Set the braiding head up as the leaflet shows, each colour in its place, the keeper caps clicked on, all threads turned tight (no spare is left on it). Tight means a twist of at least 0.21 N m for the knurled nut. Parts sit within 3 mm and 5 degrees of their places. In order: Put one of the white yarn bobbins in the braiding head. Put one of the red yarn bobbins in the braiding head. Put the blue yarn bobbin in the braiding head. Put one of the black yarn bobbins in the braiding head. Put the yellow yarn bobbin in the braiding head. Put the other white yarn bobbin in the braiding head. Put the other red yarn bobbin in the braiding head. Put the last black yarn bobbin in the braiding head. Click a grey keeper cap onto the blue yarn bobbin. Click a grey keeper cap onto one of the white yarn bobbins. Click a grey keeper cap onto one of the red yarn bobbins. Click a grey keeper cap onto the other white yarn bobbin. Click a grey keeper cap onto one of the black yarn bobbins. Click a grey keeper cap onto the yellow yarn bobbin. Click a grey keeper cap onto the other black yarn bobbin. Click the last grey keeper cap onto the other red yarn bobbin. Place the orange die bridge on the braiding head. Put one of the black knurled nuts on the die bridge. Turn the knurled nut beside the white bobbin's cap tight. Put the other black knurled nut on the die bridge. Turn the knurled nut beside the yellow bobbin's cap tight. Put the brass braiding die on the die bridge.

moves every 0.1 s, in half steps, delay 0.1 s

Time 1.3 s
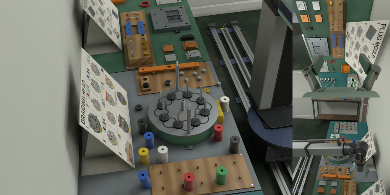C543 R461684666500600500401500486096e484634662

hold
R500494500
R500480500e500480500
R500462500e500462500
R500446500e500446500
R500442500e500442500
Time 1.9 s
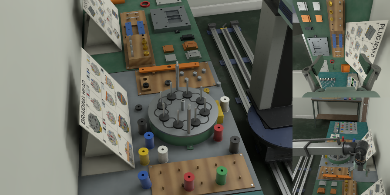C543 R461680666500600500401500486096e484629662

R500448500e500446500
R500464500
R500480500
hold
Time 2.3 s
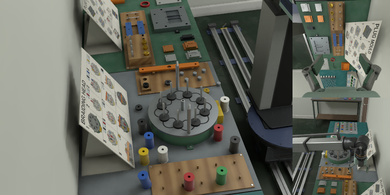C543 R461672666500600500401500486096e484622662

hold
hold
hold
hold
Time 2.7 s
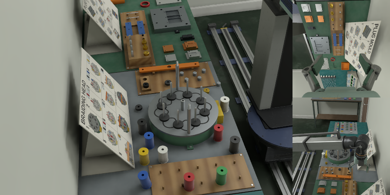C543 R461672666500600500401500486096e484622662

B501500500
B506500500
B515500500
B526499500
B536499500
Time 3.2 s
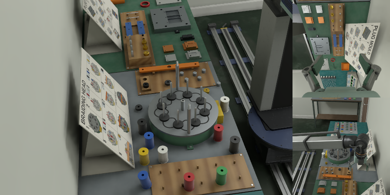C543 R461672661500600500401500486096e485622657

B545499501
B553499501
B560499501
B565498500
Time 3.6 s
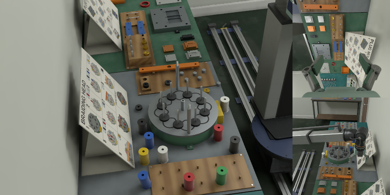C543 R464672639500600500401500486096e488622635

B568498500
B571498500
B571498501
B570498501
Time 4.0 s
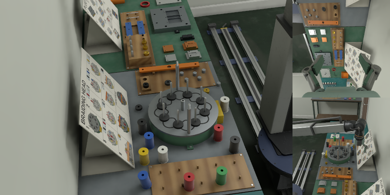C543 R467672610500600500401500486096e491622606

B568498501
B564498500
B558499500
B550499501
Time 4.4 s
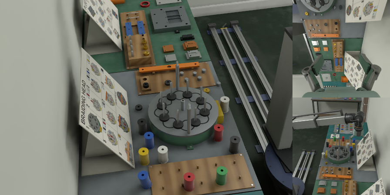C543 R470672583500600500401500485096e494622579

B542499501
B534499500
B524499500
B513499500
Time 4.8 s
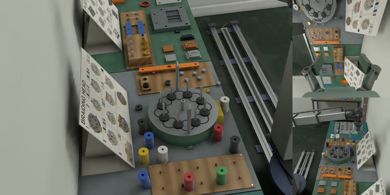C543 R472672567500600500401500485096e496622564

hold
hold
hold
hold
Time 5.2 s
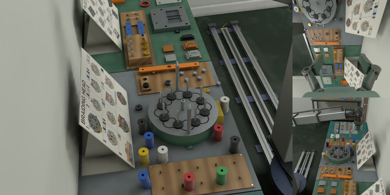C543 R472672567500600500401500485096e496622563

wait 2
R504512484500508500500
R510528464500516500500
R518548436500526500500
R525564416500536500500
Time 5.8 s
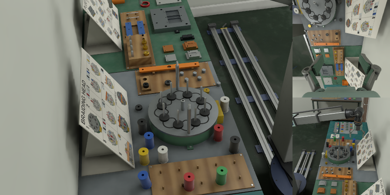C543 R473675563500600500400500492096e497625559

R529574402500542500500
R531580394500546500500
R533582392500548500500
R533582390500548500500
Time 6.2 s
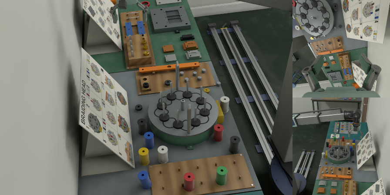C543 R478687547500600500401500516096e502636545

R533584390500548500500
R533584390500548500500
R531584390500548500500
R533582390498548500460
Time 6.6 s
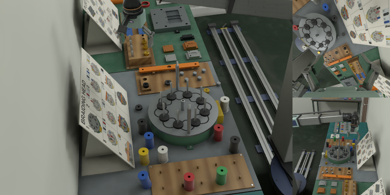C543 R483701529500600501409500541096e508648529

R531582390498548500460
R533582390498548500460
R533582390500548500466
R533584390500548500500
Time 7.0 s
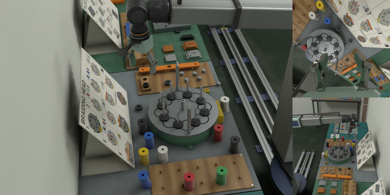C543 R487712514500600500421500561055e513660514

R533584390500548500500
R533584390500548500500
R531584392500548500500
R531586392500548500500
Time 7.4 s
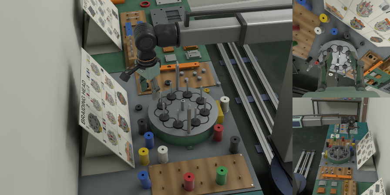C543 R492726496500600500440500580052e518671498

R531588394498546500500
R531592396498546500500
R529594404498542500500
R527596414500538500500
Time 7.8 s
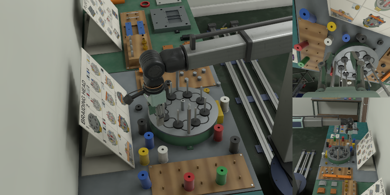C543 R497740480500600500462500593052e522684484

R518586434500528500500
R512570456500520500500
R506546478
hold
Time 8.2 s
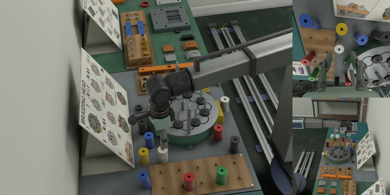C543 R500754469500600500478500597052e524695476

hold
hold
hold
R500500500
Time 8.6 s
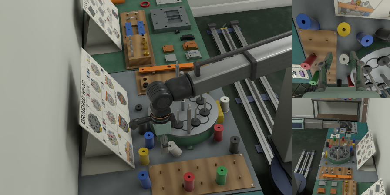C543 R500755469500600500478500598052e524696476

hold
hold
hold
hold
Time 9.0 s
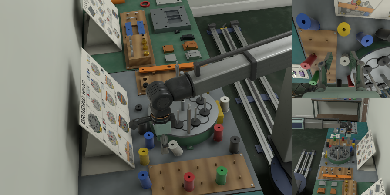C543 R500755469500600500478500598052e524696476

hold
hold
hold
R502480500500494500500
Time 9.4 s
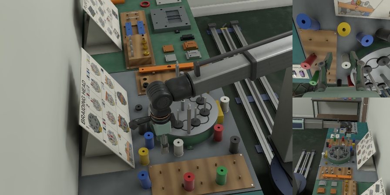C543 R500755469500600500478500598052e524696476

R502458500500486500500
R506428502500474500500
R510412506500464500500
R516406510500456500500
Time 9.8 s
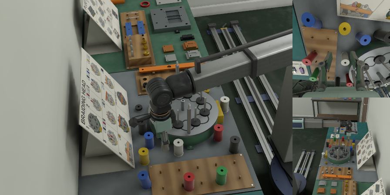C543 R501748469500600500470500595052e525688476

R522412512500452500500
R528424514500452500500
R530436514500452500500
R534446518500452500500
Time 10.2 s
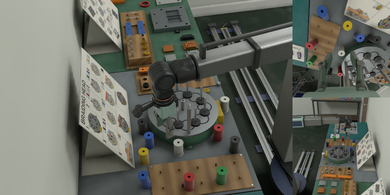C543 R504734471500600500447500585052e529676479

R534456518500450500500
R536466520500450500500
R536480518500452500500
R534506516500452500500
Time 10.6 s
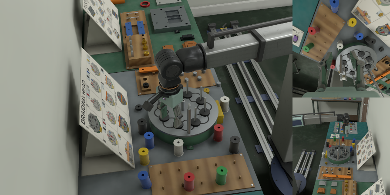C543 R510727474500600500426500567052e534671481

R530532514500454500500
R520568510500460500500
R512598506500466500500
R506622502500472500500
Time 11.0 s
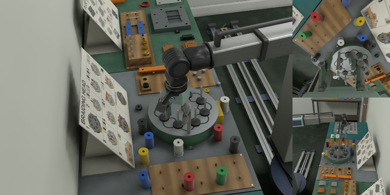C543 R514735476500600500411500545052e538678483

R502632500500476500500
R500630500500480500500
R500620500500486500500
R500596500500490500500
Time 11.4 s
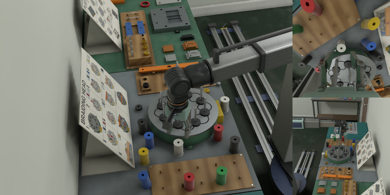C543 R515756476500600500406500534052e538696483

R500570500
R500540500
hold
hold
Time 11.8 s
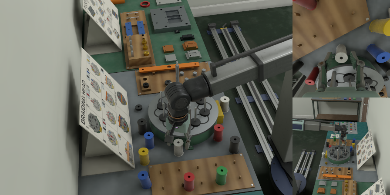C543 R515765476500600500405500532052e538704483

R500502500500500500479
hold
hold
hold
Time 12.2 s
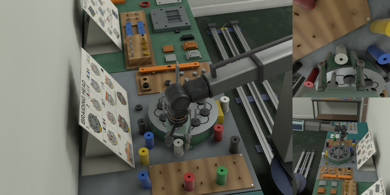C543 R515765476500600500405500532045e538704483

hold
hold
R502500500500502500494
hold
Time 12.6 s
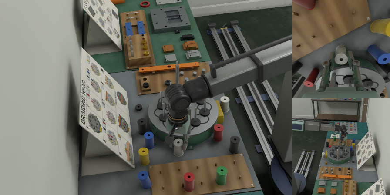C543 R515765476500600500405500532035e538704483

hold
R500500500
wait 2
R500480500
R500456500
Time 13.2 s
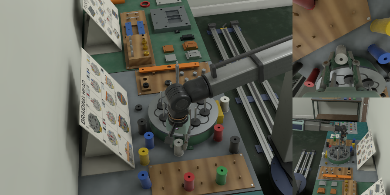C543 R515765476500600500405500533035e538704483

R500422502
R498396504500498500500
R496378512
R494370520
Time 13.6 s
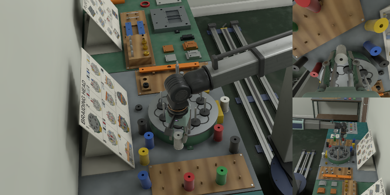C543 R514748477500600500405500532035e538691484

R490372534500496500500
R486378548500494500500
R479390570500492500500
R475406588500492500500
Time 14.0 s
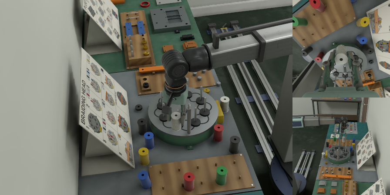C543 R512728485500600500404500529035e537674490

R469428606500490500500
R465452618500488500500
R463472626500486500500
R463490628500486500500
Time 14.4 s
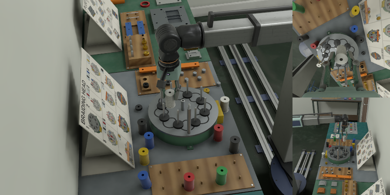C543 R507721503500600499403500523035e532666505

R463506626502486500500
R467520616502488500500
R473532588502490500500
R484540558
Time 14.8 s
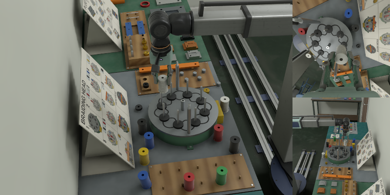C543 R502724521500600500401500516035e527667521

R492532530
hold
hold
hold
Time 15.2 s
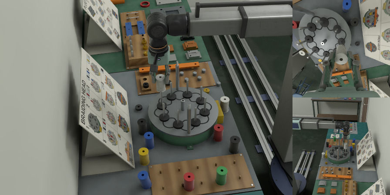C543 R501727523500600500401500515035e526671524

hold
R500510500
R500518500
R498526500
R498532500
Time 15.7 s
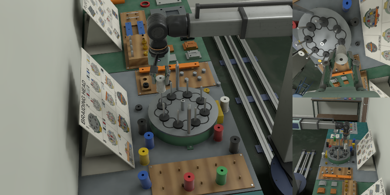C543 R501729523500600500401500515035e526673524

R500544500
R500560500
R500574500
R500580500
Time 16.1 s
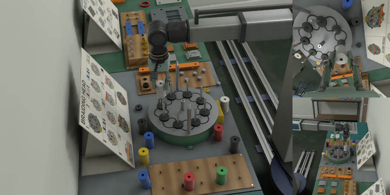C543 R501737523500600500401500515035e526680524

R500570500
R500554500
R500532500
hold
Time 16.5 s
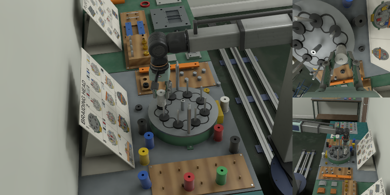C543 R501748523500600500401500515035e526689524

hold
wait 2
R500500500500500500510
R500500500500500500509
hold
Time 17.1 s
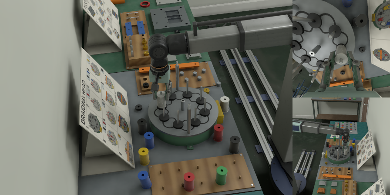C543 R501748523500600500401500515035e526689524

hold
hold
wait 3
R500478500
R502454498
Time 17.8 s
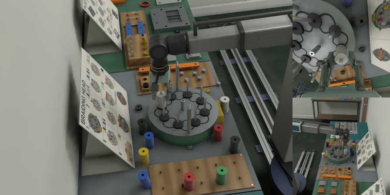C543 R501747523500600500401500515044e526689524

R504422488
R508402472500498500500
R514402440
R521418410
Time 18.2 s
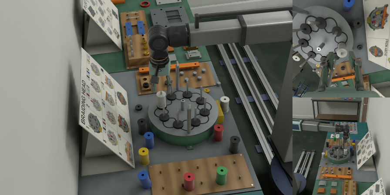C543 R502732518500600500401500515044e527677521

R527448384500498500500
R531474370
R533498366500498500500
R533512364500496500508
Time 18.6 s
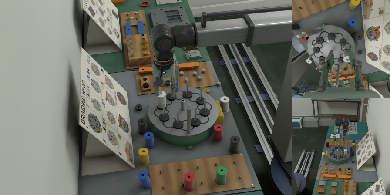C543 R507728498500600500401500514044e531672504

R533522364
R533526364
R535530364498498500500
R535532364498498500500
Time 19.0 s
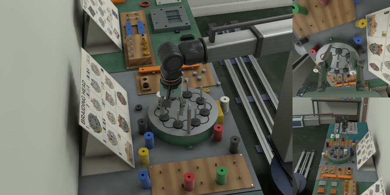C543 R512732476500600500401500512052e535675485

R533534364498496500500
R533538366
R531544368
R531554372
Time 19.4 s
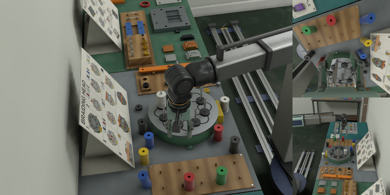C543 R517737457500600500401500511052e540680467

R529564384500498500500
R525574398
R519576428
R510566454498498500500
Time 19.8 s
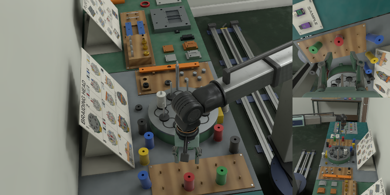C543 R521748440500600501400500510052e543689452

R506546478
hold
hold
hold
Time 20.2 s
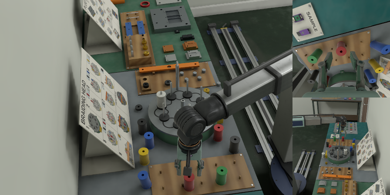C543 R521754438500600500400500509052e543694450

hold
R500512502
R500526500
R500542500
R500550500
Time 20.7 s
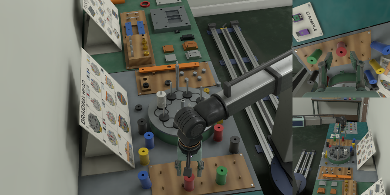C543 R521757438500600500400500509052e543697450

R500546500
R500538500
hold
R500510500
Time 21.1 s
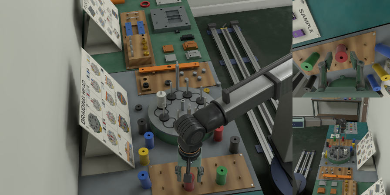C543 R521763438500600500400500509052e543703450

hold
R500502500500500500479
hold
hold
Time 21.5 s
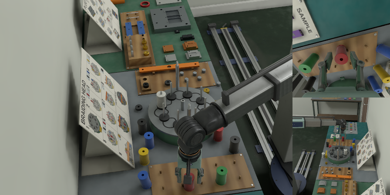C543 R521764438500600500400500509047e543703450

hold
hold
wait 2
R500500500500500500494
hold
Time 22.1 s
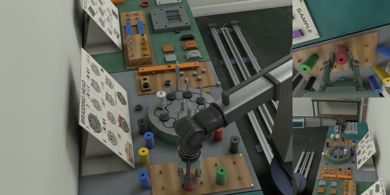C543 R521764438500600500400500509035e543703450

hold
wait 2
R500478500
R498456504
R492430526
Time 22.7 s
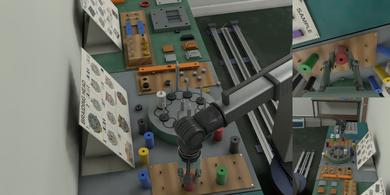C543 R521763438500600500400500509035e543701450

R486418552500498500500
R477420582500496500500
R473426602500494500500
R469434616500492500500
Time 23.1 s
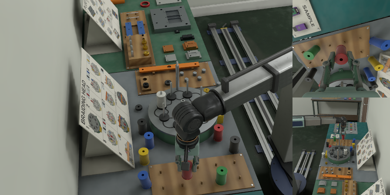C543 R519750446500600500400500508035e541690459

R467438622502492500500
R467444624502492500500
R467446626502494500500
R467448626500494500500
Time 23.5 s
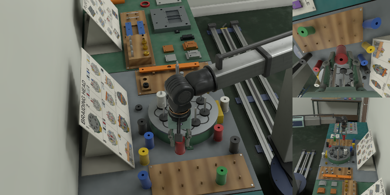C543 R513740468500600500400500503035e537682476

R467448628500494500500
R465446626500492500500
R467448626502492500500
R467452624502492500500
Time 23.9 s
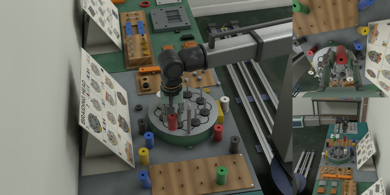C543 R509732485500600499400500500035e532675494

R469458618502494500500
R473476600500494500500
R479492574
R488502544
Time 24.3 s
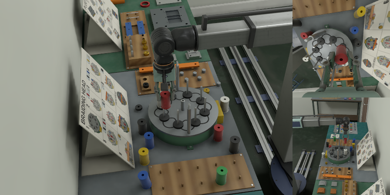C543 R504726503500600500400500496035e528670508

hold
R498502508
hold
hold
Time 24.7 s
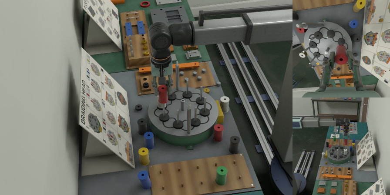C543 R503727507500600500400500496035e528671510

hold
R500510500
R500520500
R500528500
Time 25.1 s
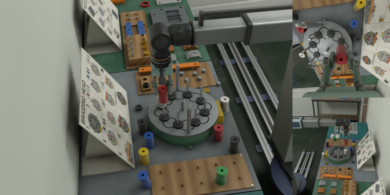C543 R503728507500600500400500496035e528672510

R500532500
R500544500
R500558500
R500574500
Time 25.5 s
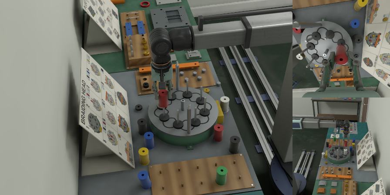C543 R503736507500600500400500496035e528678510

R500582500
R500572500
R500556500
R500532500
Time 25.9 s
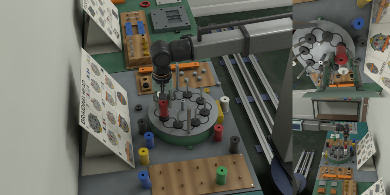C543 R503747507500600500400500496035e527688510

hold
hold
hold
hold
R500500500500500500510
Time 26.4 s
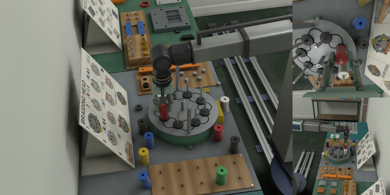C543 R503748507500600500400500496035e528689510

R500500500500500500509
hold
hold
hold
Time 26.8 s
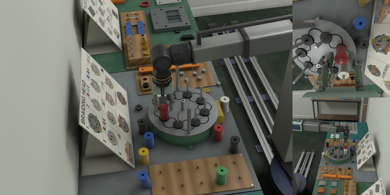C543 R503748507500600500400500496044e528689510

hold
R500482500
R500460498
R494430490500502500500
R486416480500506500500
R466440454500514500500
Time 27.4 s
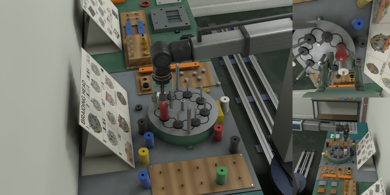C543 R502740506500600500400500497044e527682509

R451480430500520500508
R439524414500524500500
R439556412500526500500
R447576426500522500500
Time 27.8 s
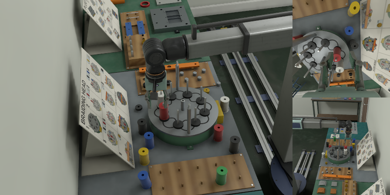C543 R494739494500600500400500509052e518682499

R458588440500518500500
R472582462500512500500
R484568478
R494542490
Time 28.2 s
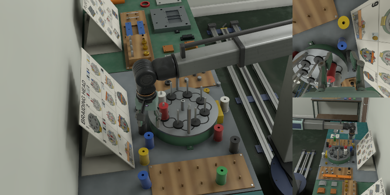C543 R488751487500600500401500516052e512693492

R498522496
hold
hold
hold
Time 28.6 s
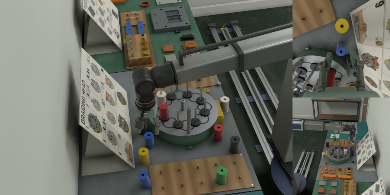C543 R488755486500600500401500517052e512696491

hold
R500512500
R500526500
R500542500
R500550500
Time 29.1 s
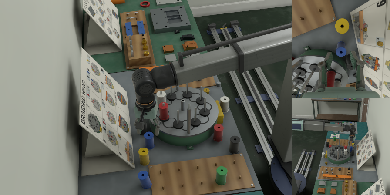C543 R488758486500600500401500517052e512699491

R500546500
R500536500
R500522500
hold
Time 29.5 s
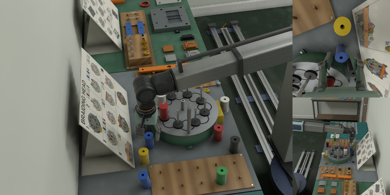C543 R488764486500600500401500517052e512704491

hold
R500500500500500500479
hold
hold
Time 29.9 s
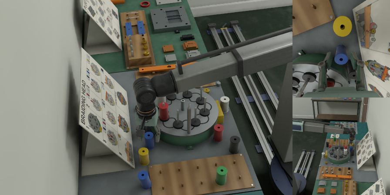C543 R488765486500600500401500517048e512705491

hold
hold
hold
R500480500500500500495
R500456500
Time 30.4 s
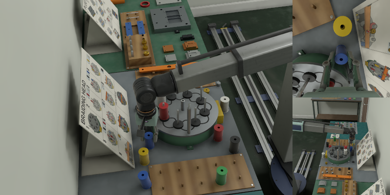C543 R488765486500600500401500517034e512704491

R502420502
R504396506
R506378512
R510370522
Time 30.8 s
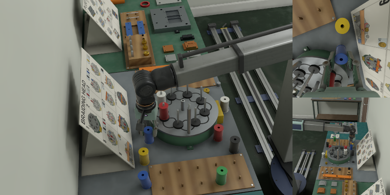C543 R488753486500600500401500517034e513692492

R518372538500498500500
R526380554500496500500
R535398576500494500500
R543416594500494498500
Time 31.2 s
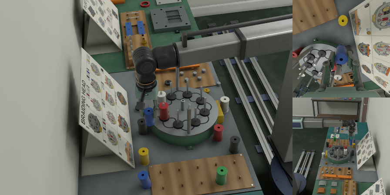C543 R492731494500600500401500515034e516674499

R549444608500492498500
R553466618500492500500
R555484622500492500500
R557496626502492500500
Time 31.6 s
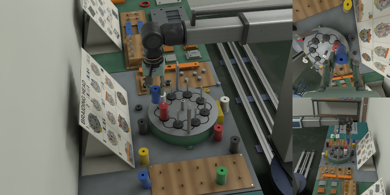C543 R500723512500600499401500511034e525668515

R557504622502492500500
R555510616502492500500
R545516596500494500500
R533520572500494500500
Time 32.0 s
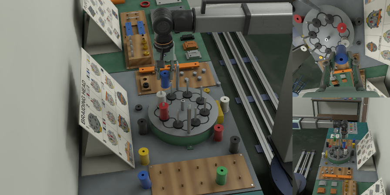C543 R508724529500600500400500507034e534669531

R520518542
hold
hold
hold
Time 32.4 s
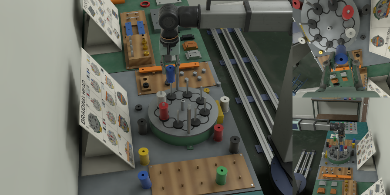C543 R511727536500600500400500505034e536671535

R500500502
hold
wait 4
R500508500
R500518500
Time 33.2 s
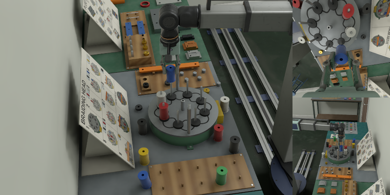C543 R511727536500600500400500505034e536671536

R498526500
R498532500
R500544500
R500560500
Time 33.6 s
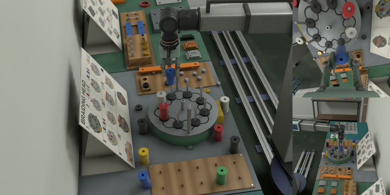C543 R511733536500600500400500505034e536675536

R500574500
R500582500
R500572500
R500556500
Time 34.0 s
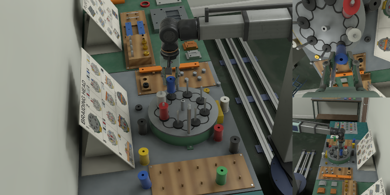C543 R511744536500600500400500505034e536686536

R500532500
hold
hold
hold
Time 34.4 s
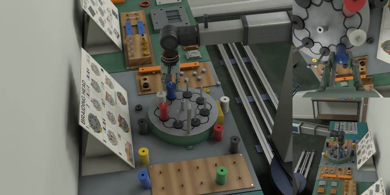C543 R511748536500600500400500505034e536689536

hold
R500500500500500500510
hold
hold
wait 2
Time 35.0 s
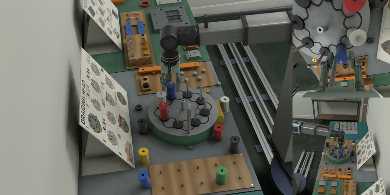C543 R511748536500600500400500505044e536689536

hold
R500478500
R502452500
R506414496
R514394486
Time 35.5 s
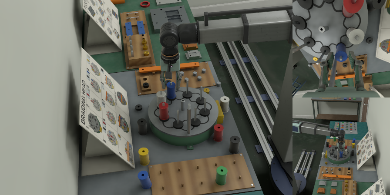C543 R511742536500600500400500505044e536684535

R536404460
R562436432
R585476409500498498500
R595504397
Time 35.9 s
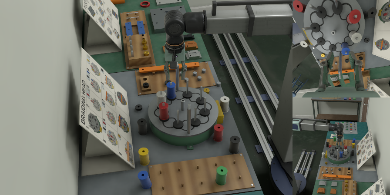C543 R519730528500600500400500505044e544674528

R599520393
R601526393500498500507
R601526393
R601528393
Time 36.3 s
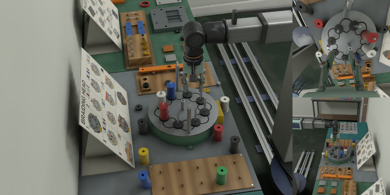C543 R536734508500600501400500504051e559676514

R599530393498498500500
R599534393
R597542395498496500500
R595548397
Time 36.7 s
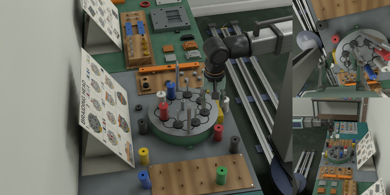C543 R550738494500600500400500503051e574681500

R589562405
R579574417
R556576440
R536568462
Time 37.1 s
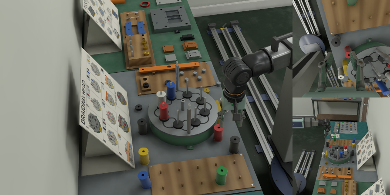C543 R563749480500600500400500502051e586690489

R518546482
hold
R502510498
hold
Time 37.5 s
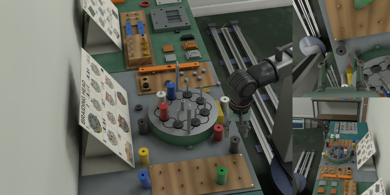C543 R565755477500600500400500502051e588694487

hold
hold
R500512500
R500526500
R500542500
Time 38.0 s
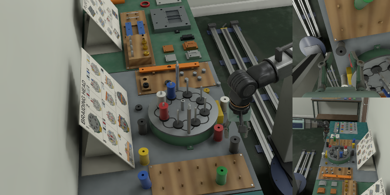C543 R565756477500600500400500502051e588696487

R500550500
R500546500
R500536500
hold
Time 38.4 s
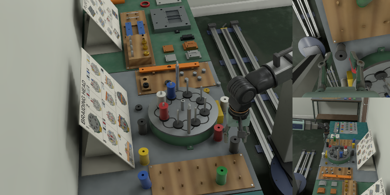C543 R565764477500600500400500502051e588702487

R500510500
hold
R500502500500500500479
hold
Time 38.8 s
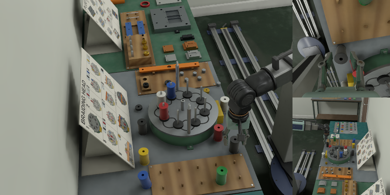C543 R565765477500600500400500502051e588703487

hold
hold
hold
hold
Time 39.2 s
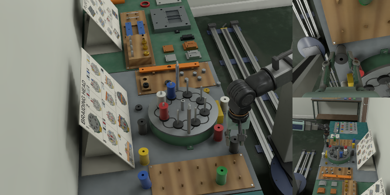C543 R565765477500600500400500502035e588703487

R500500500500500500494
hold
hold
R500478500
R500454500
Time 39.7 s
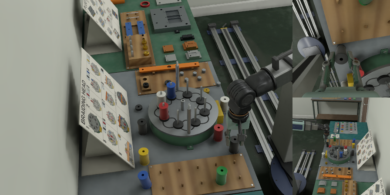C543 R565764477500600500400500502035e588702487

R498420500
R494396502500498500500
R486378506
R476370510500496500500
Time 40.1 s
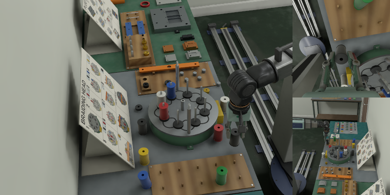C543 R564748478500600500400500501035e587690487

R464370516500494500500
R450374522502492500500
R434382528502490498500
R422390531500488498500
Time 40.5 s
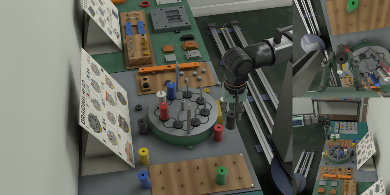C543 R558730480500600500400500497035e581674489

R408402537500486500500
R400412541500486500500
R390424545500484500500
R386434547500484500500
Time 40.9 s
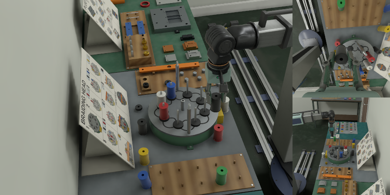C543 R543715487500600500401500490035e566661494

R382444547500482500500
R382456547502482500500
R388490545502484500500
R402530539500486502500
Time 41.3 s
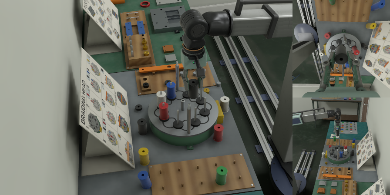C543 R522708495501600500402501479035e548655499

R434574528
R464598516
R488596506
R496578502
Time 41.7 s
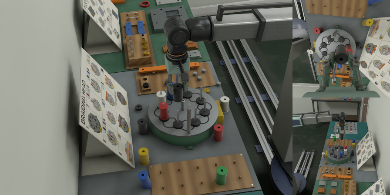C543 R515721498500600500403500477035e540666502

R500548500
hold
hold
R500502500
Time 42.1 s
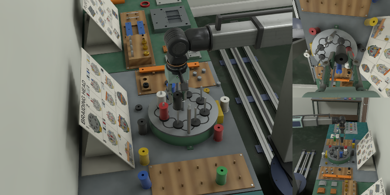C543 R515727498500600500403500477035e540671502

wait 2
R500510500
R500518500
R500526500
R500532500
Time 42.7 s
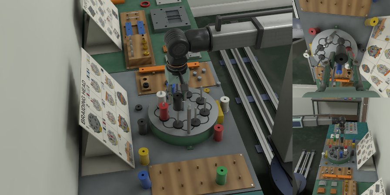C543 R515729498500600500403500477035e540673502

R500544500
R500558500
R500574500
R500582500
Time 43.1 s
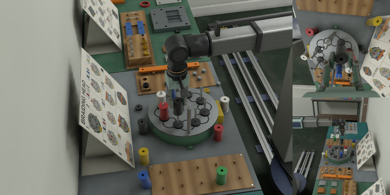C543 R515737498500600500403500477035e540680502

R500574500
R500556500
R500532500
R500516500
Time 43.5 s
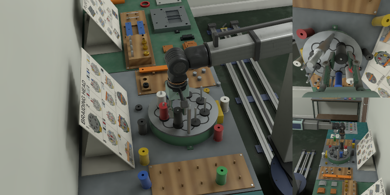C543 R515748497500600500403500477035e540689502

hold
hold
hold
R500500500500500500510
R500500500500500500509
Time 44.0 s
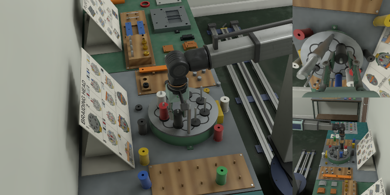C543 R515748497500600500403500477035e540689502

hold
hold
hold
hold
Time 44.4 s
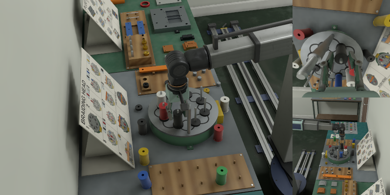C543 R515748497500600500403500477044e540689502

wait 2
R500478500
R500452500
R496416496500512500500
R490400490500526498500
R466422470500538498500
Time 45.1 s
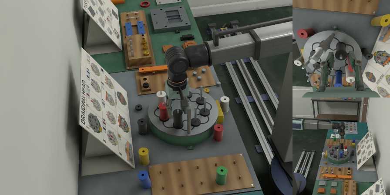C543 R515738497500600500402500481044e540681502

R444462448500544500500
R423512427500544500500
R411544417500542500508
R407564413500540500500
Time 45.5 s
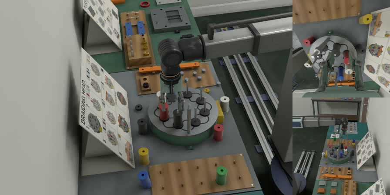C543 R507734489500600500400500502044e529678493

R407574413500542500500
R409578413500544500500
R415578419500546500500
R430572433500546500500
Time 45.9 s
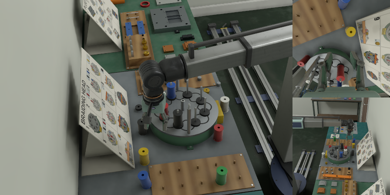C543 R490747474500600500404500528052e514689481

R448560452500542500500
R470540472500530500500
hold
hold
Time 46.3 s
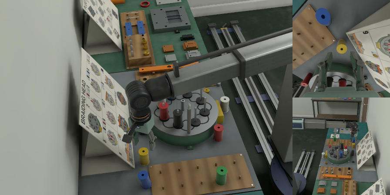C543 R483755468501600500411500546052e507696475

hold
hold
R500512500
R500526500
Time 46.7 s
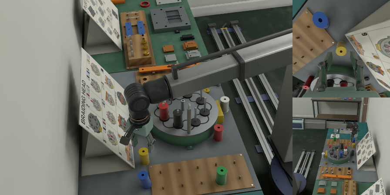C543 R483755468501600500411500546052e507696475

R500542500
R500550500
R500546500
R500536500
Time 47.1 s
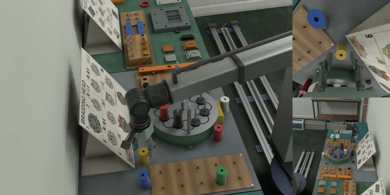C543 R483763468501600500411500546052e507702475

R500522500
hold
hold
R500500500500500500479
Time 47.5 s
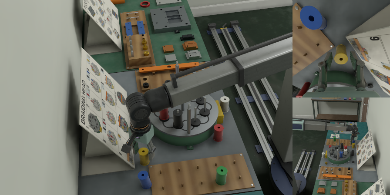C543 R483765468501600500411500546052e507705475

hold
hold
hold
hold
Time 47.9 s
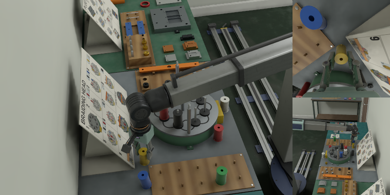C543 R483765468501600500411500546035e507705475

hold
R500478498500500500494
R500454500
R502418502
R508394506500502500500
R518376512
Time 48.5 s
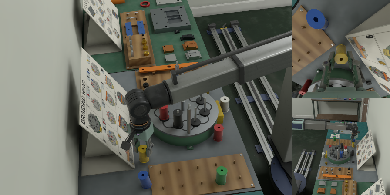C543 R483755468500600500411500546035e507696475

R530370518500504500500
R544372528500504500500
R556378536500506500500
R570388547500506500500
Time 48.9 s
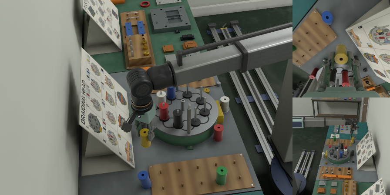C543 R489735472500600500413500549035e513678479

R580398553500508500500
R590410561500508500500
R598420563500508500500
R604430567500510500500
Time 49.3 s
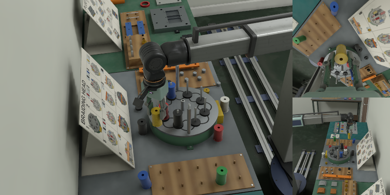C543 R503719480500600500415500552035e527664487

R605436569500510500500
R607442571500510500500
R607450571500510498500
R602482567500510498500
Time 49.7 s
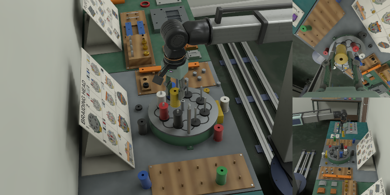C543 R518711490500600500417500556035e544656497

R590520561
R562568542502506500500
R534596522
R512596508
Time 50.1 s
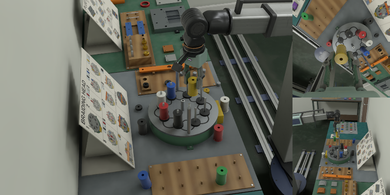C543 R531716499500600500420500560035e556662504

R504580502
R502550500
hold
hold
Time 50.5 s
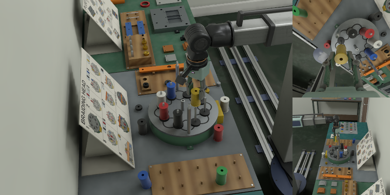C543 R532726499500600500420500560035e556671504

hold
hold
R500508500
R500518500
R500526500
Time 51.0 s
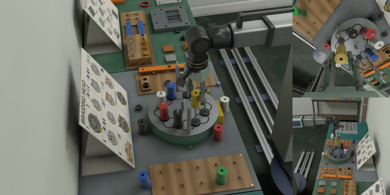C543 R532728499500600500420500560035e557672504

R500532500
R500544500
R500560500
R500574500
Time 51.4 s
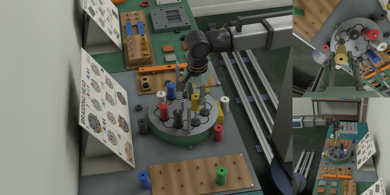C543 R532733499500600500420500560035e557678504

R500582500
R500572500
R500556500
R500532500
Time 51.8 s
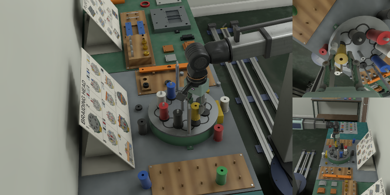C543 R532746499500600500420500560035e556687504

hold
hold
hold
hold
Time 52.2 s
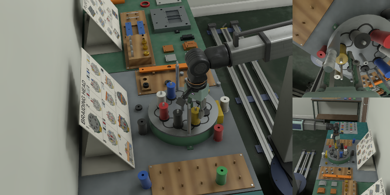C543 R532748499500600500420500560035e556689504

R500500500500500500510
R500500500500500500509
hold
hold
hold
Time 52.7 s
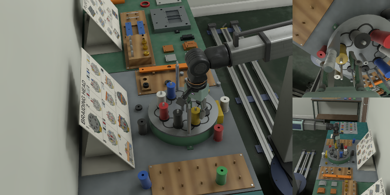C543 R532748499500600500420500560044e556689504

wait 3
R500476500
R502452502500502500500
R514430514500516500500
R530424528500532500500
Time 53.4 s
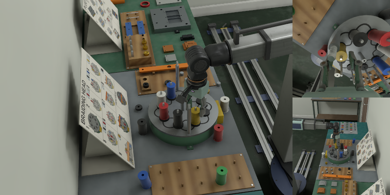C543 R532742500500600500421500562044e557684504

R554436552500544500500
R577458575500550500500
R595482591500548500500
R603504599500548500508
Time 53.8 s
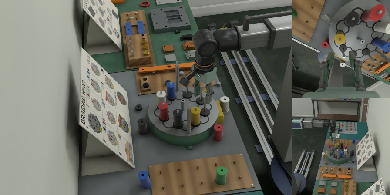C543 R543734510500600500439500579044e567677513

R603528599500546500500
R597550595500546498500
R583576579500546498500
R566594562500544500500
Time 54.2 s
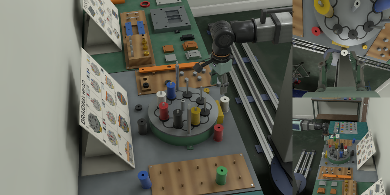C543 R560742526500600500464500593052e583683526

R542594538500536500500
R524580522500526500500
R510552508
hold
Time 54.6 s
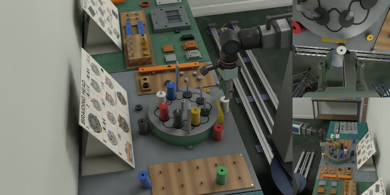C543 R564755530500600499477501597052e589693530

hold
hold
hold
R500512500
R500526500
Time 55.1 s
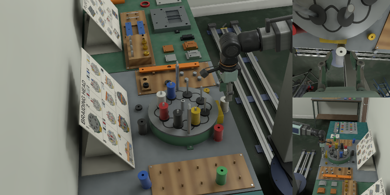C543 R564755530500600500478500597052e589694530

R500542500
R500550500
R500546500
R500536500
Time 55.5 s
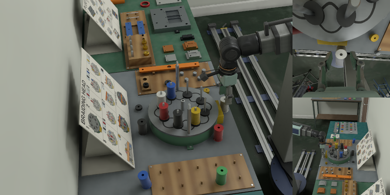C543 R564762530500600500478500597052e588700530

hold
R500510500
hold
R500502500500502500479
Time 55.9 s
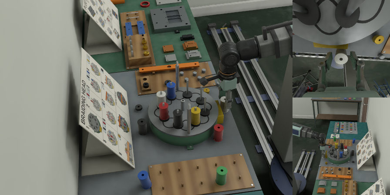C543 R564765530500600500478500597052e588702530

hold
hold
hold
hold
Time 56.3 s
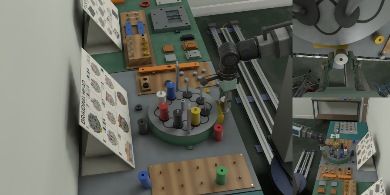C543 R564765530500600500478500598035e588702530

hold
R500500500500500500495
hold
hold
R500478500
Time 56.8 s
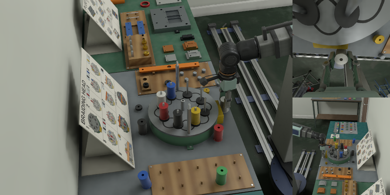C543 R564765530500600500478500598035e588703530

R500452500
R498414502500504500500
R494388502500510500500
R484370504500516500500
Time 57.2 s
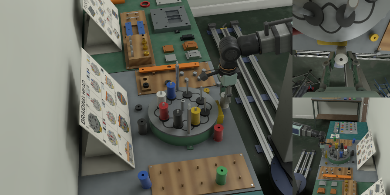C543 R563755530500600500480500598035e588694530

R472366506500522500500
R452370512500526500500
R430382515500530500500
R404408521500534498500
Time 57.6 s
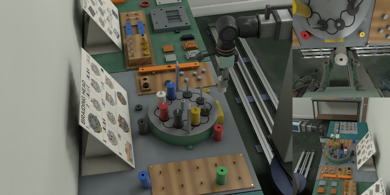C543 R556732532500600500495500600035e582677532

R382434525500538498500
R368460529500542500500
R368480529500544500500
R390498525500546500500
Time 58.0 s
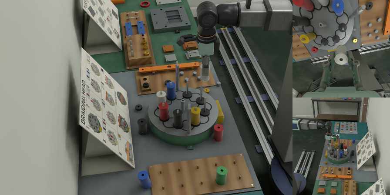C543 R538725536500600499515500599035e563670535

R416512519500542500500
R450514512502532502500
hold
hold
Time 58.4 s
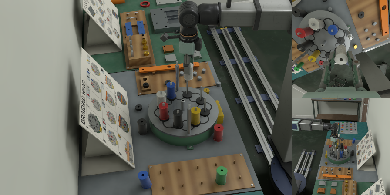C543 R527727538500600500534500594035e552671537

hold
hold
R500508500
R500518498
R500526498
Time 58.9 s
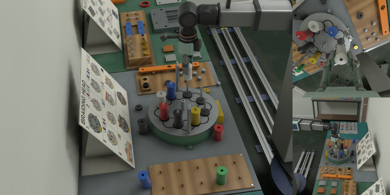C543 R527728538500600500534500594035e552672537

R498532500
R500544500
R500560500
R500574500
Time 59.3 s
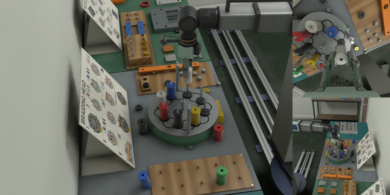C543 R527733538500600500534500594035e552678537

R500582500
R500572500
R500556500
R500532500
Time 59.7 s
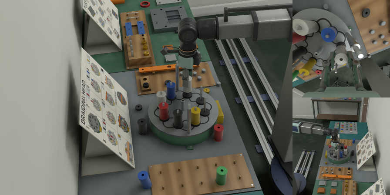C543 R527745538500600500534500594035e552688537

hold
hold
hold
R500500500
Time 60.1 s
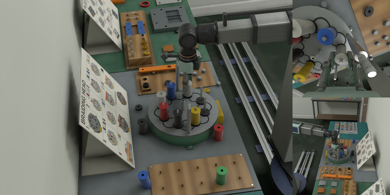C543 R527748538500600500534500594035e552689537

hold
R500500500500500500510
R500500500500500500509
hold
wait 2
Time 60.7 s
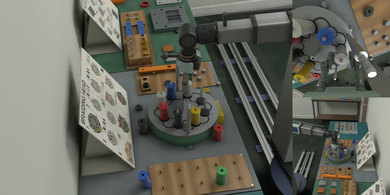C543 R527748538500600500534500594044e552689537

hold
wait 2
R500478500
R500452498
R506418490
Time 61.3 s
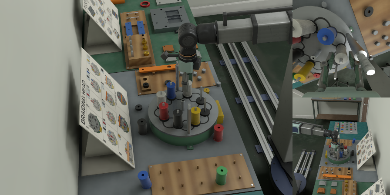C543 R527746538500600500534500594044e552687537

R514398476500504498500
R530406448500510500500
R547428418500516500500
R561468394500520500500
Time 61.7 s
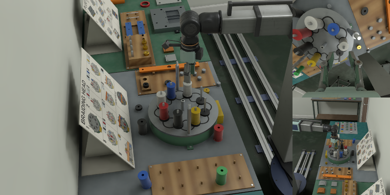C543 R531731532500600500538500592044e556675531

R567500382498522500508
R567530380498522500500
R567546382498522500500
R565560384500520498500
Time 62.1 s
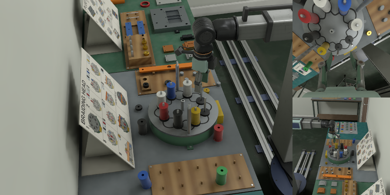C543 R541733513500600500549500587052e566676516

R561568390500520500500
R555582402500518500500
R547590418498516500500
R534588442
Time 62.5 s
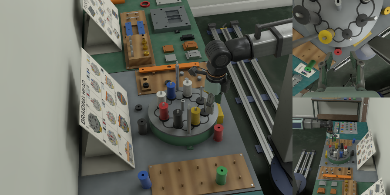C543 R551747495500600501558500581052e575686502

R520574466498506500500
R510548484
hold
R502510498
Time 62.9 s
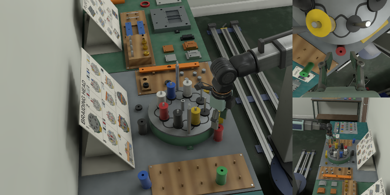C543 R553755492500600500560500580052e577694499

hold
hold
hold
R498512500
R498526500
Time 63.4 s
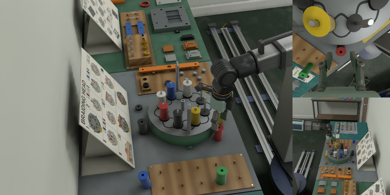C543 R553755492500600500560500580052e577695499

R500542500
R500550500
R502546500
R500536498
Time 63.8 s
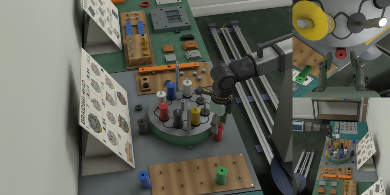C543 R553762492500600500560500580052e577701499

R500522500
hold
hold
R500500500500500500479
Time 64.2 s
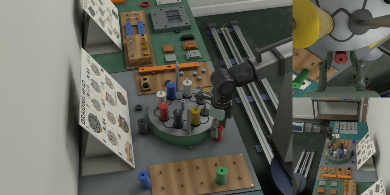C543 R553765492500600500560500580052e576703499

hold
hold
hold
hold
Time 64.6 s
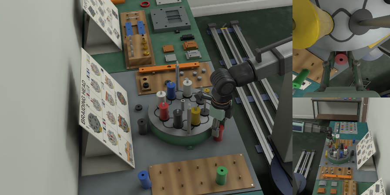C543 R553765492500600500560500580035e577703499

hold
R500500500500500500495
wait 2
R500480500
R500458500
R500424500
R500400500
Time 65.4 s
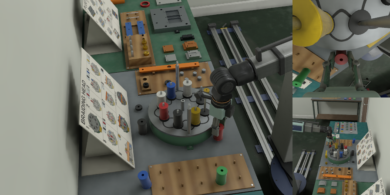C543 R553760492500600500560500580035e577699499

R500380500
R500372502
R496370512
R490376528
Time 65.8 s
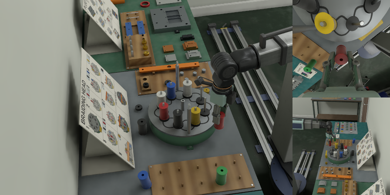C543 R553743492499600500560500580035e577682499

R480402558
R469430588
R459458612
R455476622
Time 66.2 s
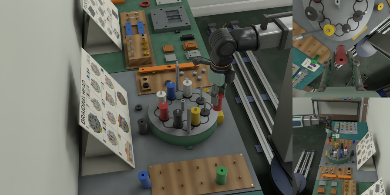C543 R549728502500600500560501580035e573671509

R455486624
R459494618
R465502598
R473510574
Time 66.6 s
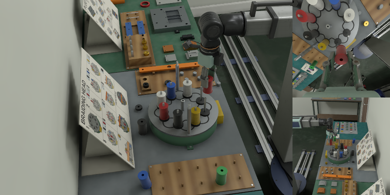C543 R542725521500600499560501580035e567670524

R484512544
R492508522
R498502508
hold
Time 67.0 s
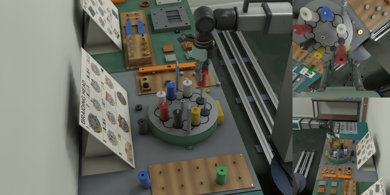C543 R540727528500600500560500580035e565671529

hold
R500510500
R500520500
R500528500
R500530500
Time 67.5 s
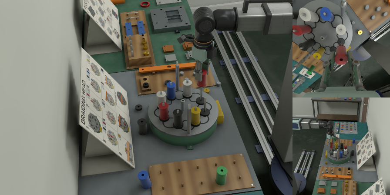C543 R540729528500600500560500580035e565673529

R500542500
R500558500
R500574500
R500582500
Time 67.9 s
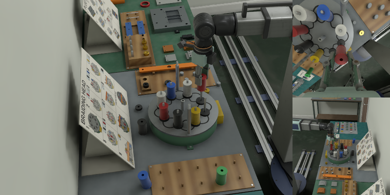C543 R540737528500600500560500580035e565680529

R500572500
R500556500
R500532502
R500516502
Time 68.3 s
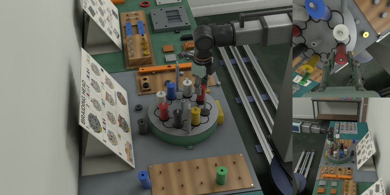C543 R540747528500600500560500580035e565688529

hold
hold
hold
R500500500500500500510
R500500500500500500509
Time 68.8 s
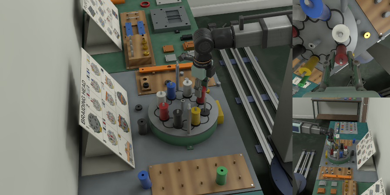C543 R540748528500600500560500580035e565689529

hold
R500500500
hold
hold
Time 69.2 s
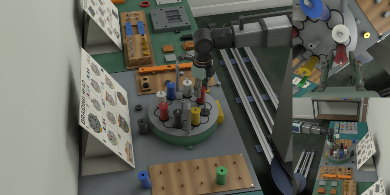C543 R540748528500600500560500580044e565689529

R500478500
R500456500500498500500
R496436498500484500500
R490430496500470500500
R476434490500458500500
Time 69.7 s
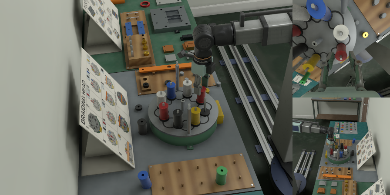C543 R539741528500600500557500582044e564682529

R458442482500452500500
R430458471500450500500
R404474459500448498500
R380488451500450500500
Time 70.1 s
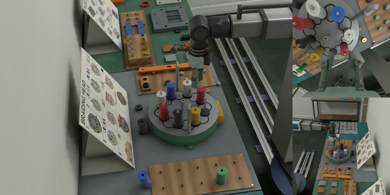C543 R530732524500600500530500595044e555676525

R368496447500450500508
R364502443500452500500
R364508443500450500500
R368518445500450500500
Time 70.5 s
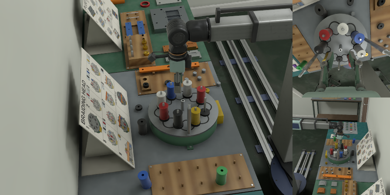C543 R509732516500600500504500600052e534675518

R376530447500448500500
R386544453500448500500
R398560457500448502500
R416578465500448502500
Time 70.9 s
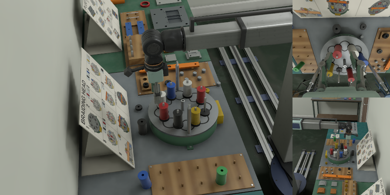C543 R490738508501600500475500597052e515681511

R434590472500450502500
R458590482500460500500
R476578490500470500500
R490552496500482500500
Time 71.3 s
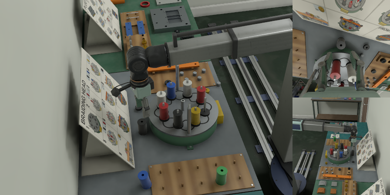C543 R482752504500600500453500588052e506693507

hold
hold
hold
hold
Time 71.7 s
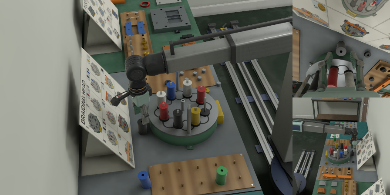C543 R481755504500600500449500586052e506696507

R500512500
R500526500
R500542500
R500550500
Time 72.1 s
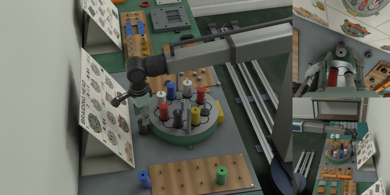C543 R481759504500600500449500586052e506699507

R500546500
R500536500
R500522500
hold
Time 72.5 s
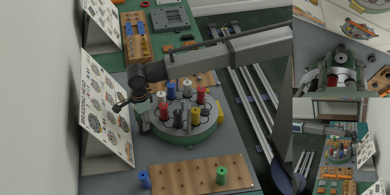C543 R481765504500600500449500586052e506704507

hold
R500500500500500500479
hold
hold
hold
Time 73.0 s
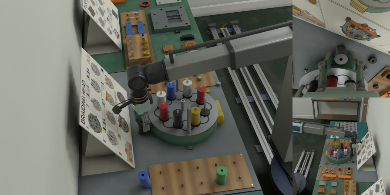C543 R481765504500600500449500586041e506705507

hold
hold
R500500500500500500494
hold
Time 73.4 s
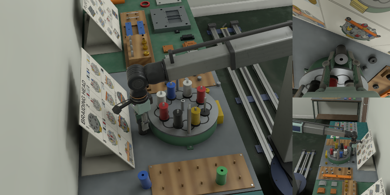C543 R481765504500600500449500586035e506705507

hold
R500480500
R500458500
R502424500
R506398502500498500500
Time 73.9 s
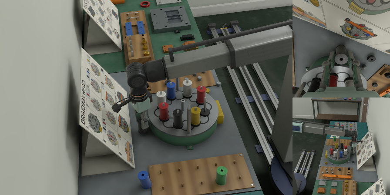C543 R481758504500600500449500586035e506700507

R514380502500496500500
R524372504500494500500
R540374506500490500500
R556382508500484500500
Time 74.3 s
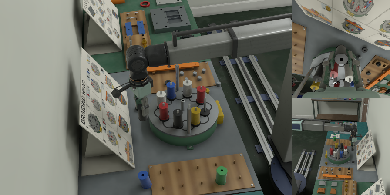C543 R485738505500600500446500584035e509683507

R576394511500478500500
R594408513500474500500
R610428515500470500500
R622448515500466500500
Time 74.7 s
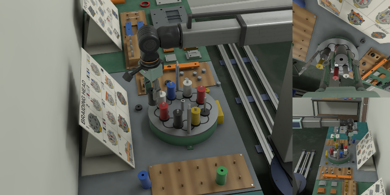C543 R498725506500600500436500577035e523669509

R628466517500464498500
R632480517500464498500
R634490517500462498500
R634498519500462500500
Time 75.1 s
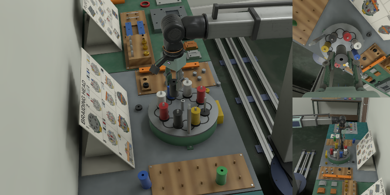C543 R521720509500600500420500560035e543665512

R630510517500464500500
R620522517500466500500
R592534513500474498500
R562538508500482498500
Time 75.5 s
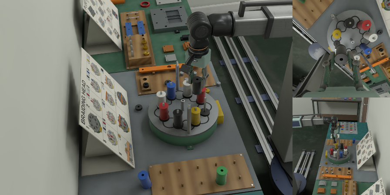C543 R539724512500600500411500545035e563668515

R532530504
hold
hold
hold
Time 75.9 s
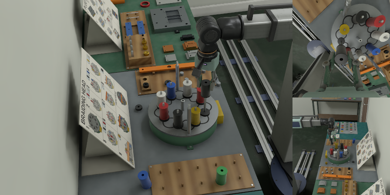C543 R542727512500600500410500543035e566671515

hold
R500510500
R500520500
R500528500
R500532500
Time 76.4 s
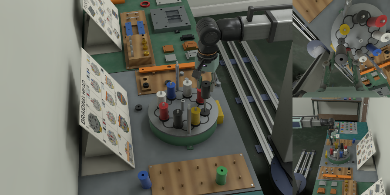C543 R542729512501600500410500543035e566673515

R500542500
R500558500
R500574500
R500582500
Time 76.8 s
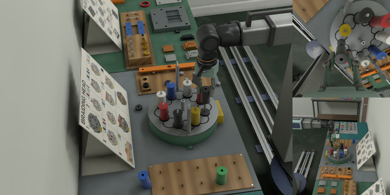C543 R542737512501600500410500543035e566680515

R500572500
R500556500
R500532500
hold
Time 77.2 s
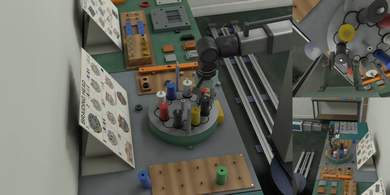C543 R542748512501600500410500543035e566688515

hold
hold
hold
R500500500500500500510
R500500500500500500509
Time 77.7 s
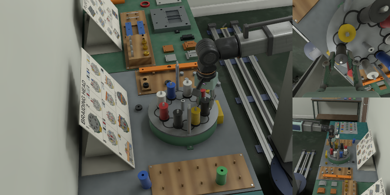C543 R542748512500600500410500543036e566689515

hold
hold
hold
hold
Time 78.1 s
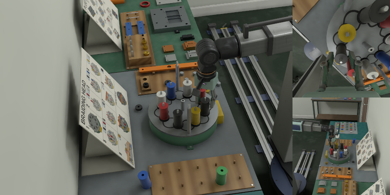C543 R542748512500600500410500543044e566689515

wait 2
R500478500
R498452504
R496422524
R490408548
R483422584500498500500
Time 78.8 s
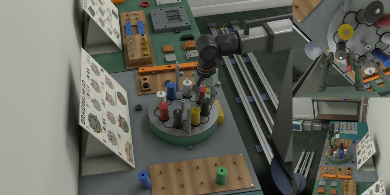C543 R541738515500600500410500543044e566681518

R477448614
R473480636
R471502644500498500500
R471520646
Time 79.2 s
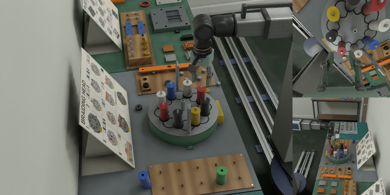C543 R538732531500600500409500542044e562676534

R471532644500496500490
R471544642
R473554636
R475570628502498500500
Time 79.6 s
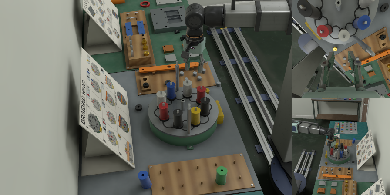C543 R533737554500600499409501541034e557681553

R477586616
R481604596
R485612572
R492604546
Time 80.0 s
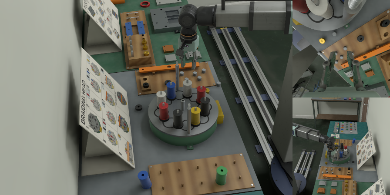C543 R530751572501600499408501540034e553694567

R496584526
R498554510
hold
R500510500
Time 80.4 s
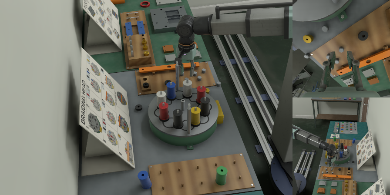C543 R529764576501600500408501540034e552703570

hold
hold
hold
R500516500
R500532500
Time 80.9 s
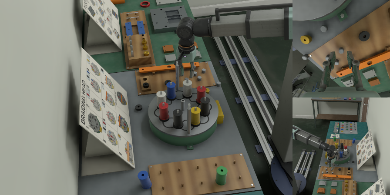C543 R529765576500600500408500540034e552704570

R500542500
R500542500
R500528500
hold
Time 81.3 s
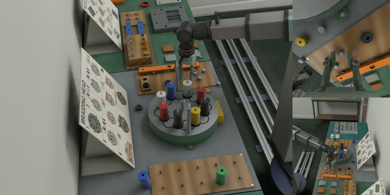C543 R529771576501600500408501540034e552709570

hold
R500502500500498500466
hold
hold
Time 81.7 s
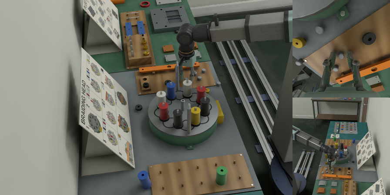C543 R529772576501600500408500540034e552710570

hold
hold
hold
hold
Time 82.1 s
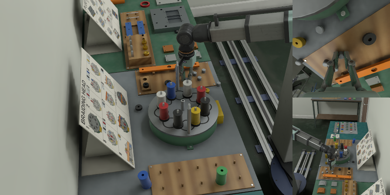C543 R529772576501600500408500539017e552710570

hold
R500480500
R500454500
R498420498
R498394494500502500500
R494376488500504500500
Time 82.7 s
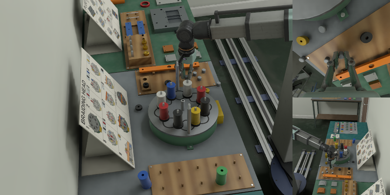C543 R529764576500600500408500539017e552701569

R492368482500506500500
R488366472500510500500
R484368462500512500500
R478374448500516500500
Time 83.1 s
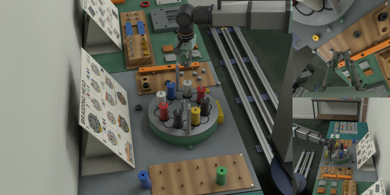C543 R527741572500600500410500544017e551683566

R472382436500520500500
R465392420500524500500
R459406408500528500500
R453422396498532500500
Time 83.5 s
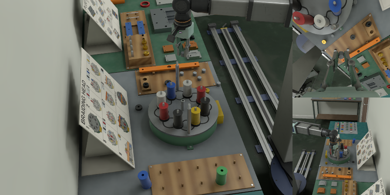C543 R523725563500600500415500552017e547668556

R449444390498536500500
R451484388498536500500
R453528396500532500500
R465570418500524500500
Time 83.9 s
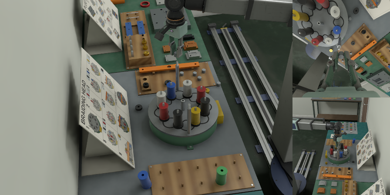C543 R514718544500600500428500569017e539663542

R476596446500516500500
R488594472498510500500
R494578486
R498548494
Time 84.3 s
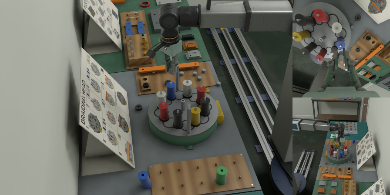C543 R511732537501600500433500574017e536676536

hold
R500508500
hold
hold
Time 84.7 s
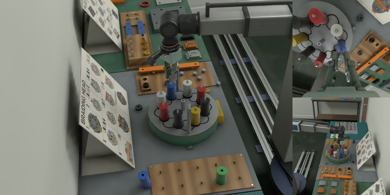C543 R511735536500600500433501574017e536678536

R500510500
R500520500
R500528500
R500532500
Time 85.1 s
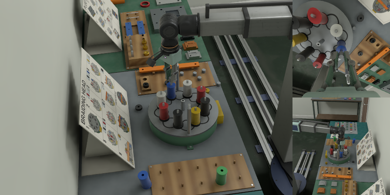C543 R511738536500600500433501574017e536680536

R500534500
R500536500
R500528500
R500524502
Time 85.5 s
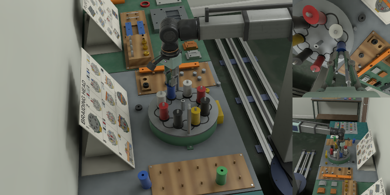C543 R511741536500600500433500574017e536683536

hold
hold
hold
hold
R500508500
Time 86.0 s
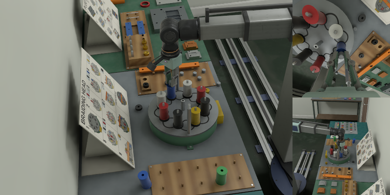C543 R511741536500600499433500574017e536684536

R500498500
R500496502
hold
hold
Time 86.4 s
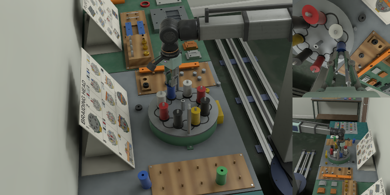C543 R511741536500600499433501574017e536683536

hold
R500496502502500500510
R500496500502500500509
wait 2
R500498500
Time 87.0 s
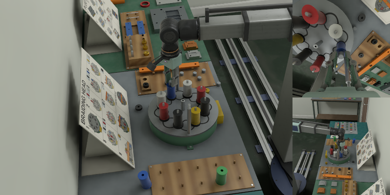C543 R511741536500600500433500574026e536683536

hold
hold
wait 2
R500478500
R500452500500498500500
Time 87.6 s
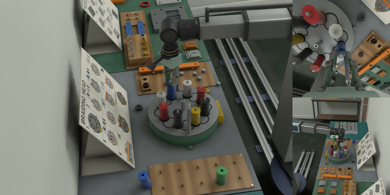C543 R511740536500600500433500574026e536682536

R504414506500488500500
R512388514500476500500
R526384534500464500500
R544398554500456500500
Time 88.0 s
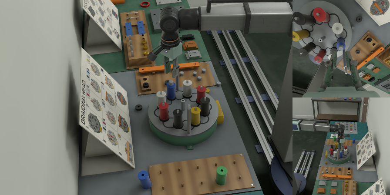C543 R512725538500600500426500567026e537669537

R561432578500450500500
R575466597500448500500
R583502607500450500500
R585528611500452500508
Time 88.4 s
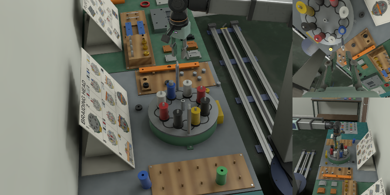C543 R523717552500600500411500545026e548662549

R583554607500456500500
R577576599500458498500
R567596586500460498500
R557612574502460500500
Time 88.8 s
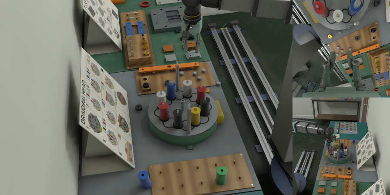C543 R537729570500600499402500520034e560671563

R546626558502464500500
R536634544502466500500
R524638530500472500500
R516634520500476500500
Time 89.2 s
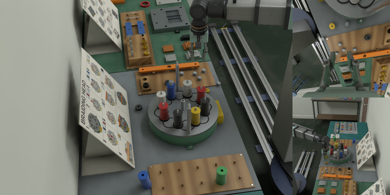C543 R542751577500600500400500502034e566689569

R510614512500482500500
R504586506500486500500
R502552502
hold
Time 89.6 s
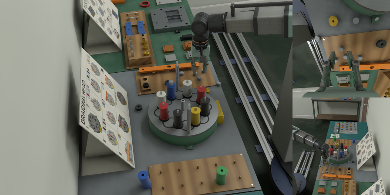C543 R543764578500600500400500494034e566702571

hold
hold
hold
R500518500
R500534500
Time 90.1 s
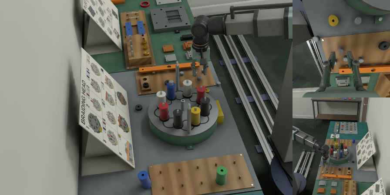C543 R543765578500600500400500494034e566703571

R500544500
R500540500
R500526500
hold
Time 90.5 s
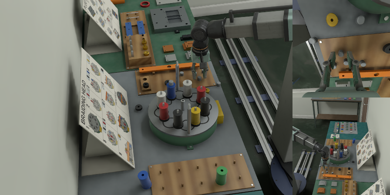C543 R543771578500600500400500494034e566709571

R500506500
R500502500500500500466
hold
hold
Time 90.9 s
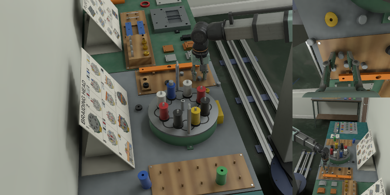C543 R543772578500600500400500494026e566709571

hold
hold
hold
R500478500
R500452500
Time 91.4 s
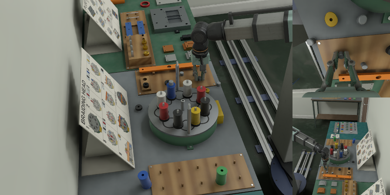C543 R543772578500600500400500494017e566709571

R498416496
R496390488
R488374472
R482372454
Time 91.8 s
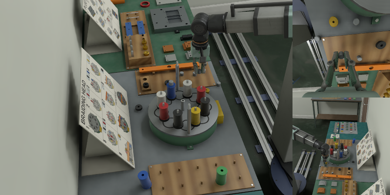C543 R542756576500600500400500494017e566696569

R473384430
R465400410
R455424390500502500500
R451444378
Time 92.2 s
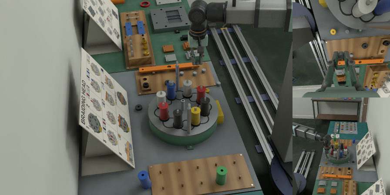C543 R538739564500600500400500494017e562682559

R447462374
R449474376500502500500
R457490396
R469504420
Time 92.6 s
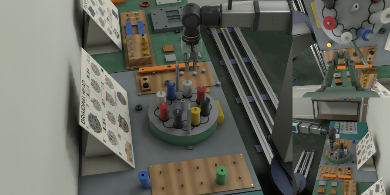C543 R529734543500600501400500495017e554677542

R480508452
hold
hold
hold
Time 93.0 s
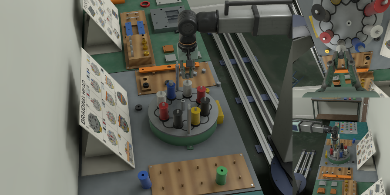C543 R527735539500600500400500496017e552678537

hold
R500510500
R500520500
R500528500
R500530500
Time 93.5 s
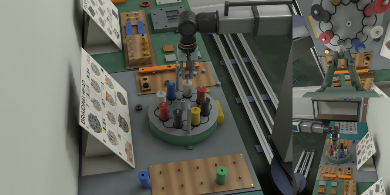C543 R527737539500600500400500495017e552680537

R500532500
R500534500
R500528500
hold
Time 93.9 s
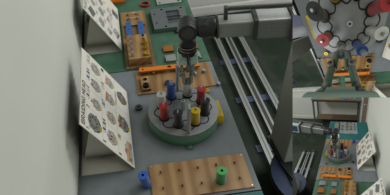C543 R527741538500600500400500495017e552683537

hold
hold
R500508502
R500498502
R500494502
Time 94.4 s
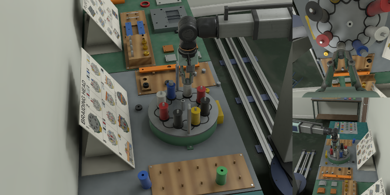C543 R527741538500600500400500495017e552683537

hold
hold
hold
R500494502500500500510
R500494502500500500509
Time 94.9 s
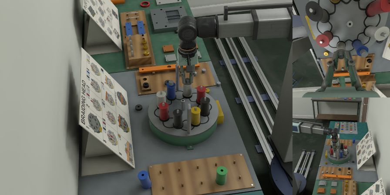C543 R527741538500600500400500495017e552683537

hold
hold
hold
hold
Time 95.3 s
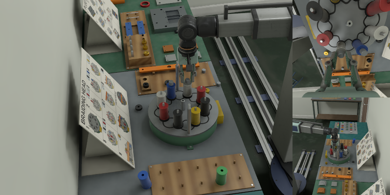C543 R527740539500600500400500495026e552682537

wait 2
R500478500
R500454500
R500418506
R500392516
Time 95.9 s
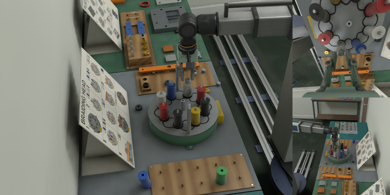C543 R527732539500600500400500495026e552678537

R498386540
R495394568
R493428600
R493466624500498500500
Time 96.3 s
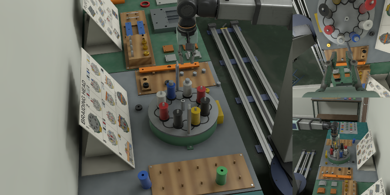C543 R526718547500600500400500495026e551663545

R493506636
R493534636500498500508
R493560628
R493580616
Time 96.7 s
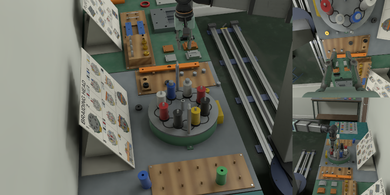C543 R525721568500600499400500494032e550666563

R495600600
R495614584502498500500
R498626564
R498632550
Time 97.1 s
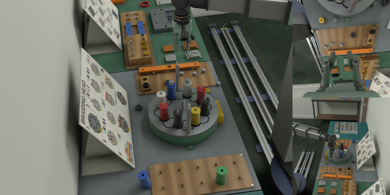C543 R524740584500600500400500494034e548680576

R498634532
R500630522
R500610512
R500584506
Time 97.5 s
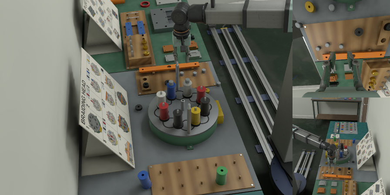C543 R524758587500600500400500493034e548698579

R500550502
hold
hold
hold
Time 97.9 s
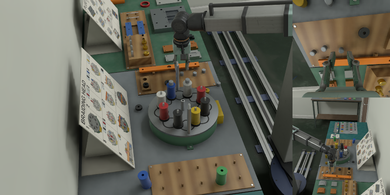C543 R524765588500600500400500494034e548704580

hold
R500516500
R500532500
R498542500
R498540500
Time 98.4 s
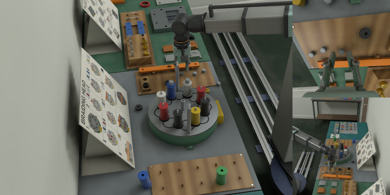C543 R524769588500600500400500494034e548707580

R500528500
R500516500
hold
R500502500500500500466
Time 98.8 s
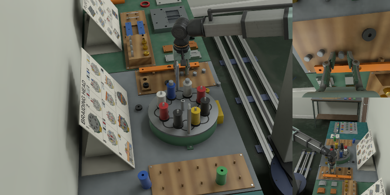C543 R524772588500600500400500494034e547710580

hold
hold
hold
hold
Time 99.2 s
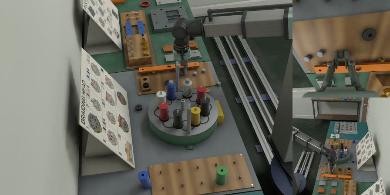C543 R524772588500600500400500494017e547710580

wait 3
R500476500
R500450498
R502414488
R506392474500498500500
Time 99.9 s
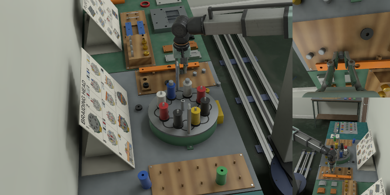C543 R524766587500600500400500494017e548705579

R514384448500496500500
R523388424500494500500
R529404400500492500500
R531420382500490500500
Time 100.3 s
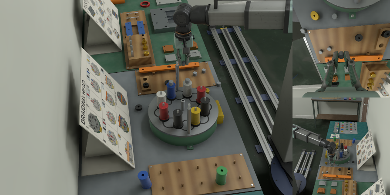C543 R527746575500600501400500490017e551689570

R533438372500488500500
R537450364498488498500
R537458362498488498500
R537464360498488498500
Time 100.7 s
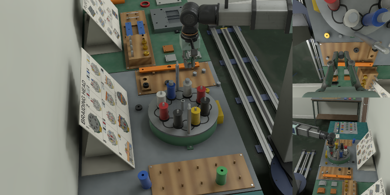C543 R532739556500600501401500484017e557681552

R537470362498488500500
R537476366498488500500
R531488386498490500500
R525500412500492500500
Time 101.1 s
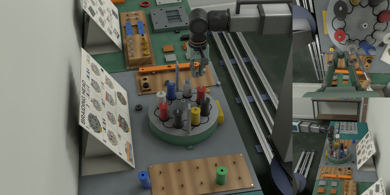C543 R538734533500600500403500478017e563678534

R514506446
hold
hold
hold
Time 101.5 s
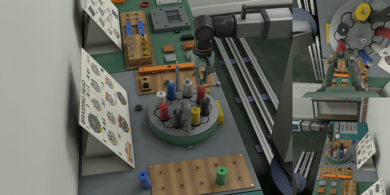C543 R540735528500600500403500476017e565678529

hold
R500510500
R500518500
R500526500
R500528500
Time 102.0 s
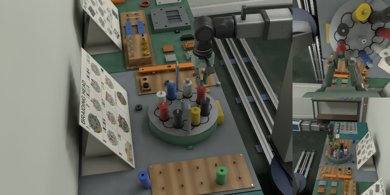C543 R540737528500600500403500476017e565680529

R500532500
R500532500
R500526500
hold
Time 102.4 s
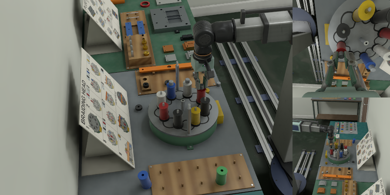C543 R540741528500600500403500476017e565683529

hold
hold
R500506500
R500498500
R500496500
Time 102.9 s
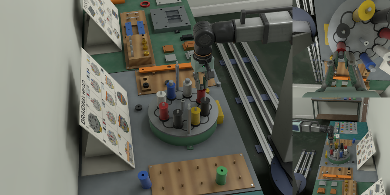C543 R540741528500600500403500476017e565683529

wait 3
R500496502500500500510
R500496502500500500509
hold
hold
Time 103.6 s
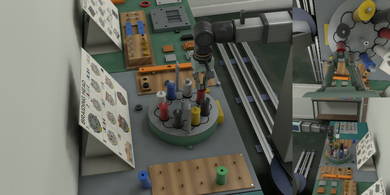C543 R540740528500600500403500476027e565682529

hold
hold
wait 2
R500480498
R500462504500502500500
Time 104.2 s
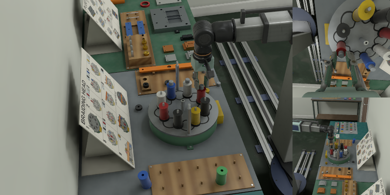C543 R540740528500600500403500476026e565682529

R500460532500512500500
R500476564500524500500
R497506596500534500500
R497532612500540500500
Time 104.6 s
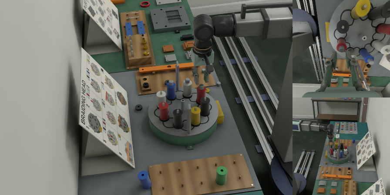C543 R540735536500600500401500486026e565678535

R497550620500542500500
R497558622500544500508
R497564622500544500500
R499566620500544500500
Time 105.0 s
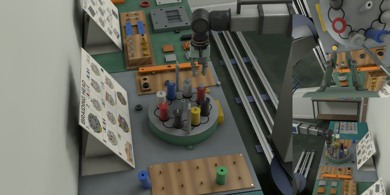C543 R539744555500600500400500509026e564685551

R499568618500542500500
R499568618502542500500
R497570614502540500500
R497570606502538500500
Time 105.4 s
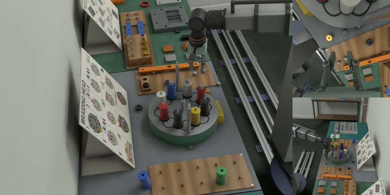C543 R539753572500600499404500529034e563695567

R499564586502532500500
R500554562500524500500
R500534536
R500518516
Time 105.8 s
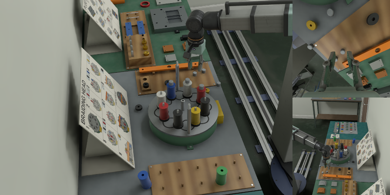C543 R539763585500600500411500545034e562703577

hold
hold
hold
R500516500
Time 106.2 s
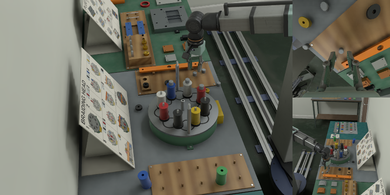C543 R539765586500600500412500547034e562703578

R500532500
R500542502
R500542500
R500528500
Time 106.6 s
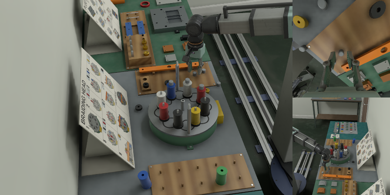C543 R539770586500600500412500547034e562708578

hold
R500506500
R500502500500500500466
hold
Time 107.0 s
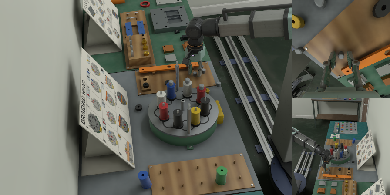C543 R539772586500600500412500547034e562709578

hold
hold
hold
hold
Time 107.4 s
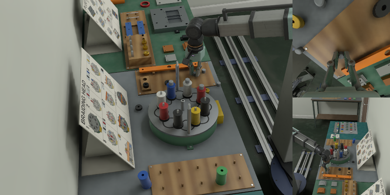C543 R539772586500600500412500547017e562709578

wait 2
R500478500
R500454500
R498420498
R496394492
R490378484
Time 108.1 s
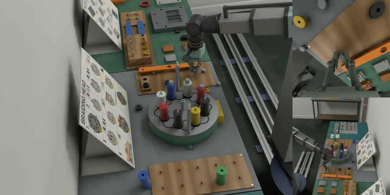C543 R539764586500600500412500547017e562701578

R484370474
R476372460
R468376448
R461386432500498500500
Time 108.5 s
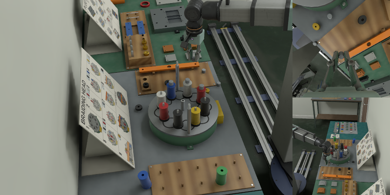C543 R535742581500600500412500547017e559684573

R453396422
R447408410
R441420402500498500500
R437432394
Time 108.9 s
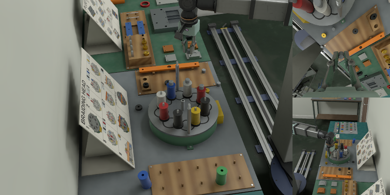C543 R529728570500600500411500546017e552670562

R433442390
R431452385500498500500
R431460385
R431472383498498500500
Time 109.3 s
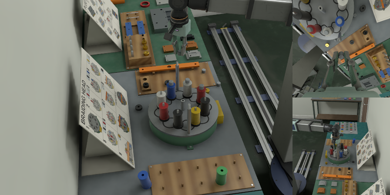C543 R518718552500600501411500545017e541663547

R429488381498498500500
R431514385
R437544394500498500500
R451574416
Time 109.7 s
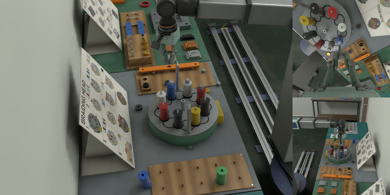C543 R507717534500600500410500544017e530663531

R464596440
R478592464
R490578482
R496548492
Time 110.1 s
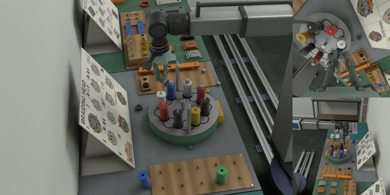C543 R501732524500600500410500544017e526676524

R500524498
hold
hold
hold
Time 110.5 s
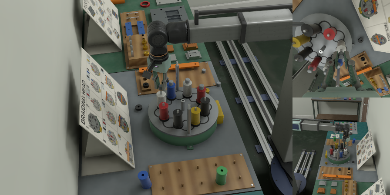C543 R501735523500600500410500544017e526678524

R500510502
R500520502
R500530502
R500534500
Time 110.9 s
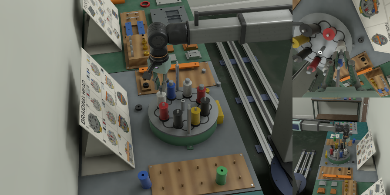C543 R501738524500600500410500544017e526680524

R500536500
R500538500
R500530500
hold
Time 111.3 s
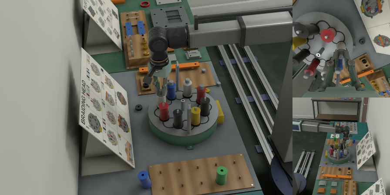C543 R501741523500600500410500543017e526683524

hold
hold
hold
hold
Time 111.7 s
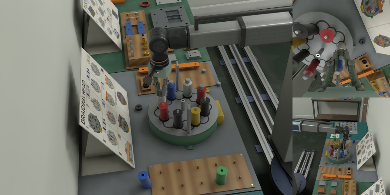C543 R501742523500600500410500543017e526684524

R500508500
R500498500
R500496500
hold
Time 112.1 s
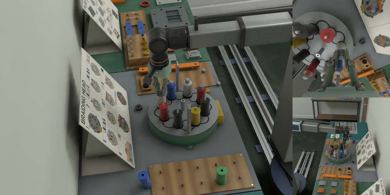C543 R501742523500600500410500543016e526684524

hold
R500494502500500500510
hold
hold
R500498500
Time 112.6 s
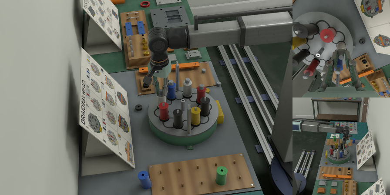C543 R501741524500600500410500543027e526683525

hold
hold
hold
R500478500
R502452502
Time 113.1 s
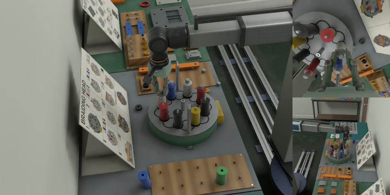C543 R501741524500600500410500543027e526683524

R506416508500498500500
R514392518500496500500
R530388540500490500500
R548400564500486500500
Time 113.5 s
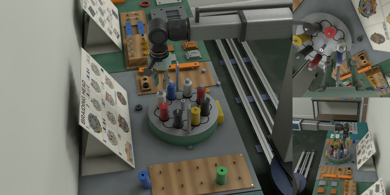C543 R502728525500600500409500542027e528670526

R565430590500480500500
R575460605500476500500
R581490615500474500500
R583510617500474500500
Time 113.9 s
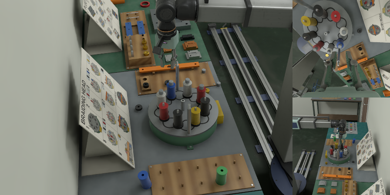C543 R513717541500600500405500531027e538662540

R583524617500476500500
R583532615500476500507
R583538615500476498500
R583544613502474498500
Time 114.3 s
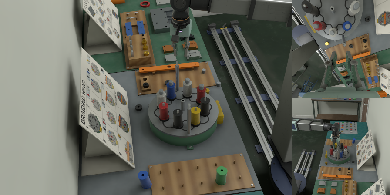C543 R525720557500600499402500519027e551666556

R579552611502476500500
R577562607502476500500
R571576599500478500500
R565590590500480500500
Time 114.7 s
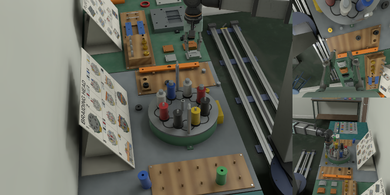C543 R539731577500600500400500504034e563674570

R555606578500484500500
R548618566502486500500
R536624548502490500500
R526624534502492500500
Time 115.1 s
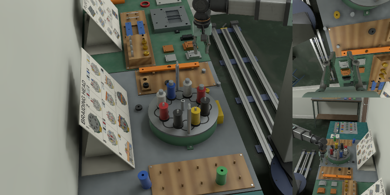C543 R547748588500600499400500496034e570689579

R516608520
R508586510
R502552504
hold
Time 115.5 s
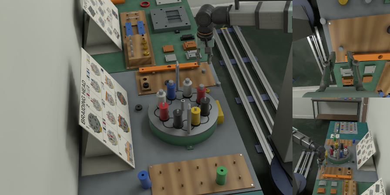C543 R549764591500600500400500494034e572702581

R500508500
hold
hold
hold
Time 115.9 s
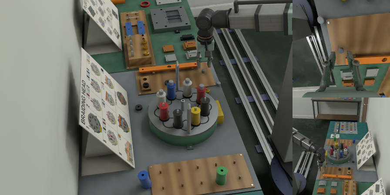C543 R549765591500600500400500494034e572703581

R500518500
R500532500
R500544500
R500540500
R500528500
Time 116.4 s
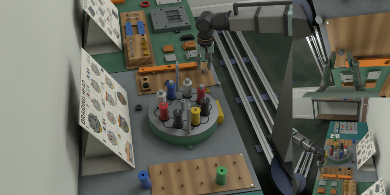C543 R549769591500600500400500494034e572708581

hold
hold
R500500500500500500466
hold
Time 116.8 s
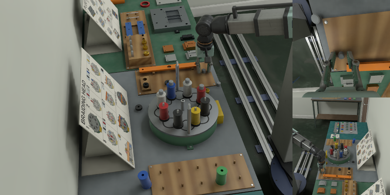C543 R549772591500600500400500494034e572709581

hold
hold
hold
hold
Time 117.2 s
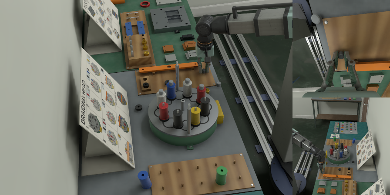C543 R549772591500600500400500494017e572709581

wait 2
R500478500
R500454500
R498420490
R498398474
R494388448500502500500
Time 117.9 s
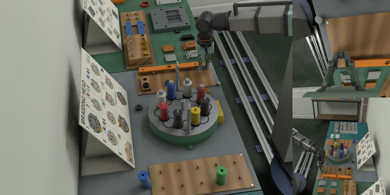C543 R549762590500600500400500494017e572701580

R493392424500504500500
R491406400
R491418386500506500500
R489432374
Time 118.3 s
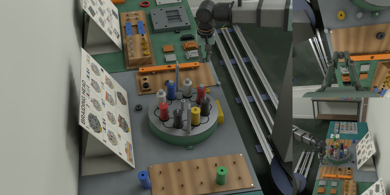C543 R548747578500600500400500495017e572687568

R489444370498506500500
R487454366498506500500
R487460364498506500500
R487464360498506500500
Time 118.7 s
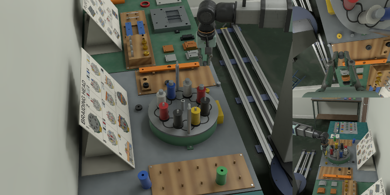C543 R546738558500600500400500499017e570680551

R487466360498506500500
R489470360498506500500
R489476360500506500500
R487484362500506500500
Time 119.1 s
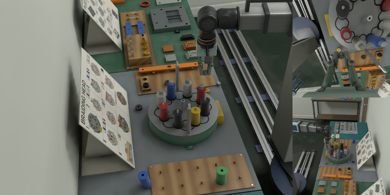C543 R544733535500600500400500502017e569676532

R487496368500506500500
R491512394
R493526424
R496524458498502500500
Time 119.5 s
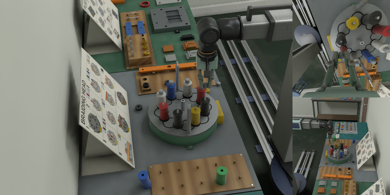C543 R542733516500600501400500505017e567676517

hold
hold
hold
hold
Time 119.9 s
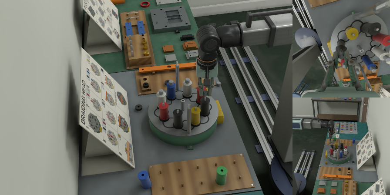C543 R542735512500600500400500506017e567678515

R500510500
R500520500
R500528500
R500528500
R500530502
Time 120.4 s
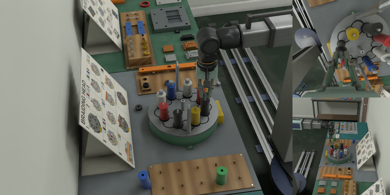C543 R542738512500600500400500506017e567681515

R500532502
R500526500
hold
hold
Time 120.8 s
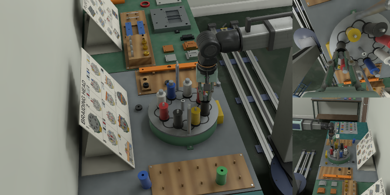C543 R542741512499600500400499506017e567683515

hold
R500522500
R500524500
R500524500
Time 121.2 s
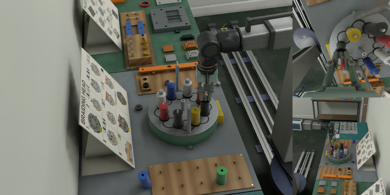C543 R542741512499600500400499506017e567683515

hold
hold
hold
hold
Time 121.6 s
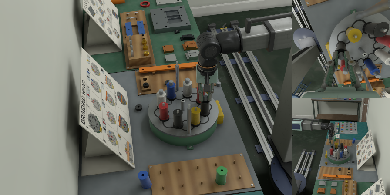C543 R542742512499600500400499506017e567684515

R500506500
R500498500
R500496500
hold
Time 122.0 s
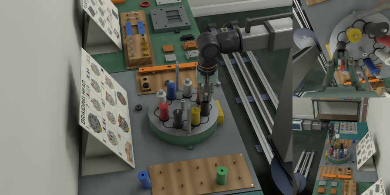C543 R542741512500600500400500506017e567683515

hold
hold
hold
R500486500
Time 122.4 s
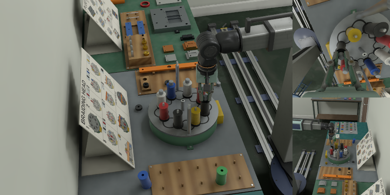C543 R542741512500600500400500506017e567683515

R500474500
R500474500
hold
hold
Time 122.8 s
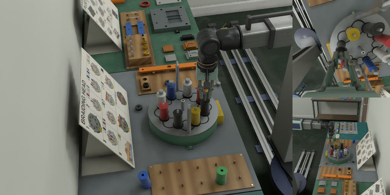C543 R542738512500600500400500506017e567680515

hold
hold
R500508500
R500514502
R500522502
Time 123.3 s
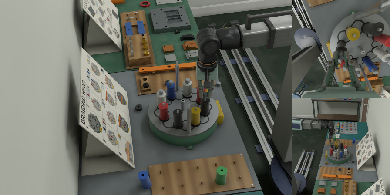C543 R542739512500600500400500506017e567681515

R500528502
R500532500
R500534500
R500524500
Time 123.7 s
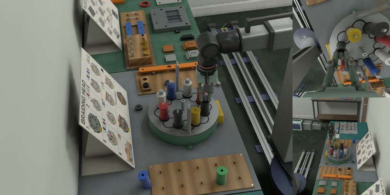C543 R542742512500600500400500506017e567684515

R500524500
hold
hold
hold
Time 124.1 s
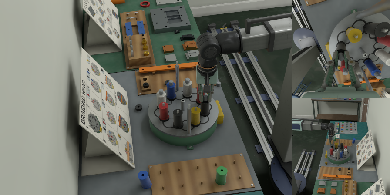C543 R542742512500600500400500506016e566684515

R500508502
R500498502
R500496500
hold
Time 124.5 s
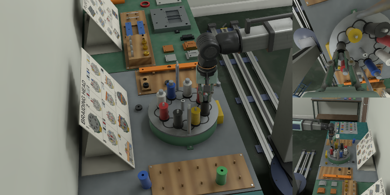C543 R542742512500600500400500506016e567684515

R500496500
hold
hold
hold
R500486500
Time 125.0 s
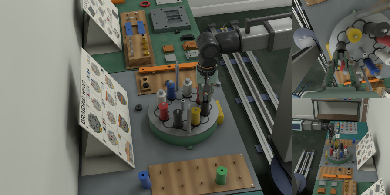C543 R542742512500600500400500506016e567684515

R500474500
R500474500
hold
hold
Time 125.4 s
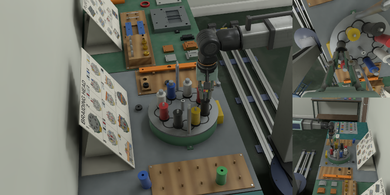C543 R542738512500600500400500506016e567681515

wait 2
R500506502
R500514502
R500522502
R500524500
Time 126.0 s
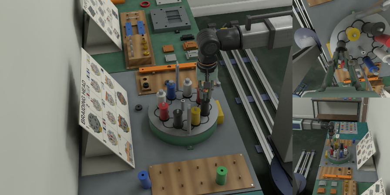C543 R542739512500600500400500506016e567682515

R500520500
hold
hold
hold
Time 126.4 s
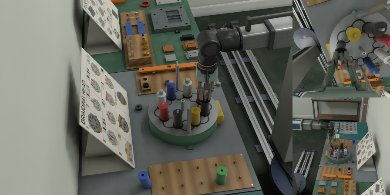C543 R542740512499600500400499506016e567682515

hold
hold
R500500498
R500486498
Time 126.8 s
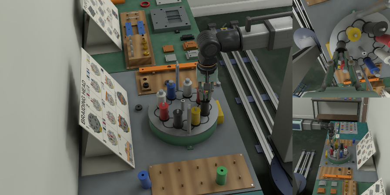C543 R542740512500600500400500506016e567683515

R500484498
hold
R500492500
hold
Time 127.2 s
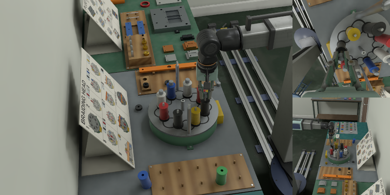C543 R542738512500600500400500506016e567681515

hold
hold
R500504500514500498500
R500508498524500498500
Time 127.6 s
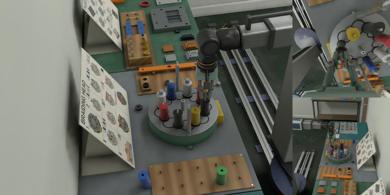C543 R542738512500600501400500506016e567681515

R500518498526500498500
R500524498
R500522500
hold
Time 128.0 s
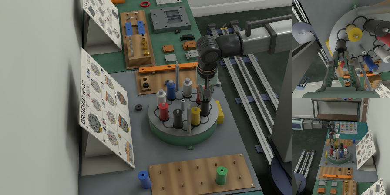C543 R542741512501599512400500506016e566684509

hold
hold
R500502500500500500510
hold
hold
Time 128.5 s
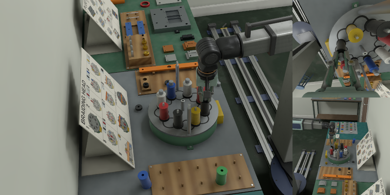C543 R542742512501599512400500506023e566684509

hold
R500498500
R500484500
R500470500498500500500
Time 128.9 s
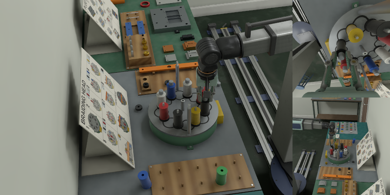C543 R542741512501599512400500506026e566684509

R500466500486500500500
R500472502474500502500
R500484502476500502500
hold
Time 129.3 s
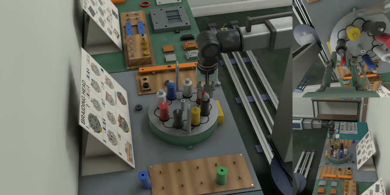C543 R542737512500600502400500506026e566680514

hold
R500500500498500500474
hold
hold
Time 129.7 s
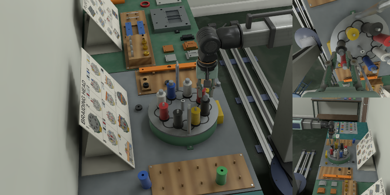C543 R542736512500600500400500506025e567679515

hold
hold
hold
R500502500
R500510500
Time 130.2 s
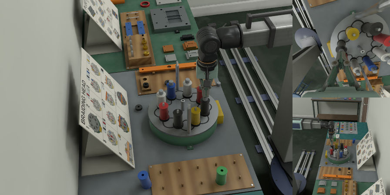C543 R542737512500600500400500506000e567679515

R500522500
R500530500
R500534500
R500536500
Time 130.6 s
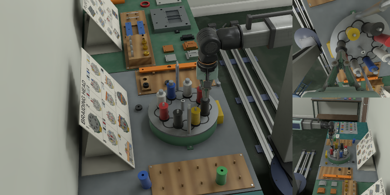C543 R542738512499600500400499506000e567681515

hold
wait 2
R498524500
R498512500
R498502500
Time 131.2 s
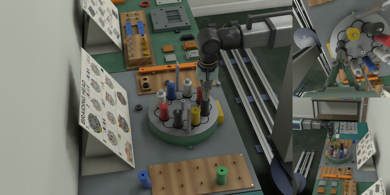C543 R542738512499600500400500506000e567681515

R498492500500500498520
R500490500
hold
hold
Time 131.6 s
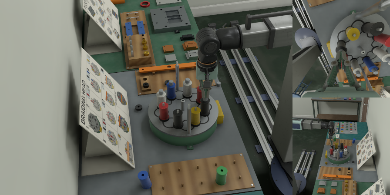C543 R542737512500600500400500506018e566680515

hold
hold
hold
R498510500
R498518500
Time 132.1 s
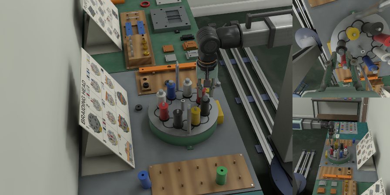C543 R542737512500600500400500506026e566679515

R500524500
R500524500
hold
R500510498
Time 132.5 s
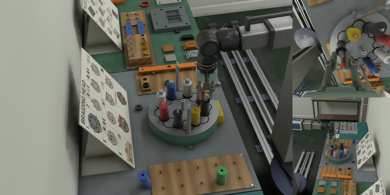C543 R542740512500600500400500506026e566682515

hold
R500502500500500500474
hold
hold
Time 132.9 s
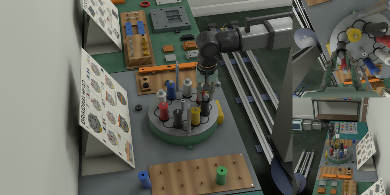C543 R542741512500600500400500506018e566683515

hold
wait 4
R500498500
R500496500
hold
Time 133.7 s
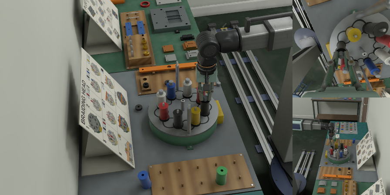C543 R542741512500600500400500506016e566683515

hold
R500496500500500500510
hold
hold
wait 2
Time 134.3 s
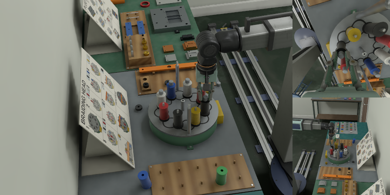C543 R542740512500600500400500506026e566682515

R500500500
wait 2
R500478500
R500456506
R494438534500502500500
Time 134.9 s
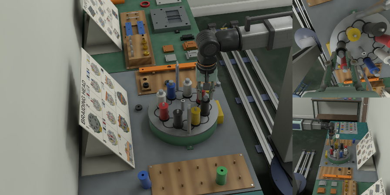C543 R542736512500600500400500506026e566680515

R485436570500504500500
R475450606500508500500
R471468628500510500500
R469492636500512500500
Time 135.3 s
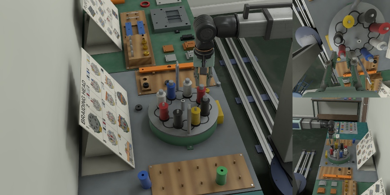C543 R538729528500600499400500510026e563673527

R469516638500510500507
R473548626502510500500
R477580610502508500500
R483608584502506500500
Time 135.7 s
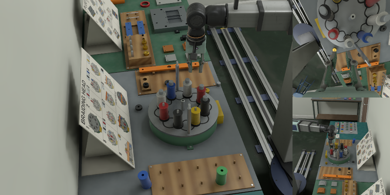C543 R534736548501600500401501515033e559677544

R488626562
R492634538502504500500
R494632524
R498610512
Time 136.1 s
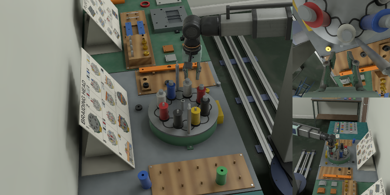C543 R532757555501600500401501517033e557695551

R498584506500500502500
R500550502
hold
hold
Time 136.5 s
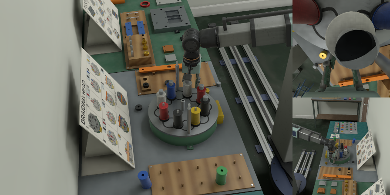C543 R532766555500600500401500517033e557704551

hold
hold
R500518500
R500534500
R500544500
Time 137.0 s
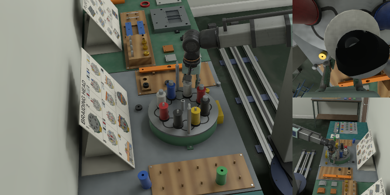C543 R532767555500600500401500517033e557706551

R500540500
R500528500
hold
hold
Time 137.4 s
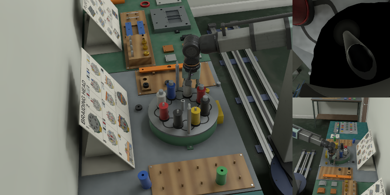C543 R532773555500600500401500517033e556710551

R500500500500500500467
hold
hold
hold
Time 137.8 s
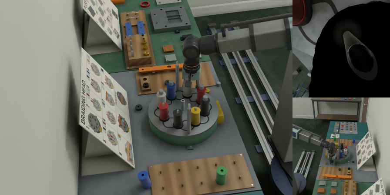C543 R532773555500600500401500517020e556710551

hold
hold
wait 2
R500478500
R500450500500502500500
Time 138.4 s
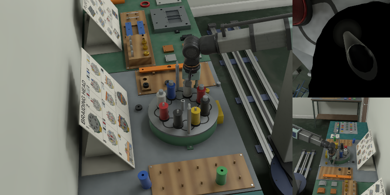C543 R532773555500600500401500517017e556710551

R500414498500506500500
R500386496500510500500
R500368488500514500500
R500360476500518500500
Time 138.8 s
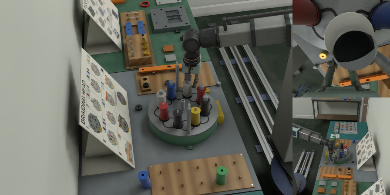C543 R532760555500600500402500520017e557697551

R500362458500522500500
R500370438500526500500
R499388414500528498500
R499408392500530498500
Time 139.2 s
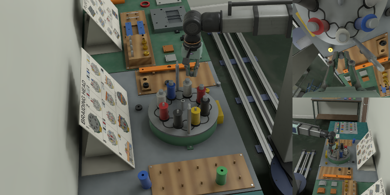C543 R532738548500600500405499532017e557679544

R499434372500532500500
R499460360498532500500
R499482354498534500500
R499498354498534500500
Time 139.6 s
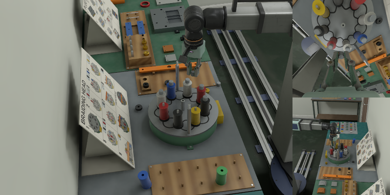C543 R532728528500600501412500548017e557672526

R499514356498538500500
R499526366500540500500
R499538396498540500500
R499544428498536500500
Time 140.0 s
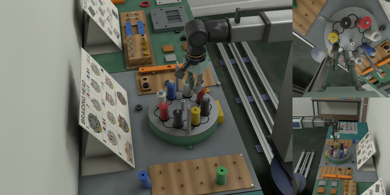C543 R532731504500600501426500567017e556674508

R500536462498524500500
hold
hold
R500502500500502500500
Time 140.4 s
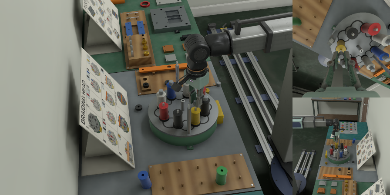C543 R532735499500600500433500574017e556678504

hold
hold
hold
R500510500
R500520500
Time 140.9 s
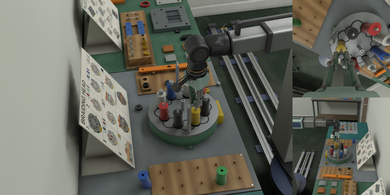C543 R532736499500600500433500575017e556678504

R500530500
R500534500
R500536500
R500538500
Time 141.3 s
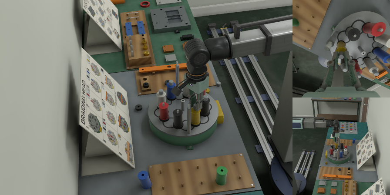C543 R532741499500600500433500575017e556682504

R500530500
hold
hold
hold
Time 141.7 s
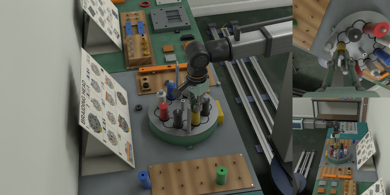C543 R532742499500600500433500575017e556684504

hold
hold
R500506502
R500498502
R500494502
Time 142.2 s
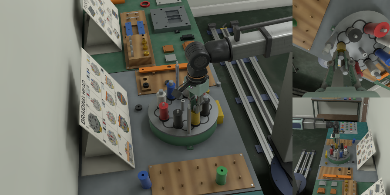C543 R532742499500600500433500574017e556684504

hold
hold
hold
R500494500500500500510
R500494500500500500509
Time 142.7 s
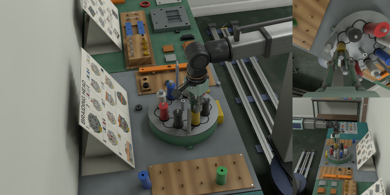C543 R532741499500600500433500575023e556684504

hold
R500500500
hold
hold
hold
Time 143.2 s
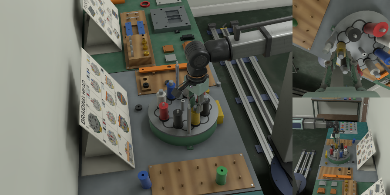C543 R532741499500600500433500575026e556683504

hold
R500480500
R500462502500502500500
R504452508500512500500
R508456520500524500500
R520466542500536500500
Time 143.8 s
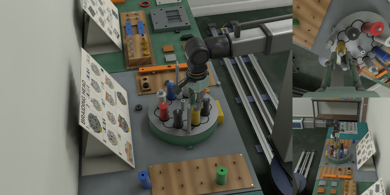C543 R532736500500600500436500576026e557678505

R532478566500544500500
R543488592500548500500
R551496612500548500500
R555502624500546500500
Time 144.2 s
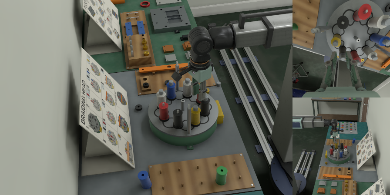C543 R537732510500600500455500589026e563676516

R557508628500542500508
R559512628502538500500
R559516628502536500500
R559522628502536500500
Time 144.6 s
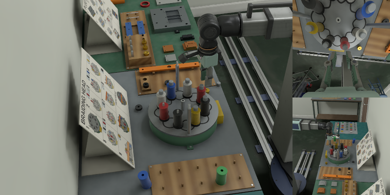C543 R546733531500600499477501597034e572677533

R557530626500538500500
R557542622500540498500
R553556616500540498500
R549574606502542498500
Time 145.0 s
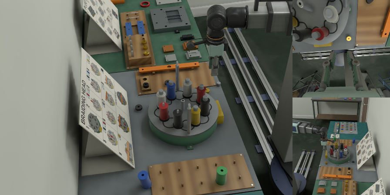C543 R556739553500600499501501600034e581682549

R543592594502542500500
R533606572502540500500
R524612552502536500500
R514600532502530500500
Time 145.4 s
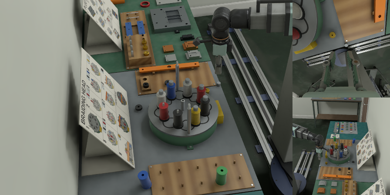C543 R562755566500600499523501597034e586695560

R508580516502522500500
R504550508
R502526502500506500500
hold
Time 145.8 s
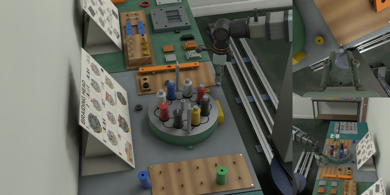C543 R563765568500600500532500595034e587703561

R500502500
hold
hold
R500516500
R500532500
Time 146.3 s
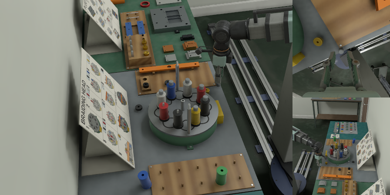C543 R563767568500600500532500595034e586704561

R500542500
R500540500
R500528500
hold
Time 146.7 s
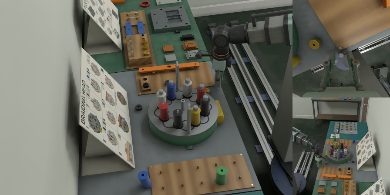C543 R563772568500600500532500595034e586709562

hold
R500502500500500500466
hold
hold
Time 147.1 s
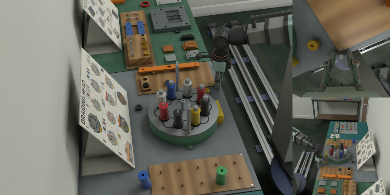C543 R563773568500600500532500595017e586709562

hold
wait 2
R500478500
R500452500
R498418496
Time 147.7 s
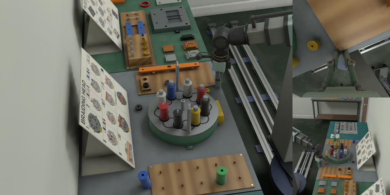C543 R563772568500600500532500595017e586707562

R494392490
R486376478
R478370466
R464376448
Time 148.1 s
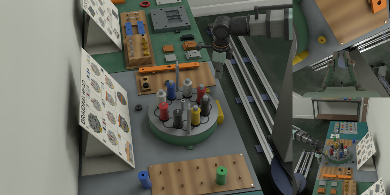C543 R562755566500600500532500595017e585692559

R453388430
R441408414
R433428400
R427450389500502500500
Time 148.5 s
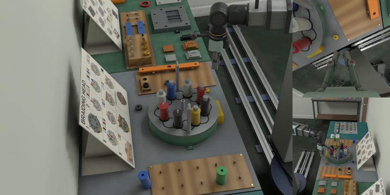C543 R555738556500600500532500595017e578679549

R423466383
R421482379
R419490379
R419496379
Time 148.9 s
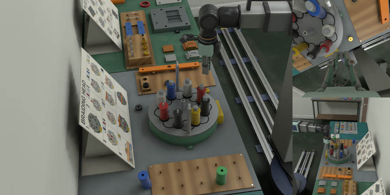C543 R541732535500600501533499594017e566676534

R419498379498502500500
R421500379
R421502379
R421506381
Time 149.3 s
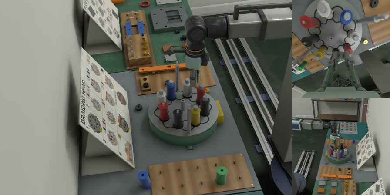C543 R528732516500600500534499594017e553675518

R425508387
R437514406
R453518428
R472516456
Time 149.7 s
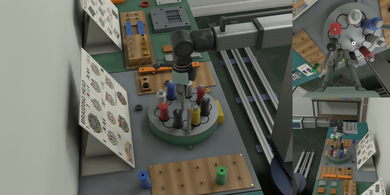C543 R517734500500600500534499594017e542677504

hold
hold
hold
hold
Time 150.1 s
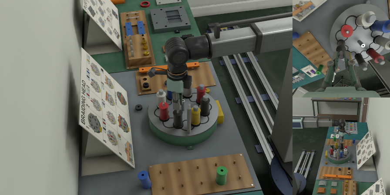C543 R516735497500600500534500594017e540678502

R500510500
R500522500
R500532500
R500536500
R500538500
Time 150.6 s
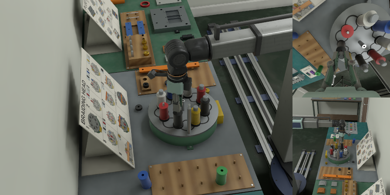C543 R516738497500600500534500594017e540682502

R500540500
R500532500
hold
hold
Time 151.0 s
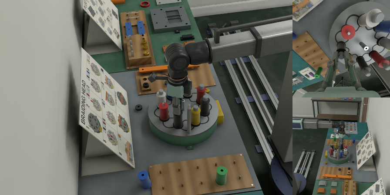C543 R516742497500600500534500594017e540684502

hold
hold
R500508500
R500496500
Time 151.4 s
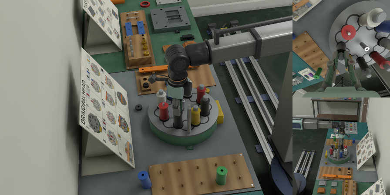C543 R516742497500600500534500594016e540684502

R500494500
hold
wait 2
R500494502500500500510
hold
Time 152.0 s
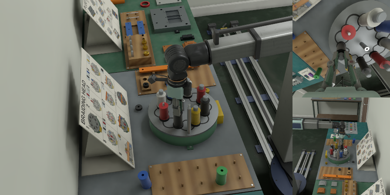C543 R515742497500600500534500594016e540684502

hold
hold
hold
hold
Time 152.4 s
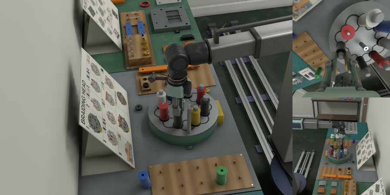C543 R515741497500600500534500594026e540683502

hold
R500482498
R500464500
R500456500500490500500
R500462502500478500500
R498472504500464500500
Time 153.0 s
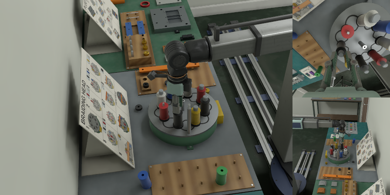C543 R515736497500600500532500595026e540679502

R496478506500456500500
R494480508500452500500
R492482512500450500500
R490482514500448500500
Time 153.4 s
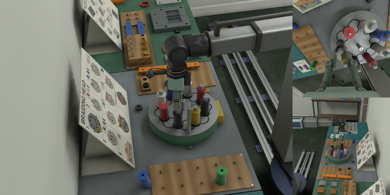C543 R515733498500600500509500600026e539676503

R488482516500448500500
R488480518500448500500
R486480520500450500500
R486480524500450500500
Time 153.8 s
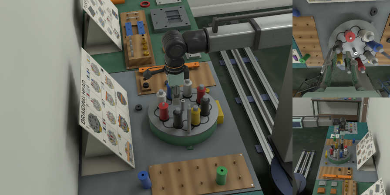C543 R513729501500600500477500597026e537673505

R482480526500450500500
R482480528500448500500
R480478530500448500500
R480478530500448500500
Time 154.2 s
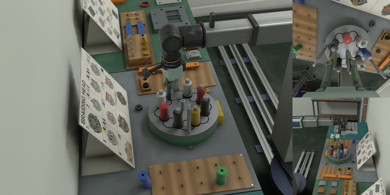C543 R510726505500600500454500589026e535670509

R480478532500450500500
R478478534500450500500
R478480536500450500500
R476480538500448500500
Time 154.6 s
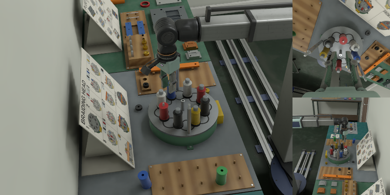C543 R507722511500600500429500570026e531667514

R476478538500448500507
R474478540500448500500
R474478540500448500500
R474480540500448500500
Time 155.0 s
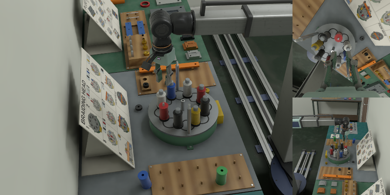C543 R503719516500600500413500550034e527664519

R474482540500450500500
R474486540500450500500
R474490540500450500500
R476494538502448500500
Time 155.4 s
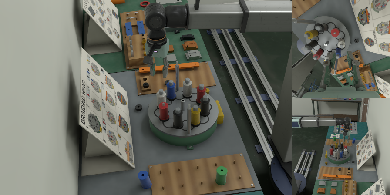C543 R498716523501600499402501521033e523662525

R476498538502448502500
R478504536500448502500
R478510534500450500500
R478518532500450500500
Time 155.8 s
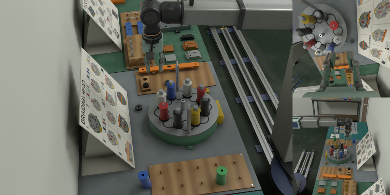C543 R495717529500600500400500492033e520662529

R478524532500450500500
R480534530500448500500
R482542528500448500500
R484554524500448500500
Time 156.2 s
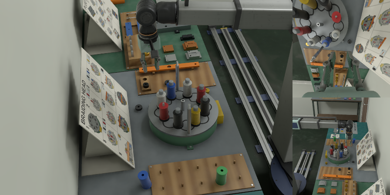C543 R491721534500600500406500465033e516666534

R486566522500450500500
R488584520500450500500
R490600516500450500500
R494620512500450500500
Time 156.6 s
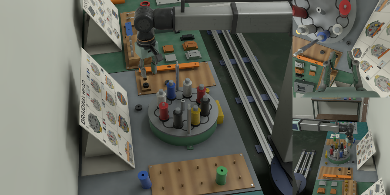C543 R490731537500600500418500443033e514677536

R496632506500452500500
R498636504500456502500
R500632502500460502500
R500612500500468502500
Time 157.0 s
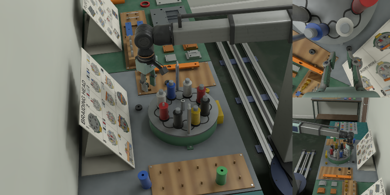C543 R489752538500600500435500424033e514695537

R500586500500476500500
R500552500500486500500
hold
hold
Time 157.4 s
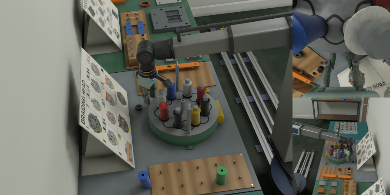C543 R489766538500600500446500416033e513705537

hold
hold
R500516500
R500532500
R500544500
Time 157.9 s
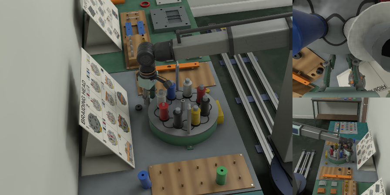C543 R489768538500600500446500416033e513707537

R500542500
R500528500
hold
hold
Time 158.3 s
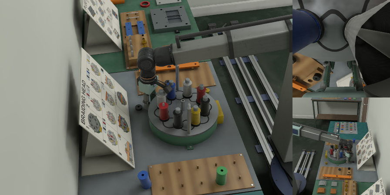C543 R489773538500600500446500416033e513711537

R500502500500500500466
hold
hold
hold
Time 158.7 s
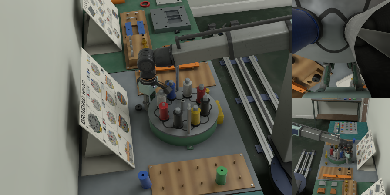C543 R489773538500600500446500416022e513712537

hold
hold
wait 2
R500480500
R500458500
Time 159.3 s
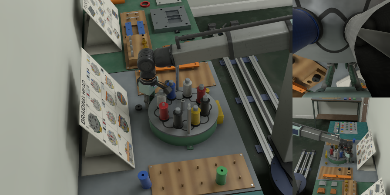C543 R489773538500600500446500416017e513711537

R500426498
R502400496
R504382492
R506374486500502500500
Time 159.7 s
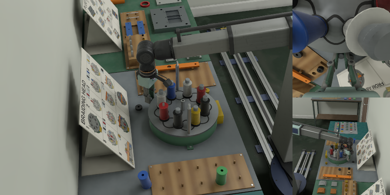C543 R489759538500600500446500416017e514699537

R510374476500506500500
R516376466500510500500
R524386448500514500500
R533400430500518500500
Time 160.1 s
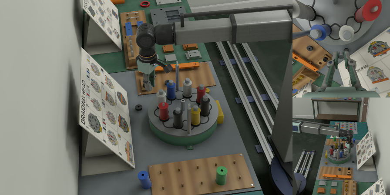C543 R492737532500600500442500419017e516682533

R541426410500522500500
R547452396500526498500
R549482390500528500500
R547506396500526500500
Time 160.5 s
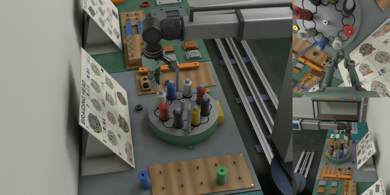C543 R499730516500600500431500428017e523673519

R537528422500520500500
R522538450
R510532476498506500500
hold
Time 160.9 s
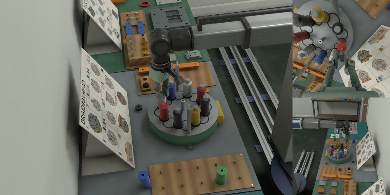C543 R503734508500600500426500433017e527677510

hold
hold
hold
R500512502
R500522502
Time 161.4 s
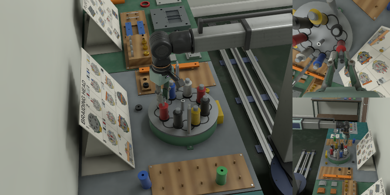C543 R503735507500600500426500433017e528678510

R500534502
R500538500
R500542500
R500542500
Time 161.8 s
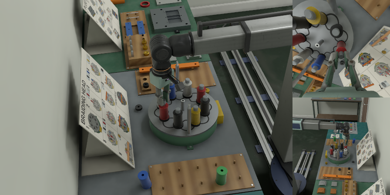C543 R503741507500600500426500433017e528683511

R500534500
R500534500
hold
hold
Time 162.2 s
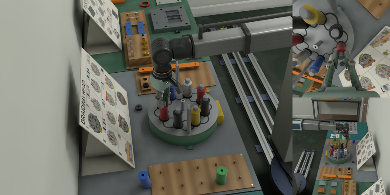C543 R503742507499600499426499433017e528685510

hold
R500510502
R500498502
R500496502
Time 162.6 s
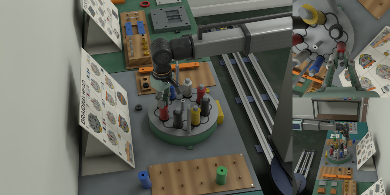C543 R503742507500600500426499433017e528684511

R500494502
hold
hold
R500494500500500500510
R500494502500500500509
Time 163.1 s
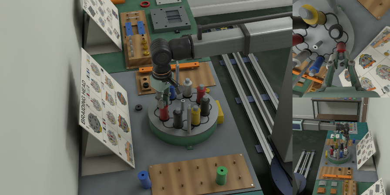C543 R503742507500600500426500433017e528684511

hold
hold
hold
R500502498
hold
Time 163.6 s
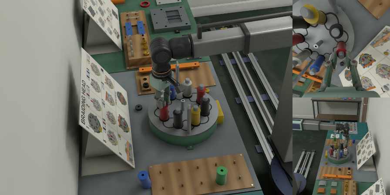C543 R503741508500600500426500433026e528684511

hold
hold
R500478500
R500454502500504500500
R500430504500516500500
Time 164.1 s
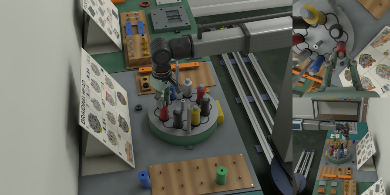C543 R503740507500600500426500433026e527681511

R502418508500532500500
R502418516500544500500
R502424526500550500500
R504436536500550500500
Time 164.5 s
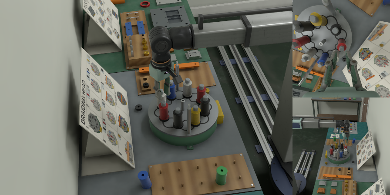C543 R503726510500600500414500449026e528670512

R504446544500552500500
R506456554500552498500
R506466564500552498500
R505474574500552500500
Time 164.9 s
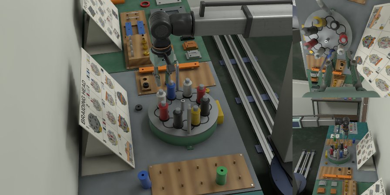C543 R504718517500600500403500476026e528664519

R507484582500552500500
R507494592502552500500
R507502598502552500500
R507510606500552500500
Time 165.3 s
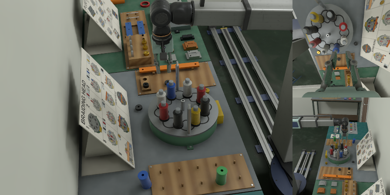C543 R505717531500600500400500504026e530662531

R509516612500552500522
R509522618500550500500
R511524620500550500500
R511526622500552500500
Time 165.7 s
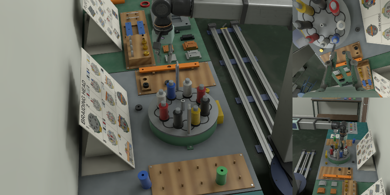C543 R506720549500600500405500532048e531665547

R511528622500552500500
R509532620502552500500
R509536614502552500500
R509542608502552500500
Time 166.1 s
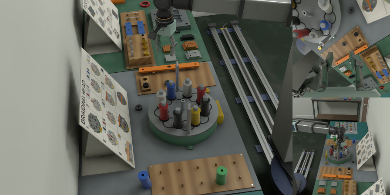C543 R508724568500600500418500558048e532669564

R509546600500552500500
R507554594500552500500
R507560586500552500500
R505568576500552498500
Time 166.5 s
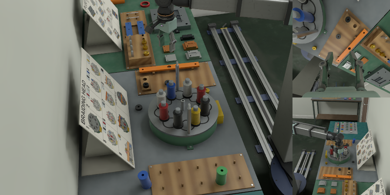C543 R509731582500600500435500576048e533676577

R505574568500552500500
R504584558502550500500
R506592550502550500500
R504602538502550500500
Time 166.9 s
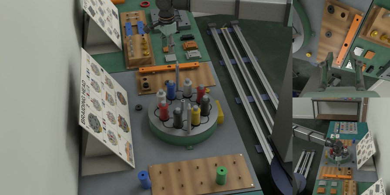C543 R510745594500600500463500593048e533687586

R502604528500550500500
R502596518500544500500
R502578512500534500500
R500550506500520500500
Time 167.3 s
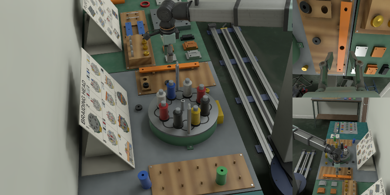C543 R510759598500600500485500599048e533700589

R500526502500510500500
hold
hold
hold
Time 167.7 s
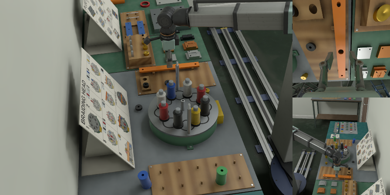C543 R510764598500600500491500600048e533703590

R500516500
R502532500
R502542500
R500542500
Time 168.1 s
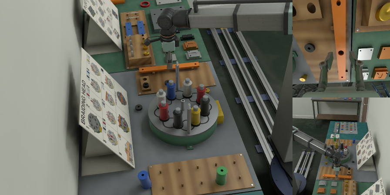C543 R510768598500600500491500600048e533706590

R500528500
hold
hold
R500502500500500500460
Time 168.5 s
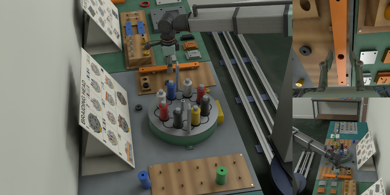C543 R510771598500600500491500600048e533709590

R500500500500500500460
R500500500500500500460
R500500500500500500460
R500500500500500500471
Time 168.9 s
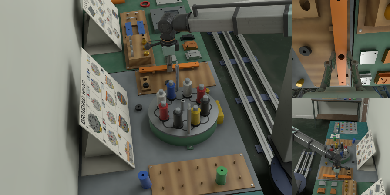C543 R510771598500600500491500600029e533710590

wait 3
R500478500
R500454498500502500500
R500418498500510500500
R502392494500520500500
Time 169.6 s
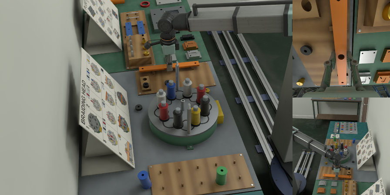C543 R510767598500600500492500600029e533705589

R502374486500530500500
R504366476500536500500
R506366460500540500500
R508372446500542500500
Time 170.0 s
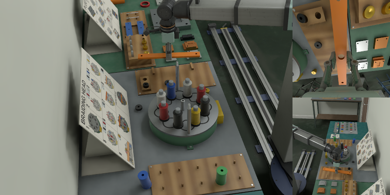C543 R511748596500600500508500600029e534687586

R511384428500546500500
R513398412500548500500
R515414398500550500500
R515426386500550500500
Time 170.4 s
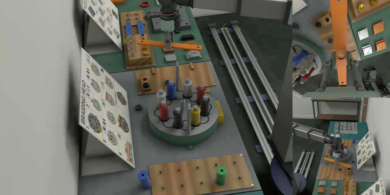C543 R512730584500600500532500595029e537672575

R517442376500548500500
R517454370498548500500
R519466366498546500500
R519472364498546500500
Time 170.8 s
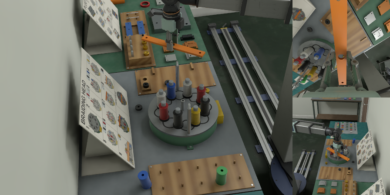C543 R515720565500600500556500583029e540665558

R519476364500546500500
R519480366500548500500
R519486374500550500500
R517490382498550500500
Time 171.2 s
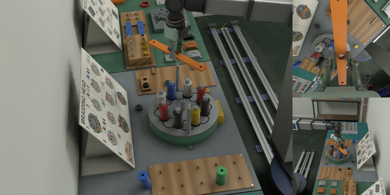C543 R518717543500600501576500565029e543662539

R515496394498550500500
R513500404498550500500
R513506418500550500500
R511514432500550500500
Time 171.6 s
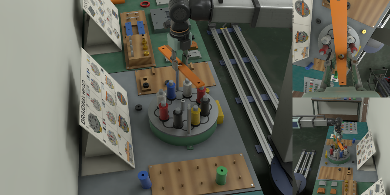C543 R520716525500600500592500539029e545662525

R508522452500548500500
R504526466498544500500
R502522482498532500500
hold
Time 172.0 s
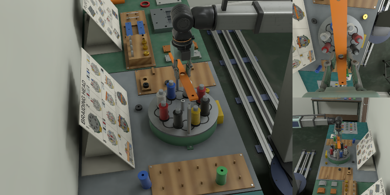C543 R521720518500600500599500517029e546665520

hold
hold
hold
R500508500
R500518500
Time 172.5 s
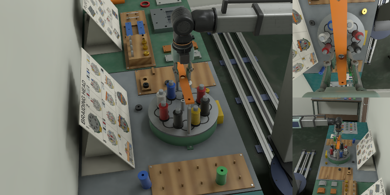C543 R521721518500600500599500512029e546666520

R500528500
R500532500
R500534500
R500534500
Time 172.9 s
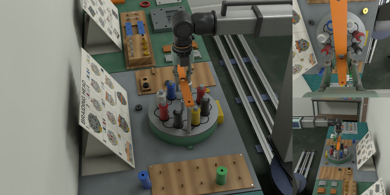C543 R521726518500600500599500512029e546670520

R500524500
hold
hold
hold
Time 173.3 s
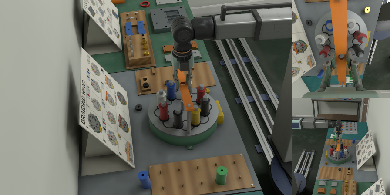C543 R521729518500600500599500512029e546673520

hold
R502500500500500500510
R502500500500500500509
hold
R500500500
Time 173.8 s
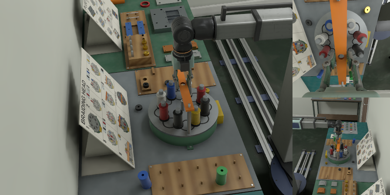C543 R521729518500600500599500512038e546673520

hold
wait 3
R500480500
R500458502500498500500
R498440510500486500500
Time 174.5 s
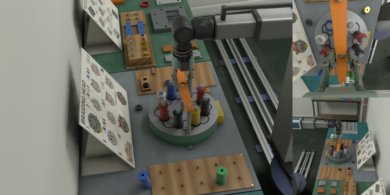C543 R521725518500600500599500513038e546671520

R494434522500474500500
R490444544500462500500
R484458568500454500500
R479476592500452500500
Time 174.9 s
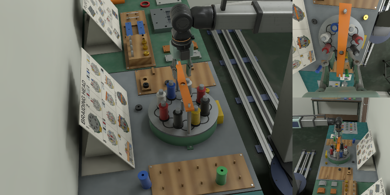C543 R520717525500600499595500532038e545663525

R473490610500452500500
R469502624502454500500
R469512630502454500507
R469528630502456500500
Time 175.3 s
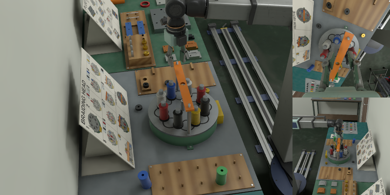C543 R515717544500600500583500556038e540662540

R469542626500456500500
R471562618500458500500
R475580606500460500500
R479598590502462500500
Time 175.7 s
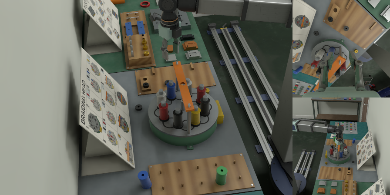C543 R511725561500600499570500571045e535669557

R483614572502466500500
R488624554502470500500
R492630538500472502500
R496632524500476502500
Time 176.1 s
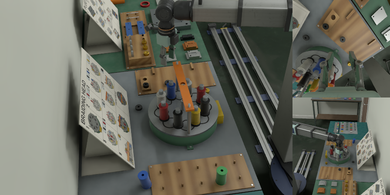C543 R509747571500600500555500584045e533686565

R498626514500480500500
R498606506500484500500
R500580502
R500548500500494500500
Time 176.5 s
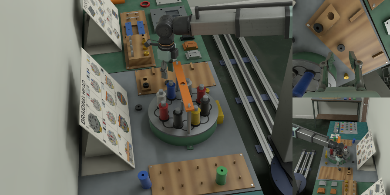C543 R508762573500600500548500588045e532702567

hold
R500508500
hold
hold
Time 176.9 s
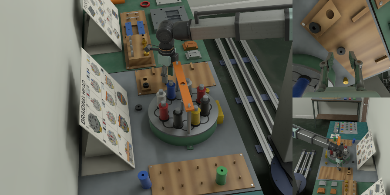C543 R508765573500600500547500588045e532704567

R500514500
R500528500
R500540500
R500540500
R500528500
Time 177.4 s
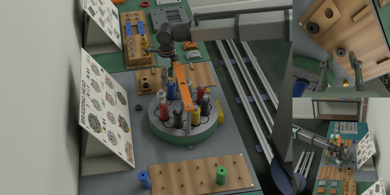C543 R508770573500600500547500588045e532708567

R500516500
hold
R500502500500500500460
R500500500500500500460
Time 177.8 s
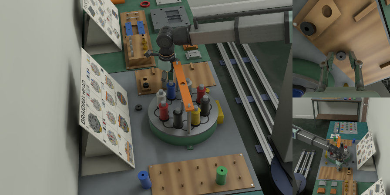C543 R508772573500600500547500588045e532710567

R500500500500500500460
R500500500500500500462
hold
hold
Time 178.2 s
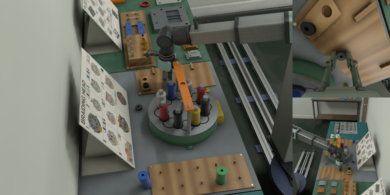C543 R508772573500600500547500588027e532710567

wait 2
R500480500
R500456500
R500420500
R500394498
R502376496500498500500
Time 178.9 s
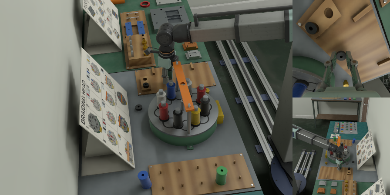C543 R508762573500600500547500588027e532702567

R504368492500496500500
R506364486500492500500
R508364480500490500500
R512366470500486500500
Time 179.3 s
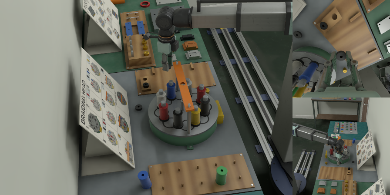C543 R509741571500600500544500590027e533683565

R516370458500482500500
R522382438500472500500
R531398422500466500500
R535424408500458500500
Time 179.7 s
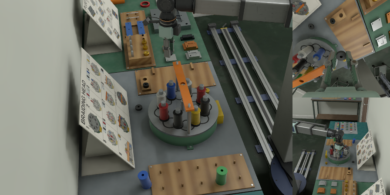C543 R512721562500600500532500595027e537666558

R537450404500456500500
R531488422500464500500
R520516446500476500500
R510524474
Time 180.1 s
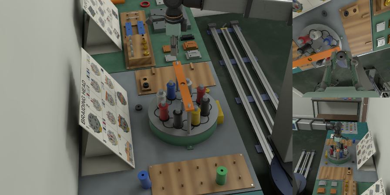C543 R517716549500600500512500599027e542662547

hold
hold
hold
hold
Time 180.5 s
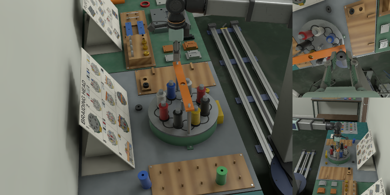C543 R518719548500600500510500600027e543664545

R500508500
R500516500
R500522500
R502522500
R502520500
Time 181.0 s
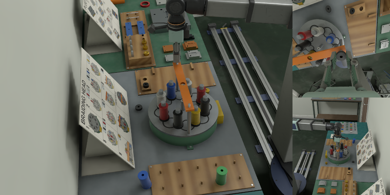C543 R518721548500600500510500600027e543666545

R500520500
hold
hold
hold
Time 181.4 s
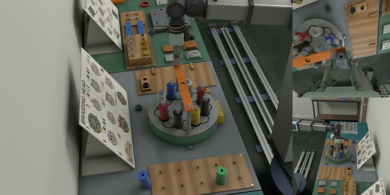C543 R518724548500600500510500600027e543668545

hold
R500502500500546500500
R500502500500592500500
R500502500500632500500
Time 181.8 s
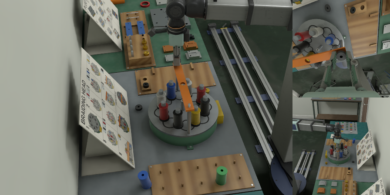C543 R518724548500600500528500596027e543668545

R500502500500646500500
R500502502500650500500
R500502502500652500500
R500502502500652500500
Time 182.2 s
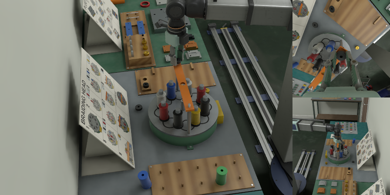C543 R518724548500600500588500547027e542668545

R500502500500652500500
R500502500500652500500
R500502500500654500500
R500502500500654500500
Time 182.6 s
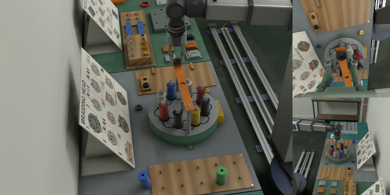C543 R518724548500600500597500476027e542669545

R500502500500654500500
R500502502500652500500
R500502502500644500500
R500502500500606500500
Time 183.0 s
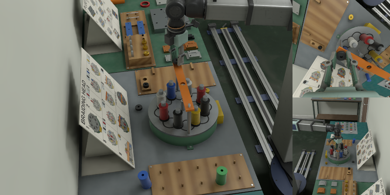C543 R518724548500600500547500412027e542669546

R500500500500562500500
hold
hold
hold
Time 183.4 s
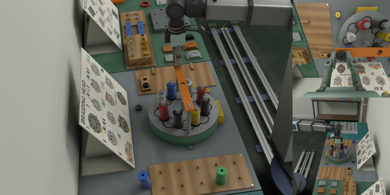C543 R518724548500600500513500401027e542669546

hold
R500500502500500500510
hold
hold
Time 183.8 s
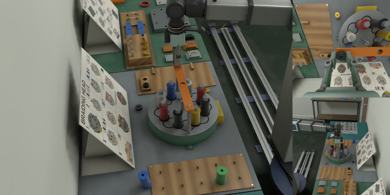C543 R518724548500600500513500401037e542669546

hold
R500500498500476500500
R500500498500430500500
R500500498500388500500
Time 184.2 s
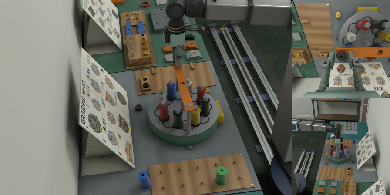C543 R518724548500600500524500403037e542669546

R500500500500362502500
R500500500500352502500
R500500500500350500500
R500500500500348500500
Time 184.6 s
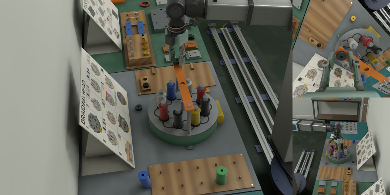C543 R518724548500600500585500447037e543669546

R500500500500348500500
R500500500500348500500
R500500500500348500500
R500500500500346500500
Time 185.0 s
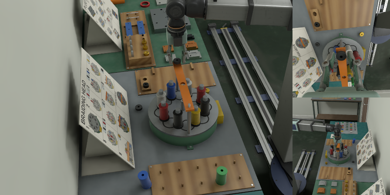C543 R518724548500600500596500527037e543669546

R500500500500346500500
R500500500500346500500
R500500500500348500500
R500500500500348500500
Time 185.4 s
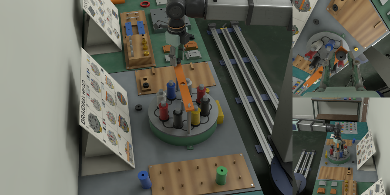C543 R518724548500600500545500589037e543669546

R500500500500348500500
R500500500500348500500
R500500500500348500500
R500500500500348500500
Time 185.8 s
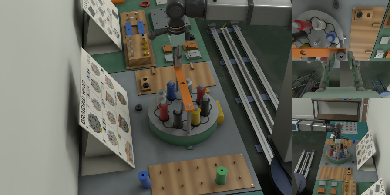C543 R518724548500600500464500593037e542669546

R500500500500348500500
R500500500500346500500
R500500500500346500500
R500500500500346500500
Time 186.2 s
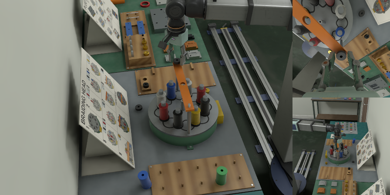C543 R518724548500600500407500536037e542669546

R500500500500348500500
R500500500500348500500
R500500500500348500500
R500500500500348500500
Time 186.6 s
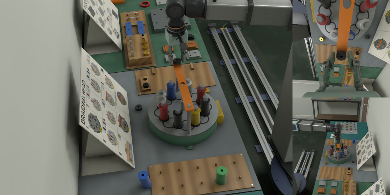C543 R518724548501600500411501455037e542668545

R500500500500348500500
R500500500500372500500
R500500500500416500500
hold
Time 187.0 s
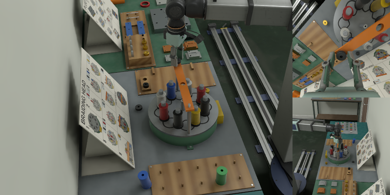C543 R518724548500600500462501407037e542668545

hold
R500500500500496500463
hold
hold
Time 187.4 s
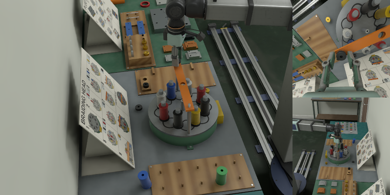C543 R518724548500600500469500405029e542668545

hold
hold
hold
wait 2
R500500502500546500500
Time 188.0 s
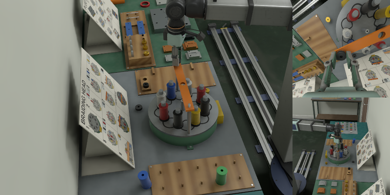C543 R518724548500600500468501405029e542668545

R500500502500594500500
R500500502500632500500
R500500500500646500500
R500500500500650500500
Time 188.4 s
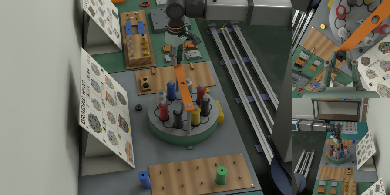C543 R518724548500600500422500437029e542668545

R500500500500652500500
R500500500500652502500
R500500502500654502500
R500500502500654500500
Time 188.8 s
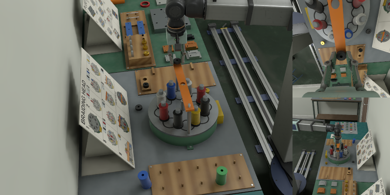C543 R518724548500600500403501526029e542669545

R500500502500654500500
R500500500500652500500
R500500500502652500500
R500500500502652500500
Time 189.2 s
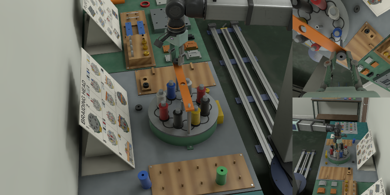C543 R518724548500600499454501589029e542669546

R500500500502654500500
R500500500502654500500
R500500502502652500500
R500500502502652500500
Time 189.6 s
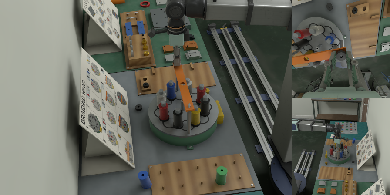C543 R518724548500600499525501597029e542669546

R500500500502652500500
R500500500502654500500
R500500500500654500500
R500500500500654500500
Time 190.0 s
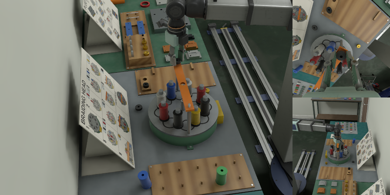C543 R518724548500600500589501546029e543669546

R500500500500652500500
R500500500500652498500
R500500500500652498500
R500500500500652498500
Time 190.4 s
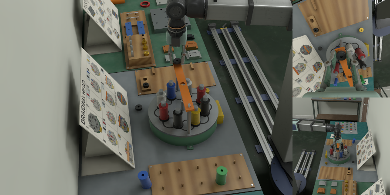C543 R518724548499600500594500466029e543669545

R500500502500654500500
R500500502500654500500
R500500502500646500500
R500500500500606500500
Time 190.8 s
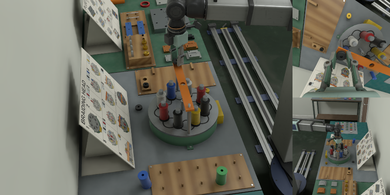C543 R518724548500600500530501405029e543669545

R500500500500562500500
hold
hold
hold
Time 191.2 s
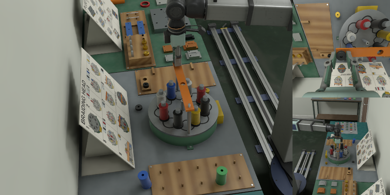C543 R518724548500600501512501401029e543669545

hold
R500500502498500500510
R500500502498500500508
hold
hold
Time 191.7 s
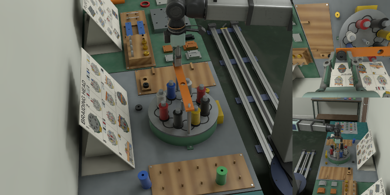C543 R518724548500600500512500401037e543669546

R500500498500474500500
R500500498500430500500
R500500500500388500500
R500500500500362500500
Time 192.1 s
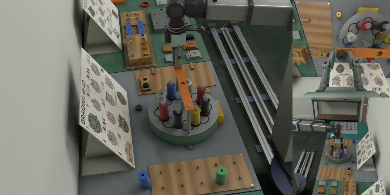C543 R518724548500600500531500405037e543669546

R500500500500352500500
R500500500500348500500
R500500500500348500500
R500500500500348500500
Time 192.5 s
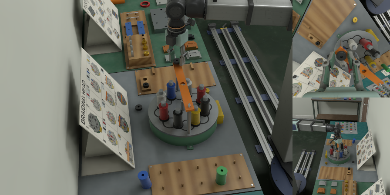C543 R518724548500600500590500456037e542669546

R500500500500348500500
R500500500500346500500
R500500500500346500500
R500500500500346500500
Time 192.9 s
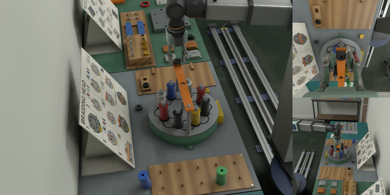C543 R518724548500600500593500537037e542669546

R500500500500348500500
R500500500500348500500
R500500500500348500500
R500500500500348500500
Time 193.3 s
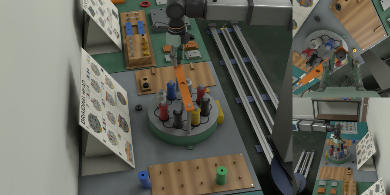C543 R518724548500600500535500594037e542669546

R500500500500348500500
R500500500500348500500
R500500500500346500500
R500500500500346500500
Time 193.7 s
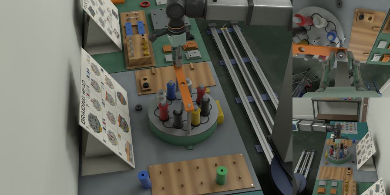C543 R518724548500600500455500589037e542669546

R500500500500346500500
R500500500500348500500
R500500500500348500500
R500500500500348500500
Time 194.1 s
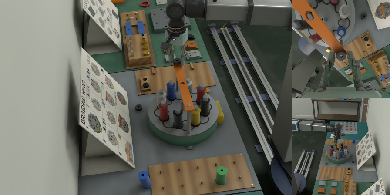C543 R518724548500600500401500516037e542669545

R500500500500346500500
R500500500500346500500
R500500500500346500500
R500500500500348500500
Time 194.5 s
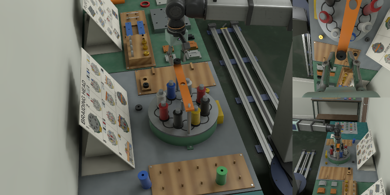C543 R518724548500600500422500437037e542669545

R500500500500372500500
R500500500500418500500
R500500500500460500500
hold
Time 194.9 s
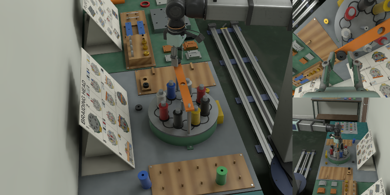C543 R518724548500600500467500406037e542669545

R500500500500496500463
hold
hold
hold
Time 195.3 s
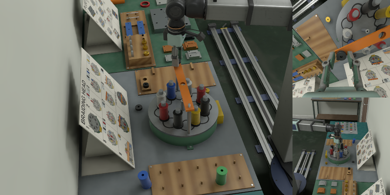C543 R518724548500600500469500405032e542669545

hold
hold
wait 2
R502500500500546500500
R502500500500592500500
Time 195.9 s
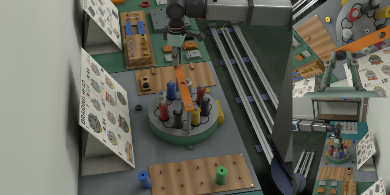C543 R518724548500600500465500406028e543669545

R502500500500632500500
R500500500500646500500
R500500500500652500500
R500500500500652500500
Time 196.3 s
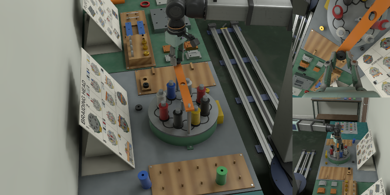C543 R518724548500600500416500445028e543669545

R500500500500652500500
R500500500500652500500
R500500500500654500500
R500500500500654500500
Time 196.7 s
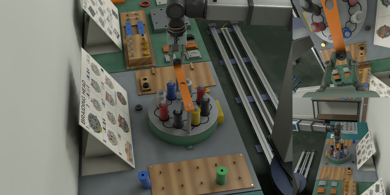C543 R518724548500600500403500525028e542669545

R500500500500654500500
R500500500500652500500
R500500500500652500500
R500500500500652500500
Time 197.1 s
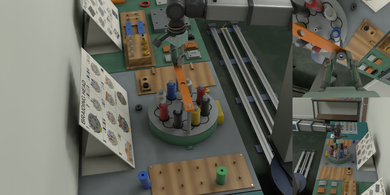C543 R518724548500600500454500589028e542669545

R500500500500654500500
R500500500500654500500
R500500500500654500500
R500500502500652500500
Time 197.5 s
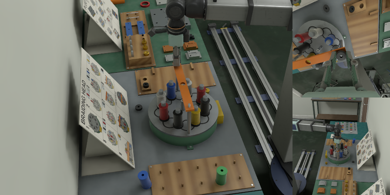C543 R518724548500600500535500594028e542669545

R500500502500652500500
R500500502500652500500
R500500500500654500500
R500500500500654500500
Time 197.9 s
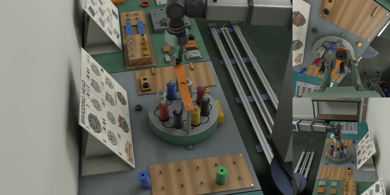C543 R518724548500600500596500528028e543669546

R500500500500654500500
R500500502500652500500
R500500502500652500500
R500500502500654500500
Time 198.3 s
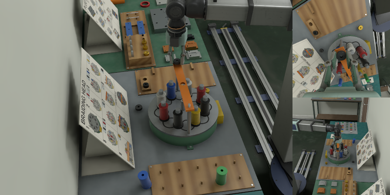C543 R518724548500600500590500456028e543669546

R500500502500654500500
R500500502500646500500
R500500500500606500500
R500500500500562500500
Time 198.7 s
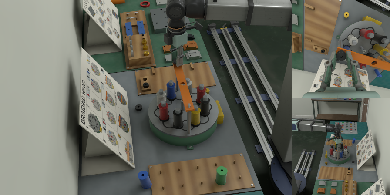C543 R518724548500600500530500405028e543669545

hold
hold
hold
hold
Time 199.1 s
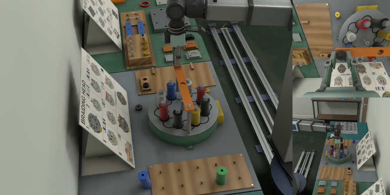C543 R518724548500600500512500401028e543669545

R502500502500500500510
R502500502500500500509
hold
R500500500
R500500498500474500500
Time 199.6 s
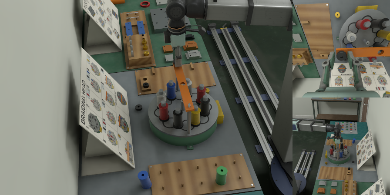C543 R518724548500600500512500401037e543669546

R498500498500430500500
R500500500500388500500
R500500500500362500500
R500500500500352500500
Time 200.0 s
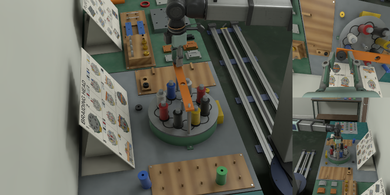C543 R518724548500600500556500417037e543669545

R500500500500348500500
R500500500500348500500
R500500500500348500500
R500500500500348500500
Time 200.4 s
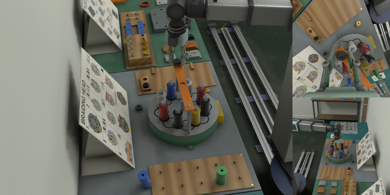C543 R518724548500600500597500475037e543669546

R500500500500348500500
R500500500500348500500
R500500500500346500500
R500500500500346500500
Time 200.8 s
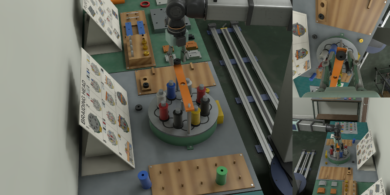C543 R518724548500600500577500563037e543669546

R500500500500346500500
R500500500500348500500
R500500500500348500500
R500500500500348500500
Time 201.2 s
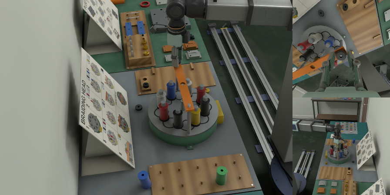C543 R518724548500600499515501599037e543669546

R500500500500348500500
R500500500500346500500
R500500500500346500500
R500500500500346502500
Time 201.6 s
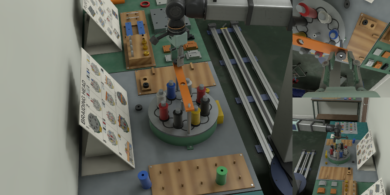C543 R518724548500600500437501578037e542669546

R500500500500348502500
R500500500500348502500
R500500500500348500500
R500500500500348500500
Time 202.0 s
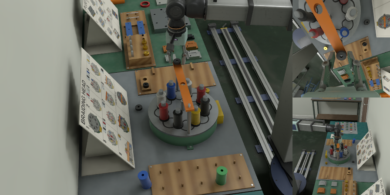C543 R518724548500600500400500505037e543669546

R500500500500348500500
R500500500500348500500
R500500500500346500500
R500500500500372500500
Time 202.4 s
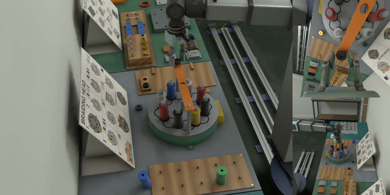C543 R518724548500600500436500423037e542669546

R500500500500416500500
hold
hold
R500500500500496500463
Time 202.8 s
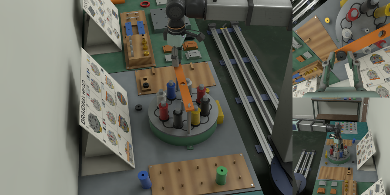C543 R518724548500600500468500405037e542669546

hold
hold
hold
hold
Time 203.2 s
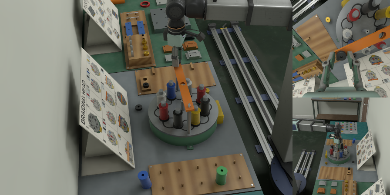C543 R518724548500600500469500405032e542669546

hold
hold
hold
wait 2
R500500502500546500500
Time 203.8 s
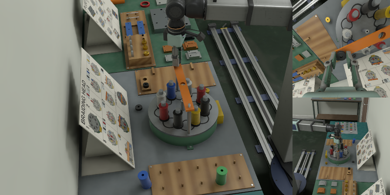C543 R518724548500600500469500405028e542669546

R500500502500592500500
R500500502502632500500
R500500502502646500500
R500500502502652500500
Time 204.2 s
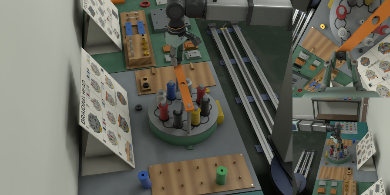C543 R518724548500600500423500437028e542669546

R500500502500654500500
R500500502500654500500
R500500502500654500500
R500500502500654500500
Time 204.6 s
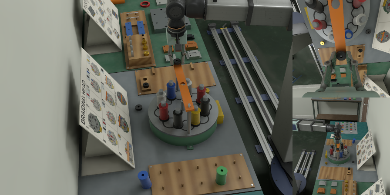C543 R518724548500600500401500515028e543669546

R500500502500654500500
R500500502500654500500
R502500502500654498500
R502500502500654498500
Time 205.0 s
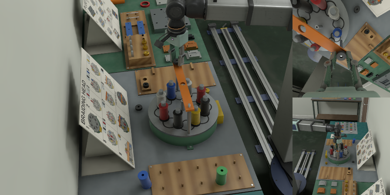C543 R518724548500600500444500583028e543669546

R502500502500654500500
R502500502500654500500
R502500502500654500500
R502500500500654500500
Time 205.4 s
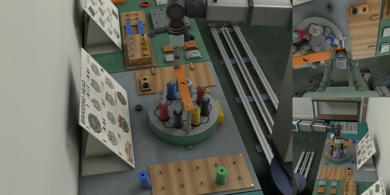C543 R518725548500600500534500594028e543669545

R502500500500654500500
R502500500498654500500
R502500500498654500500
R502500500498654500500
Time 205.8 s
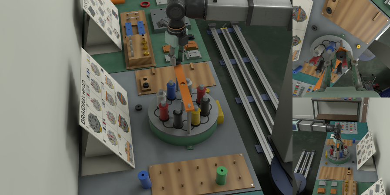C543 R518725548500600500588500547028e543669545

R500500500498654500500
R500500500500654500500
R500500500500652500500
R500500500500652500500
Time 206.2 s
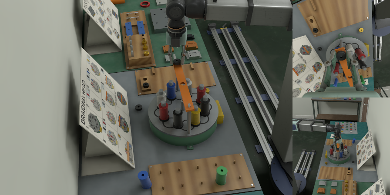C543 R518725548500600500594500466028e542669545

R500500500500652500500
R500500500500654500500
R500500500500646500500
R500500500500608500500
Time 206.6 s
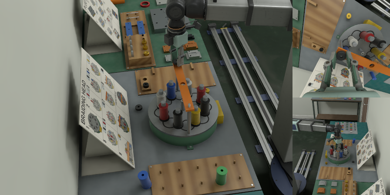C543 R518725548500600500538500408028e543669545

hold
hold
hold
hold
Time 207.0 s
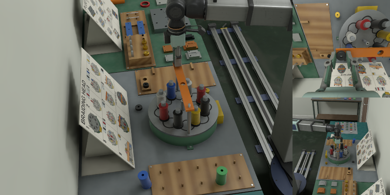C543 R518725548500600500512500401028e543669545

hold
R500500500500500500510
R500500500500500500509
hold
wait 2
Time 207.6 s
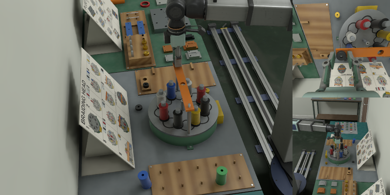C543 R518725548500600500512500401037e543669545

hold
R500500500500476500500
R500500500500432500500
R500500500500388500500
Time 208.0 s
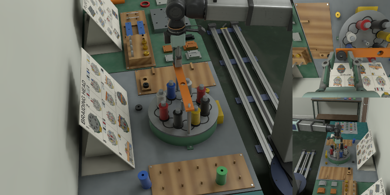C543 R518725548500600500523500403037e543669545

R500500500500362500500
R500500500500352500500
R500500500500348500500
R500500500500348500500
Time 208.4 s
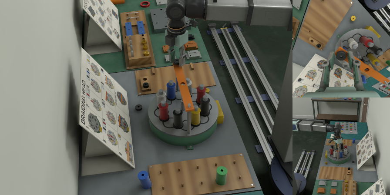C543 R518725548500600500585500447037e543669545

R500500500500348500500
R500500500500348500500
R500500500500348500500
R500500500500348500500
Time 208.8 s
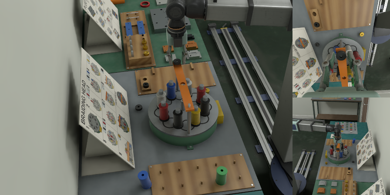C543 R518725548500600500596500526037e543669545

R500500500500348500500
R500500500500346500500
R500500500500346500500
R500500500500346500500
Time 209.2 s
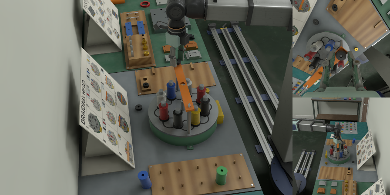C543 R518725548500600500545500589037e543669545

R500500500500348500500
R500500500500348500500
R500500500500348500500
R500500500500348500500
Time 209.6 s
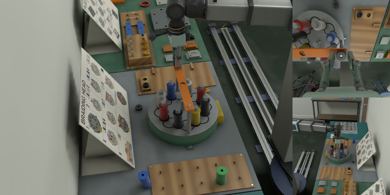C543 R518725548500600500464500593037e543669546

R500500500500348500500
R500500500500348500500
R500500500500346500500
R500500500500346500500
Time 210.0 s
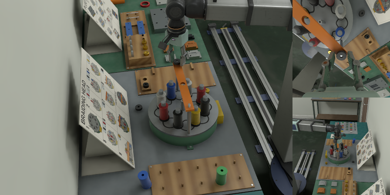C543 R518725548500600500404500526037e542669546

R500500500500346500500
R500500500500348500500
R500500500500348500500
R500500500500348502500
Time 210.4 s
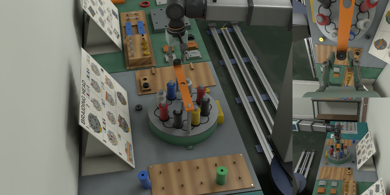C543 R518725548501600500411500455037e542669545

R500500500500348502500
R500500500500372500500
R500500500500416500500
hold
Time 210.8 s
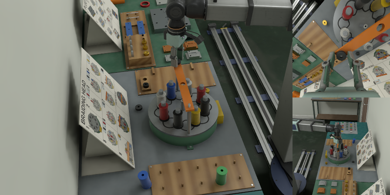C543 R518725548500600500465500406037e543669545

hold
R500500500500496500463
hold
hold
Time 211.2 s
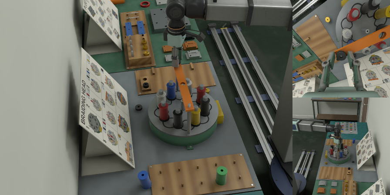C543 R518725548500600500468500405031e543669545

hold
hold
hold
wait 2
R500500502500544500500
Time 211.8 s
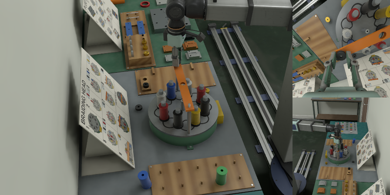C543 R518725548500600500468500405028e542669545

R500500502500588500500
R500500502500626500500
R500500500500638500500
R500500500500642500500
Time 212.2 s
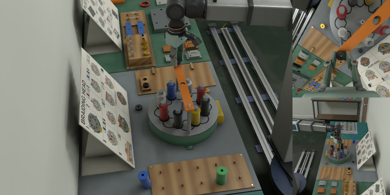C543 R518725548500600500424500435028e542669545

R500500500500644500500
R500500502500644500500
R500500502500644500500
R500500502500644500500
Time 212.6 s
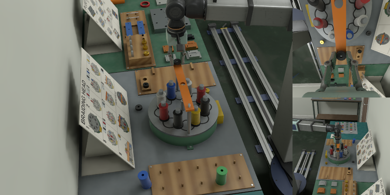C543 R518725548500600500402500518028e542669546

R500500502500646500500
R500500502500646500500
R500500502500646500500
R500500500500644500500
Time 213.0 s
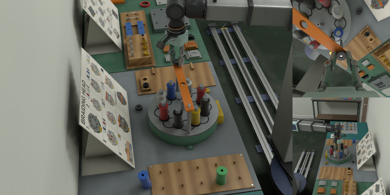C543 R518725548500600500436500577028e542669546

R500500500500644500500
R500500500500644500500
R500500502500644500500
R500500502500644500500
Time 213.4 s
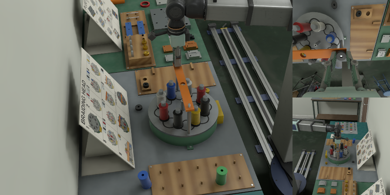C543 R518725548500600500509500600028e543669546

R500500502500644500500
R500500500500646500500
R500500500500646500500
R500500500500646500500
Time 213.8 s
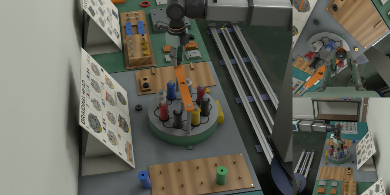C543 R518725548500600500577500564028e543669545

R500500500500644500500
R500500500500644500500
R500500500500644500500
R500500500500644500500
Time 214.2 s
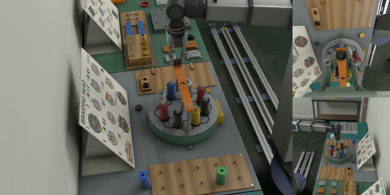C543 R518725548500600500598500481028e543669545

R500500500500638500500
R500500500500602500500
hold
hold
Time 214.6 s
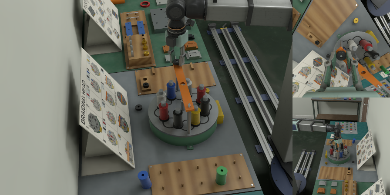C543 R518725548500600500576500435029e543669545

hold
hold
R500500502500504500500
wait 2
R500500500500502500510
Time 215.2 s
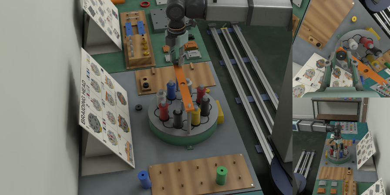C543 R518725548500600500575500433029e543669545

R500500500500502500509
hold
hold
hold
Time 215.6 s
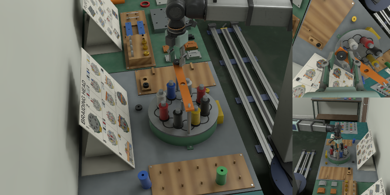C543 R518725548500600500574500433038e543669545

hold
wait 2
R500480500
R500462500500498500500
R494450498500488500500
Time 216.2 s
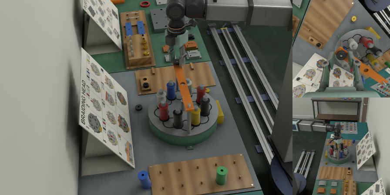C543 R518723548500600500574500433038e543667545

R484456496500476500500
R464470490500464500500
R444488486500456500500
R422504479500452500500
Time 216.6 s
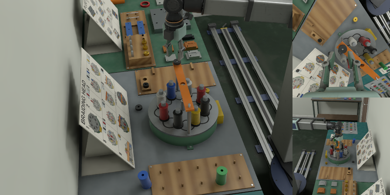C543 R513717547500600500584500445038e538662544

R406518473500450500500
R392532469500450500500
R384544467500452500503
R386562467500454500500
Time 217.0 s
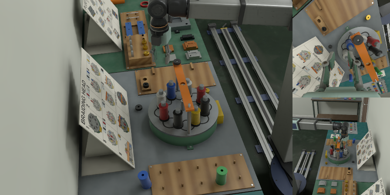C543 R495722542500600500596500473041e522666541

R396580471500456500500
R412602475500458500500
R428614479500462500500
R446626486498466502500
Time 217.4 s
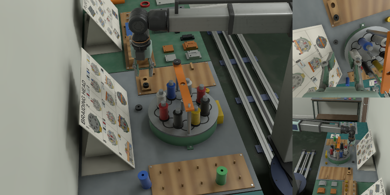C543 R482735538501600500600499493041e507678537

R460630490498470502500
R474630494500474502500
R484624494500478500500
R492604496500484500500
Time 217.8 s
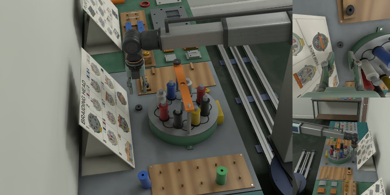C543 R477756537500600500600500509041e502696536

R498580498500488500500
R500548500
hold
hold
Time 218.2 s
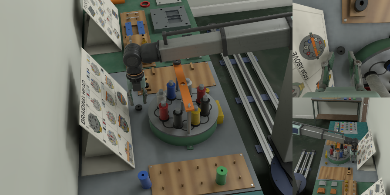C543 R477766536500600500599500514041e501706536

hold
hold
R498514500
R498528500
R498538500
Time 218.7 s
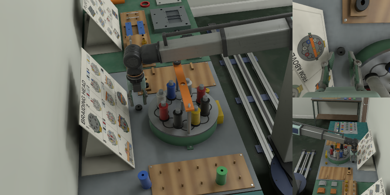C543 R476768536500600500599500514041e501707536

R500540500
R500530500
hold
R500506500
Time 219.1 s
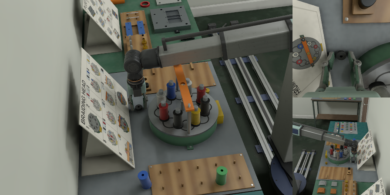C543 R476773536500600500599500514041e501712536

R500500500500500500460
hold
R500500500
hold
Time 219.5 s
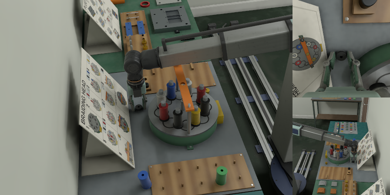C543 R476773536500600500599500514029e501712536

hold
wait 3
R500478500
R500454500500496500500
R504422496500482500500
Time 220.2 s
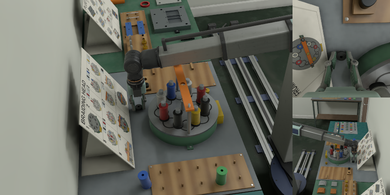C543 R476769536500600500599500515028e501710536

R510404492500468500500
R518396482500456500500
R526396474500452500500
R534402464500450500500
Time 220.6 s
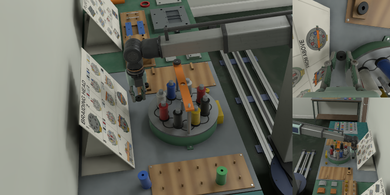C543 R479753534500600500593500537028e504696534

R542410456500450500500
R550418448500450500500
R556424444500450500500
R562430438500450500500
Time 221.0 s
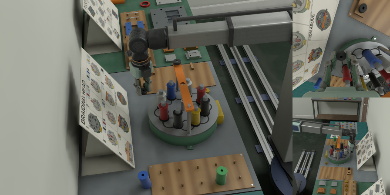C543 R487740526499600500579500561028e511684527

R568434433500448498500
R573440427500448498500
R577444423500450498500
R581448419500450500500
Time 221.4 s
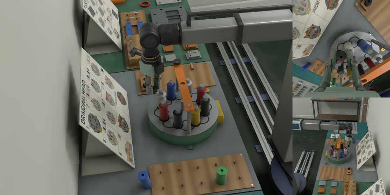C543 R498730514500600500559500581028e522675517

R583450417498450500500
R585452415498450500500
R585454415498450500500
R583454419500450500500
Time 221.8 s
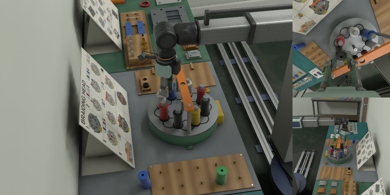C543 R510723502500600500538500593028e535668506

R577458423500450500500
R564468434500450500500
R550478448500450498500
R536490462500450498500
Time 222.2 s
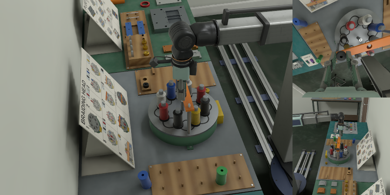C543 R521718491500600500511500599028e546663497

R524498474500450498500
R516506484500448500500
R510510490500452500500
R506510496500464500500
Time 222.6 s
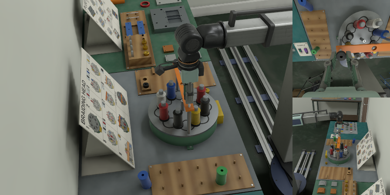C543 R525718488500600500483500599028e549663494

R502506498
hold
hold
hold
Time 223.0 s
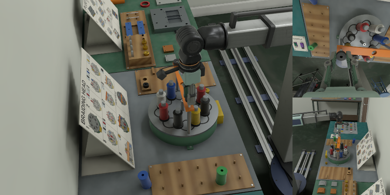C543 R525719487500600500474500597028e549664494

R500508500
R500514500
R500520500
R500522500
R500522500
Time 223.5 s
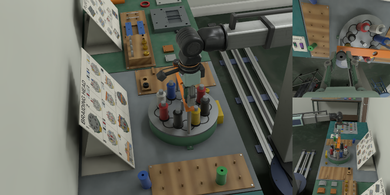C543 R525721487500600500475500597028e549666494

R500520500
hold
R500508500
hold
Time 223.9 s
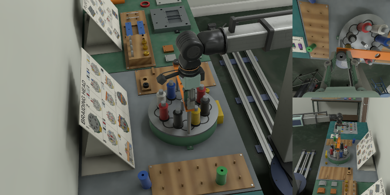C543 R525724487500600500475500597028e549668493

hold
hold
R500502502500546500500
R500502502500592500500
R500502502500632500500
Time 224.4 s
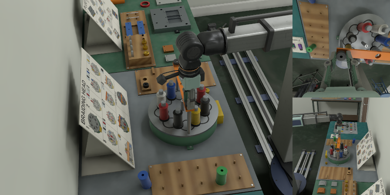C543 R525724487500600500484500599028e549668494

R500502502500648500500
R500502502500652500500
R500502502500652500500
R500502502500652500500
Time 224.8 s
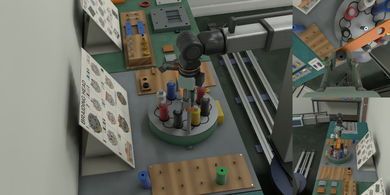C543 R525724487500600500567500574028e549668494

R500502502500654500500
R500502500500654500500
R500502500500654500500
R500502500500654500500
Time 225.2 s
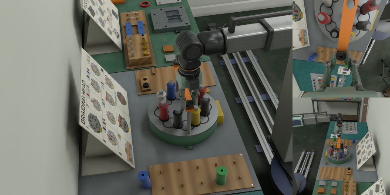C543 R525724487500600500600500500028e549668494

R500502502500652500500
R500502502502652500500
R500502502502646500500
R500500502502608500500
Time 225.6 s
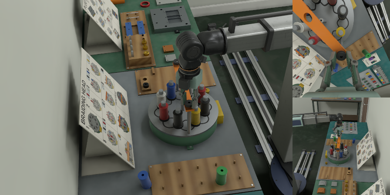C543 R525724487500600500568500427028e549669494

hold
hold
hold
hold
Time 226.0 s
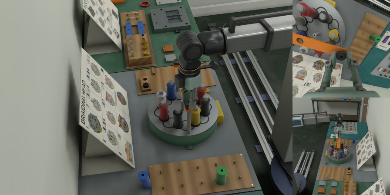C543 R525724487500600500546500411028e549669494

hold
R500500502500500500510
R500500502500500500509
hold
hold
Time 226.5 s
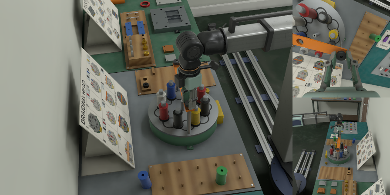C543 R525724488500600500545499411033e549669494

hold
hold
R500500498502474500500
R500500498500430500500
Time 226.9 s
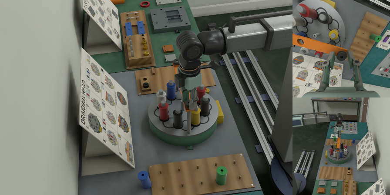C543 R525724488500600500548500412037e549669494

R500500498500388500500
R500500500500362500500
R500500500500352500500
R500500500500348500500
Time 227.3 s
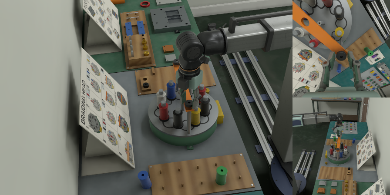C543 R525724487500600500595500469037e549669494

R500500500500348500500
R500500500500348500500
R500500500500348500500
R500500500500348500500
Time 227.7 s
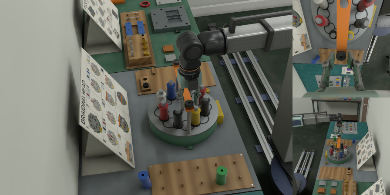C543 R525724487500600500592500540037e549669494

R500500500500348500500
R500500500500348500500
R500500500500346500500
R500500500500346500500
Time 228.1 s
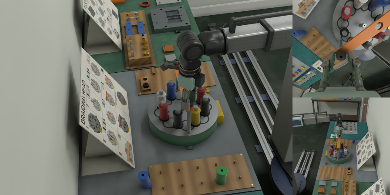C543 R525724487500600500532500595037e549669494

R500500500500346500500
R500500500500348500500
R500500500500348500500
R500500500500348500500
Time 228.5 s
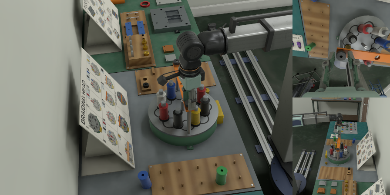C543 R525724487500600500442500582037e549669494

R500500500500348500500
R500500500500348500500
R500500500500348500500
R500500500500346500500
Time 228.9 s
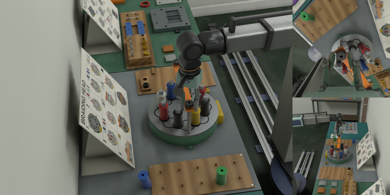C543 R525724487500600500403500523037e549669494

R500500500502346500500
R500500500500346500500
R500500500500348500500
R500500500500348500500
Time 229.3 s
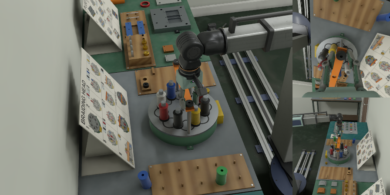C543 R525724487500600500418500443037e549669494

R500500500500348500500
R500500500500348500500
R500500500500372500500
R500500500500416500500
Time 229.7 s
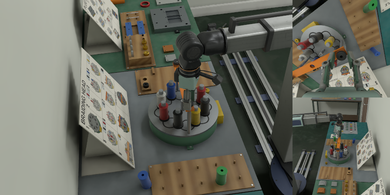C543 R525724487500600500485500401037e549669494

hold
hold
R500500500500496500463
hold
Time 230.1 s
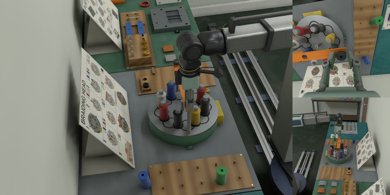C543 R525724487500600500503500400036e549668494

hold
R500500502
hold
hold
R500500502500546500500
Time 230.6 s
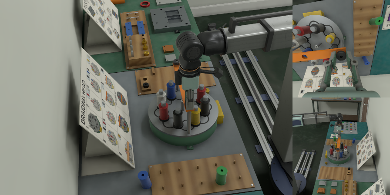C543 R525724487500600500503500400028e549668494

R500500502500594500500
R500500502500632500500
R500500502500648500500
R500500502500652500500
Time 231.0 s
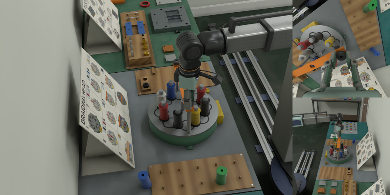C543 R525724487500600500449500414028e549668494

R500500502500654500500
R500500502500654500500
R500500502500654500500
R500500502500654500500
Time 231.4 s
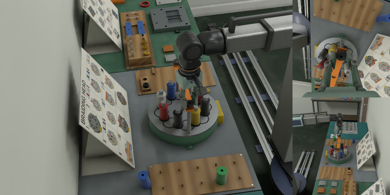C543 R525724487500600500401500490028e549669494

R500500502500654500500
R500500502500656500500
R500500502500656500500
R500500502500656500500
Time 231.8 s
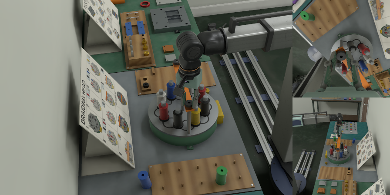C543 R525724487500600500419500559028e549669494

R500500502500654500500
R500500502500654500500
R500500502500654500500
R500500502500654500500
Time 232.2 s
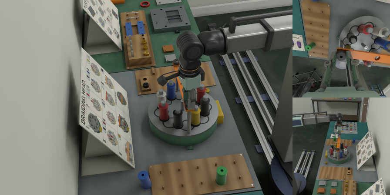C543 R525724487500600500490500599028e549669494

R500500502500654498500
R500500502500654498500
R500500502500654500500
R500500502500654500500
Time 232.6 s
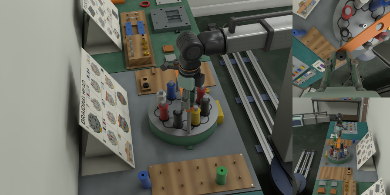C543 R525724487500600500567500574028e549669494

R500500502500654500500
R500500502500654500500
R500500500500654500500
R500500500500654500500
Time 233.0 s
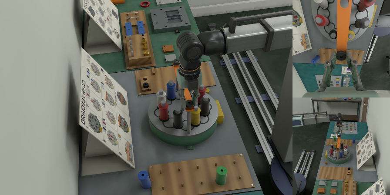C543 R525724487500600500600500500028e549669494

R500500500500652500500
R500500502500652500500
R500500502500644500500
R500500502500608500500
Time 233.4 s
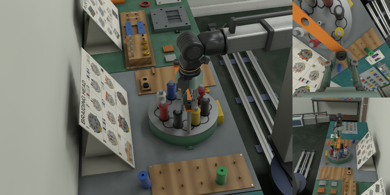C543 R525724487500600500568500427028e549669494

hold
hold
hold
hold
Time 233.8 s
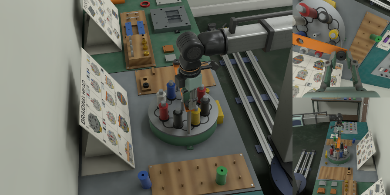C543 R525724487500600500546500411028e549669494

hold
R500500502500500500510
R500500502500500500508
hold
hold
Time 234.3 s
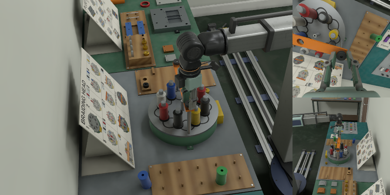C543 R525724488500600500545500411038e549669494

R500500498500474500500
R500500498500430500500
R500500500500388500500
R500500500500362500500
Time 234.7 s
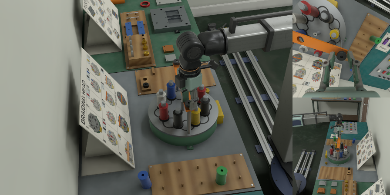C543 R525724488500600500562500421036e549669494

R500500500500352500500
R500500500500348500500
R500500500500348500500
R500500500500348500500
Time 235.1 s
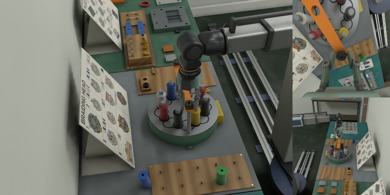C543 R525724487500600500599500489036e549669494

R500500500500348500500
R500500500500346500500
R500500500500346500500
R500500500500346500500
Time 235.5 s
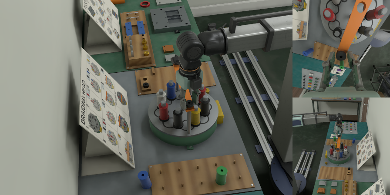C543 R525724488500600500567501574036e549669494

R500500500502348500500
R500500500502348500500
R500500500502348500500
R500500500500348500500
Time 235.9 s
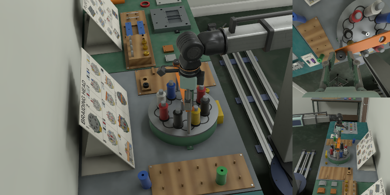C543 R525724488500600500501500600036e549669494

R500500500500348500500
R500500500500346500500
R500500500500346500500
R500500500500346500500
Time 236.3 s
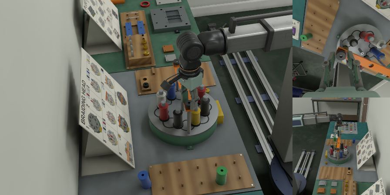C543 R525724488500600500420500560036e549669494

R500500500500348500500
R500500500500348500500
R500500500500348500500
R500500500500348500500
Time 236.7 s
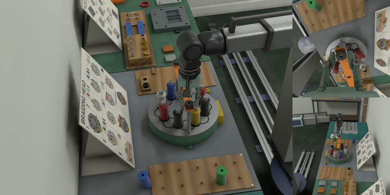C543 R525724488500600500400500491036e549669494

R500500500500348500500
R500500500500346500500
R500500500500346500500
R500500500500346500500
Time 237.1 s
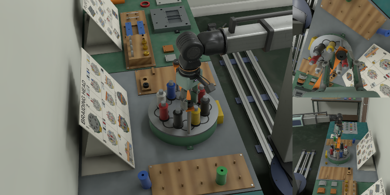C543 R525724488500600500440500420036e549669494

R500500500500372500500
R500500500500416500500
hold
hold
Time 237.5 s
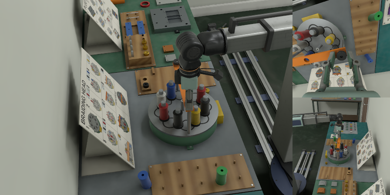C543 R525724488500600500500500400036e549669494

R500500500500496500463
hold
hold
hold
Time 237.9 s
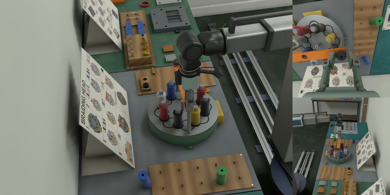C543 R525724487500600500504500400029e549669494

hold
hold
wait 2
R500500502500548500500
R500500502500594500500
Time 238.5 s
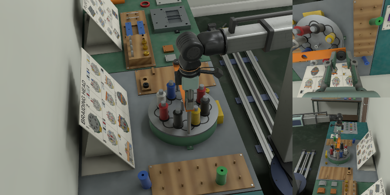C543 R525724487500600500500500400027e549669494

R500500502500632500500
R500500502500646500500
R500500502500652500500
R500500502500654500500
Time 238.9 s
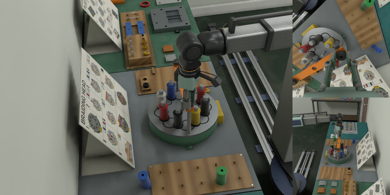C543 R525724487500600500441500420027e549669494

R500500502500654500500
R500500502500654500500
R500500502500654500500
R500500502500656500500
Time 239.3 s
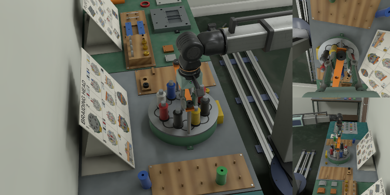C543 R525724487500600500401500490027e549669494

R500500502500656500500
R500500502500654500500
R500500502500654500500
R500500502500654500500
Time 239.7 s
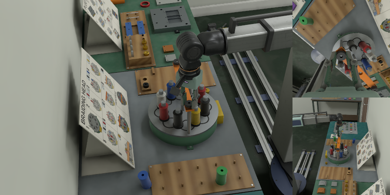C543 R525724487500600500426500567027e549669494

R500500502500654500500
R502500502500654498500
R502500502500654498500
R502500502500654500500
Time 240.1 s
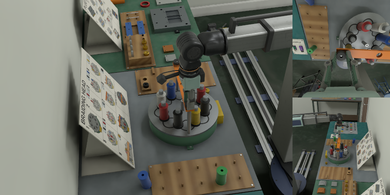C543 R525724487500600500510500599027e549669494

R502500502500654500500
R502500502500654500500
R500500502500656500500
R500500502500656500500
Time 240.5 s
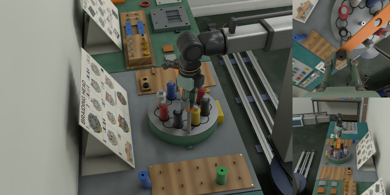C543 R525724487500600500574500567027e549669494

R500500502500654500500
R500500500500654500500
R500500500500654500500
R500500500500654500500
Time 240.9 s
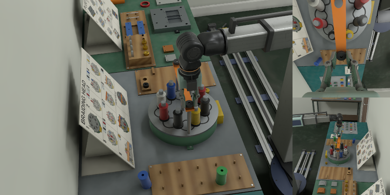C543 R525724487500600500599500490027e549669494

R500500502500654500500
R500500502500646500500
R500500502500608500500
hold
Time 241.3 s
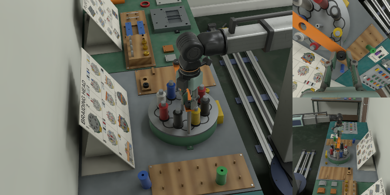C543 R525724487500600500555500416027e549669494

hold
hold
hold
hold
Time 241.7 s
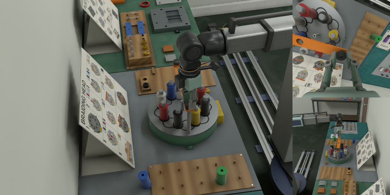C543 R525724487500600500545500411027e549669494

R500500502500500500510
R500500502500500500509
hold
hold
hold
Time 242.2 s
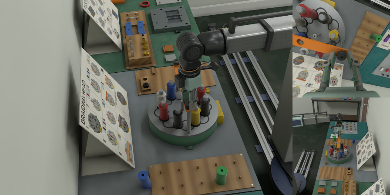C543 R525724488500600500545500411038e549669494

hold
R500500498500474500500
R500500498500430500500
R500500500500388500500
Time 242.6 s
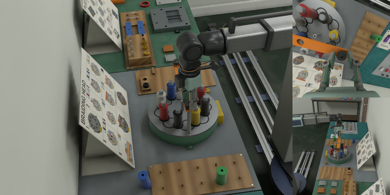C543 R525724488500600500550500414037e549669494

R500500500500362500500
R500500500500352500500
R500500500500348500500
R500500500500348500500
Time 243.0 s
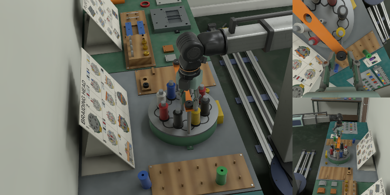C543 R525724487500600500595500469037e549669494

R500500500500348500500
R500500500500348500500
R500500500500346500500
R500500500500346500500
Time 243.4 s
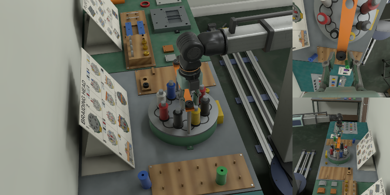C543 R525724487500600500581500558037e549669494

R500500500500346500500
R500500500500348500500
R500500500500348500500
R500500500500348500500
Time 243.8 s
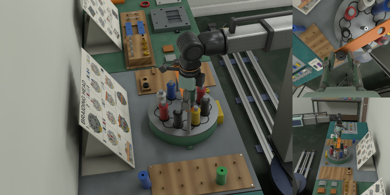C543 R525724487500600500522500598037e549669494

R500500500500348500500
R500500500500346500500
R500500500500346500500
R500500500500346500500
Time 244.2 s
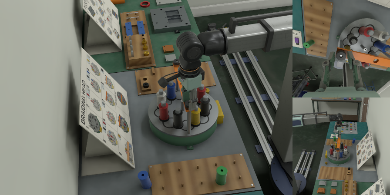C543 R525724487500600500442500582037e549669494

R500500500500348500500
R500500500500348500500
R500500500500348500500
R500500500500348500500
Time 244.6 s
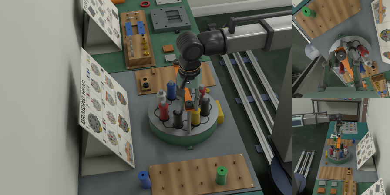C543 R525724487500600500400500502037e549669494

R500500500500346502500
R500500500500346502500
R500500500500346502500
R500500500500348500500
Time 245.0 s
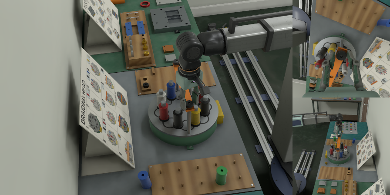C543 R525724487500600500425500434037e549669494

R500500500500348500500
R500500500500372500500
R500500500500416500500
hold
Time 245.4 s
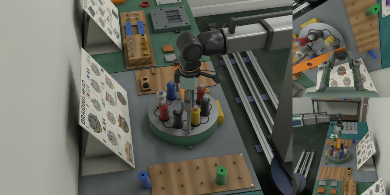C543 R525724487500600500492500400037e549669494

hold
R500500500500496500463
hold
hold
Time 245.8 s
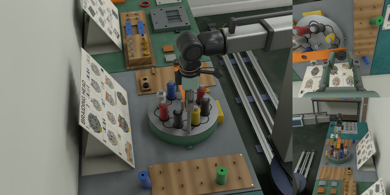C543 R525724487500600500504500400035e549669494

hold
hold
hold
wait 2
R500500502500548500500
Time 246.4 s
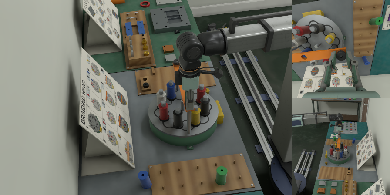C543 R525724487500600500503500400029e549669494

R500500502500594500500
R500500502500632500500
R500500502500646500500
R500500502500652500500
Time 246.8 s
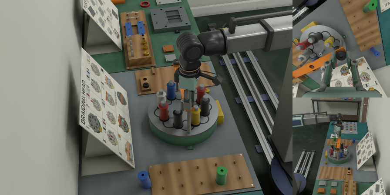C543 R525724487500600500449500414029e549669494

R500500502500654500500
R500500502500654500500
R500500502500654500500
R500500502500654500500
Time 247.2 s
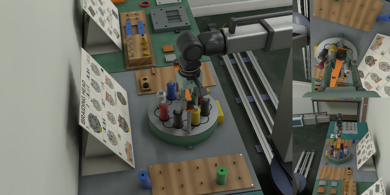C543 R525724487500600500400500490029e549669494

R500500502500654500500
R500500502500654500500
R500500502500654500500
R500500502500654500500
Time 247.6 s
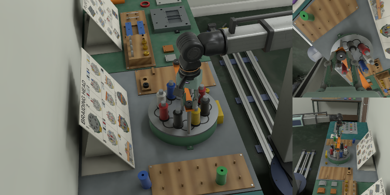C543 R525724487500600500419500559029e549669494

R500500502500654500500
R500500502500654500500
R500500502500654500500
R500500502500654500500
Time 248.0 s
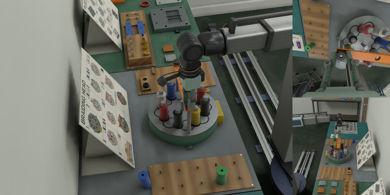C543 R525724487500600500490500599029e549669494

R500500502500654500500
R500500502500654500500
R500500502500654500500
R500500502500654500500
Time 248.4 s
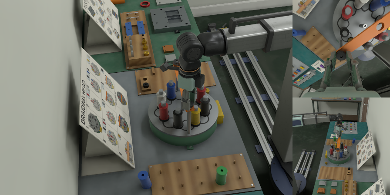C543 R525725487500600500567500574029e549669494

R500500502500654500500
R500500502500654500500
R500500502500654500500
R500500502500654502500
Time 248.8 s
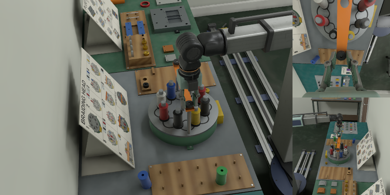C543 R525725487500600500600500490029e549669494

R500500502500654502500
R500500502500654502500
R500500502500646502500
R500500502500608500500
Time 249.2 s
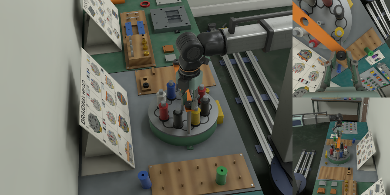C543 R525725487500600500561500421029e549669494

hold
R500500502500526500500
hold
hold
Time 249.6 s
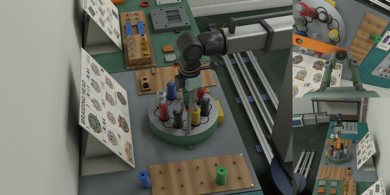C543 R525725487500600500546500411029e549669494

hold
R500500502500502500510
R500500502500500500508
hold
R500500500500500500500
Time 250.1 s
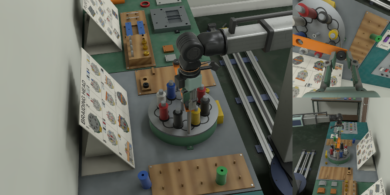C543 R525725488500600500546500411037e549669494

R500500498500476500500
R500500498500432500500
R500500500500388500500
R500500500500362500500
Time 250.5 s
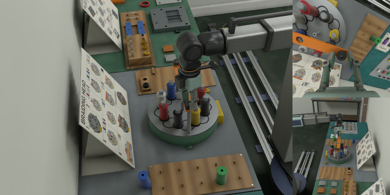C543 R525725488500600500561500421037e549669494

R500500500500352500500
R500500500500348500500
R500500500500348500500
R500500500500348500500
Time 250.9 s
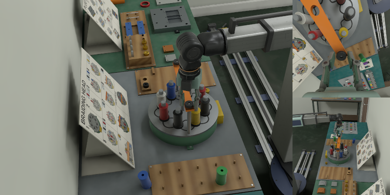C543 R525725487500600500599500489037e549669494

R500500500500348500500
R500500500500348500500
R500500500500348500500
R500500500500348500500
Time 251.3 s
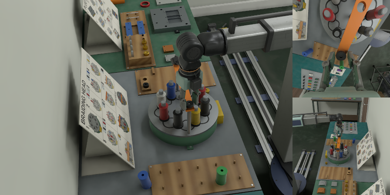C543 R525725488500600500575500566037e549669494

R500500500500346500500
R500500500500346500500
R500500500500346500500
R500500500500348500500
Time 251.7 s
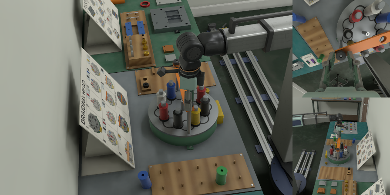C543 R525725488500600500491500600037e549669494

R500500500500348500500
R500500500500348500500
R500500500500348500500
R500500500500348500500
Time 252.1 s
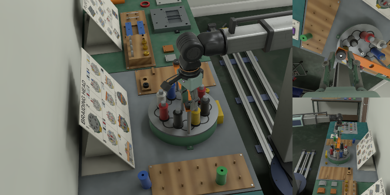C543 R525725488500600500420500560037e549669494

R500500500500348500500
R500500500500348500500
R500500500500346500500
R500500500500346500500
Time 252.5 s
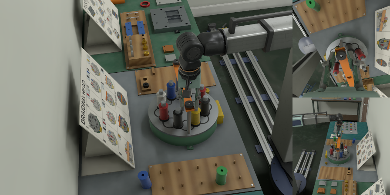C543 R525725488500600500402500482037e549669494

R500500500500346500500
R500500500500348500500
R500500500500348500500
R500500500500348500500
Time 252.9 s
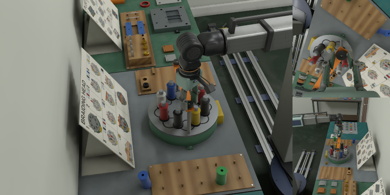C543 R525725488500600500439500421037e549669494

R500500500500372500500
R500500500500416500500
hold
hold
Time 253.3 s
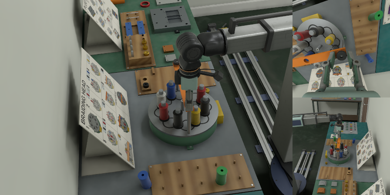C543 R525725488500600500499500400037e549669494

R500500500500496500463
hold
hold
hold
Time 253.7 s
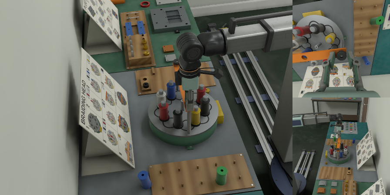C543 R525725487500600500503500400034e549669494

hold
hold
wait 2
R500500502500544500500
R500500502500588500500
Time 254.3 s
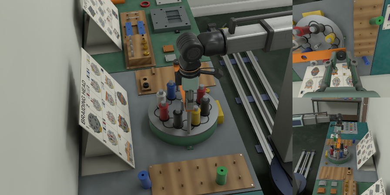C543 R525725487500600500502500400027e549669494

R500500502500626500500
R500500502500640500500
R500500502500644500500
R500500502500644500500
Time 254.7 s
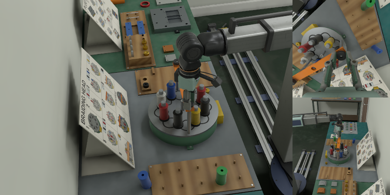C543 R525725487500600500435500424027e549669494

R500500502500646500500
R500500502500646500500
R500500502500646500500
R500500502500646500500
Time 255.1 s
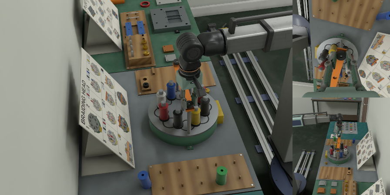C543 R525725487500600500402500483027e549669494

R500500502500646500500
R500500502500646500500
R500500502500646500500
R500500502500646500500
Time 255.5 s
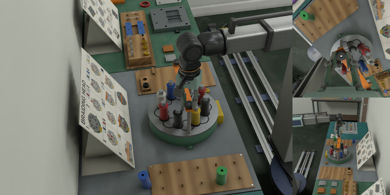C543 R525725487500600500424500565027e549669494

R500500502500646500500
R500500502500646500500
R500500502500646500500
R500500502500644500500
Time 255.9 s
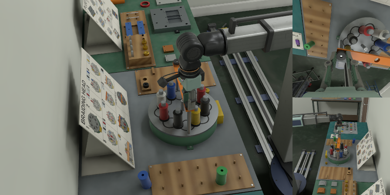C543 R525725487500600500483500599027e549669494

R500500502500644500500
R500500502500646500500
R500500502500646498500
R500500502500646500500
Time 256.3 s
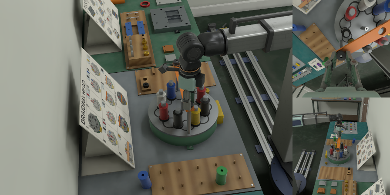C543 R525725487500600500566500575027e549669494

R500500502500646500500
R500500502500646500500
R500500502500646500500
R500500502500638500500
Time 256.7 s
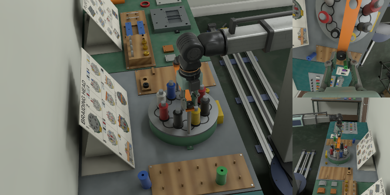C543 R525725487500600500599500516027e549669494

R500500502500602500500
R500500502500562500500
hold
hold
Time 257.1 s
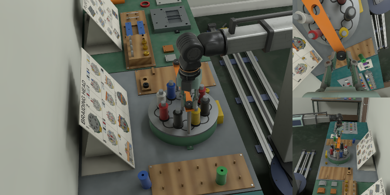C543 R525725487500600500594500465027e549669494

R500500500
hold
hold
R500500500500504500511
hold
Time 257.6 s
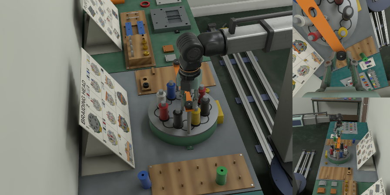C543 R525725487500600500593500464027e549669494

hold
hold
hold
hold
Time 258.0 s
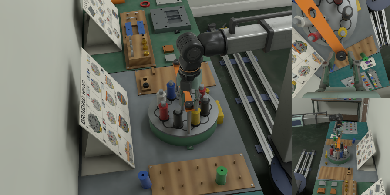C543 R525725488500600500593500462038e549669494

R500476500
R502456506500498500500
R514450538500492500500
R525462576500484500500
R539484610500476500500
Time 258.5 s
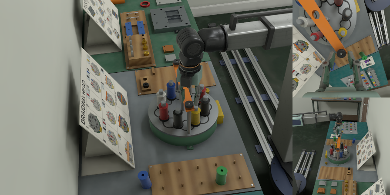C543 R526719490500600500593500464038e551664498

R545504628500472500500
R547518634500470500500
R547528636500470500500
R547534636500470500500
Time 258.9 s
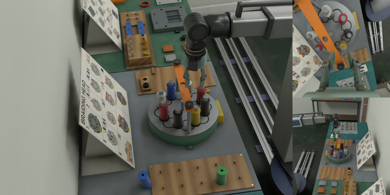C543 R534720513500600500598500481038e558665516

R547540636502470500504
R545548632502470500500
R543558628502470500500
R541572618500472500500
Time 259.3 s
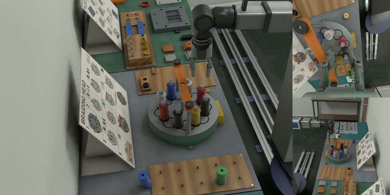C543 R540726531500600500600500495042e566671533

R539588610500476500500
R533604594500480500500
R527616580502482500500
R522626560502486500500
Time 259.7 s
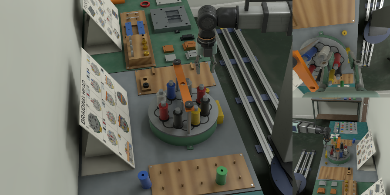C543 R546740549500600499600500508042e571684547

R516626542502490500500
R510610524
R504586512
R502554506
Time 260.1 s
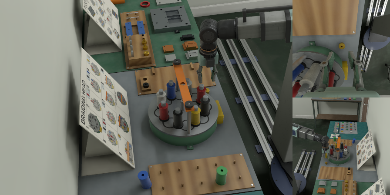C543 R548761555500600500599500514042e573700551

hold
hold
hold
hold
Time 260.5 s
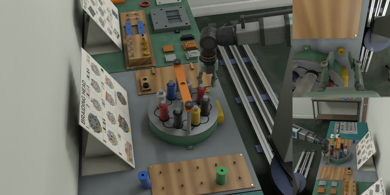C543 R549764556500600500599500514042e573702552

R500514498
R500530498
R500538498
R500536500
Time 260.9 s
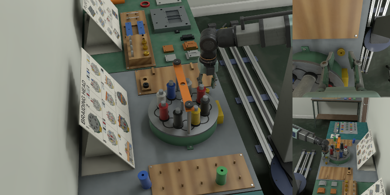C543 R549768556500600500599500514042e573705551

R500526500
hold
hold
R500500500500500500460
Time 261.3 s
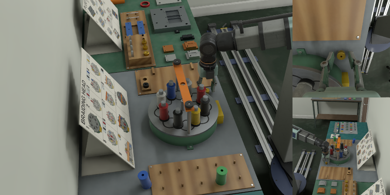C543 R549771556500600500599500514042e573708551

R500500500500500500460
R500500500500500500460
R500500500500500500471
hold
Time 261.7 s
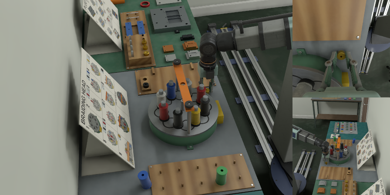C543 R549771556500600500599500514025e573708551

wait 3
R500480500
R500456500
R500422500
R500396498
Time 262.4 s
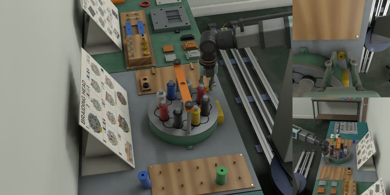C543 R549765556500600500599500514025e573703551

R496380494
R492370488
R486368480
R478370470
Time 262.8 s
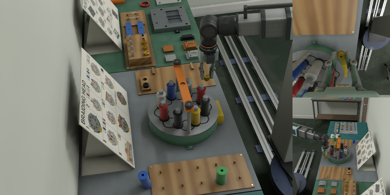C543 R547746554500600500599500514025e572687550

R468376456
R458386444
R447404428
R439422414
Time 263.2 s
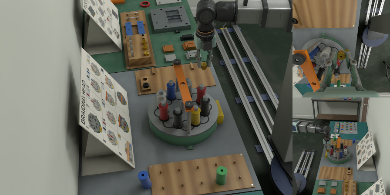C543 R542727546500600500599500514025e567671544

R431442401
R425458395
R423470395
R427480399
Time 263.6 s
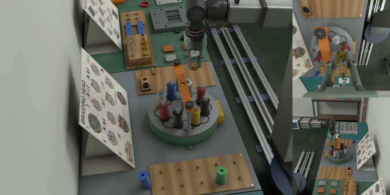C543 R529718528500600500599500514025e555664530

R439494416
R454504434
R472508460
hold
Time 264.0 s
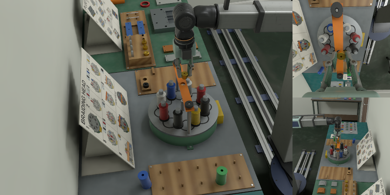C543 R522719519500600500599500514025e547664520

hold
hold
hold
R500510500
R500518502
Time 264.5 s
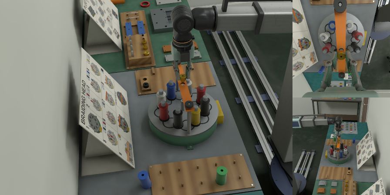C543 R521719518500600500599500514025e546664520

R500526502
R500526500
R500524500
R500520500
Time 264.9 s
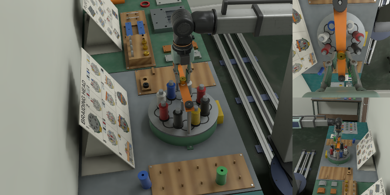C543 R521723518500600500599500514025e546668520

R500516500
hold
hold
hold
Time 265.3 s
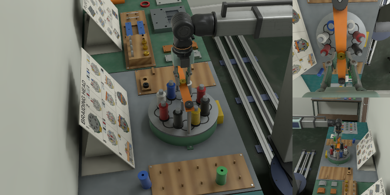C543 R521725518500600500599500514025e546670520

R500500500500500500510
R500500500500500500509
hold
hold
R500496500
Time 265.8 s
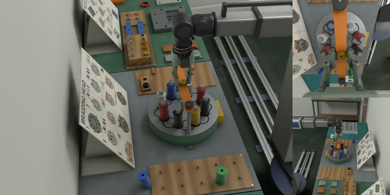C543 R521725518500600500599500514034e546670520

R500478500
R500454500500500500530
R502422500
R508396502500500500540
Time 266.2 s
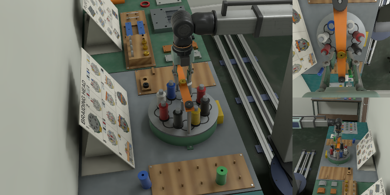C543 R521721518500600500599500514043e546665520

R530384502500500500535
R554386504500500500520
R584410507
R604438509
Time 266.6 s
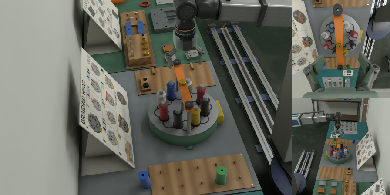C543 R528702519500600500599500514096e553650520

R602468509
R588486507
R556496504
hold
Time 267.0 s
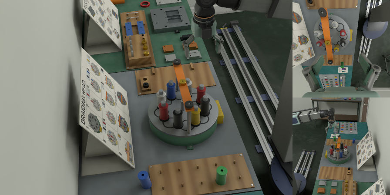C543 R541698520499600500599501514096e567647521

hold
hold
hold
hold
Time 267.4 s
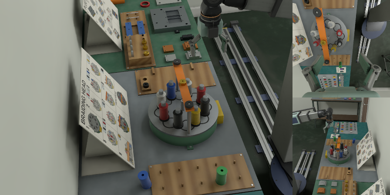C543 R544698520500600500599500514096e568647522

hold
hold
hold
hold
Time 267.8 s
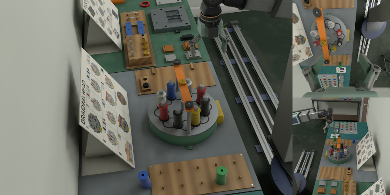C543 R544698520500600500599500514096e568647522

hold
hold
hold
hold
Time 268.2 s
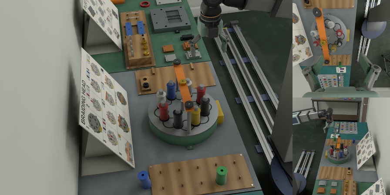C543 R544698520500600500599500514096e568647522

done
